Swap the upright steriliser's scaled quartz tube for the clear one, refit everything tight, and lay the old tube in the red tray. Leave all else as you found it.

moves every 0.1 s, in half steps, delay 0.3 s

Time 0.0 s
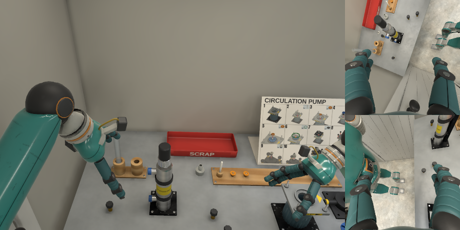C537 R582648365429565475491527596126t500425646i512574647m488574647e672658349 L475614360530589533527525407126t500575645i512426647m488426647e437606283

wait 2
L497504503499498497500
L496510507497496495500e490516511
L494516513498496493500e482526522
L496522520496496492500e480532529
L500528525495494490500e479536539
L507532530493494489500e480540548
L518532535492496491500e485540560
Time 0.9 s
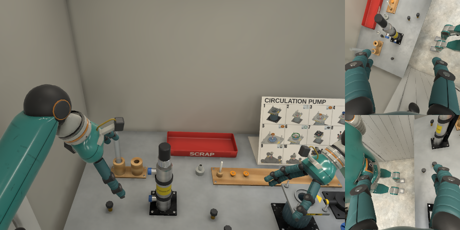C537 R581648365429565475491527596126t500425646i512574647m488574647e672658349 L473617362533589532530522407126t500575645i512426647m488426647e435609286

L529532541491496495500e490538570
L543530543490498497500
L553524543491500501500e509522581
L562520541492500504500e517514583
L570510536496500507500e525504580
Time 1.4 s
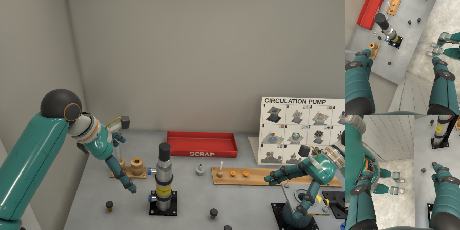C537 R581648365429566475491527596126t500425646i512574647m488574647e672658349 L478625371539588528536513408126t500575645i512426647m488426647e430619300

L570506531499500510500e531492573
L570500525500500513500e534486564
L565498519502498513500e536482556
L558494515505498512500e533480542
L548492509505500510500e529478533
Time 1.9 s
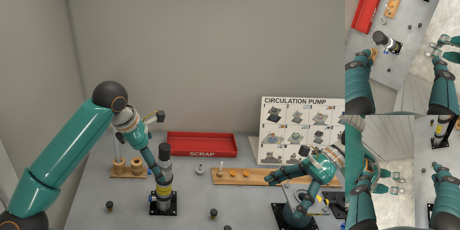C537 R581648365429566475491527596126t500425646i512574647m488574647e672658349 L495629381534591523536510407126t500575645i512426647m488426647e436622322

L534494505504500508500e524480523
L522498505503500505500
L512498502501500503500
hold
hold
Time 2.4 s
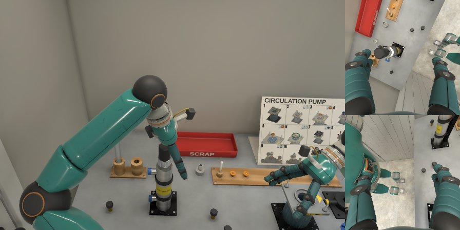C537 R582648365429565475491527596126t500425646i512574647m488574647e672658349 L508628385525593526535516408126t500575645i512426647m488426647e444616334

hold
R500496500 L500496500
R500484500e498484499 L501482498e502496507
R501466498502500501500e497468495 L501466498502500501500e505486512
R501454498e496454492 L499454497e506474508
R501446498e496446494 L499444496502500501500e510466509
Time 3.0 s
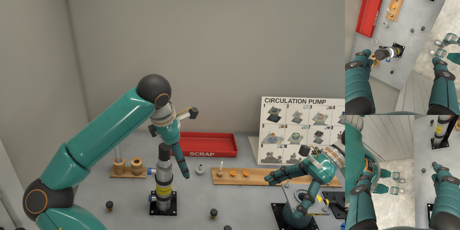C537 R582647365429565475491527596126t500425646i512574647m488574647e672658349 L509627385524594526535516408126t500575645i512426647m488426647e445616335

R499448497501500498500e494448494 L501446498e509464505
R499450497503500499500e495448490 L501450498e506460500
R501452498e496448486 L501452498e506458496
R501454498e497448484 L501452498502500501500e504458493
R500458500e495452484 L501458498e503460490
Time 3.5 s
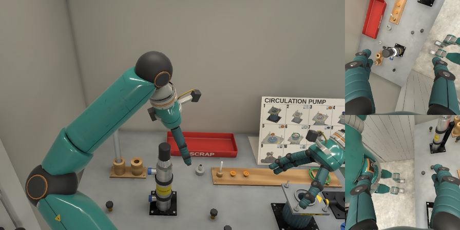C537 R581633364429566476491525596126t500425646i512574647m488574647e671645348 L509613384524593528535518408126t500575645i512426647m488426647e448608338

R500460500e495454482 L500460500500500500500e506460489
R500462500e494456479 L499464502e508464490
R499472502e491462476 L501474504498500499500e508470490
R501488504498500499500e490472474 L500488506e508478488
R500504506496500501500 L501506509497500501500e507498498
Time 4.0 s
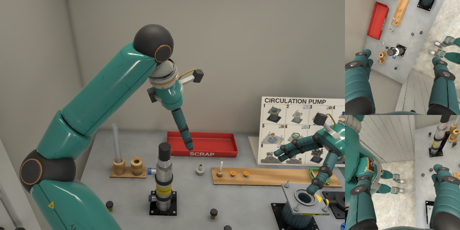C537 R582620364429566476491525596126t500425646i512574647m488574647e669631343 L509600383524593528535519408126t500575645i512426647m488426647e450596336

R500510506 L500512506
hold
L501490498
L499492496500500500500
hold
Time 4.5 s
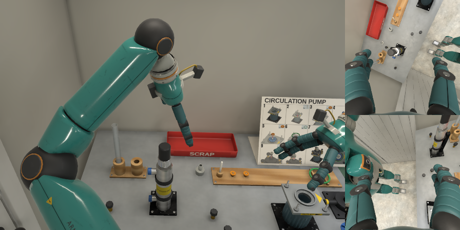C537 R581620365429565474491528596126t500425646i512574647m488574647e667626339 L509600385524594526535516408126t500575645i512426647m488426647e451593334

Le495484490
Le487468475
Le487462470
Le488466471
R501500498 L498500499e492468474
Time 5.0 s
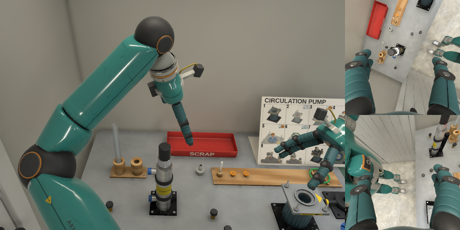C537 R581619365429565475491527596126t500425646i512574647m488574647e667626339 L509599385524594526535516408126t500575645i512426647m488426647e451592334

Le494464473
Le495468475
Le496466473
L498498499e497468476
Re501496498 Le499472477
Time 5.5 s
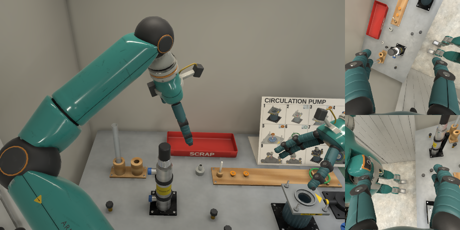C537 R582619365429565475491527596126t500425646i512574647m488574647e668626339 L509599385524594525535516408126t500575645i512426647m488426647e449582326

Le501474477
Le503472478
L498496499e504470476
Le505472478
L498498499500498500500e506476483
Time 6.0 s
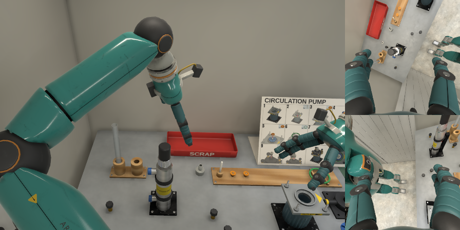C537 R582619365429565475491527596126t500425646i512574647m488574647e668626339 L509599385524594525535516408126t500575645i512426647m488426647e449574320

Le503488490
hold
hold
hold
hold
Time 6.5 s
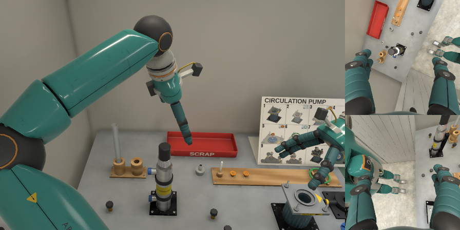C537 R582619365429565475491527596126t500425646i512574647m488574647e668625339 L509599385524594526535516408126t500575645i512426647m488426647e450567315

R494502498500502500500t500501500i500499500m500499500 L505504504501498498500t500499500i500501500m500501500
R488504498503504499500t500507503i500495502m500495502 L511510510501496496500t500494503i500505502m500505502
R478508495505508497500t500505500i500495500m500495500 L520518521502494492500t500497500i500503500m500503500
R469510492509514497500t500508500i500492500m500492500 L532526531504490489500t500492500i500508500m500508500
R458514488511520497500t500508498i500491499m500491499 L544536540506486483500t500491498i500510499m500510499
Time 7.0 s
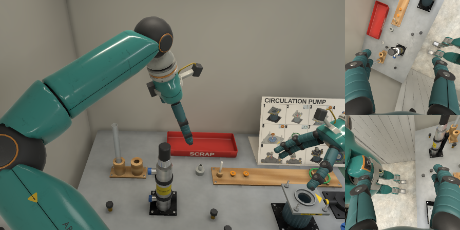C537 R581619365428566476492526596126t500426646i512573647m488573647e668626339 L510599385525593526536516408126t500575646i512427647m488427647e450567316

R448516485514524496500t500508499i500491499m500491499 L552544548505482478500t500491499i500510499m500510499
R440520485516526497500t500508499i500490499m500490499 L556548554506480477500t500492499i500510499m500510499
R435522485518526497500t500507500i500489500m500489500 L559548557506480477500t500494500i500511500m500511500e521510532
R438522484516526497500t500506500i500489500m500489500 L557548557504482476500t500494500i500512500m500512500e523510533
R442518483515524499500t500506500i500488500m500488500 L554546553504484476500t500494500i500512500m500512500
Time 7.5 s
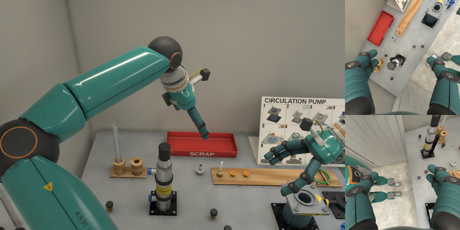C537 R569623362428570495509516598105t500438646i512560647m488560647e668626339 L521608396534588533550513414105t500562646i512440647m488440647e452570321

R454514487513520500500t500507500i500489500m500489500 L546540545502486480500t500493500i500512500m500512500
R463512490511516499500t500508500i500488500m500488500 L536532537503488484500t500492500i500512500m500512500
R475508494507510498500t500508500i500495500m500495500 L524520524504492489500t500492500i500512500m500512500
R485506495504506499500t500509500i500495500m500495500 L515512513502496492500t500491500i500512500m500512500
Rt500509500i500497500m500497500 Lt500491500i500512500m500512500
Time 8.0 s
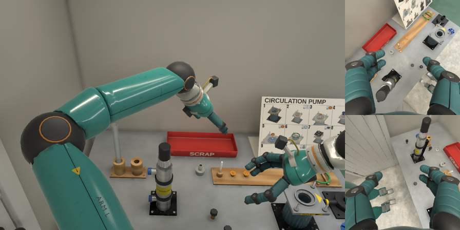C537 R554628359431570520531503595078t500448646i512544647m488544647e662622343 L536620410546579541564503423079t500553646i512457647m488457647e459574331

R498500499t500509500i500497500m500497500 L501502503t500491500i500511500m500511500
Rt500505499i500493499m500493499 L500500500500500500500t500489500i500505500m500505500
Rt500502500i500499500m500499500 Lt500488500i500504500m500504500
Rt500508499i500494499m500494499 Lt500488500
Rt500501500i500502500m500502500 Lt500496499i500505499m500505499
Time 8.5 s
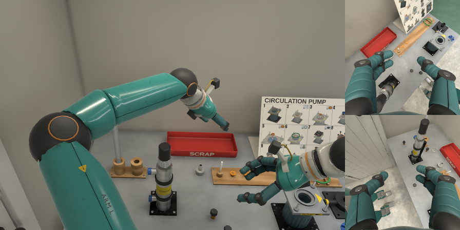C537 R551629358433570525534500594059t500461646i512537647m488537647e658622345 L538622413548576543567501425049t500540646i512473647m488473647e460575333

Lt500487496i500512497m500512497 B504500503
Lt500496499i500502499m500502499 B514499512
Lt500489498i500506499m500506499 B528498523
Lt500502502i500494502m500494502 B541498534
B551498542
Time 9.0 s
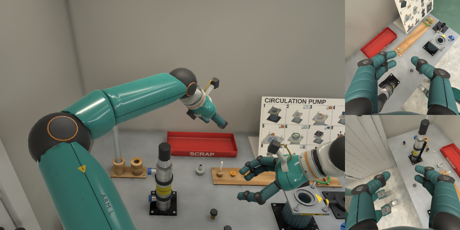C537 R551629359432570525534499594054t500464645i512535646m488535646e658622346 L537622414548576544567501426026t500524644i512482645m488482645e460575334

B558498547
B560498549
Lt500501500 B559499549
Li500499500m500499500 B554499545
B546498539
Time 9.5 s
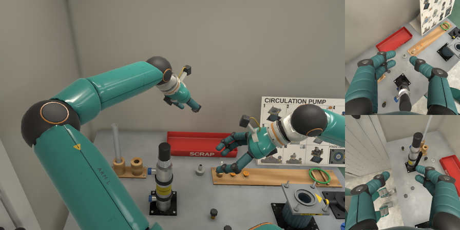C537 R538629382430570514519500598055t500463645i512536646m488536646e648622380 L517622435541576550577501437030t500524645i512477647m488477647e453575342

B535498530
B522499519
B509500508
hold
hold
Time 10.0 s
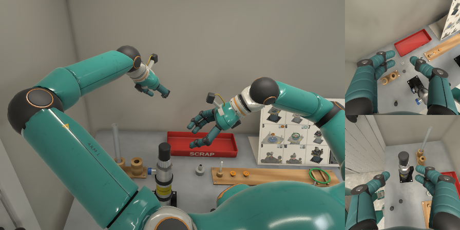C537 R522629403428570503505500600055t500463645i512536646m488536646e629622420 L493623452533576555586500449031t500525645i512476647m488476647e443575351

hold
hold
hold
R500500500
hold
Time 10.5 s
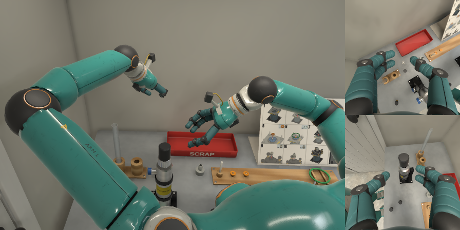C537 R521629403428570503504500600055t500463645i512536646m488536646e627621423 L492622451532576556586501449031t500525645i512476647m488476647e442575352

hold
hold
hold
Re513476499
Re523450499
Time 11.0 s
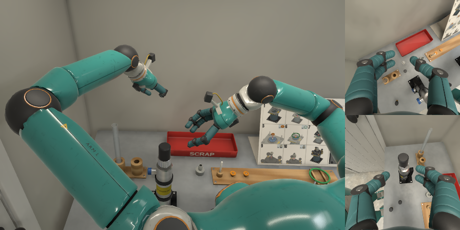C537 R521629403428570503504500600055t500463645i512536646m488536646e627622423 L492622452532576556586501449031t500525645i512476647m488476647e442575352

Re525442496
Re522444494
Re515460493
hold
hold
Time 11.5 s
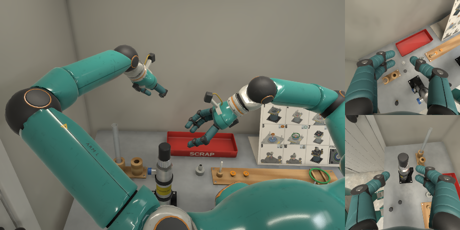C537 R521629403428570503504500600055t500463645i512536646m488536646e631613423 L492622452532576556586501449031t500525645i512476647m488476647e442575352

hold
hold
hold
R496504499
R490510500
R479518502
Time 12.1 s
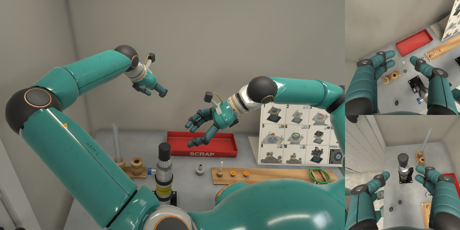C537 R521629403428570503504500600055t500463645i512536646m488536646e633608422 L492622452532576556586501449031t500525645i512476647m488476647e442575352

R469526502
R459536502
R452544505
R452544505
R458538504t500502500i500498500m500498500
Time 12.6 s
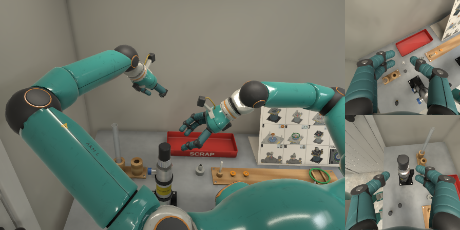C537 R516634404428570503504500600055t500463645i512536646m488536646e629611423 L492622452532576556586501449031t500525645i512476647m488476647e442575352

R466530503t500505500i500496500m500496500
R474524501t500503500i500497500m500497500
R483516500t500505500i500496500m500496500
R490512500t500514497i500489498m500489498
R494506501t500504500i500497500m500497500
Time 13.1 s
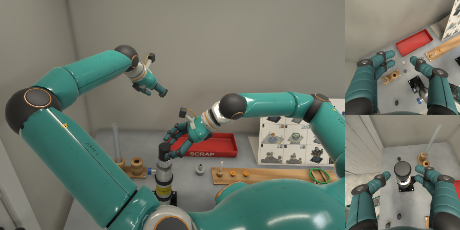C537 R504644405428570503504500600051t500466645i512534646m488534646e618618424 L492622452532576556586501449031t500525645i512476647m488476647e442575352

Rt500498501i500501501m500501501
Rt500493501i500504501m500504501
Rt500503501i500497501m500497501
Rt500505500i500495500m500495500
Rt500505500
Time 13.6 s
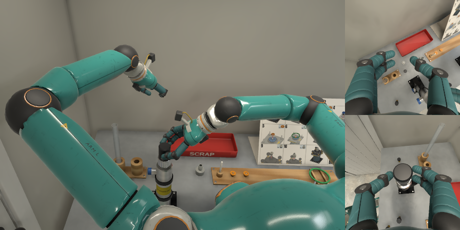C537 R502646405428570503504500600041t500471645i512529646m488529646e615619424 L492622452532576556586501449031t500525645i512476647m488476647e442575352

Rt500505500i500495500m500495500
Rt500501500i500495500m500495500
Ri500498500m500499500
Rt500511496i500492497m500492497
Rt500523491i500485494m500484494
Rt500530487i500478492m500478492
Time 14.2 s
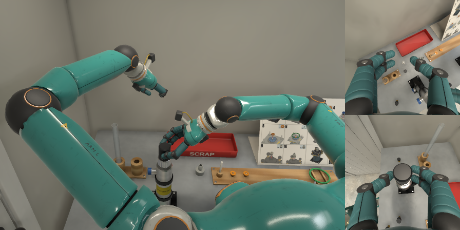C537 R502646405428570503504500600034t500474646i512524647m488525647e615619424 L492622452532576556586501449031t500525645i512476647m488476647e442575352

R501492498e502488501
R501484498m500478492
R502476501
R499468502
R500452500
R508440503
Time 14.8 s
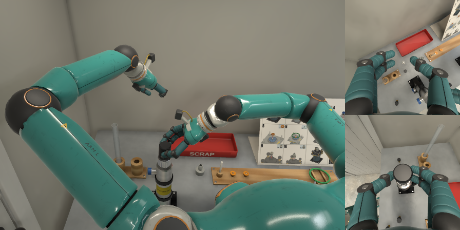C537 R502645405428570503504500600030t500477645i512523646m488524646e615617424 L492622452532576556586501449031t500525645i512476647m488476647e442575352

R537452517
R569474530
R588502536
R586524535500502500500e598514484
R569554527500504500500
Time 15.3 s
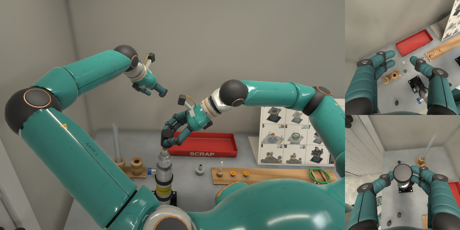C537 R504633405428570503504500600030t500477645i512523646m488524646e618611424 L492622452533576556586501449031t500525645i512476647m488476647e442575352

R552578520500506500500
R537594514498508499500 L501500496499500502500
R526598511498508499500 L503500490495500504500
R521602508500508500500 L504502478491500506500
R523602506501508498500 L507502466486498509500
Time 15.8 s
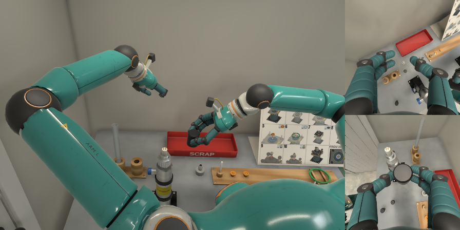C537 R526642415428569505507500600030t500477645i512523646m488524646e641617420 L492622452533576556586501449031t500525645i512476647m488476647e442575352

R523600506500508500500e524554480 L509502453481498513500
R523600506500508500500e524554478 L514502443478500516500
R523602506500510500500e521558474 L513504438476500517500
R520598507500508500500 L514502436474498519500
R516600504500506500500 L515506434472498519500
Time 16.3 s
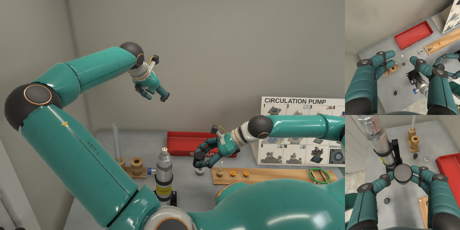C537 R532670418429570510515500599030t500477645i512523646m488524646e649633415 L494623444526584548586501450031t500525645i512476647m488476647e443572351

R512596504500506500500 L516506433472498519500e526472504
R508584503 L516506433472498519500e529470504
R504570501 L515506434472500519500
R501552498 L513516433473500517500
R500534500 L514524436477498515500i500501500m500501500
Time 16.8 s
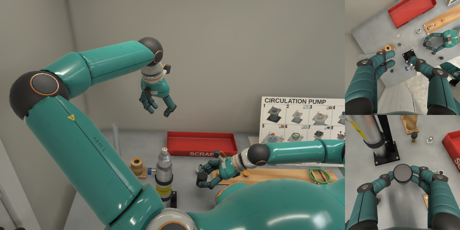C537 R537697419430570515522501598030t500477645i512523646m488524646e653649407 L498625426511596525586504450031t500525645i512476647m488476647e449565350

R500522500 L511532447486500509500t500496499i500504499m500504499
R500514500 L508534461492500504500t500498500i500502500m500502500
R500506500 L505528476t500496499i500503499m500503499
R500502500 L503518490497500500500t500501500i500499500m500499500
L501508496i500499500m500499500
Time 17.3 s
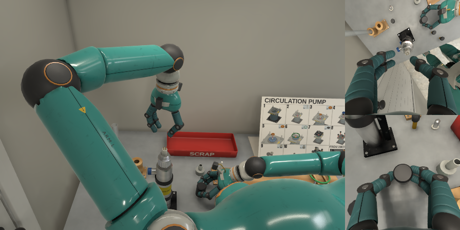C537 R537710420430569516522500598030t500477645i512523646m488524646e652656404 L501630408496600505586506449030t500524645i512477647m488477647e453561351

hold
hold
hold
Rt500514495i500489497m500488497 L503506502
Rt500499500i500499500m500499500 L508516503
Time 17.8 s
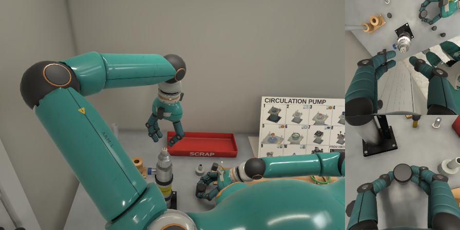C537 R537711419430569516522500598030t500477645i512523646m488524646e652657404 L502634404495600502586505449028t500523645i512478646m488478646e453562352

Rt500499500i500501500m500501500 L509530501
Rt500498500i500503500m500503500 L507542500t500501500e505506514
R500502500t500497500i500504500m500504500 L503544500t500497500i500503500m500503500e503508512
Rt500492500i500508500m500508500 L500536500t500498500i500502500m500502500e500508510
R502498501t500491500i500508500 L500528500
R502490501502500501500t500494500 L500516500t500494499i500505499m500505499
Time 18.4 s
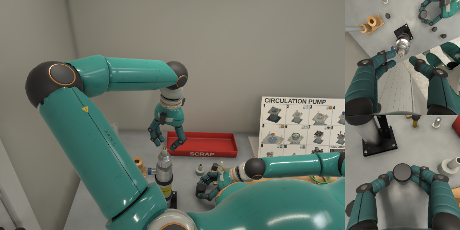C537 R537711420430570516522500598034t500474645i512525646m488526646e652657404 L504641405495600502586505449028t500523645i512478646m488478646e454563354

R505494496 Lt500494500i500507500m500507500
R510490497 Lt500499500i500501500m500501500
R512484497 Lt500495499i500504499m500504499
R515480496e515478503 Lt500491496i500508497m500507497
R518474496 Lt500486495i500512496m500511496
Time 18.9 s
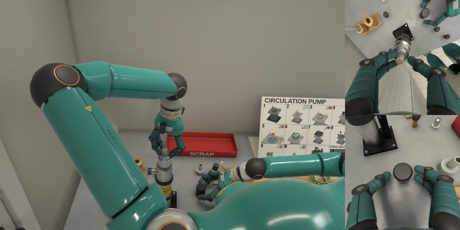C537 R538710419430569516522500598051t500466645i512533646m488533646e653656403 L504647405495600502586505449018t500518644i512483646m488483646e454565357

R518468496 Lt500490496m500509497
R519464494498500496500 Lt500495499i500508498m500506499
R516456494496502492500 L501500498t500494499
R506450495494504491500 Lt500493498i500509497m500507498
R499446494491506489500 L501500498t500492496i500510496m500508497
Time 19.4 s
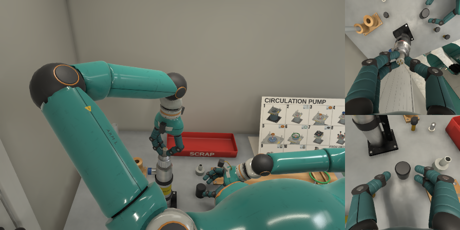C537 R542704418430569516522500598051t500465645i512534646m488534646e657651404 L504647405496600502586505449006t500511642i512486645m488488644e454565356

R495446494491506486500 L501494498t500492496
R492446494492506484500e470458535 L501484498t500491496i500512496m500509497
R492446494492506484500 L501472498
R492446494492506484500 L500460500
R493446493492506484500 L502444501
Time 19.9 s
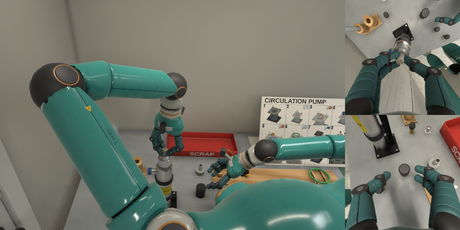C537 R544692417436576514526503597051t500465645i512534646m488534646e656642409 L504647405495600502586505449006t500510643i512486646m488488645e454565356

R492446494492506484500 L502430501
R492446494492506484500 L500416500e511472478
R492446494493506485500 L500406500e515468476
R492446494493506485500 L502402501
R492450494492506484500 L502404501
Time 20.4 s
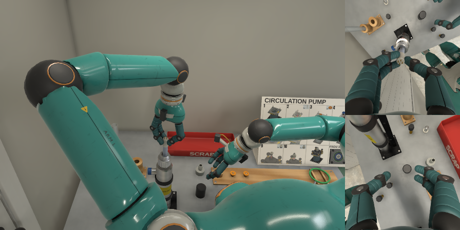C537 R543676415450586511533506594051t500465645i512534646m488534646e646630417 L504634405496600502586505449006t500511643i512487646m488489645e454561353

R491444496493508485500 L502400501
R492444494494508484500 L500402500
R492446494494506484500 L500412500e524476490
R492448494494508484500 L502420501e527476493
R486450492493508483500 L502424501
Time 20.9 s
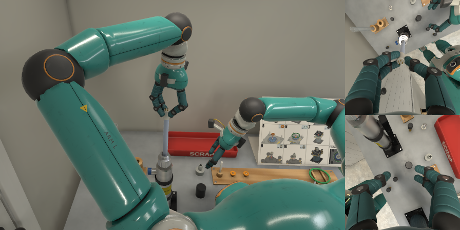C537 R541663413463592508539507592051t500465645i512534646m488534646e635619422 L504610405496600503586505449006t500511643i512487646m488489645e458554347

R477452494494506484500 L498428503
R469458492494506484500 L485440521
R461464492495508486500 L474456540
R454474492497506488500 L461486561
R450482491498504489500 L452514574e516518539
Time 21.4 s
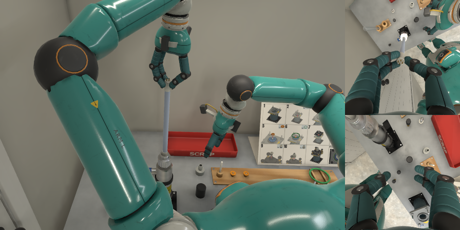C537 R538647411479598505547505588051t500465645i512534646m488534646e621607424 L504585405496600502586505449006t500511643i512487646m488489645e464549346

R447492491497504490500e435478490 L450540573
R446498493497504493500 L456556564
R447500491 L462568556
R447504491500502497500 L465578551502500501500
R449502493499502494500 L467580550
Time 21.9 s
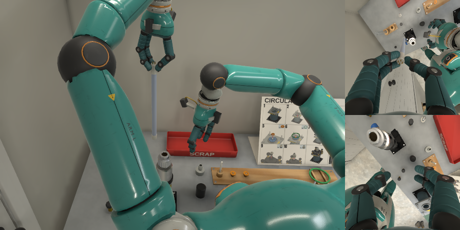C537 R525641408492600502552503585051t500465645i512534646m488534646e602600422 L493584421496600501586504449006t500511643i512487646m488489645e469552356

R450502494499502494500 L467580550
R456504493500502497500 L468578548e496534529
R462502495500502497500 L469578547
R468500497 L476576537
R471502496500500497500 L484578526
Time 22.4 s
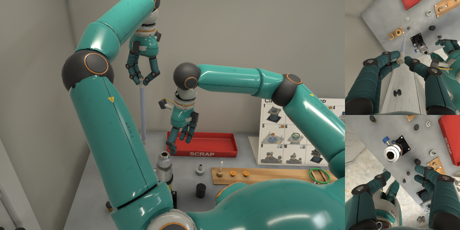C537 R511641406497600501554501584051t500465645i512534646m488534646e586598417 L483604436496600502586505449006t500511643i512487646m488489645e466563365

R478502496 L491568513
R484500496 L496554505
R488500499500502500500 L499538502
R493500500 L500524500e497502500
L500510500
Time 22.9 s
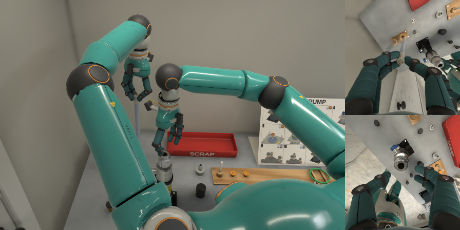C537 R503642405499600500555500584051t500465645i512534646m488534646e576598413 L477624444496600502586505449006t500511643i512487646m488489645e463572371

hold
hold
hold
L497500500
L494502501
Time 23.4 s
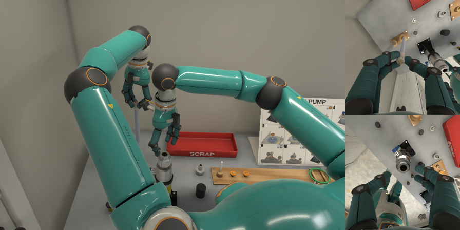C537 R501642405500600500555500583051t500465645i512534646m488534646e575598412 L477631445496600502586505449006t500511643i512487646m488489645e462574371

L492502501
L492502501
L494502501
L499506502
L500508500
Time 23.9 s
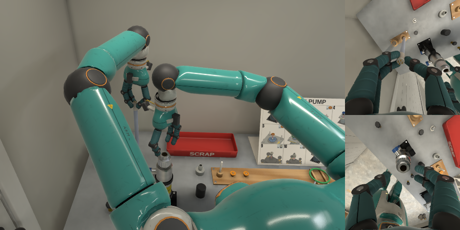C537 R501642405499600500555500583051t500465645i512534646m488534646e575598412 L476631445496600503586505449006t500511643i512487646m488489645e462574371

L500510500
L500510500
L500510500
L500510500
L500510500
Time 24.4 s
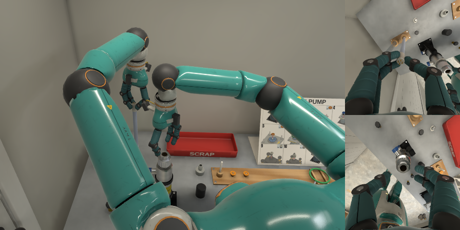C537 R501642405499600500555500583051t500465645i512534646m488534646e575598412 L475633445496600503586505449006t500511643i512487646m488489645e461575371

L500510500
L500510500
hold
L500502500
hold
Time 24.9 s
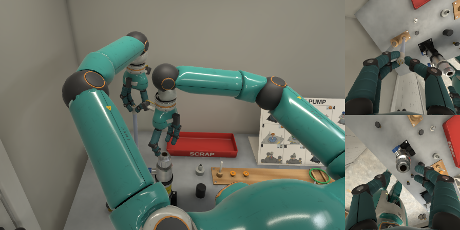C537 R501642405499600500555500583051t500465645i512534646m488534646e575598412 L475636445496600503586505449006t500511643i512487646m488489645e461576371

hold
L500506500
L500514500
L500528500
L500538500
L500544500
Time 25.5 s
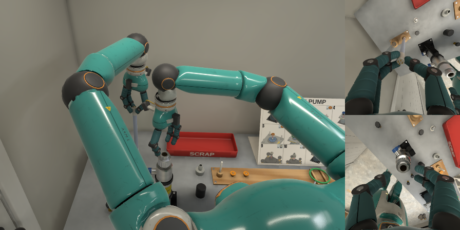C537 R501642405499600500555500583051t500465645i512534646m488534646e575598412 L475637445496600503586505449006t500511643i512487646m488489645e460577371

L500542500
L500532500500502500500e499506502
L500518500
L500508500
hold
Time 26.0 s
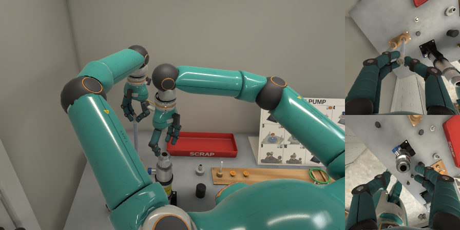C537 R501642405499600500555500583051t500465645i512534646m488534646e575598412 L475647445496600502586505449006t500511643i512487646m488489645e458581372

hold
hold
L501500498
L501504498
L500508500
L500510500
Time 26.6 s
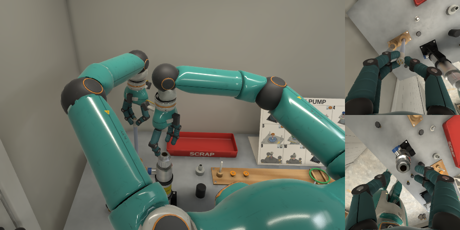C537 R501642405499600500555500583051t500465645i512534646m488534646e575598412 L475650445496600503586505449006t500511643i512487646m488489645e459581373

L500510500
L500510500
L500500500
hold
hold
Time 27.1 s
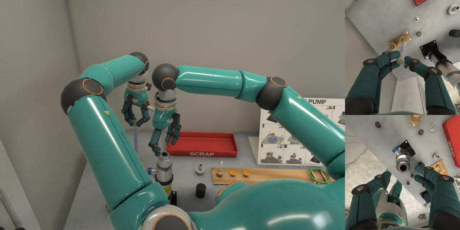C537 R501642405499600500555500583051t500465645i512534646m488534646e575598412 L475651445496600503586505449006t500511643i512487646m488489645e458581373

hold
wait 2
R500508500 Lt500495498i500505498m500504499
R500518500 Lt500501500i500501500m500501500
R497532500 Lt500501500i500498500m500499500
R496542499 L500500500t500503500i500497500m500497500
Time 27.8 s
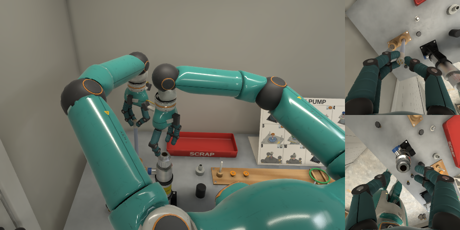C537 R501642404499600500555500583051t500465645i512534646m488534646e575598412 L475651445496600503586505449006t500511643i512487646m488489645e458582373

R498544499t500504500i500497500m500497500 L500496500t500503500i500496500m500496500
R498536499t500502500 L500488500t500507501i500493500m500492500
R500526500t500507499i500495499m500495499 L500474500t500507501m500492500
R500518500t500501500i500499500m500499500 L500466500t500506501
R500510500 L500462500t500504501m500497501
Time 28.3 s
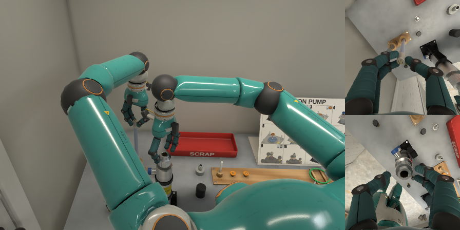C537 R500651404500600500555500583050t500466645i512534646m488533646e575603413 L475651445496600502586505449012t500514644i512484646m488486646e458582373

Rt500498501 L500466500t500503501
L500474500m500499501
L500484500
L502492501
hold
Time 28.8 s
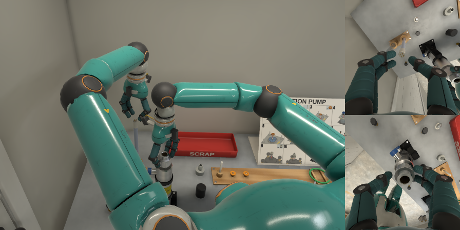C537 R500655404500600500555500583044t500469645i512531646m488531646e575605413 L475643445496600503586505449026t500521645i512478646m488479646e459579372

L500500500
Rt500505500i500496500m500496500
Ri500495500m500495500
Rt500505500
Rt500505500i500500501m500501500
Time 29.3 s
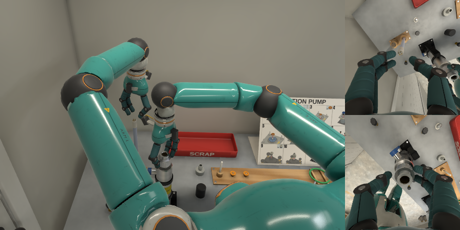C537 R500655404499600500555500583046t500468646i512531646m488531646e575605413 L475640445496600503586505449027t500523645i512478646m488478647e459578372

Rt500505500i500501500
Rt500505500
Rt500505498i500494498m500494499
Rt500515494i500484496m500484496
Rt500524489i500476493m500476493
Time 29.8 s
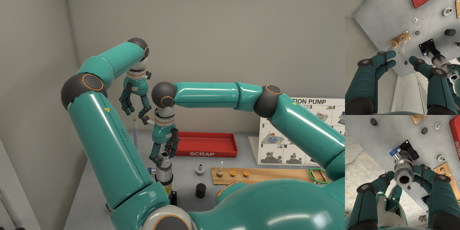C537 R500655405499600500555500583037t500474646i512528647m488529647e575605413 L475640445496600503586505449027t500523645i512478646m488478647e459578372

Rt500527487i500476492m500476492
hold
Rm500477493
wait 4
R500498500
hold
hold
R500496500500476500500
R501496498500454500500
R501498498500446500500
R501498498500440500500
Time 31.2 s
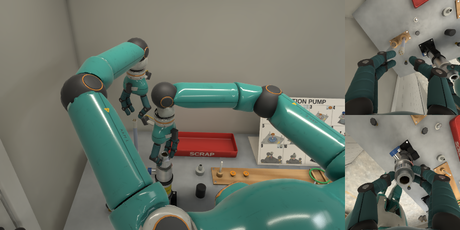C537 R500655404500600500553500585032t500478645i512526646m488527646e575605413 L475640445496600503586505449027t500523645i512478646m488478647e459578372

R501496498500420500500e502496501
R503496500499402502500
R503498500499394502500
R503498500500394500500
R502498501500392500500
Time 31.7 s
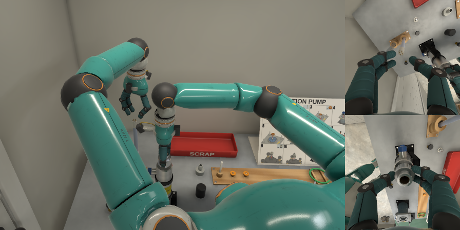C537 R501655404500600500493500600032t500478645i512526646m488528646e575606413 L475640445496600503586505449027t500523645i512478646m488478647e459578372

R502498501500392500500e501498498
R502498501500392500500
R500498503500392500500
R500498503500392500500
R499496502500392500500
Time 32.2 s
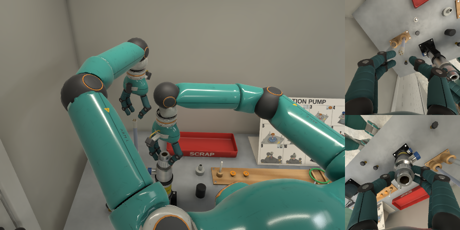C537 R502655404499600500412499548032t500478645i512526646m488527646e576607414 L475640445496600503586505449027t500523645i512478646m488478647e459578372

R499498502500392500500e499496502
R498498503500392500500
R498496503500392500500
R496496502500392500500
R496498502500392500500
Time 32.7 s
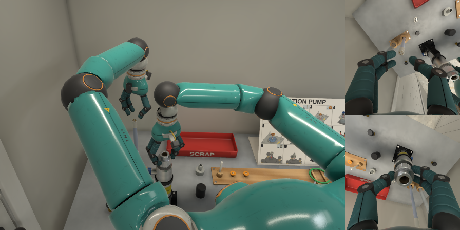C537 R502655405499600500413499450032t500477645i512526646m488527646e576608414 L475641445496600502586505449027t500523645i512478646m488478647e459578372

R497498500502392501500e500496497
R496496499502392501500
R496496499500394500500
R496498499500392500500
R496498499500392500500
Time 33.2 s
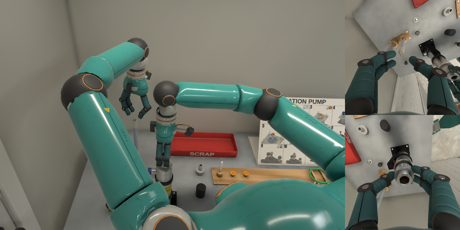C537 R502655406500600500487500401032t500477645i512526646m488527646e576608414 L475640445496600503586505449027t500523645i512478646m488478647e459578372

R495498496500392500500
R495498496500394500500e497494500
R498496496500392500500
R498496496500400500500
R498498496500438500500
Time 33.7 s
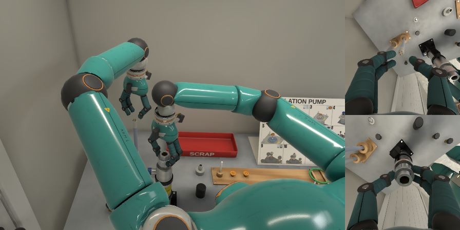C537 R501655406500600500577500436032t500477645i512526646m488527646e575609413 L475640445496600503586505449027t500523645i512478646m488478647e459578372

R500498497499478502500
hold
R498498499500500500500
hold
hold
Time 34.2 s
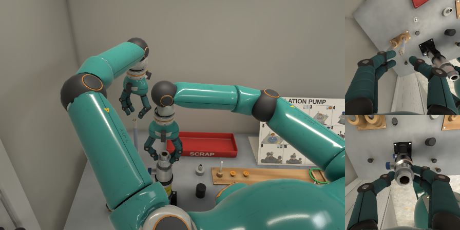C537 R500655405499600500600501500032t500478645i512526646m488527646e574609413 L475640445496600503586505449027t500523645i512478646m488478647e459578372

Rt500520492i500483495m500482494
Rt500507498i500494499m500494499
Rt500499500i500501500m500501500
Rt500498500i500502500m500502500
Rt500497500i500503500m500503500
Rt500496500i500503500m500503500
Rm500503500
Rm500501500
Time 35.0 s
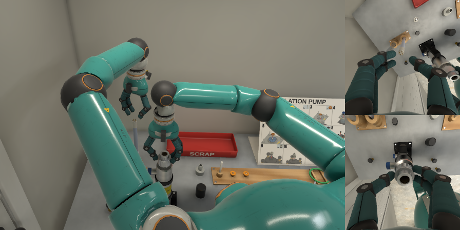C537 R500655405500600500600500500037t500475645i512529647m488530647e574609413 L475640445496600503586505449027t500523645i512478646m488478647e459578372

R502500501500508500500t500497500i500499500m500499500
R502500501500546500500t500497500i500499500
R502500501500588500500t500497500
R503500500500606500500e503494500
R503500500500610500500
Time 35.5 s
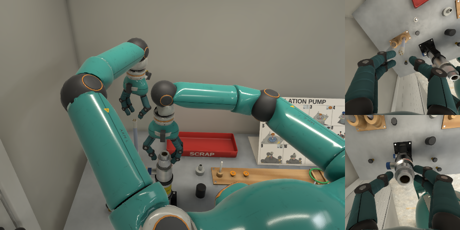C537 R500654405499600500600501493044t500471645i512531647m488532647e574609413 L475640445496600503586505449027t500523645i512478646m488478647e459578372

R503498500500610500500
R503502500498610499500
R502500501500612500500e502494501
R502500501500612500500
R503498500500610500500
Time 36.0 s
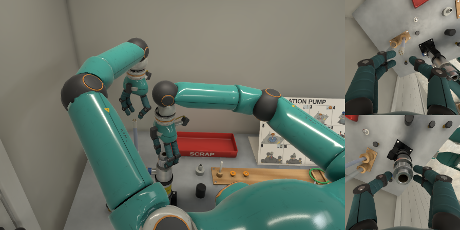C537 R501654405499600500548500412045t500469645i512531647m488531647e575608413 L475641445496600502586505449027t500523645i512478646m488478647e459578372

R503500500498610499500
R500500500498610499500e500496500
R501500498500610500500
R501500498500610500500
R501500498500610500500
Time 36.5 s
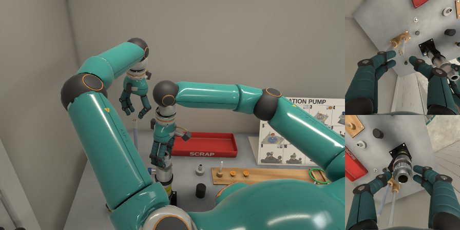C537 R501654405499600500448499415045t500469645i512531647m488531647e575608414 L475640445496600503586505449027t500523645i512478646m488478647e459578372

R500500500500610500500e500494500
R500500500500610500500
R498498499500610500500
R500500497500612500500
R498500499500612500500e501492498
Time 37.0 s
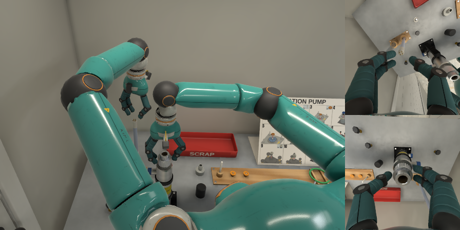C537 R501655405499600500400499492045t500469645i512531647m488531647e576607414 L475640445496600503586505449027t500523645i512478646m488478647e459578372

R500500500500610500500
R500498500500610500500
R500502500497610500500
R498500499499610502500e500494500
R498500499500610500500
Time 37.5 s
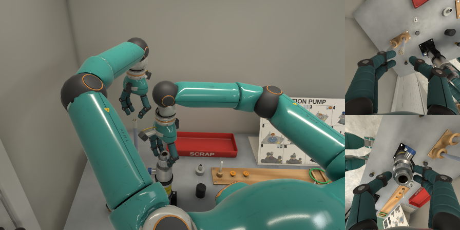C537 R501654405500600501452499588045t500469645i512531647m488531647e575606413 L475640445496600503586505449027t500523645i512478646m488478647e459578371

R500500500501610498500
R499500502500610500500
R499500502500610500500e500492500
R499500502500602500500
R500498500500564500500
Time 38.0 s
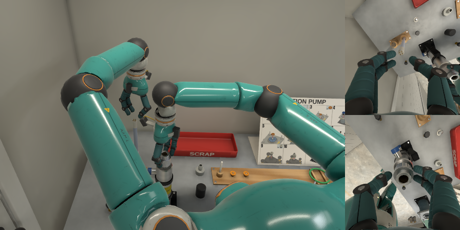C537 R501655405500600500551500586045t500469645i512531647m488531647e575605413 L475640445496600503586505449027t500523645i512478646m488478647e459578372

hold
R500500500
Rt500503500i500496500m500496500
Rt500504500i500495500m500495500
Ri500495500m500495500
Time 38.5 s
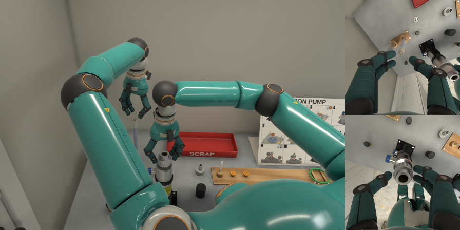C537 R501654405499600500591501542045t500469645i512531647m488531647e575604413 L475640445496600503586505449027t500523645i512478646m488478647e459578372

Rt500504500i500495500m500495500
Rt500504501i500500499m500495500
Rt500499501i500499500m500499500
Rt500510497i500491498m500492498
Rt500520492i500482495m500484495
R498500499500494500500t500522491i500482494m500482494
R498500499500454500500t500521493i500482495
R501498498500412500500t500520493m500482495
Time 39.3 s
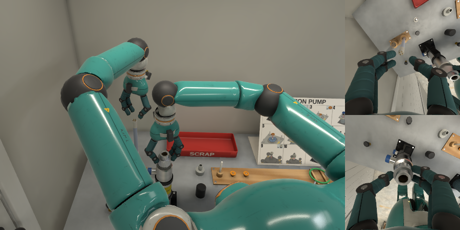C537 R501654405500600500591500542035t500474645i512526647m488526647e575604413 L475640445496600503586505449027t500523645i512478646m488478647e459578372

R501498498500392500500t500521492m500482494
R500500500500390500500t500523491i500480494m500481494e502500501
R500500500499390502500t500525490i500478493m500479493
R500498500499390502500t500527488i500477492m500477492
R500498500500390500500
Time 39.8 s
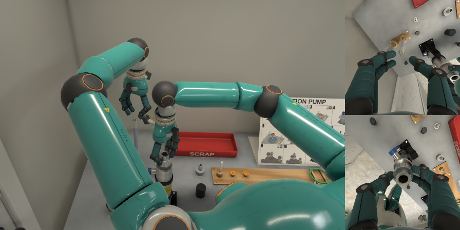C537 R501654405500600500555500583033t500475645i512525646m488525646e575605413 L475640445496600503586505449027t500523645i512478646m488478647e459578372

R500500500500390500500t500528488m500478492
R500498500500390500500e501498498
R500498500500390500500
R500500500500388500500
R500500500500388500500
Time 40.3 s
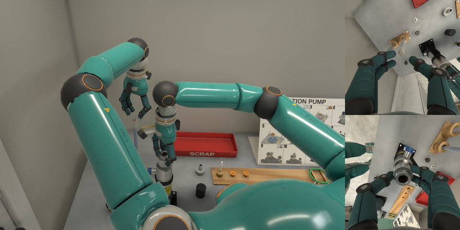C537 R501654405500600500456500590032t500475645i512524646m488524646e575607414 L475640445496600503586505449027t500523645i512478646m488478647e459578372

R500498500500390500500
R498498499500390500500e500496500
R498500499500390500500
R498498499500390500500
R498498499500390500500
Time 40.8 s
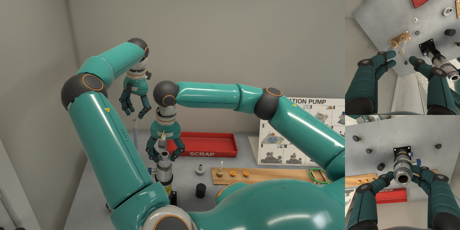C537 R501654405499600500400499497032t500475645i512524646m488524646e576608414 L475640445496600503586505449027t500523645i512478646m488478647e459578372

R498500499500388500500
R498498499500388500500
R498498499500390500500e498496499
R498500499500390500500
R498498499500390500500
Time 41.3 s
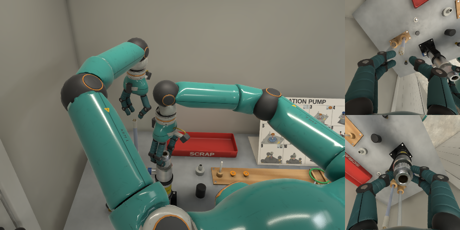C537 R501654405499600500453500412032t500475645i512524646m488524646e575608414 L475640445496600503586505449027t500523645i512478646m488478647e459578372

R498498499500390500500
R498500499502390501500
R498500499502390501500e500496500
R498498499500390500500
R498498499500390500500
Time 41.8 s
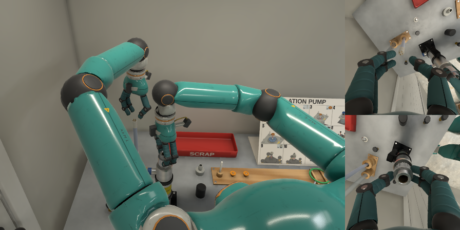C537 R501654405500600500552500415032t500475645i512524646m488524646e575608413 L475640445496600503586505449027t500523645i512478646m488478647e459578372

R500500497500398500500
R498500499500436500500
R498500499500476500500
hold
hold
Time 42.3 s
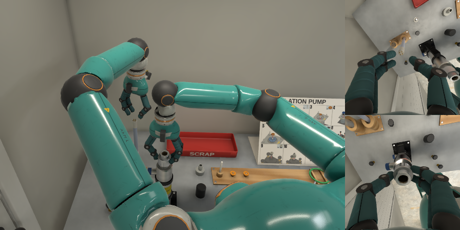C537 R501654405500600500600500495032t500475645i512524646m488524646e575609413 L475640445496600503586505449027t500523645i512478646m488478647e459578372

Rt500521492i500482495m500483495
Rt500507498i500494499m500494499
Rt500499500i500501500m500501500
R500500500t500498500i500502500m500502500
Rt500497500i500503500m500503500
R500500500t500496500i500503500m500503500
Rt500495500i500504499m500504499
Rt500497501i500503500m500503500
Rm500502500
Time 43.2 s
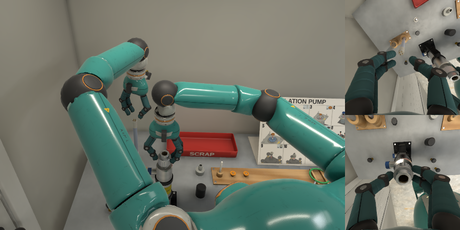C537 R501654405500600500600500500038t500472645i512528647m488527647e574609413 L475640445496600503586505449027t500523645i512478646m488478647e459578372

hold
R500500500500508500500
R500500500500546500500e502494501
R500500500500588500500
R502500501500606500500
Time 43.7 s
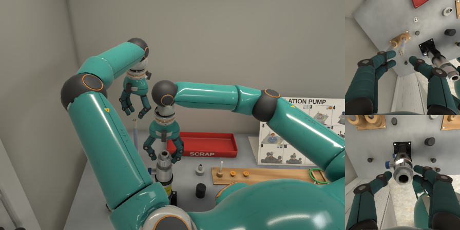C537 R501654405500600500600500500046t500468646i512531647m488531647e574609413 L475640445496600503586505449027t500523645i512478646m488478647e459578372

R502498501500608500500
R500500503500610500500e503496500
R500500500500610500500
R500500500500610500500
R500500500500610500500
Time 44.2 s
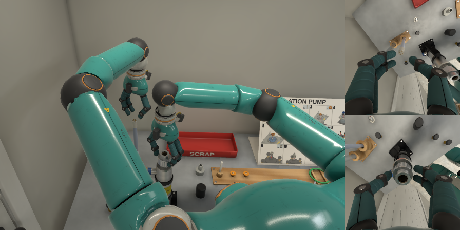C537 R501654405500600500572500431046t500468646i512531647m488531647e575608414 L475640445496600503586505449027t500523645i512478646m488478647e459578372

R502500501500610500500e502494501
R501500498500610500500
R501500498500610500500
R501500498500610500500
R502500501500610500500e502494501
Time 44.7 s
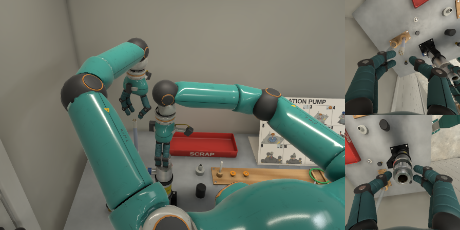C537 R501654405499600500477500403046t500468646i512531647m488531647e575608414 L475640445496600503586505449027t500523645i512478646m488478647e459578372

R500500500500612500500
R501500498500612500500
R501500498499610502500
R500500500499608502500e503494500
R500500500498610499500
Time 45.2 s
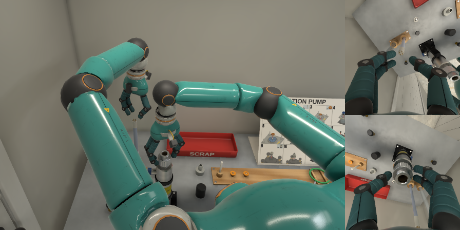C537 R501654405500600501404500471046t500468646i512531647m488531647e575607414 L475640445496600503586505449027t500523645i512478646m488478647e459578372

R498498499500612500500
R498502499500610500500
R498500499500608500500e500494500
R498500499500610500500
R500500500500610500500
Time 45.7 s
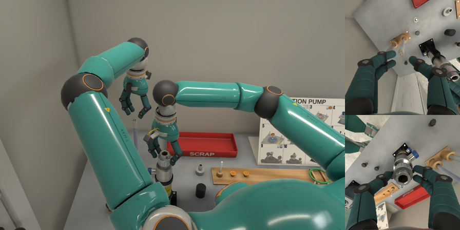C537 R501654405499600500427500569046t500468646i512531647m488531647e575606413 L475640445496600503586505449027t500523645i512478646m488478647e459578372

R500500500500610500500
R500500500500612500500e500492500
R499500502500610500500
R499498502500610500500
R498500499500602500500
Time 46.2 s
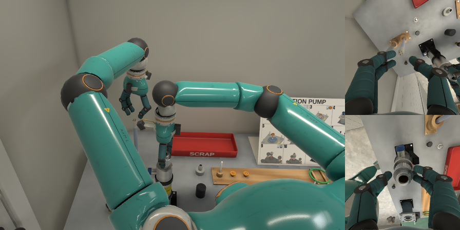C537 R501654405499600500522500598046t500468646i512531647m488531647e575606413 L475640445496600503586505449027t500523645i512478646m488478647e459578372

R498500499500564500500
hold
hold
Rt500505500i500495500m500496500
Rt500506500m500495500
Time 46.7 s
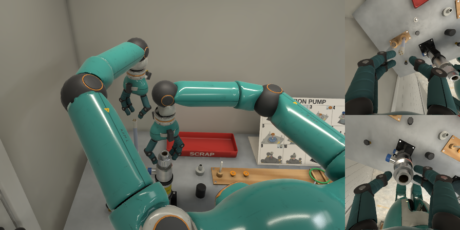C537 R501654405500600500590500543046t500468646i512531647m488531647e575604413 L475640445496600503586505449027t500523645i512478646m488478647e459578372

Rt500506500i500495500m500495500
Rt500506500i500494500m500495500
Rt500502499i500498499m500499499
Rt500512496i500491498m500491498
Rt500523491i500483495m500483495
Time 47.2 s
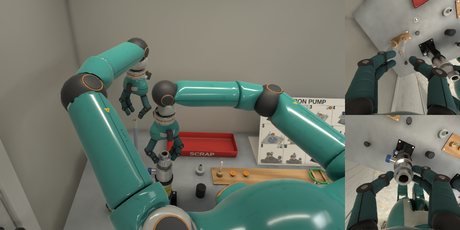C537 R501654405500600500591500542036t500474646i512527647m488527647e575604413 L475640445496600503586505449027t500523645i512478646m488478647e459578372

Rt500529487i500477492m500477492
R500500500500494500500
R502500501500454500500t500528487i500476492m500477492e502496501
R502498501500412500500i500477492
R502498501500394500500
R502498501500390500500
R502498501499388502500
R500498500499390502500e503500500
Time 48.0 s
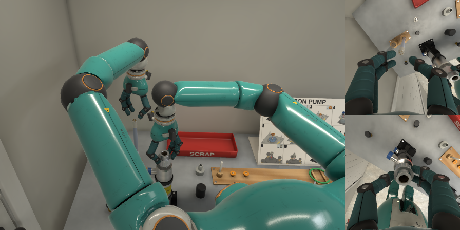C537 R501654405500600500572500570032t500476645i512526646m488525646e575604413 L475640445496600503586505449027t500523645i512478646m488478647e459578372

R499498502500390500500
R499498502500390500500
R499498502500390500500
R499498502499390502500
R499498502499388502500e502498501
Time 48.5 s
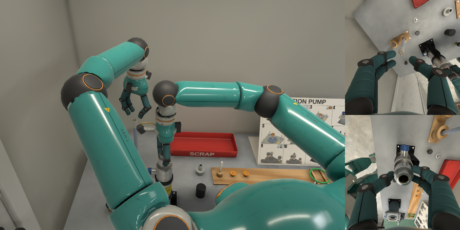C537 R501654405500600500476500597032t500476645i512526646m488525646e575605413 L475640445496600503586505449027t500523645i512478646m488478647e459578371

R497498500500388500500
R497498500502390501500
R497498500499390502500
R497498500500388500500
R496498499500388500500
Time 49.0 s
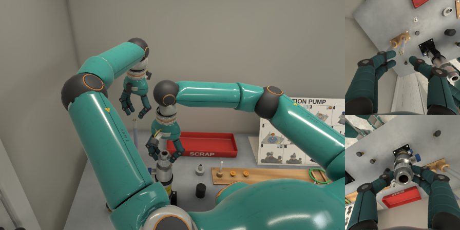C537 R502654405500600500404500528032t500476645i512526646m488525646e576606414 L475640445496600503586505449027t500523645i512478646m488478647e459578372

R497498498500390500500e498496499
R497498498500390500500
R497498498500390500500
R497498498500390500500
R498498496500388500500
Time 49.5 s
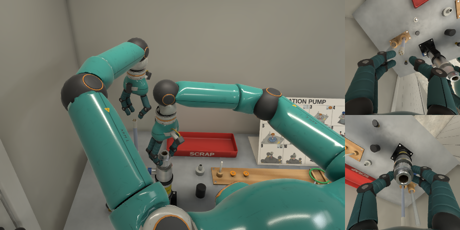C537 R501654405500600500421500439032t500476645i512525646m488525646e575607414 L475640445496600503586505449027t500523645i512478646m488478647e459578372

R498498496500388500500e500496500
R498498496500390500500
R500498497500390500500
R500498497500388500500
R500498497500388500500
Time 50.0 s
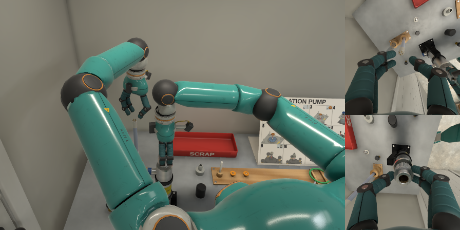C537 R501654406500600500513500401032t500476645i512525646m488525646e575608414 L475640445496600503586505449027t500523645i512478646m488478647e459578372

R500498497500390500500e501496498
R501498498500398500500
R501498498500436500500
hold
R501498498500496500500
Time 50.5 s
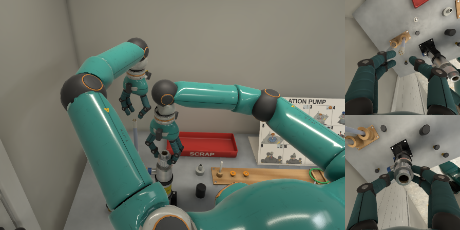C537 R501654405500600500596500471032t500476645i512526646m488525646e574608413 L475640445496600503586505449027t500523645i512478646m488478647e459578371

hold
hold
Rt500522492i500482495m500483495
Rt500508498i500494499m500494499
Rt500499500i500501500m500501500
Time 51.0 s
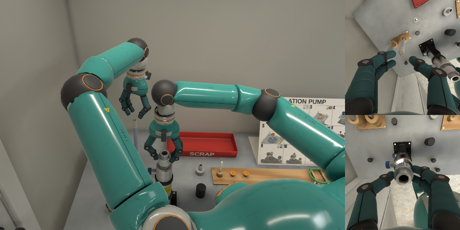C537 R501654405500600500600500500032t500476645i512526646m488525646e574608413 L475640445496600503586505449027t500523645i512478646m488478647e459578372

R500500500t500498500i500502500m500502500
R500500500t500497500i500503500m500503500
Rt500497500i500504500m500504500
Rt500495500i500504500m500504500
Ri500502500m500502500
Rm500501500
Rt500499500
R500500500500508500500
R500500500500544500500
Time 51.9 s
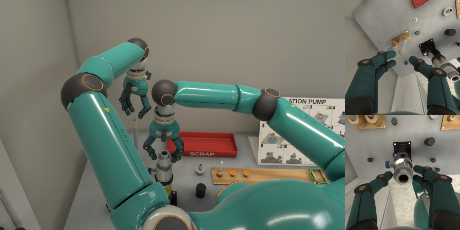C537 R501654405500600500600500500045t500469646i512531647m488531647e574608413 L475640445496600503586505449027t500523645i512478646m488478647e459578372

R502500501500582500500
R502500501500600500500e503496502
R502500501500604500500
R500500500500604500500
R500498500500602500500
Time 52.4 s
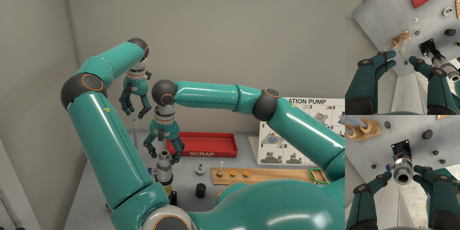C537 R501654405500600500595500468046t500468646i512531647m488531647e574608413 L475640445496600503586505449027t500523645i512478646m488478647e459578372

R500500500500604500500e501496498
R500500500500604500500
R502500501500604500500
R502502501500604500500
R500500500500604500500e502494501
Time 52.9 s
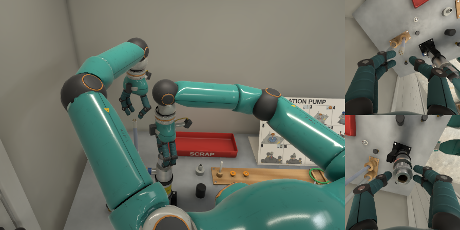C537 R501654405500600500526500404046t500468646i512531647m488531647e575608413 L475640445496600503586505449027t500523645i512478646m488478647e459578372

R501500498500604500500
R501498498500604500500
R500498500500602500500
R500500500500604500500e502496501
R501502498500604500500
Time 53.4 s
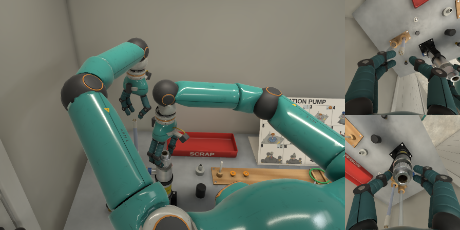C537 R501654405499600500434500425046t500468646i512531647m488531647e575607414 L475641445496600503586505449027t500523645i512478646m488478647e459578372

R501500498500604500500
R500498500500604500500
R500500500499604502500e501494498
R498502499499604502500
R498500499500602500500
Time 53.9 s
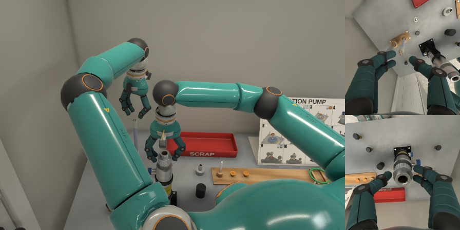C537 R501654405500600501401499513046t500468646i512531647m488531647e575607414 L475640445496600503586505449027t500523645i512478646m488478647e459578372

R498502499498602499500
R500500500500604500500e502492501
R500498500500598500500
R500498500500560500500
R500500500500520500500
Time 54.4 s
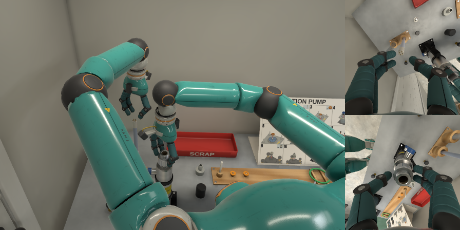C537 R501654405500600500456500590046t500468646i512531647m488531647e575606413 L475641445496600502586505449027t500523645i512478646m488478647e460578372

hold
Rt500504500i500495500m500496500
Rt500505500m500495500
Rt500505500i500495500m500495500
Rt500505500i500495500m500495500
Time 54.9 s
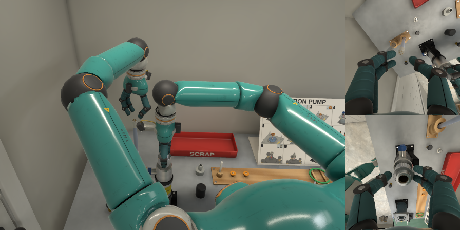C537 R501654405499600500501500600046t500468646i512531647m488531647e575605413 L475640445496600503586505449027t500523645i512478646m488478647e459578371

Rt500505500i500495500m500499500
Rt500506499i500496499m500496499
Rt500516494i500488496m500487496
Rt500526489i500479493m500479493
R500500500500494500500t500528487i500477492m500477492
R500498500500456500500t500528488i500477492m500477492
R500498500500416500500
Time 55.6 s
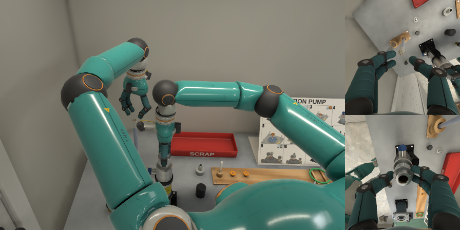C537 R501654405499600500501500600034t500475645i512525647m488525646e575605413 L475640445496600503586505449027t500523645i512478646m488478647e459578372

R500498500500398500500i500477492
R500496500500396500500e502498501
R500496500500396500500
R499496502500394500500
R499496502500394500500
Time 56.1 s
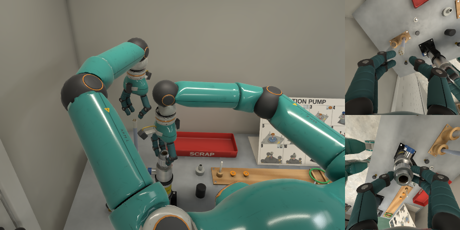C537 R501654405500600500443500582032t500475645i512525647m488525646e575606413 L475640445496600503586505449027t500523645i512478646m488478647e459578372

R499496502499394502500
R499496502500396500500e500496500
R499494502500396500500
R497494500500394500500
R497496500500402500500
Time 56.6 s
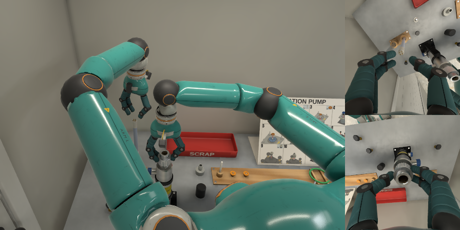C537 R501654405499600500400499506032t500475645i512525647m488525646e576607414 L475640445496600503586505449027t500523645i512478646m488478647e459578371

R500500500500440500500
R500500500500478500500
hold
hold
R498492499
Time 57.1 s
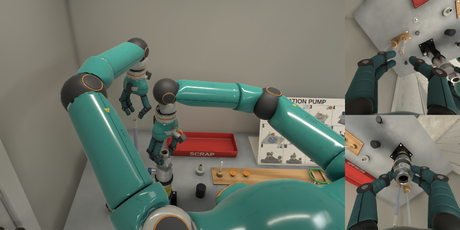C537 R501653405499600500430499428032t500475645i512525647m488525646e575607414 L475640445496600503586505449027t500523645i512478646m488478647e459578372

R500482500
R500468500
R502456501
R507446500e505456496
R519446501e520444500
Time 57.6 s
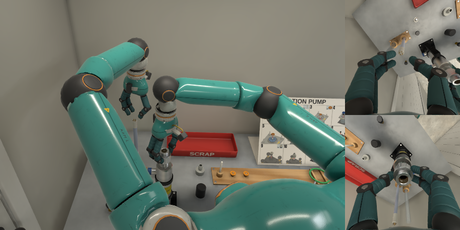C537 R501651405499600500431499428032t500475645i512525647m488525646e575606414 L475640445496600503586505449027t500523645i512478646m488478647e459578372

R549466503e550464516
R583490505e577492533
R599508507e592510539
R600514508
R595528505
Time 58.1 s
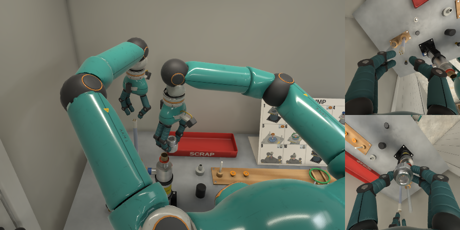C537 R509639406499600500431500428032t500475645i512525647m488525646e580596414 L475640445496600503586505449027t500523645i512478646m488478647e459578371

R588542504 L500498497
R581560504 L505500494
R573570505 L511500485
R568574505 L521498471e493480483
R566576503 L530496455e488472472
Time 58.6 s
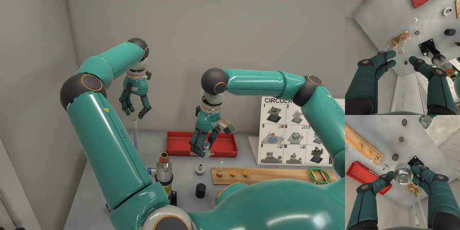C537 R535647408499600500431500428032t500475645i512525647m488525646e605602423 L475640445496600503586505449027t500523645i512478646m488478647e459578371

R565576502 L542494439
R565578502 L548496426
R564580504 L554494421
R559580503 L557494418t500501500e490468463
R548586502 L556498419
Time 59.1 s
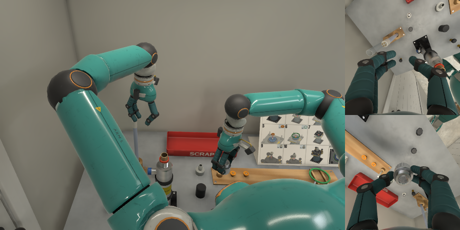C537 R553668409499600500431499428032t500475645i512525647m488525646e626613423 L484639433495600503586506449027t500523645i512478646m488478647e456573365

R533592502 L550502423498498499500t500502500i500498500m500498500
R517596500 L543510437
R507594500 L533514450
R503582500e496540495 L523512468
R500566500e494530495 L514506481
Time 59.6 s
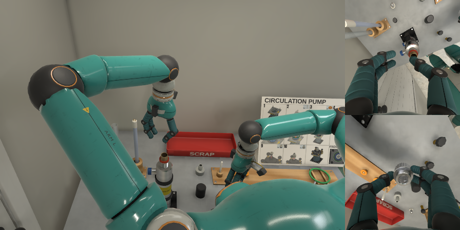C537 R566692410499600500431499428032t500475645i512525647m488525646e640626419 L499639411495600503586506449030t500524645i512477646m488477647e453565356

R498548499 L505504489
R500530500
R500522500
R500514500
R500506500
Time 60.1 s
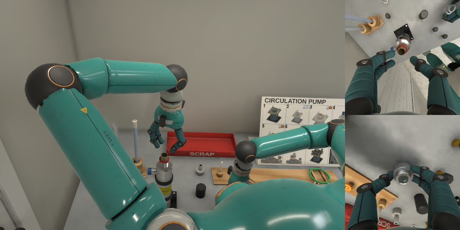C537 R566710410499600500431499428032t500475645i512525647m488525646e640637417 L503641405495600503586505449031t500525645i512476647m488476647e453564355

hold
hold
Rt500515495i500488497m500488497 L500506503
Rt500499500i500499500m500499500 L500514503
Rt500498500i500501500m500501500 L499524502
Rt500498500i500503500m500503500 L499532502t500499500i500501500m500501500e503506510
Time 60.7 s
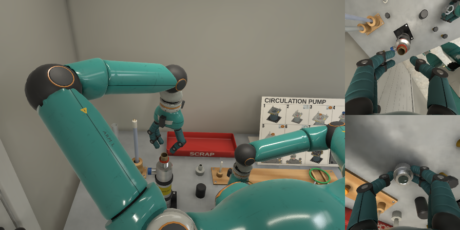C537 R566713410499600500431499428032t500475645i512525647m488525646e640639417 L503641405496600503586505449031t500525645i512476647m488476647e453565355

Rt500497500i500504500m500504500 L499534502e503506510
Rt500495500i500506500m500506500 L502530501t500499500i500500501
R500490500t500495500 L500522500t500496499i500503499m500504499
R500478500i500503500m500503500 L500514500t500497500i500503500m500504500
R499462502m500501500 L500508500t500496500i500506500m500505500
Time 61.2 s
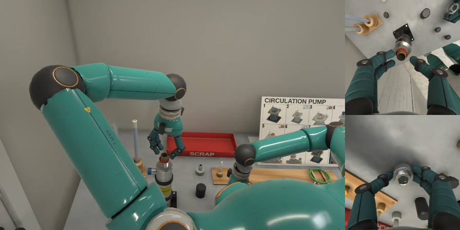C537 R567713410499600500431499428040t500471645i512528647m488529647e640639417 L503649405495600502586505449030t500524645i512477646m488477647e453566357

R499448502499504502500 Lt500496500m500505500
R494442501497514508500 Lt500496500i500505500m500505500
R490444500496522516500 Lt500496500i500506500m500505500
R486452502493528520500 Lt500496501i500506500m500505500
R484464501493528520500 Lt500501500i500501499m500501499
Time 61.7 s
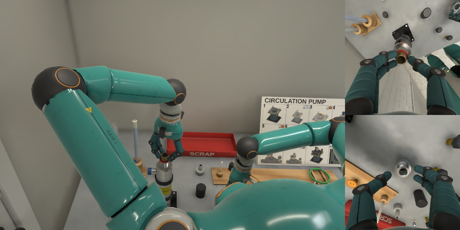C537 R566703410498600500429498430048t500467645i512532647m488532647e641635418 L503652405496600502586505449020t500519645i512482647m488482647e453568358

R484470501492528519500 Lt500494497i500506497m500506497
R487472501490530520500 L500498500t500486493i500511495m500511495
R487472501489530522500 L500492500t500481491i500515494m500515494
R487472501488528521500 L500484500
R486472502487528518500 L500474500t500484493
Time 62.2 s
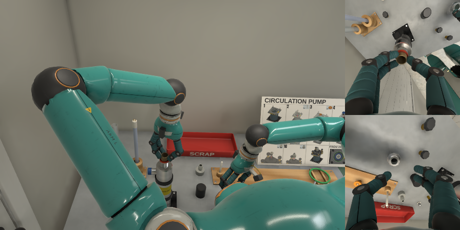C537 R562693410482598496416482448048t500467645i512532647m488532647e648631416 L503652405496600503586505449016t500517645i512484647m488484647e453568358

R484474501486526519500 L500466500t500489496i500510496m500509497
R484474501484526518500 L500450500m500508497
R486472499484526518500 L502434501t500489496
R487472501482526519500 L502420501e509470477
R486474502482526519500 L500416500
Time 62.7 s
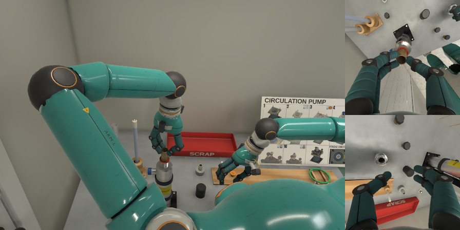C537 R558684410460591492411459478048t500467645i512532647m488532647e655631412 L503645405496600503586505449013t500515644i512485646m488486646e453566357

R484472501482526519500 L502412501
R486478499478524516500 L500418500t500488495m500509497
R486472502480522518500 L500412500
R484472501477522518500 L502412501t500486494i500512496m500510497
R484472501477522518500 L502424501t500484493i500513495m500512496e519476487
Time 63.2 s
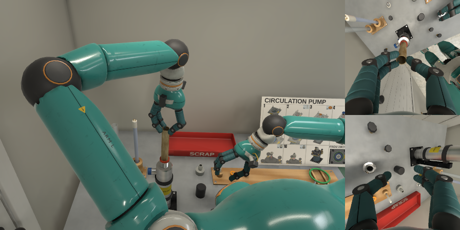C537 R553676410443581489418444509048t500467645i512532647m488532647e661631408 L503623405496600503586505449013t500516645i512485646m488486646e454560351

R486472502477522518500 L500440500t500483492i500514495m500512495
R486474499476520517500e511504491 L500458500
R484470501476520517500 L501472498
R484474501473520517500 L500490500
R484474501473518517500 Lt500486494i500512495m500510496
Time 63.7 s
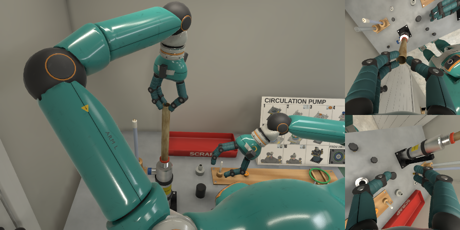C537 R549668411428568486433437538048t500467645i512532647m488532647e664634406 L503603405496600502586505449012t500515644i512485646m488487646e458554348

R484474501473516517500 Lt500489495i500510496m500508497
R484472501471516516500 L500498500
R484474501471514516500
R484474501471512516500
R484474501468512517500
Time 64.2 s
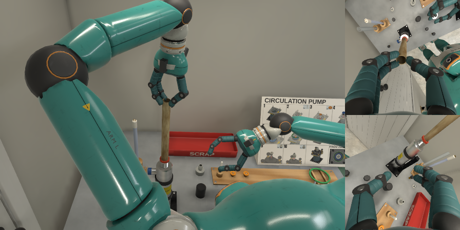C537 R544660411416552483451441564048t500467645i512532647m488532647e666636403 L503601405496600502586505449012t500515644i512485646m488487646e459553347

R483472500470512518500
R484474501471510516500
R484474501469510515500
R484474501467508515500
R483474500467506515500
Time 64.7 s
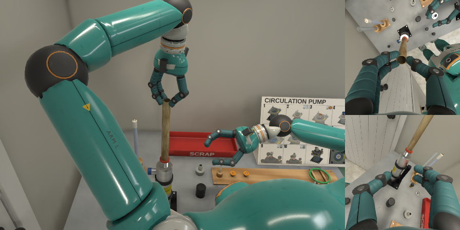C537 R540652411407533482468456584048t500467645i512532647m488532647e666641402 L503600405496600502586505449013t500516644i512485646m488487646e459553347

R481474499468506517500
R478474499469504515500t500501500i500499500m500499500
R470474498467504515500
R456474496469504515500t500500501m500499500e465522514
R434480489477502511500t500504499i500496499m500496499e448508531
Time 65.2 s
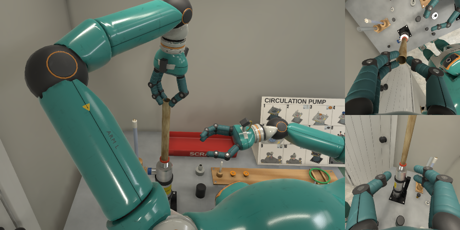C537 R535645411403514480478481596048t500467645i512532647m488532647e663649400 L503600405496600502586505449013t500516644i512485646m488487646e459553347

R413488484487500508500t500503500i500497500m500497500e430494546
R410494485495500504500t500506499i500495499m500496499e426482548
R420500484t500502500i500498500m500498500
R438500487500502500500t500505499i500496499m500496499
R454500492t500501501i500499501m500498501
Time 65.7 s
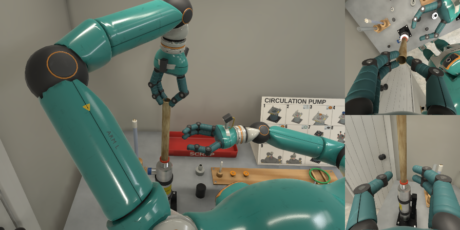C537 R518639408402499480480500598041t500470645i512529646m488529646e650653407 L503600405495600503586505449013t500516644i512485646m488487646e459553347

R467500494t500504500i500497500m500498500
R478500496t500499501i500500501m500500501
hold
Ri500501500
hold
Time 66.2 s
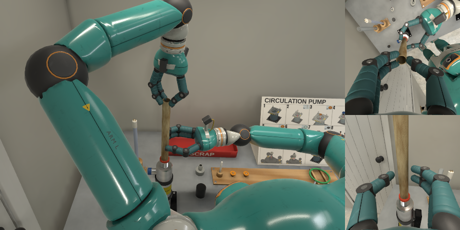C537 R504639405402499481481500598034t500475645i512525646m488526646e636647415 L503600405495600502586505449013t500516644i512485646m488487646e459553347

R500500500t500504500i500495500m500496500
Rt500505500m500495500
Rt500505500i500495500m500495500
Rt500505500i500495500m500495500
Rt500505500i500495500m500495500
Rt500505500i500495500m500495500
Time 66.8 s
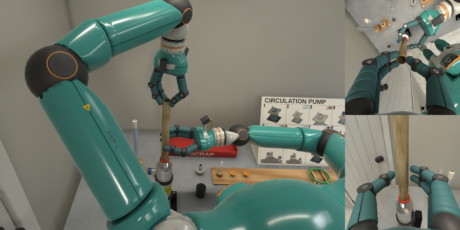C537 R503639405402499481481500598030t500476646i512523647m488524647e635646416 L503600405496600502586505449013t500516644i512485646m488487646e459553347

Rt500505500i500498500m500495500
Rt500504499i500497499m500497499
Rt500511496i500491497m500492497
Rt500517492i500486495m500487495
Rt500519491i500484494m500485494
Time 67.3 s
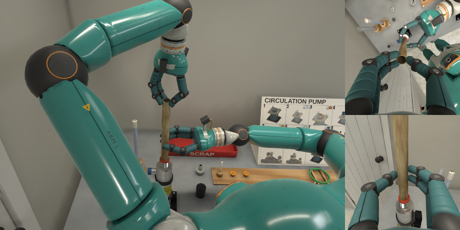C537 R503639405402499481481500598020t500482646i512518647m488518647e635646416 L503600405496600502586505449013t500516644i512485646m488487646e459553347

Rt500519491i500483494m500484494
hold
hold
Lt500494498i500505498m500504499
Lt500499500i500501500m500501500
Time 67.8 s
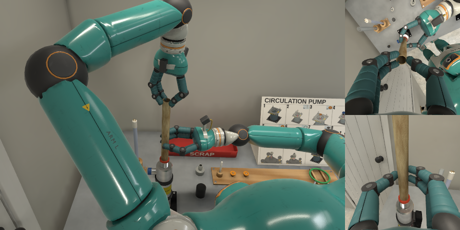C537 R503639405402499481481500598016t500484645i512517647m488517646e635646416 L503600405496600502586505449013t500516644i512485646m488487646e459553347

Lt500501500i500499500m500498500
Lt500503500i500497500m500497500
Lt500503500i500496500m500496500
Lt500506500i500494500m500492500
Lt500506500
Lt500504500
Lt500501500i500498500
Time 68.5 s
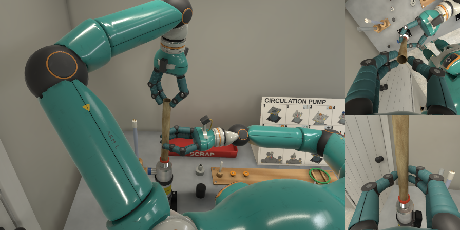C537 R503639405402499481481500598016t500484645i512517647m488517646e635646416 L503600405496600502586505449019t500519645i512482646m488484646e459553347

hold
L500496500
L500488500
L498476503
L491464509
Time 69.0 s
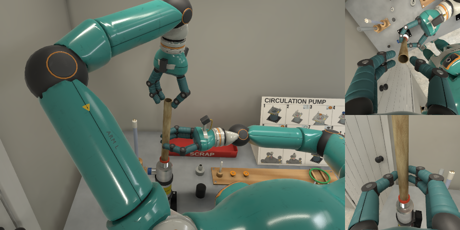C537 R503639405402499481481500598016t500484645i512517647m488517646e635646416 L503600405496600502586505449030t500524645i512477647m488477646e459553347

L475472524
L453492545
R500496500 L434510561
R499488502 L428518566
R500476500 L432526564e501522530
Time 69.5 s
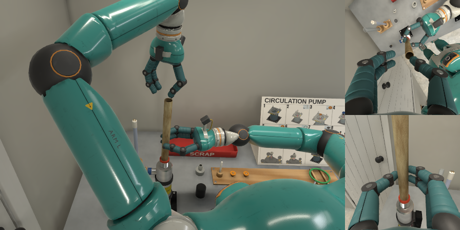C537 R503639405402499481481500598016t500484645i512517647m488517646e635646416 L499594409496600503586505449030t500524645i512477647m488477646e460552348

R500466500 L433534563e501524530
R502460501 L435546559e497530532
R500454500 L441556554
R518460503500500493500 L447568550
R546470508503504482500 L452574547
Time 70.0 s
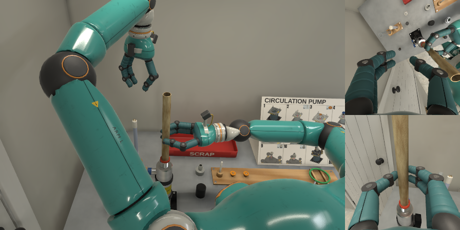C537 R503633405402499481481500598016t500484645i512517647m488517646e635640418 L480601427496600502586504449030t500524645i512477647m488477646e459559356

R563484518506506475500 L455576542
R566494528508508469500 L456576540
R558506536507508466500 L460580538e497540528
R548508542507508466500e530420475 L467582533e496536522
R544512544507508466500e521432478 L478576521e494534515
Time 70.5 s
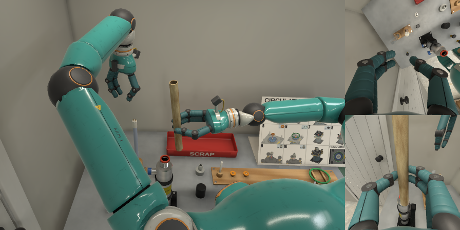C537 R513626408402514484484499599016t500484645i512517647m488517646e644616419 L466620440496600502586505449030t500524645i512477647m488477646e457570365

R541508546509508467500e514442481 L487562511
R541512546507510466500e506454485 L495550504
R541512546507510466500e499458487 L499534502
R539510548508508464500e497464490 L500514500
R538514547508508464500e489468495 L500506500
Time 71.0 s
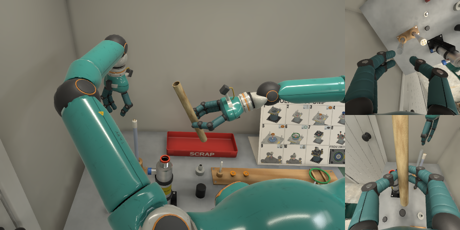C537 R526629420411545494491496600016t500484645i512517647m488517646e652596413 L459641446496600502586505449030t500524645i512477647m488477646e456580370

R537516548507508466500
R535520550507508466500
R535526555507508466500
R531532559507508466500
R528542564507508466500
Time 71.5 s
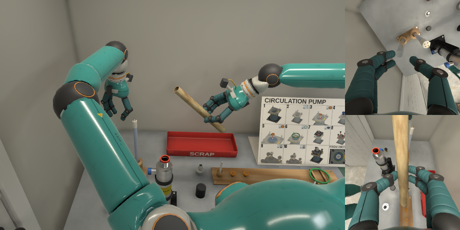C537 R537633434430571505497490599016t500484645i512517647m488517646e651587411 L459644446496600503586505449030t500524645i512477647m488477646e455582370

R525550568507508466500
R522558572506508467500t500517493i500483493e447498519
R516564573507508470500
R512566573507506473500
R510570571506506475500
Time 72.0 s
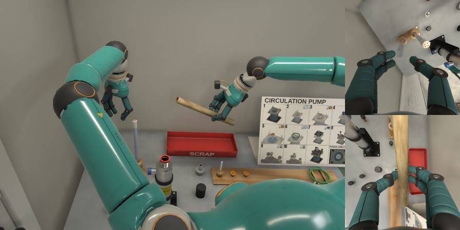C537 R545645452456589515500484599016t500484645i512517647m488517646e641585414 L459644446496600503586505449030t500524645i512477647m488477646e455582370

R512570573506506475500
R510568571508506476500
R510572569506506477500
R509576566506506477500
R506580556504504481500e428554507
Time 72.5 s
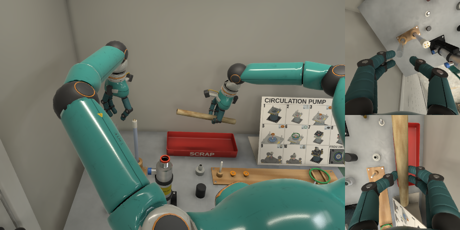C537 R549664472481596521501479598016t500484645i512517647m488517646e625591420 L459644446496600503586505449030t500524645i512477647m488477646e455582370

R505584541503502485500
R504580525504502491500
R502568511
R499552504
R500534500
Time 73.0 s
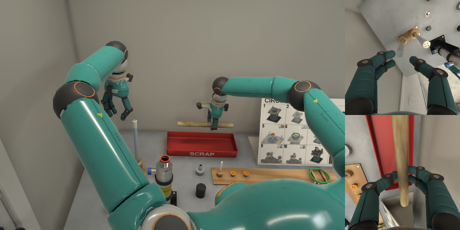C537 R552686487499597525501475597016t500484645i512517647m488517646e606606423 L459644446496600503586505449030t500524645i512477647m488477646e455582370

R498518499
hold
R500502500
hold
hold
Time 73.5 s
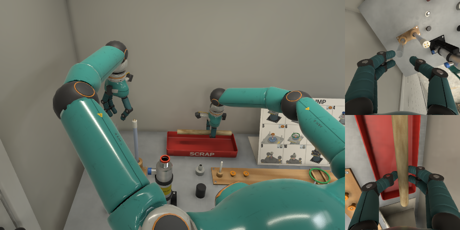C537 R552696488500597526501474597016t500484645i512517647m488517646e602615423 L459644446496600503586505449030t500524645i512477647m488477646e455582370

R500498500
R500500500
R496504502
R493514503
R490528503
R489540505
R492546501
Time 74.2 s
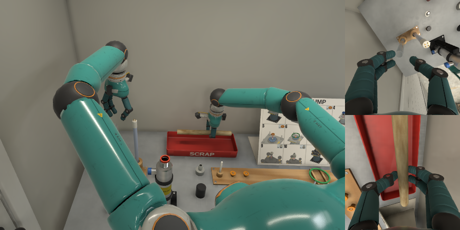C537 R552697488500597526501474597016t500484645i512517647m488517646e602615423 L459644446496600503586505449030t500524645i512477647m488477646e455582370

R496544502
R499534502
R500522500
hold
R500502500
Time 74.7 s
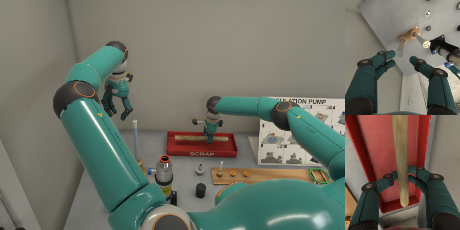C537 R549707489500597526501474597016t500484645i512517647m488517646e596624422 L459644446496600503586505449030t500524645i512477647m488477646e455582370

hold
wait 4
R502502501
hold
hold
hold
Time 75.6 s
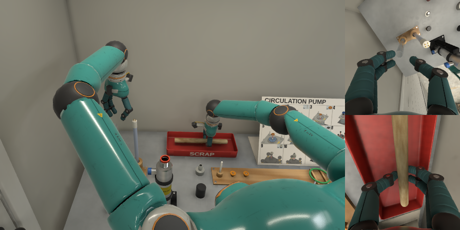C537 R549710489499597526501474597016t500484645i512517647m488517646e596627421 L459644446496600503586505449030t500524645i512477647m488477646e455582370

hold
R500504500
R500508500
R500510500
R498510499500498500500
R498510499
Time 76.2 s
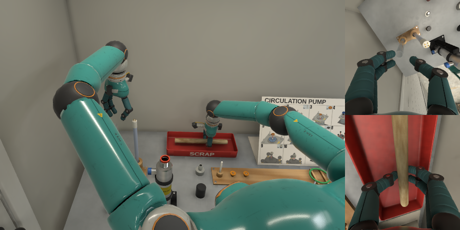C537 R550711489500597526501474597016t500484645i512517647m488517646e595627421 L459644446496600503586505449030t500524645i512477647m488477646e455582370

R500510500
R500510500
R500500500
hold
hold
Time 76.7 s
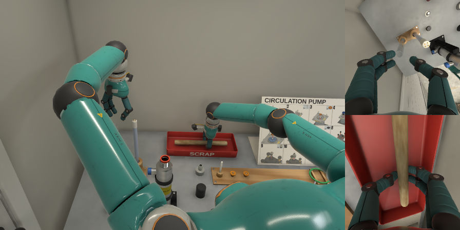C537 R549713489499597526501474597016t500484645i512517647m488517646e594629420 L459644446496600503586505449030t500524645i512477647m488477646e455582370

hold
hold
hold
Rt500509497i500491497m500492497 L496506499
Rt500501500i500499500m500499500 L491514499
Rt500499500i500501500m500501500 L490526497
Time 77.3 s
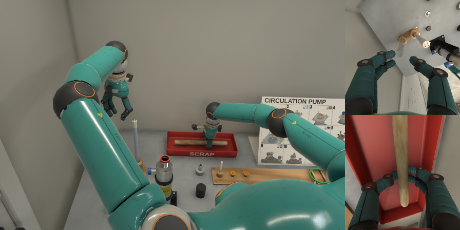C537 R549713489499597526501474597016t500484645i512517647m488517646e595629420 L459644446496600503586505449030t500524645i512477647m488477646e455582370

Rt500497500i500502500m500503500 L490534497i500501500
Rt500496500i500503500m500503500 L494538498
R500500500t500495500i500503500m500503500 L498532499
R500492497t500495500i500503499 L500524500t500497499i500503499m500503499
R501482496t500495500 L500516500t500498500i500503500m500503500
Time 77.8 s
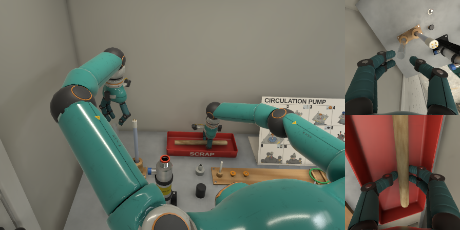C537 R549713489499597526501474597020t500483645i512520647m488520647e595629420 L457650445496600503586505450030t500524645i512477647m488477646e453584370

R500468493 L500508500t500496500i500505500m500504500
R500456490m500501500 Lt500497501m500503501
R500442490 Lt500496500i500505500m500504500
R501432491t500498500i500502500m500502499 Lt500496500i500505500m500504500
R503420485498494499500t500498501m500502500e525436506 Lt500495500i500505500m500505500
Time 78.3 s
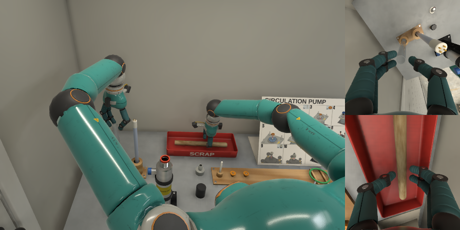C537 R549708488499597526501474597029t500477645i512523646m488522647e597625422 L457655445496600503586505450023t500521645i512481647m488480646e452587370

R503416475498486496500t500497501i500502500m500503500e530430502 Lt500498500i500505500m500505500
R506434465497476493500e534442500 Lt500498499i500502499m500502499
R510464455494468491500t500498500i500502500m500502500e534462500 L500500500t500492497i500506498m500505498
R512478457494464491500e532472501 L502494501t500486494i500509496m500509496
R509486457494464491500m500501500e527478500 L502484501t500485494i500510496m500510496
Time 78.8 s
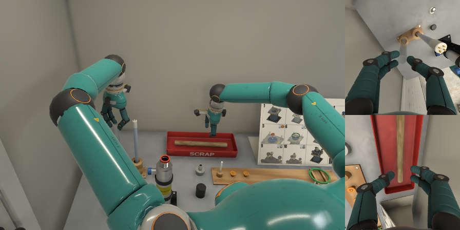C537 R550687483499597526493474596034t500474646i512525646m488525647e605609424 L457655445496600503586505450016t500518646i512486647m488484647e452587370

R509492457493466493500t500499500m500501500e524482498 L503472500t500485494i500511496m500512496
R509494457493466493500t500499500i500501500m500501500 L503462500t500488496i500509497m500510497
R509492457495464494500 L506446502t500491496i500508497m500508497
R509496457495464494500t500499500i500501500m500501500 L506436502
R510494458496466492500t500499500i500501500m500501500 L506418502t500491496e522466501
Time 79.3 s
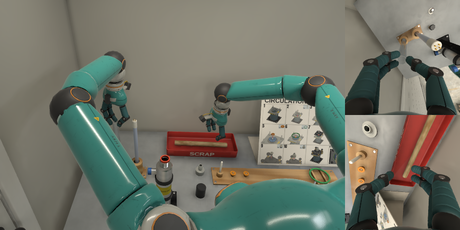C537 R553683471500598521460481590037t500472646i512527647m488527647e614601423 L457650445496600503586505450013t500516645i512487646m488485646e452586370

R509494457495466494500t500498500i500501500m500502500 L507408497i500507497e526460499
R510496455495464494500t500499500i500501500 L518410481t500489496i500508497m500509497
R509494457495464494500t500499500i500502500 L533418467t500490496i500507497m500508497
R509494457495464494500 L545428458
R509494457495464496500t500499500m500501500 L551434453
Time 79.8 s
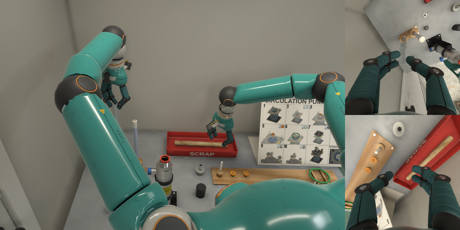C537 R556681459499599517431487571040t500471646i512528647m488528647e620598422 L459630445496600503586505449013t500516645i512487646m488485646e457578370

R510496458495466496500e515486496 L552436451
R509496457495466494500t500498500i500501500m500501500 L554436453e507458470
R509494457495464494500m500501500 L552436451i500507498e513460472
R509492457495464496500i500501500m500502500 L553434450e513462472
R509496457495464496500i500501500m500501500 L555440451498498499500e513468475
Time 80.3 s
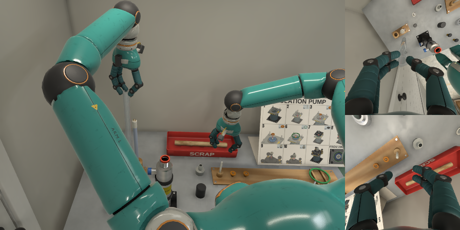C537 R558680447499599513411493544043t500470646i512529647m488529647e626595421 L472610433495600503586505449013t500516645i512487646m488485646e457567361

R509498457495464496500t500499500i500502500m500501500 L555444451e515470479
R508490459495464496500i500501500m500501500 L555446451
R510496455495464496500t500499500i500502500 L554464453
R510496455494464498500t500499500i500501500m500501500 L553480454
R510494458494464498500t500498500m500502500 L550490457
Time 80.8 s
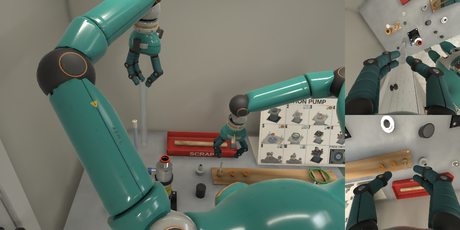C537 R561678435499600509401498511046t500468646i512531647m488531647e629592420 L487593419496600503586505450013t500516645i512487646m488485646e460557353

R510494458494464498500t500499500i500501500 L545500461
R509496457496466499500t500499500 L539504466
R507498456496464499500t500499500i500501500 L525508479
R509502457496464499500i500502500m500501500 L511512491
R509514457496464499500t500499500e498502499
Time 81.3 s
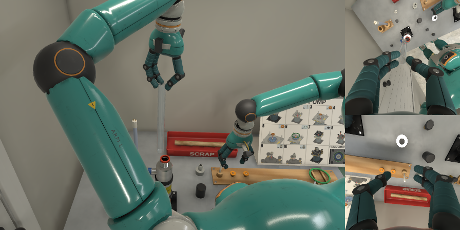C537 R564677423499600504403500477049t500467645i512532647m488532647e633591419 L501590408495600503586505449013t500516645i512487647m488485646e462552349

R508530459496466499500t500499500i500501500 L500504500
R507558470497476498500
R504582484498486499500
R500580493
R500566497 L500498500
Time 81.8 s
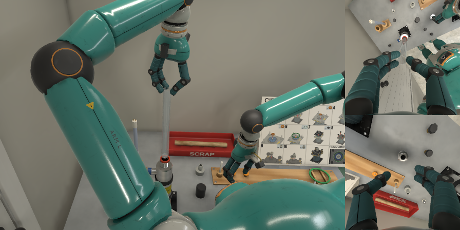C537 R566682411499600501415500447051t500466645i512534647m488533647e635592419 L504591405496600502586505450013t500516645i512487647m488485646e462551348

R500544500500500500500
R500526500
R500512500
hold
hold
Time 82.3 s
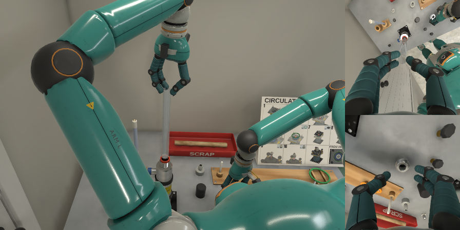C537 R566699410500600500418500443051t500465645i512534647m488533647e631604422 L504591405496600502586505449013t500516645i512487647m488485646e461551348

hold
L500502503
L501502506
L501504506
L500508503
L500510500
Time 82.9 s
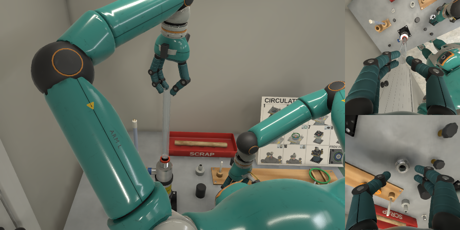C537 R566700410500600500418500443051t500465645i512534647m488533647e631605422 L504592406496600502586505449013t500516645i512487647m488485646e462552348

L500510500
L500510500
L500510500
L500510500e499498494
Re497494500 L500510500
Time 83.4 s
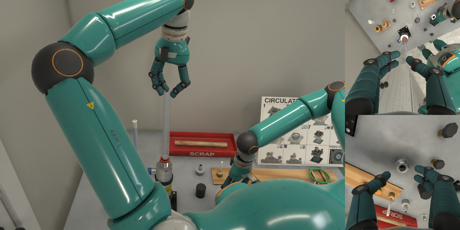C537 R566700410500600500418500443051t500465645i512534647m488533647e631605422 L504594406496600502586505449013t500516645i512487647m488485646e461552348

L500510500
L500510500
L500512500
L500510500
L500508500
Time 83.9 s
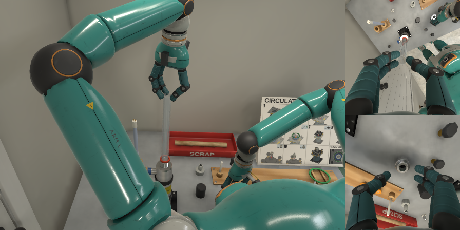C537 R566700410500600500418500443051t500465645i512534647m488533647e630604422 L504597406496600502586505449013t500516645i512487647m488485646e461552348

hold
hold
hold
L500506500
L500516500
L498532499
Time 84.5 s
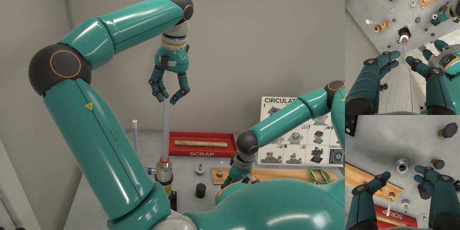C537 R566700410500600500418500443051t500465645i512534647m488533647e630604422 L504599406496600502586505449013t500516645i512487647m488485646e460553348

L498548499
L498564499
L501574498
L501580498e489516509
L500582497e490516510
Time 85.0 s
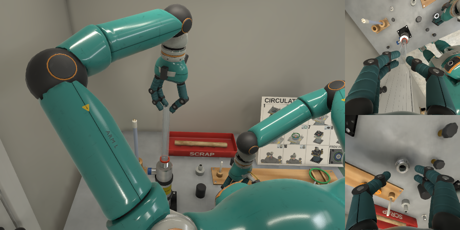C537 R566700410500600500418500443051t500465645i512534647m488533647e630604422 L504608406496600502586505450013t500516645i512487647m488485646e458555349

L500582497t500489496i500509496m500509497e488522513
L498584499m500510497e488524516
L498584499e492524519
L501574498t500488495i500509496m500510496
L502568497500502500500t500489496i500508497m500509497
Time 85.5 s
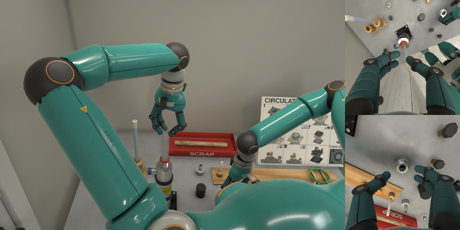C537 R566700409500600500418500443051t500465645i512534647m488533647e630604422 L504630406496600502586505450013t500516645i512487646m488485646e455560352

L501552498t500490497
L501538498t500489496i500510496m500511496
L501522498t500488495i500511496m500512496
L501508498t500487494m500512495
hold
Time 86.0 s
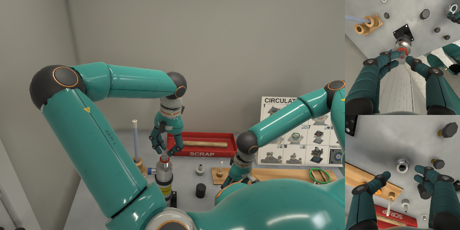C537 R566700410500600500418500443051t500465645i512534647m488533647e630604422 L503648406496600502586505449013t500516645i512487646m488484647e453566357

hold
L503500500
L501502498
L501506498
L501508498
L501508498
L501508498
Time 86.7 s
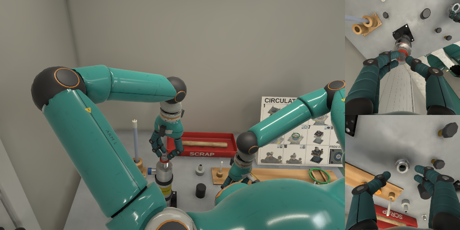C537 R566700410500600500418500443051t500465645i512534647m488533647e630604422 L503651406496600502586505449012t500515645i512487646m488484646e453568358

L500498500
L500498500
hold
hold
hold
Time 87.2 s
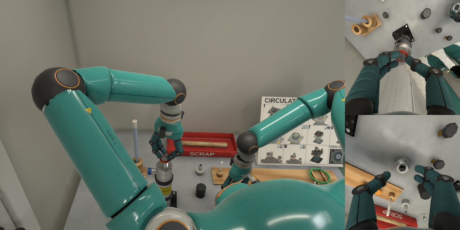C537 R566700410500600500418500443051t500465645i512534647m488533647e630604422 L503652406496600503586505449012t500515644i512487646m488484646e453568359

hold
R500508500 Lt500494498i500506498m500507498
R501518498 Lt500499500i500501500m500501500
R501532498 Lt500501500i500498500m500498500
R501542498t500501500i500499500m500499500 L501498498t500502500i500497500m500497500
R501542498 L501492498t500504500i500496500m500497500
R502536501t500503500i500497500m500498500 L500482500t500506500i500492500m500495500
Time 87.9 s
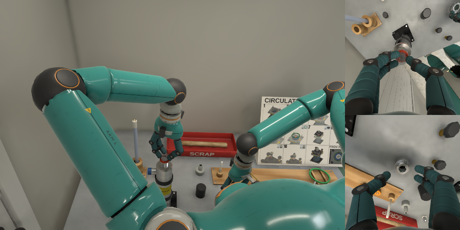C537 R566702410500600500418500443051t500465645i512534647m488533647e630606423 L503651406496600502586505449013t500516645i512486647m488484646e453568359

R501528498t500505499i500496499m500496499 L500464503t500506500i500492499m500494499
R500518497t500503500i500497500m500496500 L498450506i500495500m500497500
R500508500t500505500i500495500m500495500 L482450524
Rm500496500 L466456547
Rt500504500i500496500m500495500 L451474568m500501500e503506510
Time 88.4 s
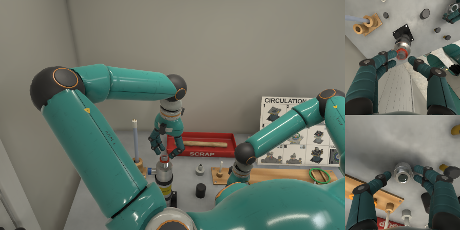C537 R567712409500600500418500443047t500468645i512531646m488532647e628613423 L504647406496600502586505449026t500521645i512479647m488478646e453567357

Rt500505500i500495500m500495500 L446490579
Rt500499500m500501500 L443496582
Rt500499500i500496500m500501500 L443494582t500502501i500499500m500499500
Rt500511497i500493498m500491498 L446496579
Rt500522492i500487495m500483495 L448500576t500505500i500496500m500496500e523522536
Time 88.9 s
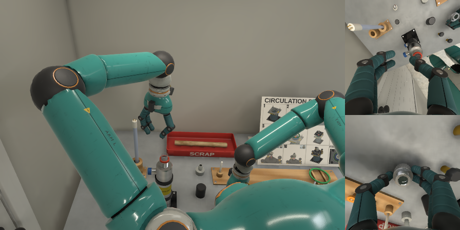C537 R567713409500600500418500443037t500472645i512526646m488527647e628614424 L495638417496600502586505449030t500523645i512476647m488477647e453568359

Rt500520493i500488496m500485496 L456504562m500496500
Rt500519493i500488496 L465504549
R500492500t500520493i500486496m500483495 L477504532t500503500i500497500m500497500
R500480500 L488502521
R500462500 L493500510
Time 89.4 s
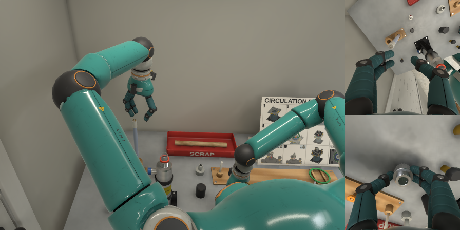C537 R566713410500600500418500443033t500474645i512524646m488526647e628614423 L479637440496600502586504449036t500527645i512474647m488474647e458575368

R500444500
R500424500e513444492
R498410499e513434489
R488402499
R478402499t500522492i500484495m500481494
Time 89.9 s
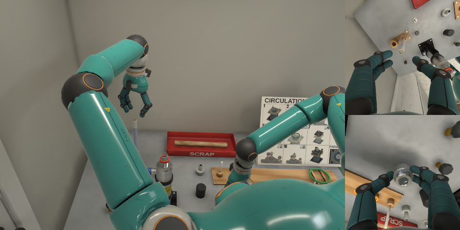C537 R567705410499600500418500443033t500474645i512524646m488526647e630608423 L475638445496600502586505449042t500530645i512471647m488471647e460577372

R461406499t500525490i500482494m500479493
R448414497t500527489i500480493m500477492
R438418497t500525490i500482494m500479493e453456493
R434420497t500519494i500487496m500483495e447454491
R431422497
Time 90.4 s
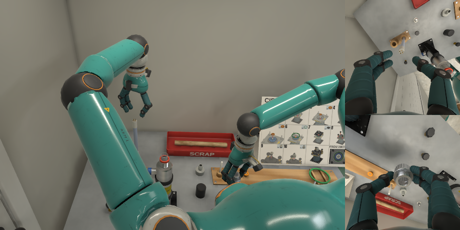C537 R562679409499600500418500443033t500475645i512523646m488526647e631592420 L475638445496600502586505449042t500530645i512471647m488471647e459577371

R431426497
R429424496t500519493
R429428496
R426440496e433476484
R421454497e427482482
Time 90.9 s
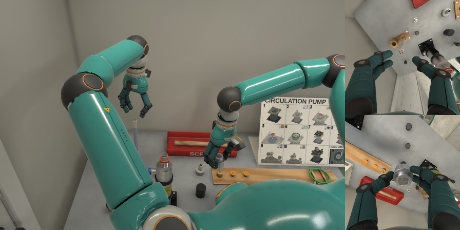C537 R544657408500600500418500443033t500474645i512523646m488526647e616581418 L475638445496600502586505449042t500530645i512471647m488471647e460578372

R417472495e424494482
R419486496e424502482
R422496496e427508482
R426500496t500521493i500486496m500482495e428512480
R434500497t500520493i500487496m500483495e435512478
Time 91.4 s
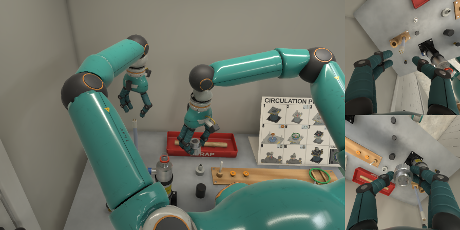C537 R523642406500600500418500443033t500475645i512523646m488526647e597576413 L475638445496600502586505449042t500530645i512471647m488471647e460577371

R441506497t500519493e444514479
R462512498
R483516500
R496508502 L502498501
hold
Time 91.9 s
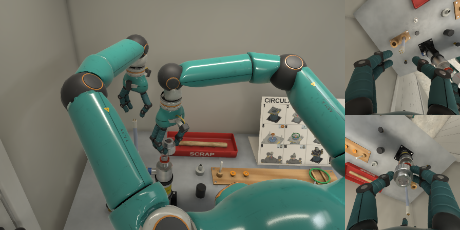C537 R505642405500600500418500443033t500475645i512523646m488526647e578579407 L475638445496600503586505449042t500530645i512471647m488471647e460577371

hold
hold
hold
R501502498
R504504498
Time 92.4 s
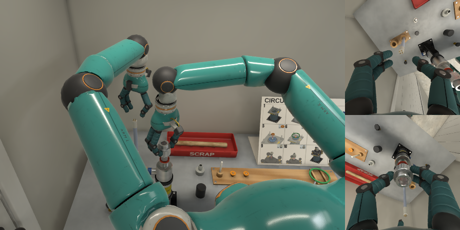C537 R501644405500600500418500443033t500475645i512523646m488526647e576581407 L475638445496600502586505449042t500530645i512471647m488471647e460578372

R504506498
R501510498
R500512500
R500510500
R500510500
R500510500
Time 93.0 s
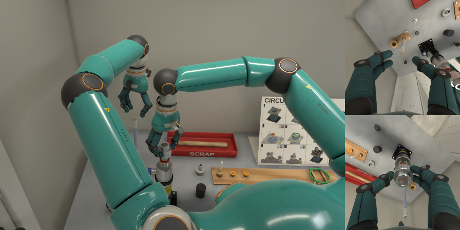C537 R502646405500600500418500443033t500475645i512523646m488526647e577581408 L475638445496600502586505449042t500530645i512471647m488471647e460578372

R500512500
R500512500
R498512499
R498510499
R500510500
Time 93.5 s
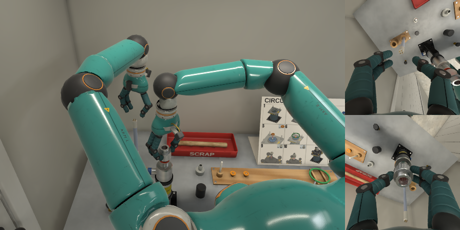C537 R502649405500600500418500443033t500475645i512523646m488526647e577583408 L475638445496600502586505449042t500530645i512471647m488471647e460578372

R500510500
R500512500
R501512498
R501510498
R500510500
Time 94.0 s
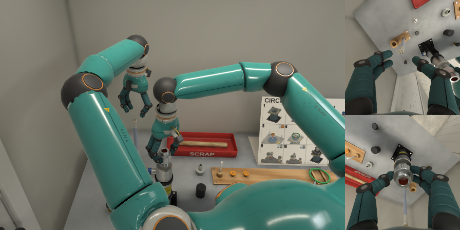C537 R502652405500600500418500443033t500475645i512523646m488526647e576585409 L475638445496600502586505449042t500530645i512471647m488471647e460578372

hold
R500500500t500522492i500485496m500481494
Rt500523491i500484495m500480493
hold
hold
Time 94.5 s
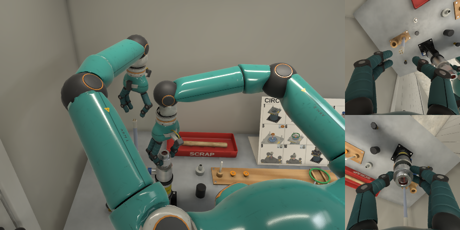C537 R502654405499600500418500443033t500474645i512523646m488526646e576586409 L476638445496600502586505449042t500530645i512471647m488471647e460577372

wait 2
R498500499500546500500t500521492i500486495m500481494
R497500498500592500500t500519494i500487497m500483495e495482489
R497500498500608500500
R497502498500610500500t500522492i500485496m500481494e493478485
R497502498500610500500t500525490i500483494m500479493
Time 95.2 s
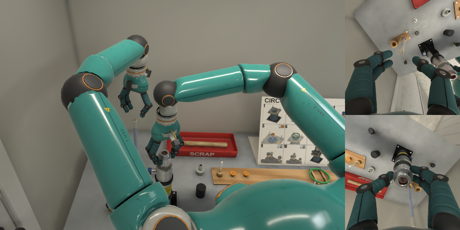C537 R502654405499600500407500464033t500474645i512523646m488525646e576585409 L475638445496600502586505449042t500530645i512471647m488471647e460578372

R496502499500610500500t500528488i500481493m500477492e492478484
R497502500500608500500
R497502500500608500500e493478483
R497502500500608500500
R497502500500610500500e488476476
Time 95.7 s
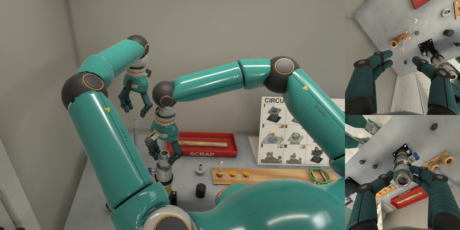C537 R501654404500600500416499554032t500474645i512523646m488525646e574579405 L476638445496600502586505449042t500530645i512471647m488471647e460578372

R497502500499610502500
R497502500500610500500
R499502502498608499500e486480475
R499502502500608500500
R499502502500608500500e492490487
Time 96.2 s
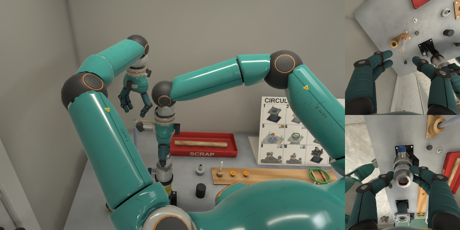C537 R500654405499600501513500599032t500475645i512523646m488525646e572573400 L476638445496600502586505449042t500530645i512471647m488471647e460578372

R499502502499602502500
R500502500499564502500
R498502499500522500500
hold
hold
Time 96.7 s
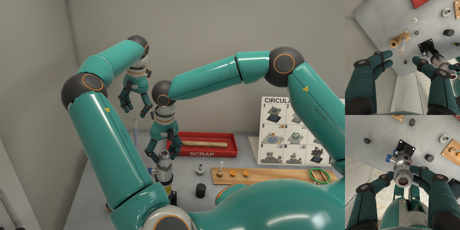C537 R501655406499600500589500546032t500475645i512523646m488526646e569569395 L476638445496600502586505449042t500530645i512471647m488471647e459578372

R500500500500500500500
hold
hold
hold
R500500500500500500500
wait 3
Rt500525490i500482494m500477492
Rt500512496i500491497m500489497
Rt500499500i500500501m500500501
Rt500498500i500502500m500502500
Rt500498500i500503500m500503500
Rt500497500i500504500m500504500
Ri500503500m500503500
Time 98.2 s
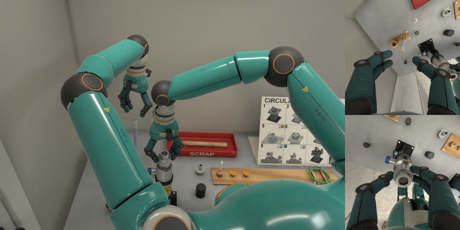C537 R501654406500600500591500541036t500473645i512524647m488527647e569569394 L475638445496600502586505449042t500530645i512471647m488471647e459578372

Ri500503500
Rt500498500i500503500
R500500500499470502500
R500502497499424502500i500502500
R501502498500398500500e510520524
R501500498500390500500t500499501
R501498498500390500500e509520521
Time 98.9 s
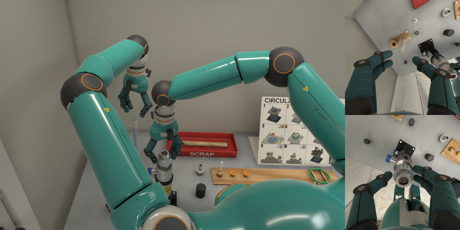C537 R501655406500600500583500556044t500469645i512530646m488531647e570569395 L475638445496600502586505449042t500530645i512471647m488471647e459578372

R501500498500390500500
R501500498500390500500
R503502500500392500500e510522520
R503500500500390500500
R501498498500390500500
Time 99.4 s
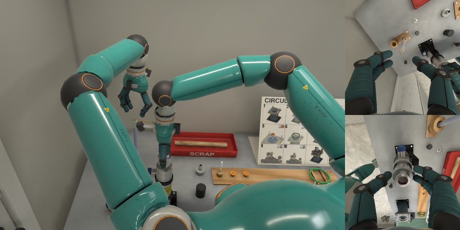C537 R501654405500600500494500600046t500468646i512531646m488531647e573575402 L475638445496600503586505449042t500530645i512471647m488471647e459577371

R500500500500390500500e506524516
R500500503500390500500
R500502503500390500500e503520512
R499500502500390500500
R500500500500390500500e501520508
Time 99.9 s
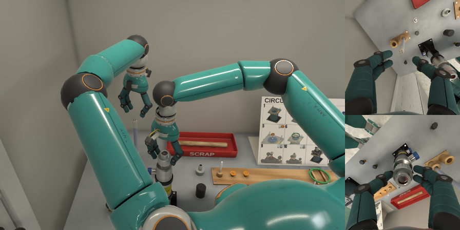C537 R501654405500600500416499554046t500468646i512531646m488531647e575582407 L475638445496600502586505449042t500530645i512471647m488471647e459578372

R500500500500390500500
R500500500500390500500e500518507
R500504500500390500500
R497500500500390500500
R499500502500390500500e498514503
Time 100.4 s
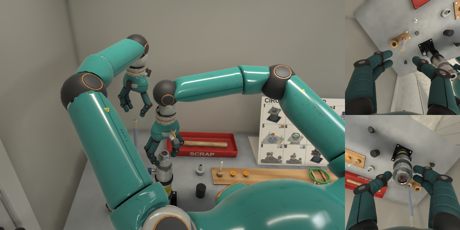C537 R501654405499600500416499445046t500468646i512531646m488531647e576587410 L475638445496600503586505449042t500530645i512471647m488471647e459577371

R500500500500390500500
R500500500500390500500
R500502500500390500500e498514503
R497500500502390501500
R498498499502390501500
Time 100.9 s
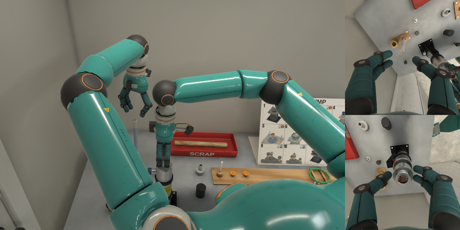C537 R501654405499600500495500400046t500468646i512531646m488531647e576592412 L475638445496600503586505449042t500530645i512471647m488471647e459578372

R500500497500390500500e498512503
R500502500500388500500
R500500500500388500500
R500500500500420500500e498504499
R498500499500464500500
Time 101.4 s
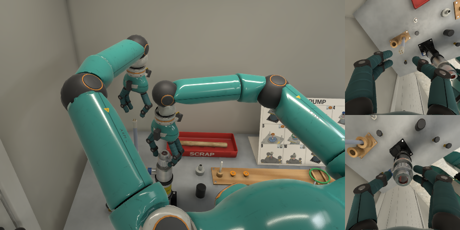C537 R501654405500600500589500454046t500468646i512531646m488531647e576597413 L475638445496600502586505449042t500530645i512471647m488471647e459578372

hold
Rt500502500m500499500
Rt500506500i500495500m500495500
hold
Rt500506500m500495500
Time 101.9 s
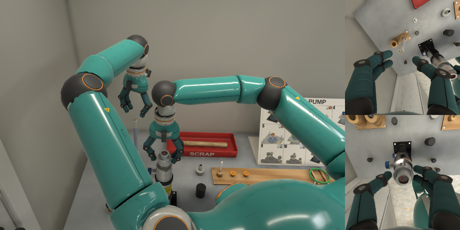C537 R501654405500600500600500500046t500468646i512531646m488531647e575598413 L475638445496600502586505449042t500530645i512471647m488471647e459578372

Rt500506500i500499500m500495500
Rt500507498i500495499m500495499
Rt500518493i500487496m500487496
Rt500527488i500478493m500479493
Rt500528487i500478493m500477492
R502500501500530500500t500528487i500477493m500477492
R502500501500574500500
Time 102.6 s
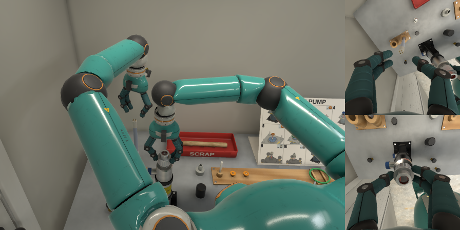C537 R501654405500600500600500500034t500475645i512526646m488526647e575598413 L475638445496600502586505449042t500530645i512471647m488471647e459578372

R502500501500602500500e503488500
R502500501500608500500
R501498498500610500500
R501498498500610500500e501484496
R501500498500610500500
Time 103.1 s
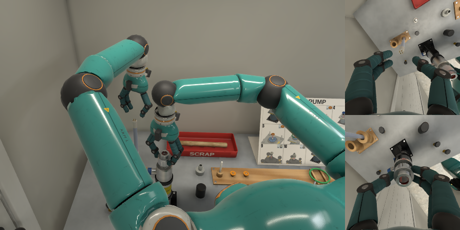C537 R501655405500600500584500446033t500476645i512526646m488526646e576597413 L475638445496600502586505449042t500530645i512471647m488471647e459578372

R501500498500612500500e501482496
R501500498500610500500
R500498497500610500500
R500498497500610500500e499478492
R500500497500610500500
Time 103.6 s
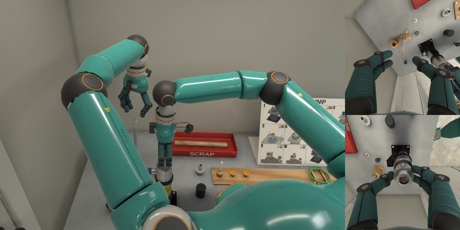C537 R501655406500600500495500400033t500476645i512526646m488526646e576593412 L476638445496600502586505449042t500530645i512471647m488471647e459578372

R498500496500612500500
R497498498500610500500e497478490
R497498498500610500500
R497498498500610500500
R498498499500610500500e495474486
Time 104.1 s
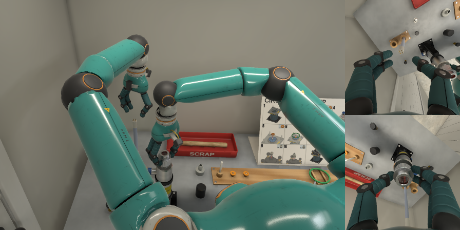C537 R502655405500600500411500454033t500475645i512525646m488525646e576589411 L476638445496600502586505449042t500530645i512471647m488471647e459578372

R497498500500610500500
R496500499500610500500
R497498500500610500500e492476484
R497498500500610500500
R497498500501612498500
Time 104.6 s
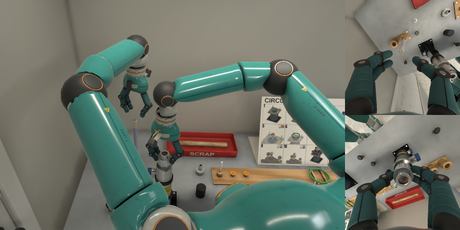C537 R501655405500600500415500553033t500475645i512525646m488525646e575583407 L475638445496600502586505449042t500530645i512471647m488471647e459578372

R497498500500610500500e491474479
R497498500500610500500
R497498500500612500500
R499498502500612500500e489474475
R499498502500610500500
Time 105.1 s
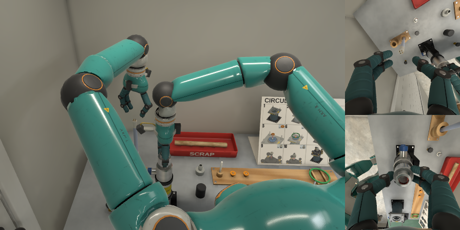C537 R501655405499600500503500600033t500475645i512525646m488525646e573576403 L475638445496600502586505449042t500530645i512471647m488471647e459578372

R499498502500608500500
R500498500500582500500e491482479
R500498500500538500500
hold
hold
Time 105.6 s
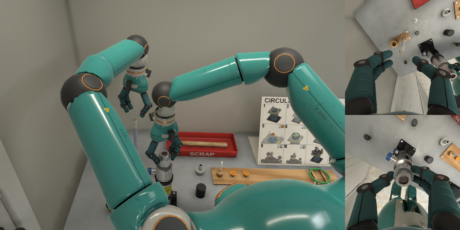C537 R501655405500600500587500550033t500475645i512525646m488525646e570570397 L475638445496600502586505449042t500530645i512471647m488471647e459578372

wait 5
Rt500520492i500484495m500484495
Rt500506498i500495499m500495499
R498496499t500499500i500501500m500501500
Rt500498500i500502500m500502500
Rt500497500i500503500m500503500
Rt500496500i500503500m500503500
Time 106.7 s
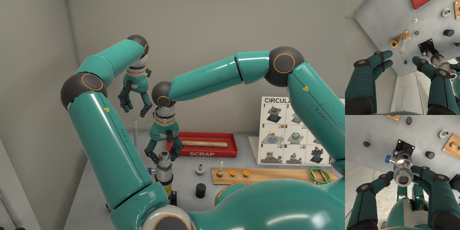C537 R501655405500600500591500542034t500474645i512526646m488526646e570569395 L475638445496600502586505449042t500530645i512471647m488471647e459578372

R501500498i500503500m500503500
hold
R502500501500490500500t500498500i500501500m500501500
R502500501500450500500
R501502498500410500500e511518523
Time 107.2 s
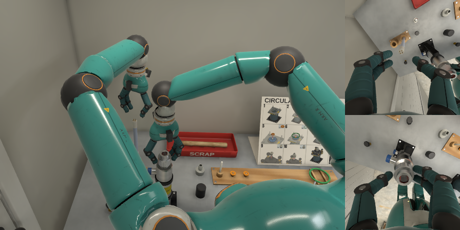C537 R501654405500600500591500542043t500470645i512530647m488531647e570569395 L475638445496600502586505449042t500530645i512471647m488471647e459578372

R501502498500392500500
R500500500500390500500e512522524
R502500501500392500500
R500500500500390500500e509524521
R500500500500390500500
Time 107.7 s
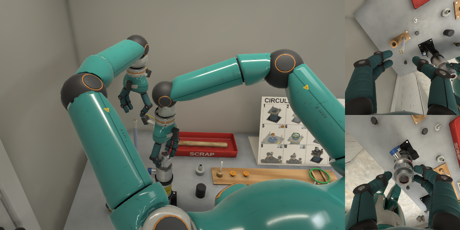C537 R501655405500600500544500590045t500468645i512531647m488531647e572572399 L475638445496600502586505449042t500530645i512471647m488471647e459578372

R502500501500390500500e507522517
R502500501500390500500
R502500501500390500500
R502502501500390500500e505522514
R500500500500390500500
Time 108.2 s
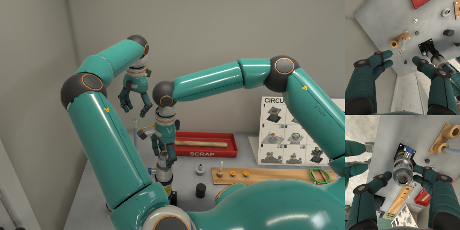C537 R501655405499600500445500584045t500468645i512531647m488531647e574579405 L475638445496600502586505449042t500530645i512471647m488471647e459578372

R500500500500390500500
R500502500500390500500e500520510
R499500502500388500500
R499500502500388500500
R500500500500390500500e501516506
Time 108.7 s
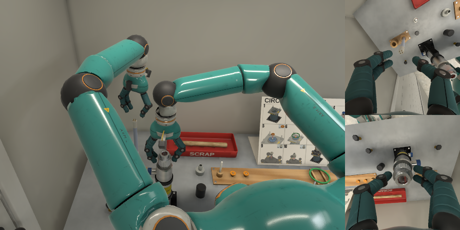C537 R501655405500600500400500495045t500468645i512531647m488531647e576586409 L475638445496600502586505449042t500530645i512471647m488471647e459578372

R500500500500390500500
R497500500502390501500
R497502500500390500500e499516504
R500500500500390500500
R500498500500390500500
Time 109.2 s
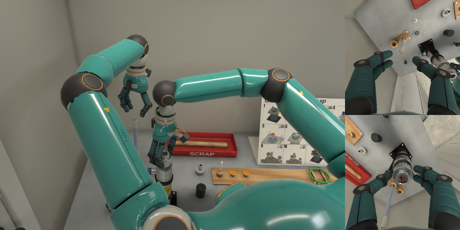C537 R501654405499600500454500411045t500468645i512531647m488531647e576591411 L475638445496600503586505449042t500530645i512471647m488471647e459578372

R500500500500390500500e499512502
R498500499502388501500
R498500499502390501500
R500502500500390500500e498512503
R498500499500390500500
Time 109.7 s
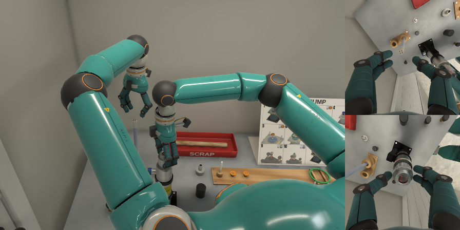C537 R501654405499600500554500416045t500468645i512531647m488531647e576595412 L475638445496600502586505449042t500530645i512471647m488471647e459578372

R500500497500400500500
R501500498500440500500
R500500500
hold
R500500500500500500500t500505500i500495500m500495500
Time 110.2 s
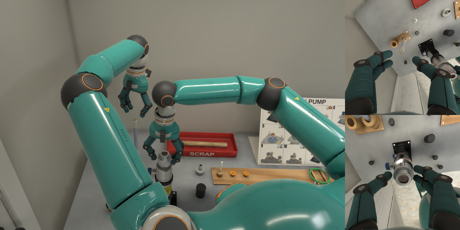C537 R501655405499600500600501496045t500468645i512531647m488531647e576599413 L475638445496600502586505449042t500530645i512471647m488471647e459578372

hold
Ri500495500m500495500
Rt500504500i500495500m500495500
Rt500499500i500500499m500495500
Rt500506499i500495499m500495499
Rt500517494i500487496m500488496
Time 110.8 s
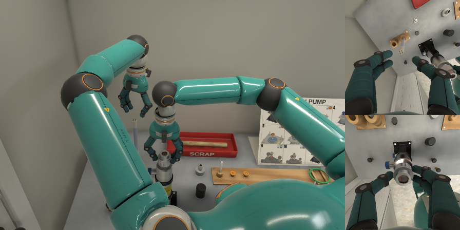C537 R501655405499600500600501500037t500473645i512527647m488527647e576599413 L475638445496600502586505449042t500530645i512471647m488471647e459578372

Rt500526490i500480494m500481493
R499500502500510500500t500520493i500484496m500485495
R499500502500550500500t500520493i500483495m500484495e500488497
R500500500500590500500t500521493m500483495
R500500500500608500500t500521492i500482495
R500500500500612500500t500522492e500486497
R500500500500612500500t500525490i500480493m500480493
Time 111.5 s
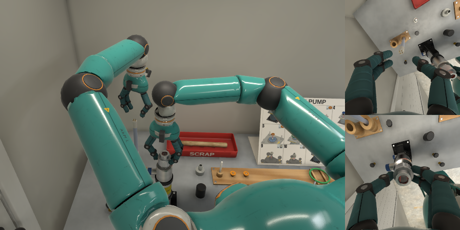C537 R501655405500600500599500483033t500475645i512526646m488525646e576598413 L475638445496600502586505449042t500530645i512471647m488471647e459578372

R500500500500610500500t500527489i500478493m500478493
R500500500500608500500t500528488m500478492e501484496
R501500498500610500500
R501500498500610500500e501482496
R501500498500610500500
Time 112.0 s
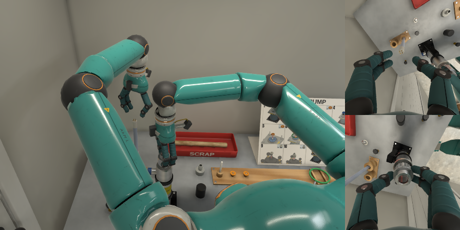C537 R501655405499600500526500404033t500475645i512525646m488524646e576595412 L476638445496600502586505449042t500530645i512471647m488471647e459578372

R501500498500610500500e500480493
R500500497500610500500
R500500497500610500500
R500500497499610502500e500478493
R500498497499610502500
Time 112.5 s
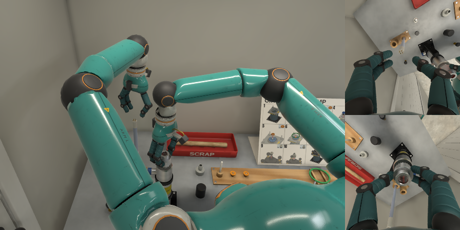C537 R501655405500600501430500429032t500475645i512525646m488524646e576590411 L475638445496600502586505449042t500530645i512471647m488471647e459578372

R498498496500610500500
R498500496500610500500e495476486
R497500498500610500500
R497498498500612500500
R497498498500610500500e494476484
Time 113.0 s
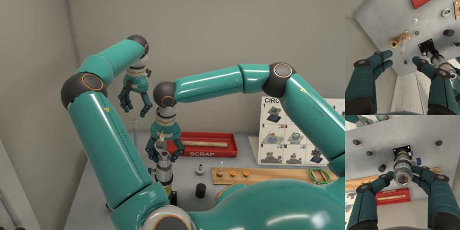C537 R501655405500600500403500525032t500475645i512525646m488524646e576585409 L475638445496600502586505449042t500530645i512471647m488471647e459578372

R497500498500610500500
R497498498500610500500e491476481
R496498499500610500500
R496498499500610500500e494474478
R496498499502610501500
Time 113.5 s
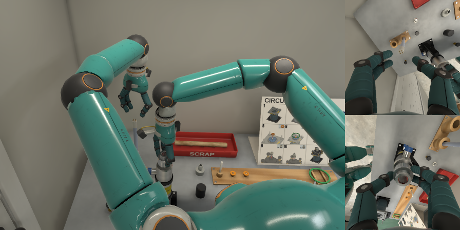C537 R501655405500600500463500593032t500475645i512525646m488524646e574579405 L475638445496600502586505449042t500530645i512471647m488471647e459578372

R496498499502610501500e489474475
R497498500500610500500
R497498500500600500500e487478473
R497498500500560500500
R498498499500520500500
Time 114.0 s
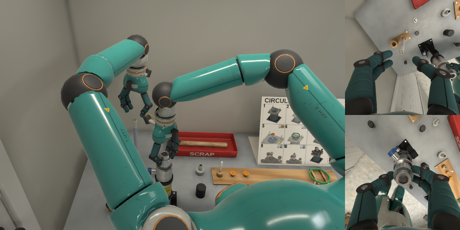C537 R501655405500600500569500572032t500475645i512525646m488524646e572572399 L476638445496600502586505449042t500530645i512471647m488471647e459578372

hold
hold
Rt500520493i500484495m500484495
Rt500506498i500495499m500495499
Rt500499500i500501500m500501500
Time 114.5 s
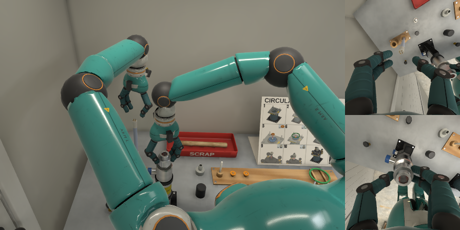C537 R501655405500600500591500541032t500475645i512525646m488524646e570570396 L475638445496600502586505449042t500530645i512471647m488471647e459578372

Rt500498500i500502500m500502500
Rt500497500i500503500m500503500
R500500500t500496500i500503500m500503500
Ri500503500
Ri500502500
Rt500498500i500501500m500501500
hold
R500500500500490500500m500501500
R500500500500448500500
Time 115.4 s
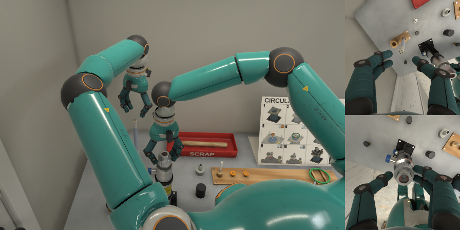C537 R501655405500600500591500542044t500470645i512531647m488530647e570570396 L475638445496600502586505449042t500530645i512471647m488471647e459578372

R500500500500408500500e512520524
R502502501500394500500
R502500501500392500500e514520522
R501500498499390502500
R501500498499390502500e512522521
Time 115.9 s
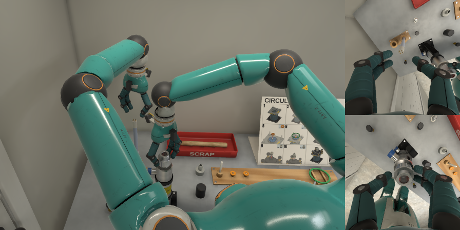C537 R501655405500600500562500579045t500469645i512531647m488531647e571572399 L475638445496600502586505449042t500530645i512471647m488471647e459578372

R502502501500390500500
R502500501500390500500e506522516
R500500500500390500500
R500500500500390500500
R502500501500390500500e503520512
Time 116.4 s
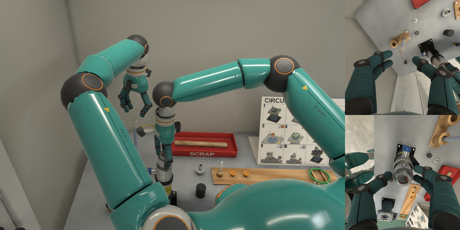C537 R501655405500600500463500593045t500469645i512531647m488531647e574579405 L475638445496600502586505449042t500530645i512471647m488471647e459578372

R500500503500390500500
R499500502500390500500
R500500500500390500500e503520510
R500500500500390500500
R500500500500390500500e503516507
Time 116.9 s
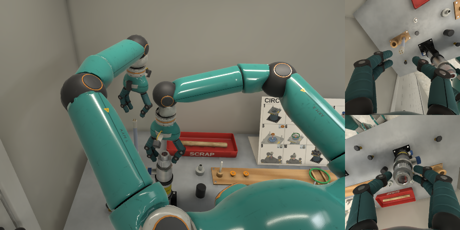C537 R501655405500600500403500525045t500469645i512531647m488531647e575585409 L475638445496600502586505449042t500530645i512471647m488471647e459578372

R499502502500390500500
R499500502500390500500e501516506
R498500499500390500500
R500500500500390500500
R498502499500390500500e500514503
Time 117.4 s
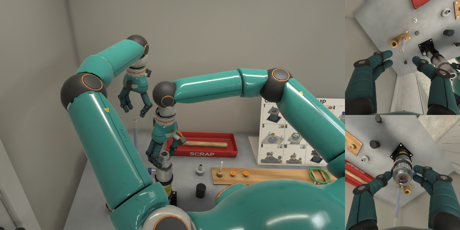C537 R501655405500600500437500422045t500469645i512531647m488531647e576590411 L475638445496600502586505449042t500530645i512471647m488471647e459578372

R499500502500390500500
R498500499500390500500
R498502499500390500500e500512503
R498500499500390500500
R500498500500388500500
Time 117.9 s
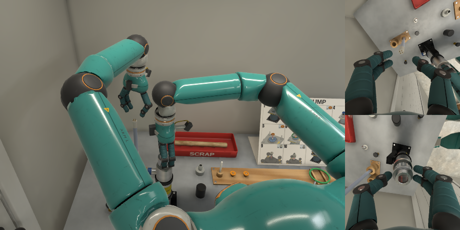C537 R501655405500600500535500406045t500469645i512531647m488531647e576595412 L475638445496600502586505449042t500530645i512471647m488471647e459577372

R500500500500390500500e500510503
R500502500500402500500
R498500499500440500500
hold
hold
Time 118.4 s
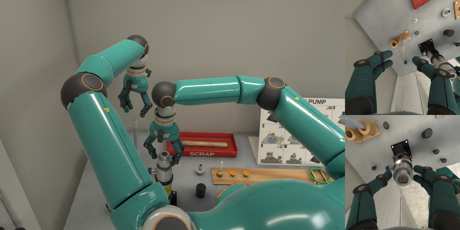C537 R501655405500600500598500483045t500469645i512531647m488531647e575598413 L475638445496600502586505449042t500530645i512471647m488471647e459578372

Rt500504501i500495500m500495500
hold
Rt500504501i500495500m500494500
Rt500506500i500494500m500494500
R500500500t500506500i500500499m500499500
Rt500502499i500498499m500498499
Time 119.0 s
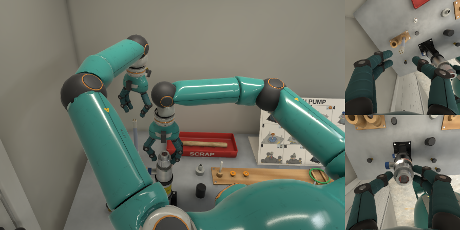C537 R501655405500600500600500499040t500471646i512528647m488528647e575599413 L475638445496600502586505449042t500530645i512471647m488471647e459578372

Rt500513496i500490497m500489497
Rt500523491i500481495m500480494
R500500500500508500500t500529487i500476492m500475491
R500500500500546500500
R500500500500584500500t500529487i500477492e504488498
R502500501500600500500
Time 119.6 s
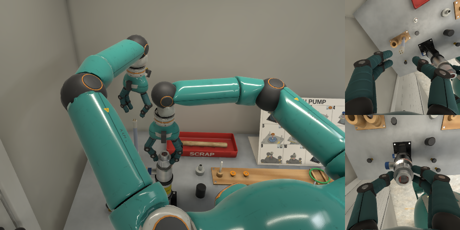C537 R501655405500600500600500499033t500475646i512526646m488525647e575599413 L475638445496600502586505449042t500530645i512471647m488471647e459578372

R500500500502602501500
R500498500500602500500e501486498
R500498500500602500500
R501500498500602500500
R501498498500602500500e504484495
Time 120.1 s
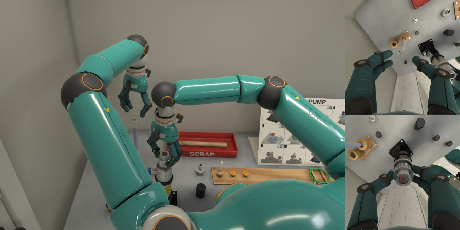C537 R501655405500600500581500441032t500476645i512525646m488525646e576597413 L475638445496600502586505449042t500530645i512471647m488471647e459578372

R501500498500602500500
R501500498500604500500e502482494
R500498497500602500500
R500500497500602500500
R500500497500602500500e499480494
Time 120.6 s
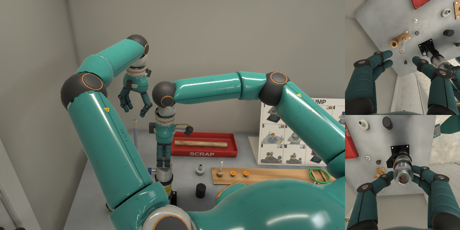C537 R501655406500600500497500400032t500476645i512525646m488525646e576594412 L475638445496600502586505449042t500530645i512471647m488471647e459577372

R500498497500604500500
R498498496500604500500
R498498496500602500500e497480490
R498498496500602500500
R497498498500596500500
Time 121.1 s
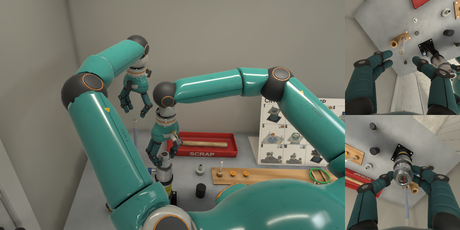C537 R501655405500600500411500455032t500476645i512525646m488525646e576589411 L476639445496600502586505449042t500530645i512471647m488471647e459578372

R497498498500578500500e497482490
R497498498500560500500
R497498498500552500500
R497498498500552500500
R497498498500552500500
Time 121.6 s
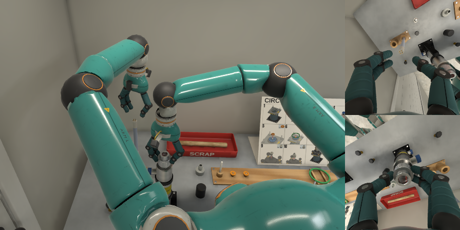C537 R502655405500600500409500540032t500475645i512525646m488525646e575584408 L476638445496600502586505449042t500530645i512471647m488471647e459578372

R497498498500546500500e495486489
R497498500500528500500
hold
hold
hold
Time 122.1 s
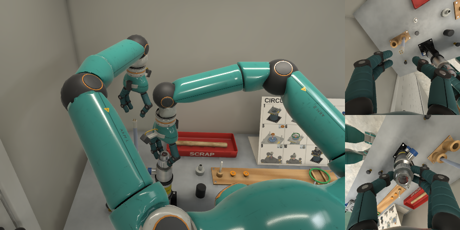C537 R501655405500600500437500577032t500476645i512525646m488525646e575582407 L475638445496600502586505449042t500530645i512471647m488471647e459578372

Rt500521492i500485496m500482495 L500508500
Rt500506498i500496499m500495499 L500518500
Rt500499500i500501500m500501500 L500534500
Rt500498500i500502500m500502500 L500546500t500497500i500504500m500504500
R500500500t500498500i500503500m500503500 L500546500i500503499m500503499
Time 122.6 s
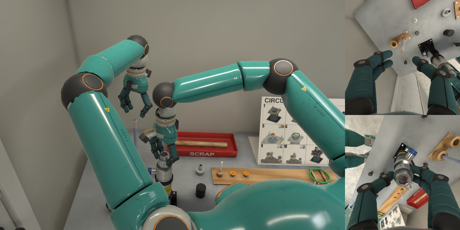C537 R501655405500600500439500579032t500475645i512524646m488525647e575581406 L476639445496600502586505449042t500530645i512471647m488471647e459578372

Rt500496500i500504500m500504500 L500538500i500504500m500503500
R500492500t500494500i500506500m500504500 L500528500t500495500i500505500m500505500
R500480500i500504500 L500518500t500492500i500509500m500508500
R500462500t500497500i500503500m500502500 L500510500t500489500i500512500m500512500
R506450502 Lt500488500i500512500m500512500
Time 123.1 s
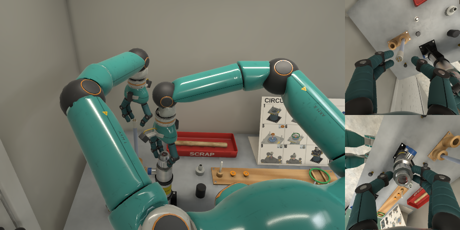C537 R501655405500600500440500580040t500471646i512527646m488529647e575581406 L476649445496600502586505449036t500527645i512474646m488474646e458582373

R532454511500498500500m500501500 Lt500498500i500502500m500502500
R560466523500496500500i500501500m500502500e562472517 Lt500493498i500506498m500505498
R581486534500494500500i500501500m500501500e577480526 Lt500499500i500501500m500501500
R592502539500494500500t500499500i500502500m500502500e588488529 Lt500493498i500506499m500506499
R595512539498492499500m500501500e593498528 Lt500489496i500509497m500509497
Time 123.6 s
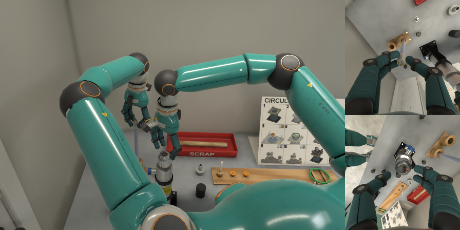C537 R504645406499600500440500580048t500466646i512532646m488532647e579577406 L475652445496600502586505450012t500515645i512486647m488486647e457583373

R592520537498492499500e587504523 Lt500486494i500511496m500511496
R578546532501492498500t500499500m500501500
R560572523501492498500 L498498499i500511496m500511496
R535588513498494499500 L498490499
R511598505500494500500 L500484500
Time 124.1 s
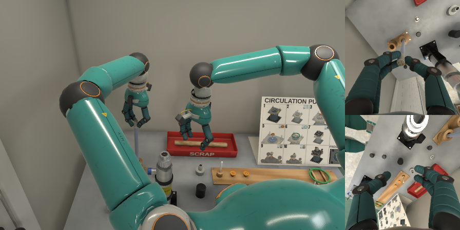C537 R528646416499600500435499576050t500466646i512533646m488533647e602574413 L476652445496600503586505449006t500512645i512489646m488488646e457583373

R502604501500494500500e481546516 L500472500t500487494i500510496e508484499
R498602499500496500500 L500460500e511478495
R498600499500496500500 L500440500
R501596498500494500500 L500430500
R500580500 L503412500
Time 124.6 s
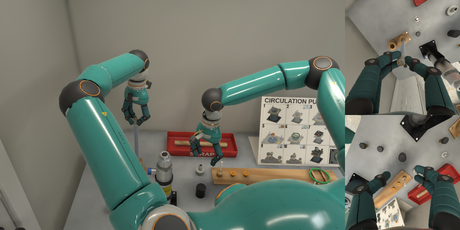C537 R536670420500600500430500571051t500465646i512534646m488534647e607585419 L475649445496600502586505449006t500512645i512490646m488489646e457582373

R500564500502496501500 L505404494
R500542500 L515404479e517458483
R500524500 L525410466e513452472
R501512498 L532414456
L534420453
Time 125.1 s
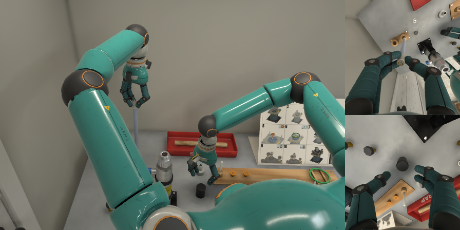C537 R536694419500600500427500568051t500465646i512534646m488534647e602599422 L476627444496600503586505449006t500512645i512490646m488489646e461574371

R499498502 L535416451
L535418451
L535420451e517462473
L537420452e523460472
L539430449500498500500
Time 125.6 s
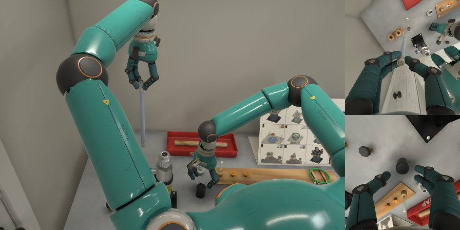C537 R536697420500600500427499568051t500465646i512534646m488534647e601601423 L484604433496600503586505449006t500512645i512490646m488489646e463562363

L540446445
L539466442
L538484444
L536496450
L532502456498500499500
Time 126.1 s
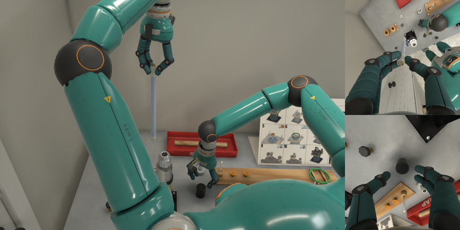C537 R536697420499600500427499568051t500465646i512534646m488534647e601601423 L494585420496600503586505449006t500512645i512490646m488489646e467553355

L523508472
L512512487
hold
L500504500
hold
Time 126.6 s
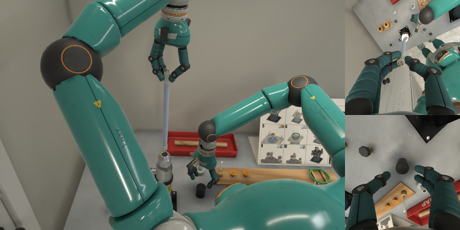C537 R536697419499600500427499568051t500465646i512534646m488534647e601601423 L504583406496600503586505449006t500512645i512490646m488489646e465550349

hold
hold
hold
hold
R500502500
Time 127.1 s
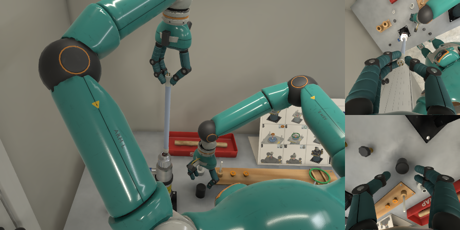C537 R536697420500600500427499568051t500465646i512534646m488534647e601601423 L504584406496600502586505449006t500512645i512490646m488489646e464550349

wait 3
L498500499
L497500498e500496493
L494500498
L494500498
L496502499
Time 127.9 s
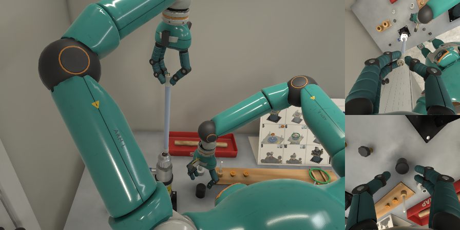C537 R536697420500600500427499568051t500465646i512534646m488534647e601601423 L504584406496600502586505449006t500512645i512490646m488489646e464550348

L498504499
L500504500
hold
hold
hold
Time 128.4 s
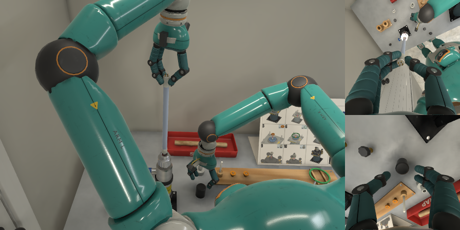C537 R536697420500600500427499568051t500465646i512534646m488534647e601601423 L503585405496600502586505449006t500512645i512490646m488489646e464550347

L500502500
hold
L498504499
L498508499
L500512500
L500512500
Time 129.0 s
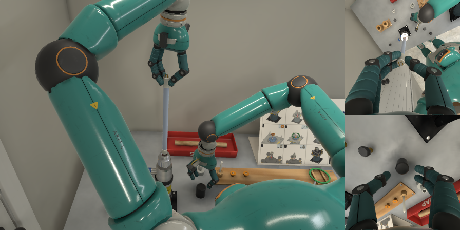C537 R536697420500600500427499568051t500465646i512534646m488534647e601601423 L503585405496600502586505449006t500512645i512490646m488489646e463550347

L500510500
L500510500
L500508500
hold
hold
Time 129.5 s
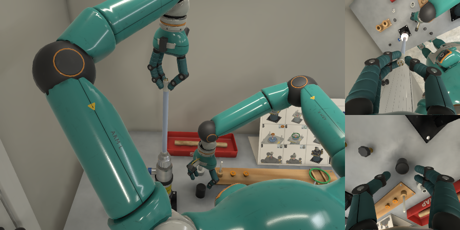C537 R536697420500600500427499568051t500465646i512534646m488534647e601601423 L503588405496600502586505449006t500512645i512490646m488489646e462551347

hold
L500508500
L500520500
L500538500
L501554498
L501570498e482514502
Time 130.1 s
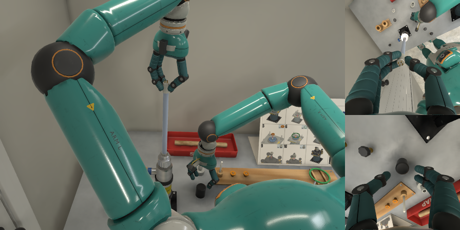C537 R536697420499600500427499568051t500465646i512534646m488534647e601601423 L503590405496600502586505449006t500512645i512490646m488489646e461552347

L502580501e484516506
L503586500e484518508
R500502500 L501590498e480524510
L501586498e483522510
L500588500e488522516
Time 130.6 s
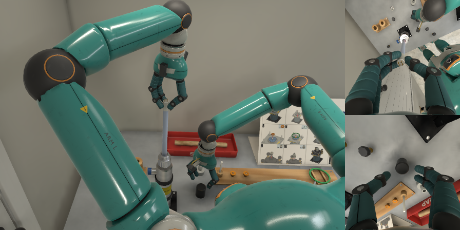C537 R536697420499600500427499568051t500465646i512534646m488534647e601601423 L503605405496600502586505449006t500512645i512490646m488489646e457555348

L501586498e491520516
L503584500
L501578498
L501560498t500488495
L501540498
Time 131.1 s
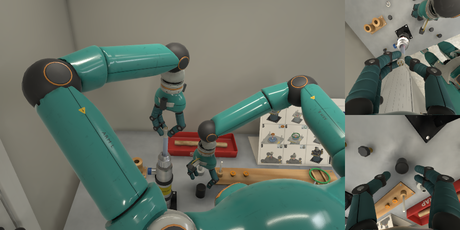C537 R536697420499600500427499568051t500465646i512534646m488534647e601601422 L504627405496600502586505450006t500512645i512490646m488489646e454561352

L503524500
L504510498
L502502497500502500500
hold
hold
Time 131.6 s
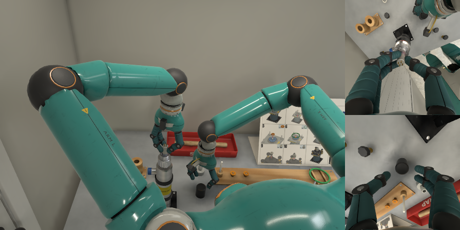C537 R536697420500600500427499568051t500465646i512534646m488534647e601601423 L504645405496600502586505450005t500511645i512489646m488488646e453566356

L503500500
L503504500
L503506500
L503506500
L500500500
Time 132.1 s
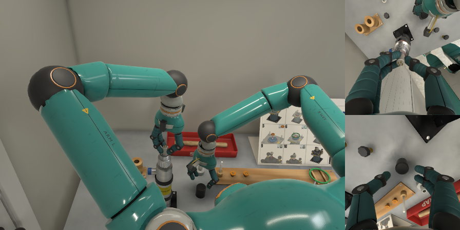C537 R536698420500600500427499568051t500465646i512534646m488534647e601601423 L504646405496600503586505449005t500511645i512489646m488488646e453566357

L501498498
hold
hold
hold
hold
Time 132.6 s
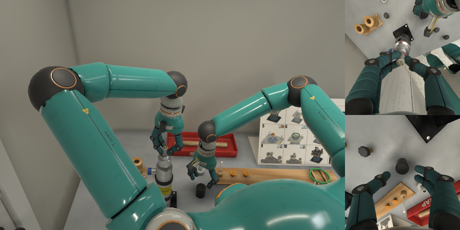C537 R536698420500600500427500568051t500465646i512534646m488534647e601602423 L504646405496600503586505449005t500511645i512489646m488488646e452567357

L500500500
hold
L499498502t500490495i500511495m500511495
hold
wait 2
L500500500
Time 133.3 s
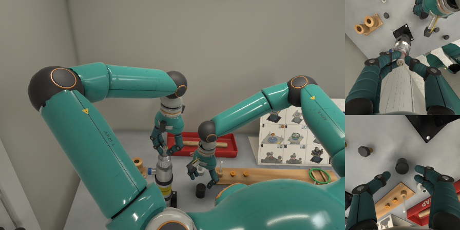C537 R536698420500600500427499568051t500465646i512534646m488534647e601601423 L504646405496600502586505449006t500512645i512489646m488488646e452567357

L500504500
L500506500
L500500500
hold
hold
hold
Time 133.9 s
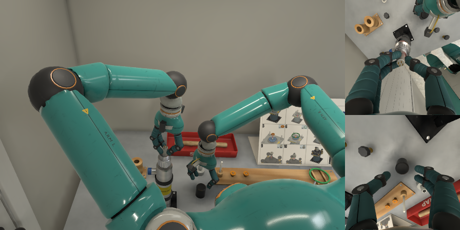C537 R536697420499600500427499568051t500465646i512534646m488534647e601601423 L504646405496600503586505449005t500512644i512490646m488489646e452567357

hold
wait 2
L498500499
L496500499
hold
hold
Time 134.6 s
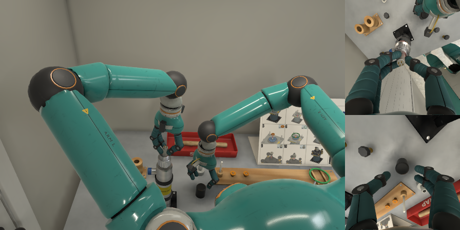C537 R536697420500600500427499568051t500465646i512534646m488534647e601601423 L503646405496600502586505449006t500512644i512490646m488489646e452567357

hold
L500502500
L500506500
L500510500
L500510500
L500508500
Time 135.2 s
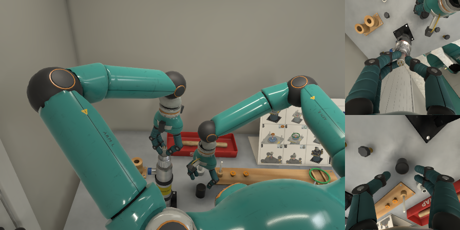C537 R536697420499600500427499568051t500465646i512534646m488534647e601601423 L503646405496600503586505449006t500512644i512490646m488489646e452567357

L500500500
Lt500488495i500509497
hold
hold
hold
hold
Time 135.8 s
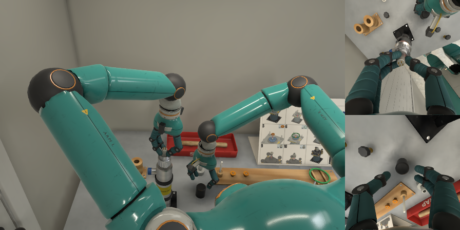C537 R536698420500600500427499568051t500465646i512534646m488534647e601601423 L503648405496600503586505449006t500512644i512490645m488489646e452568357

R500508500 Lt500490496i500508497m500509497
R500518500 Lt500496499i500503499m500503499
R501532498 Lt500501500i500499500m500499500
R501542498t500501500m500499500 L500500500t500502500i500498500m500498500
R501542498t500504499i500497499m500496499 L500492500t500503500i500497500m500497500
R500536497t500503500i500497500m500497500 L500482500t500504500i500496500m500496500
R498526499t500507499i500495500m500495499 L500464500t500509500i500489500m500490500
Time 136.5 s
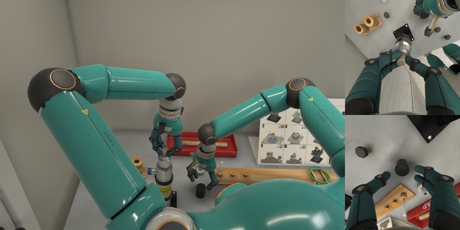C537 R536701419500600500427500568051t500465646i512534646m488534647e600604423 L503648405496600503586505449007t500513645i512489646m488488646e452568357

R500518500t500502500i500498500m500497500 L495450504t500504500i500494500m500495500
R500510500t500504500i500496500m500495500 L478448524t500507500i500491500m500492500
Rt500504500i500496500 L460452545
Rm500496500 L447466560t500507500i500493500m500494500
Rt500504500i500496500m500496500 L437476570e503508512
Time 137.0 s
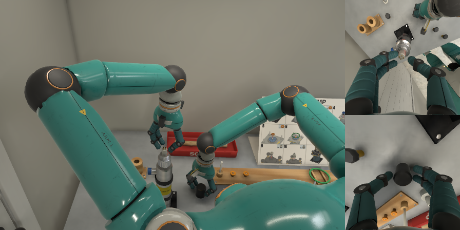C537 R536710419500600500427499568042t500471645i512530646m488529646e599610423 L502640406496600503586505449023t500521645i512481646m488480646e452566355

Rt500504500i500496500m500496500 L433480573t500505500i500495500m500495500
Rt500499500i500496500m500501500 L436478572t500504500i500495500m500495500
Ri500496500m500501500 L437480570t500504500m500495500
Ri500496500 L439482567t500504500i500496500m500495500
Ri500496500 L450484555
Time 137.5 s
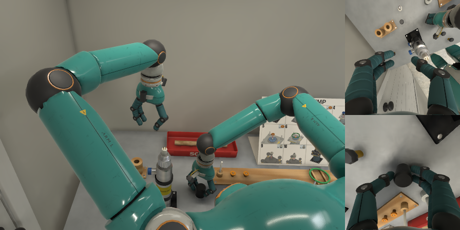C537 R536711419499600500427499568033t500475645i512525646m488525647e599610423 L488631422496600502586504449038t500528645i512473646m488474646e452568357

Rt500506499i500497499m500496499 L461488544t500503500i500498500
R501492498t500514496i500493497m500490497 L473490530
R500482500t500514496i500492497m500490497 L484494518
R500464500t500513496i500490497m500490498e504470498 L493498507
R500450500t500515495i500488497m500488497
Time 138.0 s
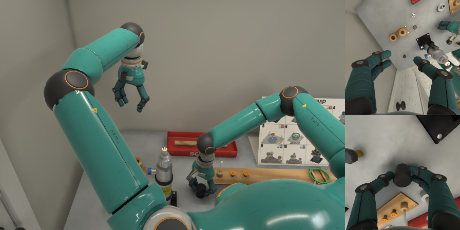C537 R536710419499600500427499568033t500473645i512521646m488526646e599610423 L473626438496600502586504449048t500533645i512468646m488468646e455573365

R500430500t500518494i500486496m500485496 L500500500
R500418500
R499406502t500519493i500485495m500484495
R497402498e515440489
R492402497e511440485 Le504494498
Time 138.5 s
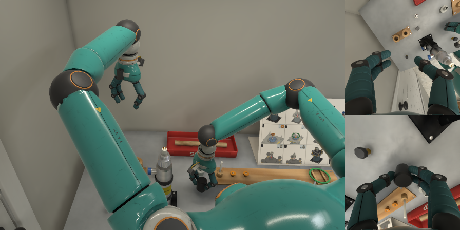C537 R536699419499600500427499568029t500476645i512520646m488524646e601602423 L470626440496600503586505449050t500534645i512468646m488467646e457573367

R490402497e509446484
R486402495e504452484
R485404494e500456483
R482404494e497456480
R481404492e495456479
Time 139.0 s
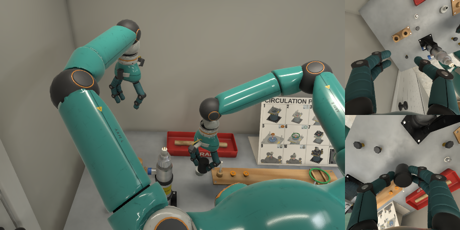C537 R535672419499600501427499568028t500476645i512520646m488523646e605587420 L470626440496600503586505449050t500534645i512468646m488467646e457573366

R481406492e492460480
R477408491e488464479
R463418486e469470478
R448438480e448478477
R438466477e441490480
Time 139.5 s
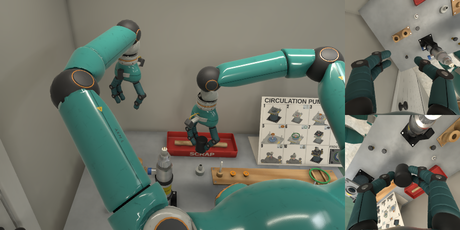C537 R530646416499600500427499568028t500476645i512520646m488523646e605575414 L470626440496600502586505449050t500534645i512468646m488467646e457573367

R432484475e434498479
R430494474e433502477
R433500474
R440504474
R451508479
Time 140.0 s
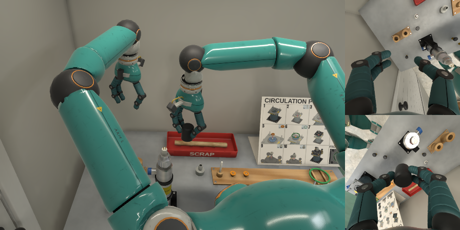C537 R518632411500600500427500568028t500476645i512520646m488523646e591570408 L470626440496600502586505449050t500534645i512468646m488467646e457573367

R469510488
R488512496
R497510500
hold
hold
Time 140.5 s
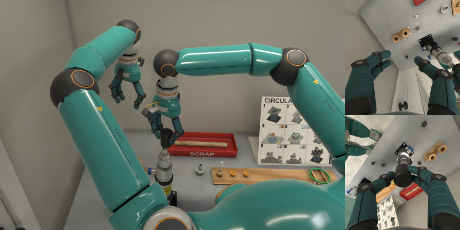C537 R502633405500600500427500568028t500476645i512520646m488523646e577573403 L470626440496600502586505449050t500534645i512468646m488467646e457573367

hold
R497506500
R496514499
R496524499
R497530500
R499526502
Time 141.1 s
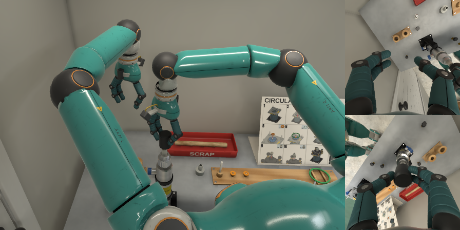C537 R501634405500600500427499568028t500476645i512520646m488523646e576574403 L470626440496600503586505449050t500534645i512468646m488467646e457573366

R500518500
hold
hold
R500500500
Re498494496
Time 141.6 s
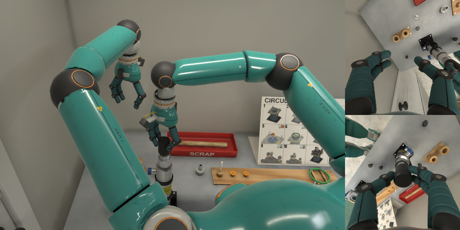C537 R500641405500600500427500568028t500476645i512520646m488523646e575577405 L470626441496600503586505449050t500534645i512468646m488467646e457573367

hold
hold
hold
R500504500
R500510500
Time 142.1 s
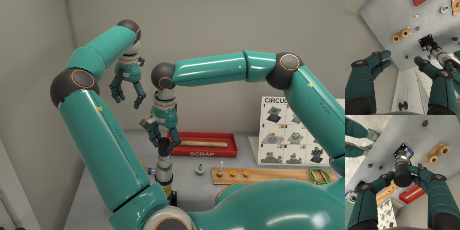C537 R500641405500600500427500568028t500476645i512520646m488523646e575576404 L470626440496600503586505449050t500534645i512468646m488467646e457573367

R500512500
R500510500
R500510500
R500512500
R500516500t500522492i500483494m500482494
R499516502t500524490i500481493m500480493
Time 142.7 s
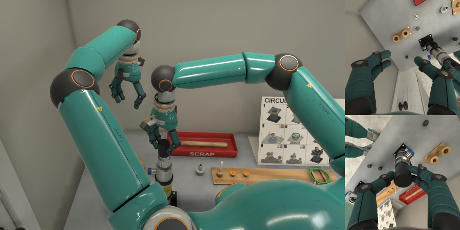C537 R500643405500600500427500568028t500476645i512520646m488523646e575577405 L470626441496600503586505449050t500534645i512468646m488467646e457573367

R499510502t500519493i500485495m500484495
R499512502t500520493i500485495m500484495
R499516502t500523491i500483494m500481494
R499518502t500526489i500481493m500479493
R499522502t500527488i500480492
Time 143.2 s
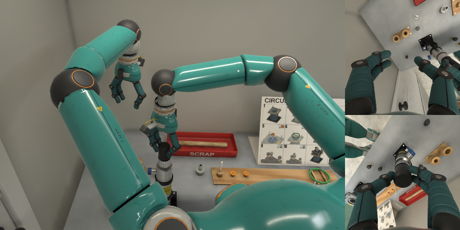C537 R501646405500600500427500568028t500476645i512520646m488523646e575579405 L470626440496600503586505449050t500534645i512468646m488467646e457573367

R499526502
hold
R498500503 L498502503
hold
hold
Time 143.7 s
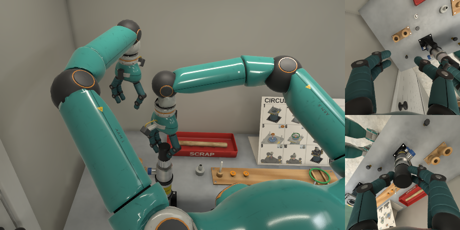C537 R501647404499600501427499568027t500476644i512519645m488523645e575579406 L471626440496600503586505449050t500534645i512468646m488467646e457573367

hold
hold
hold
R499500502
R499496502
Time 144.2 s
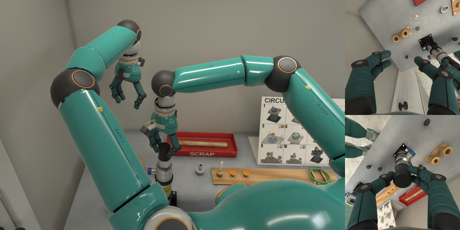C537 R501646404500600500427499568027t500476644i512519645m488523646e575579406 L471626440496600503586505449050t500534645i512468646m488467646e457573367

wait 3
Rt500515495i500490497m500489497
Rt500499500i500499500m500499500
Rt500499500i500501500m500501500
R499498502t500498500i500503500m500503500
Rt500498500i500504500m500504500
Rt500496500i500509500m500506500
Rt500495500i500509500
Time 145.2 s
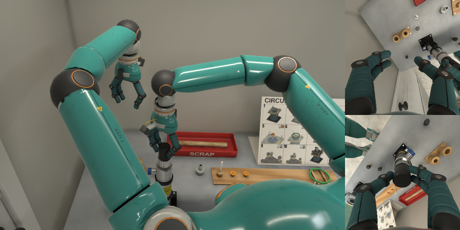C537 R500646405500600501427499568031t500473645i512520646m488523646e575579405 L470626441496600503586505449050t500534645i512468646m488467646e457573367

Rm500504500
Rt500499500
hold
R500496500i500501501
R500488500
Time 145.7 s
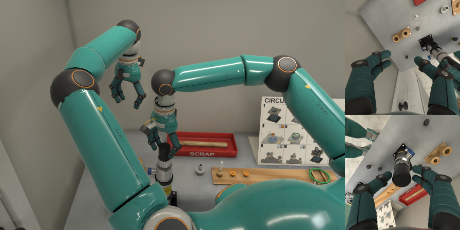C537 R500646405500600500427499568043t500468645i512528646m488529646e575579405 L470626441496600503586505449050t500534645i512468646m488467646e457573367

R500472500
R502454501
R518448506t500499501i500501500m500502501
R548456515e550470509
R577472523t500497500i500502500m500503500e575470519
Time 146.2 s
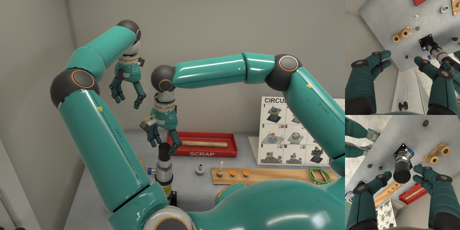C537 R500643405500600500427500568046t500468645i512531647m488530646e575578405 L470626441496600503586505449050t500534645i512468646m488467646e457573367

R593486528t500498500i500502500e590478525
R597498530t500497500i500503500m500503500e592490527
R595498529m500502500e591494521
R586496525t500498500i500503500m500502500e584496514
R571498521i500502500e570500509
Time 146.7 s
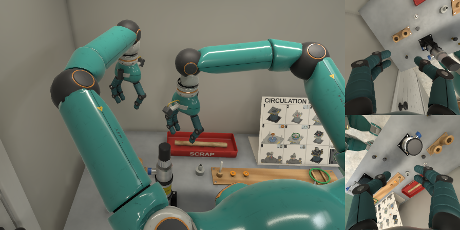C537 R518633410499600501427499568050t500466646i512533647m488533646e591571408 L471626441496600502586505449050t500534645i512468646m488467646e457573367

R553500516e548502505
R533500512e529500501
R515500506
R506500502
hold
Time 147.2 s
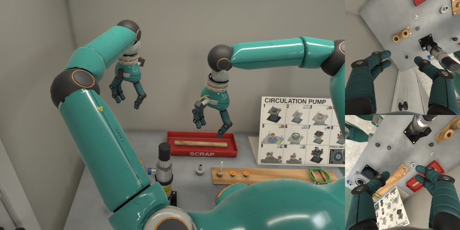C537 R537633416499600500427499568055t500463646i512535647m488535646e612570412 L471626441496600503586505449050t500534645i512468646m488467646e457573367

hold
hold
hold
hold
hold
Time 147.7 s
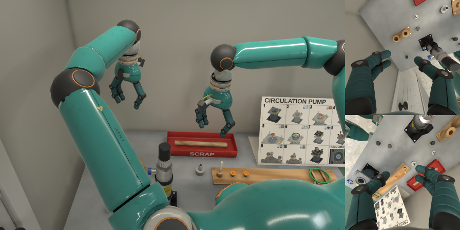C537 R539633417500600500427499568055t500463646i512536647m488535646e614570412 L470626441496600503586505449050t500534645i512468646m488467646e457573367

hold
hold
hold
hold
hold
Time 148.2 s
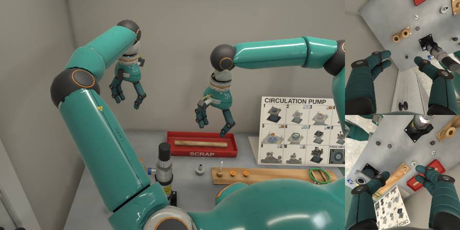C537 R539633417500600500427499568055t500463646i512536647m488535646e614570412 L470626441496600503586505449050t500534645i512468646m488467646e457573367

done
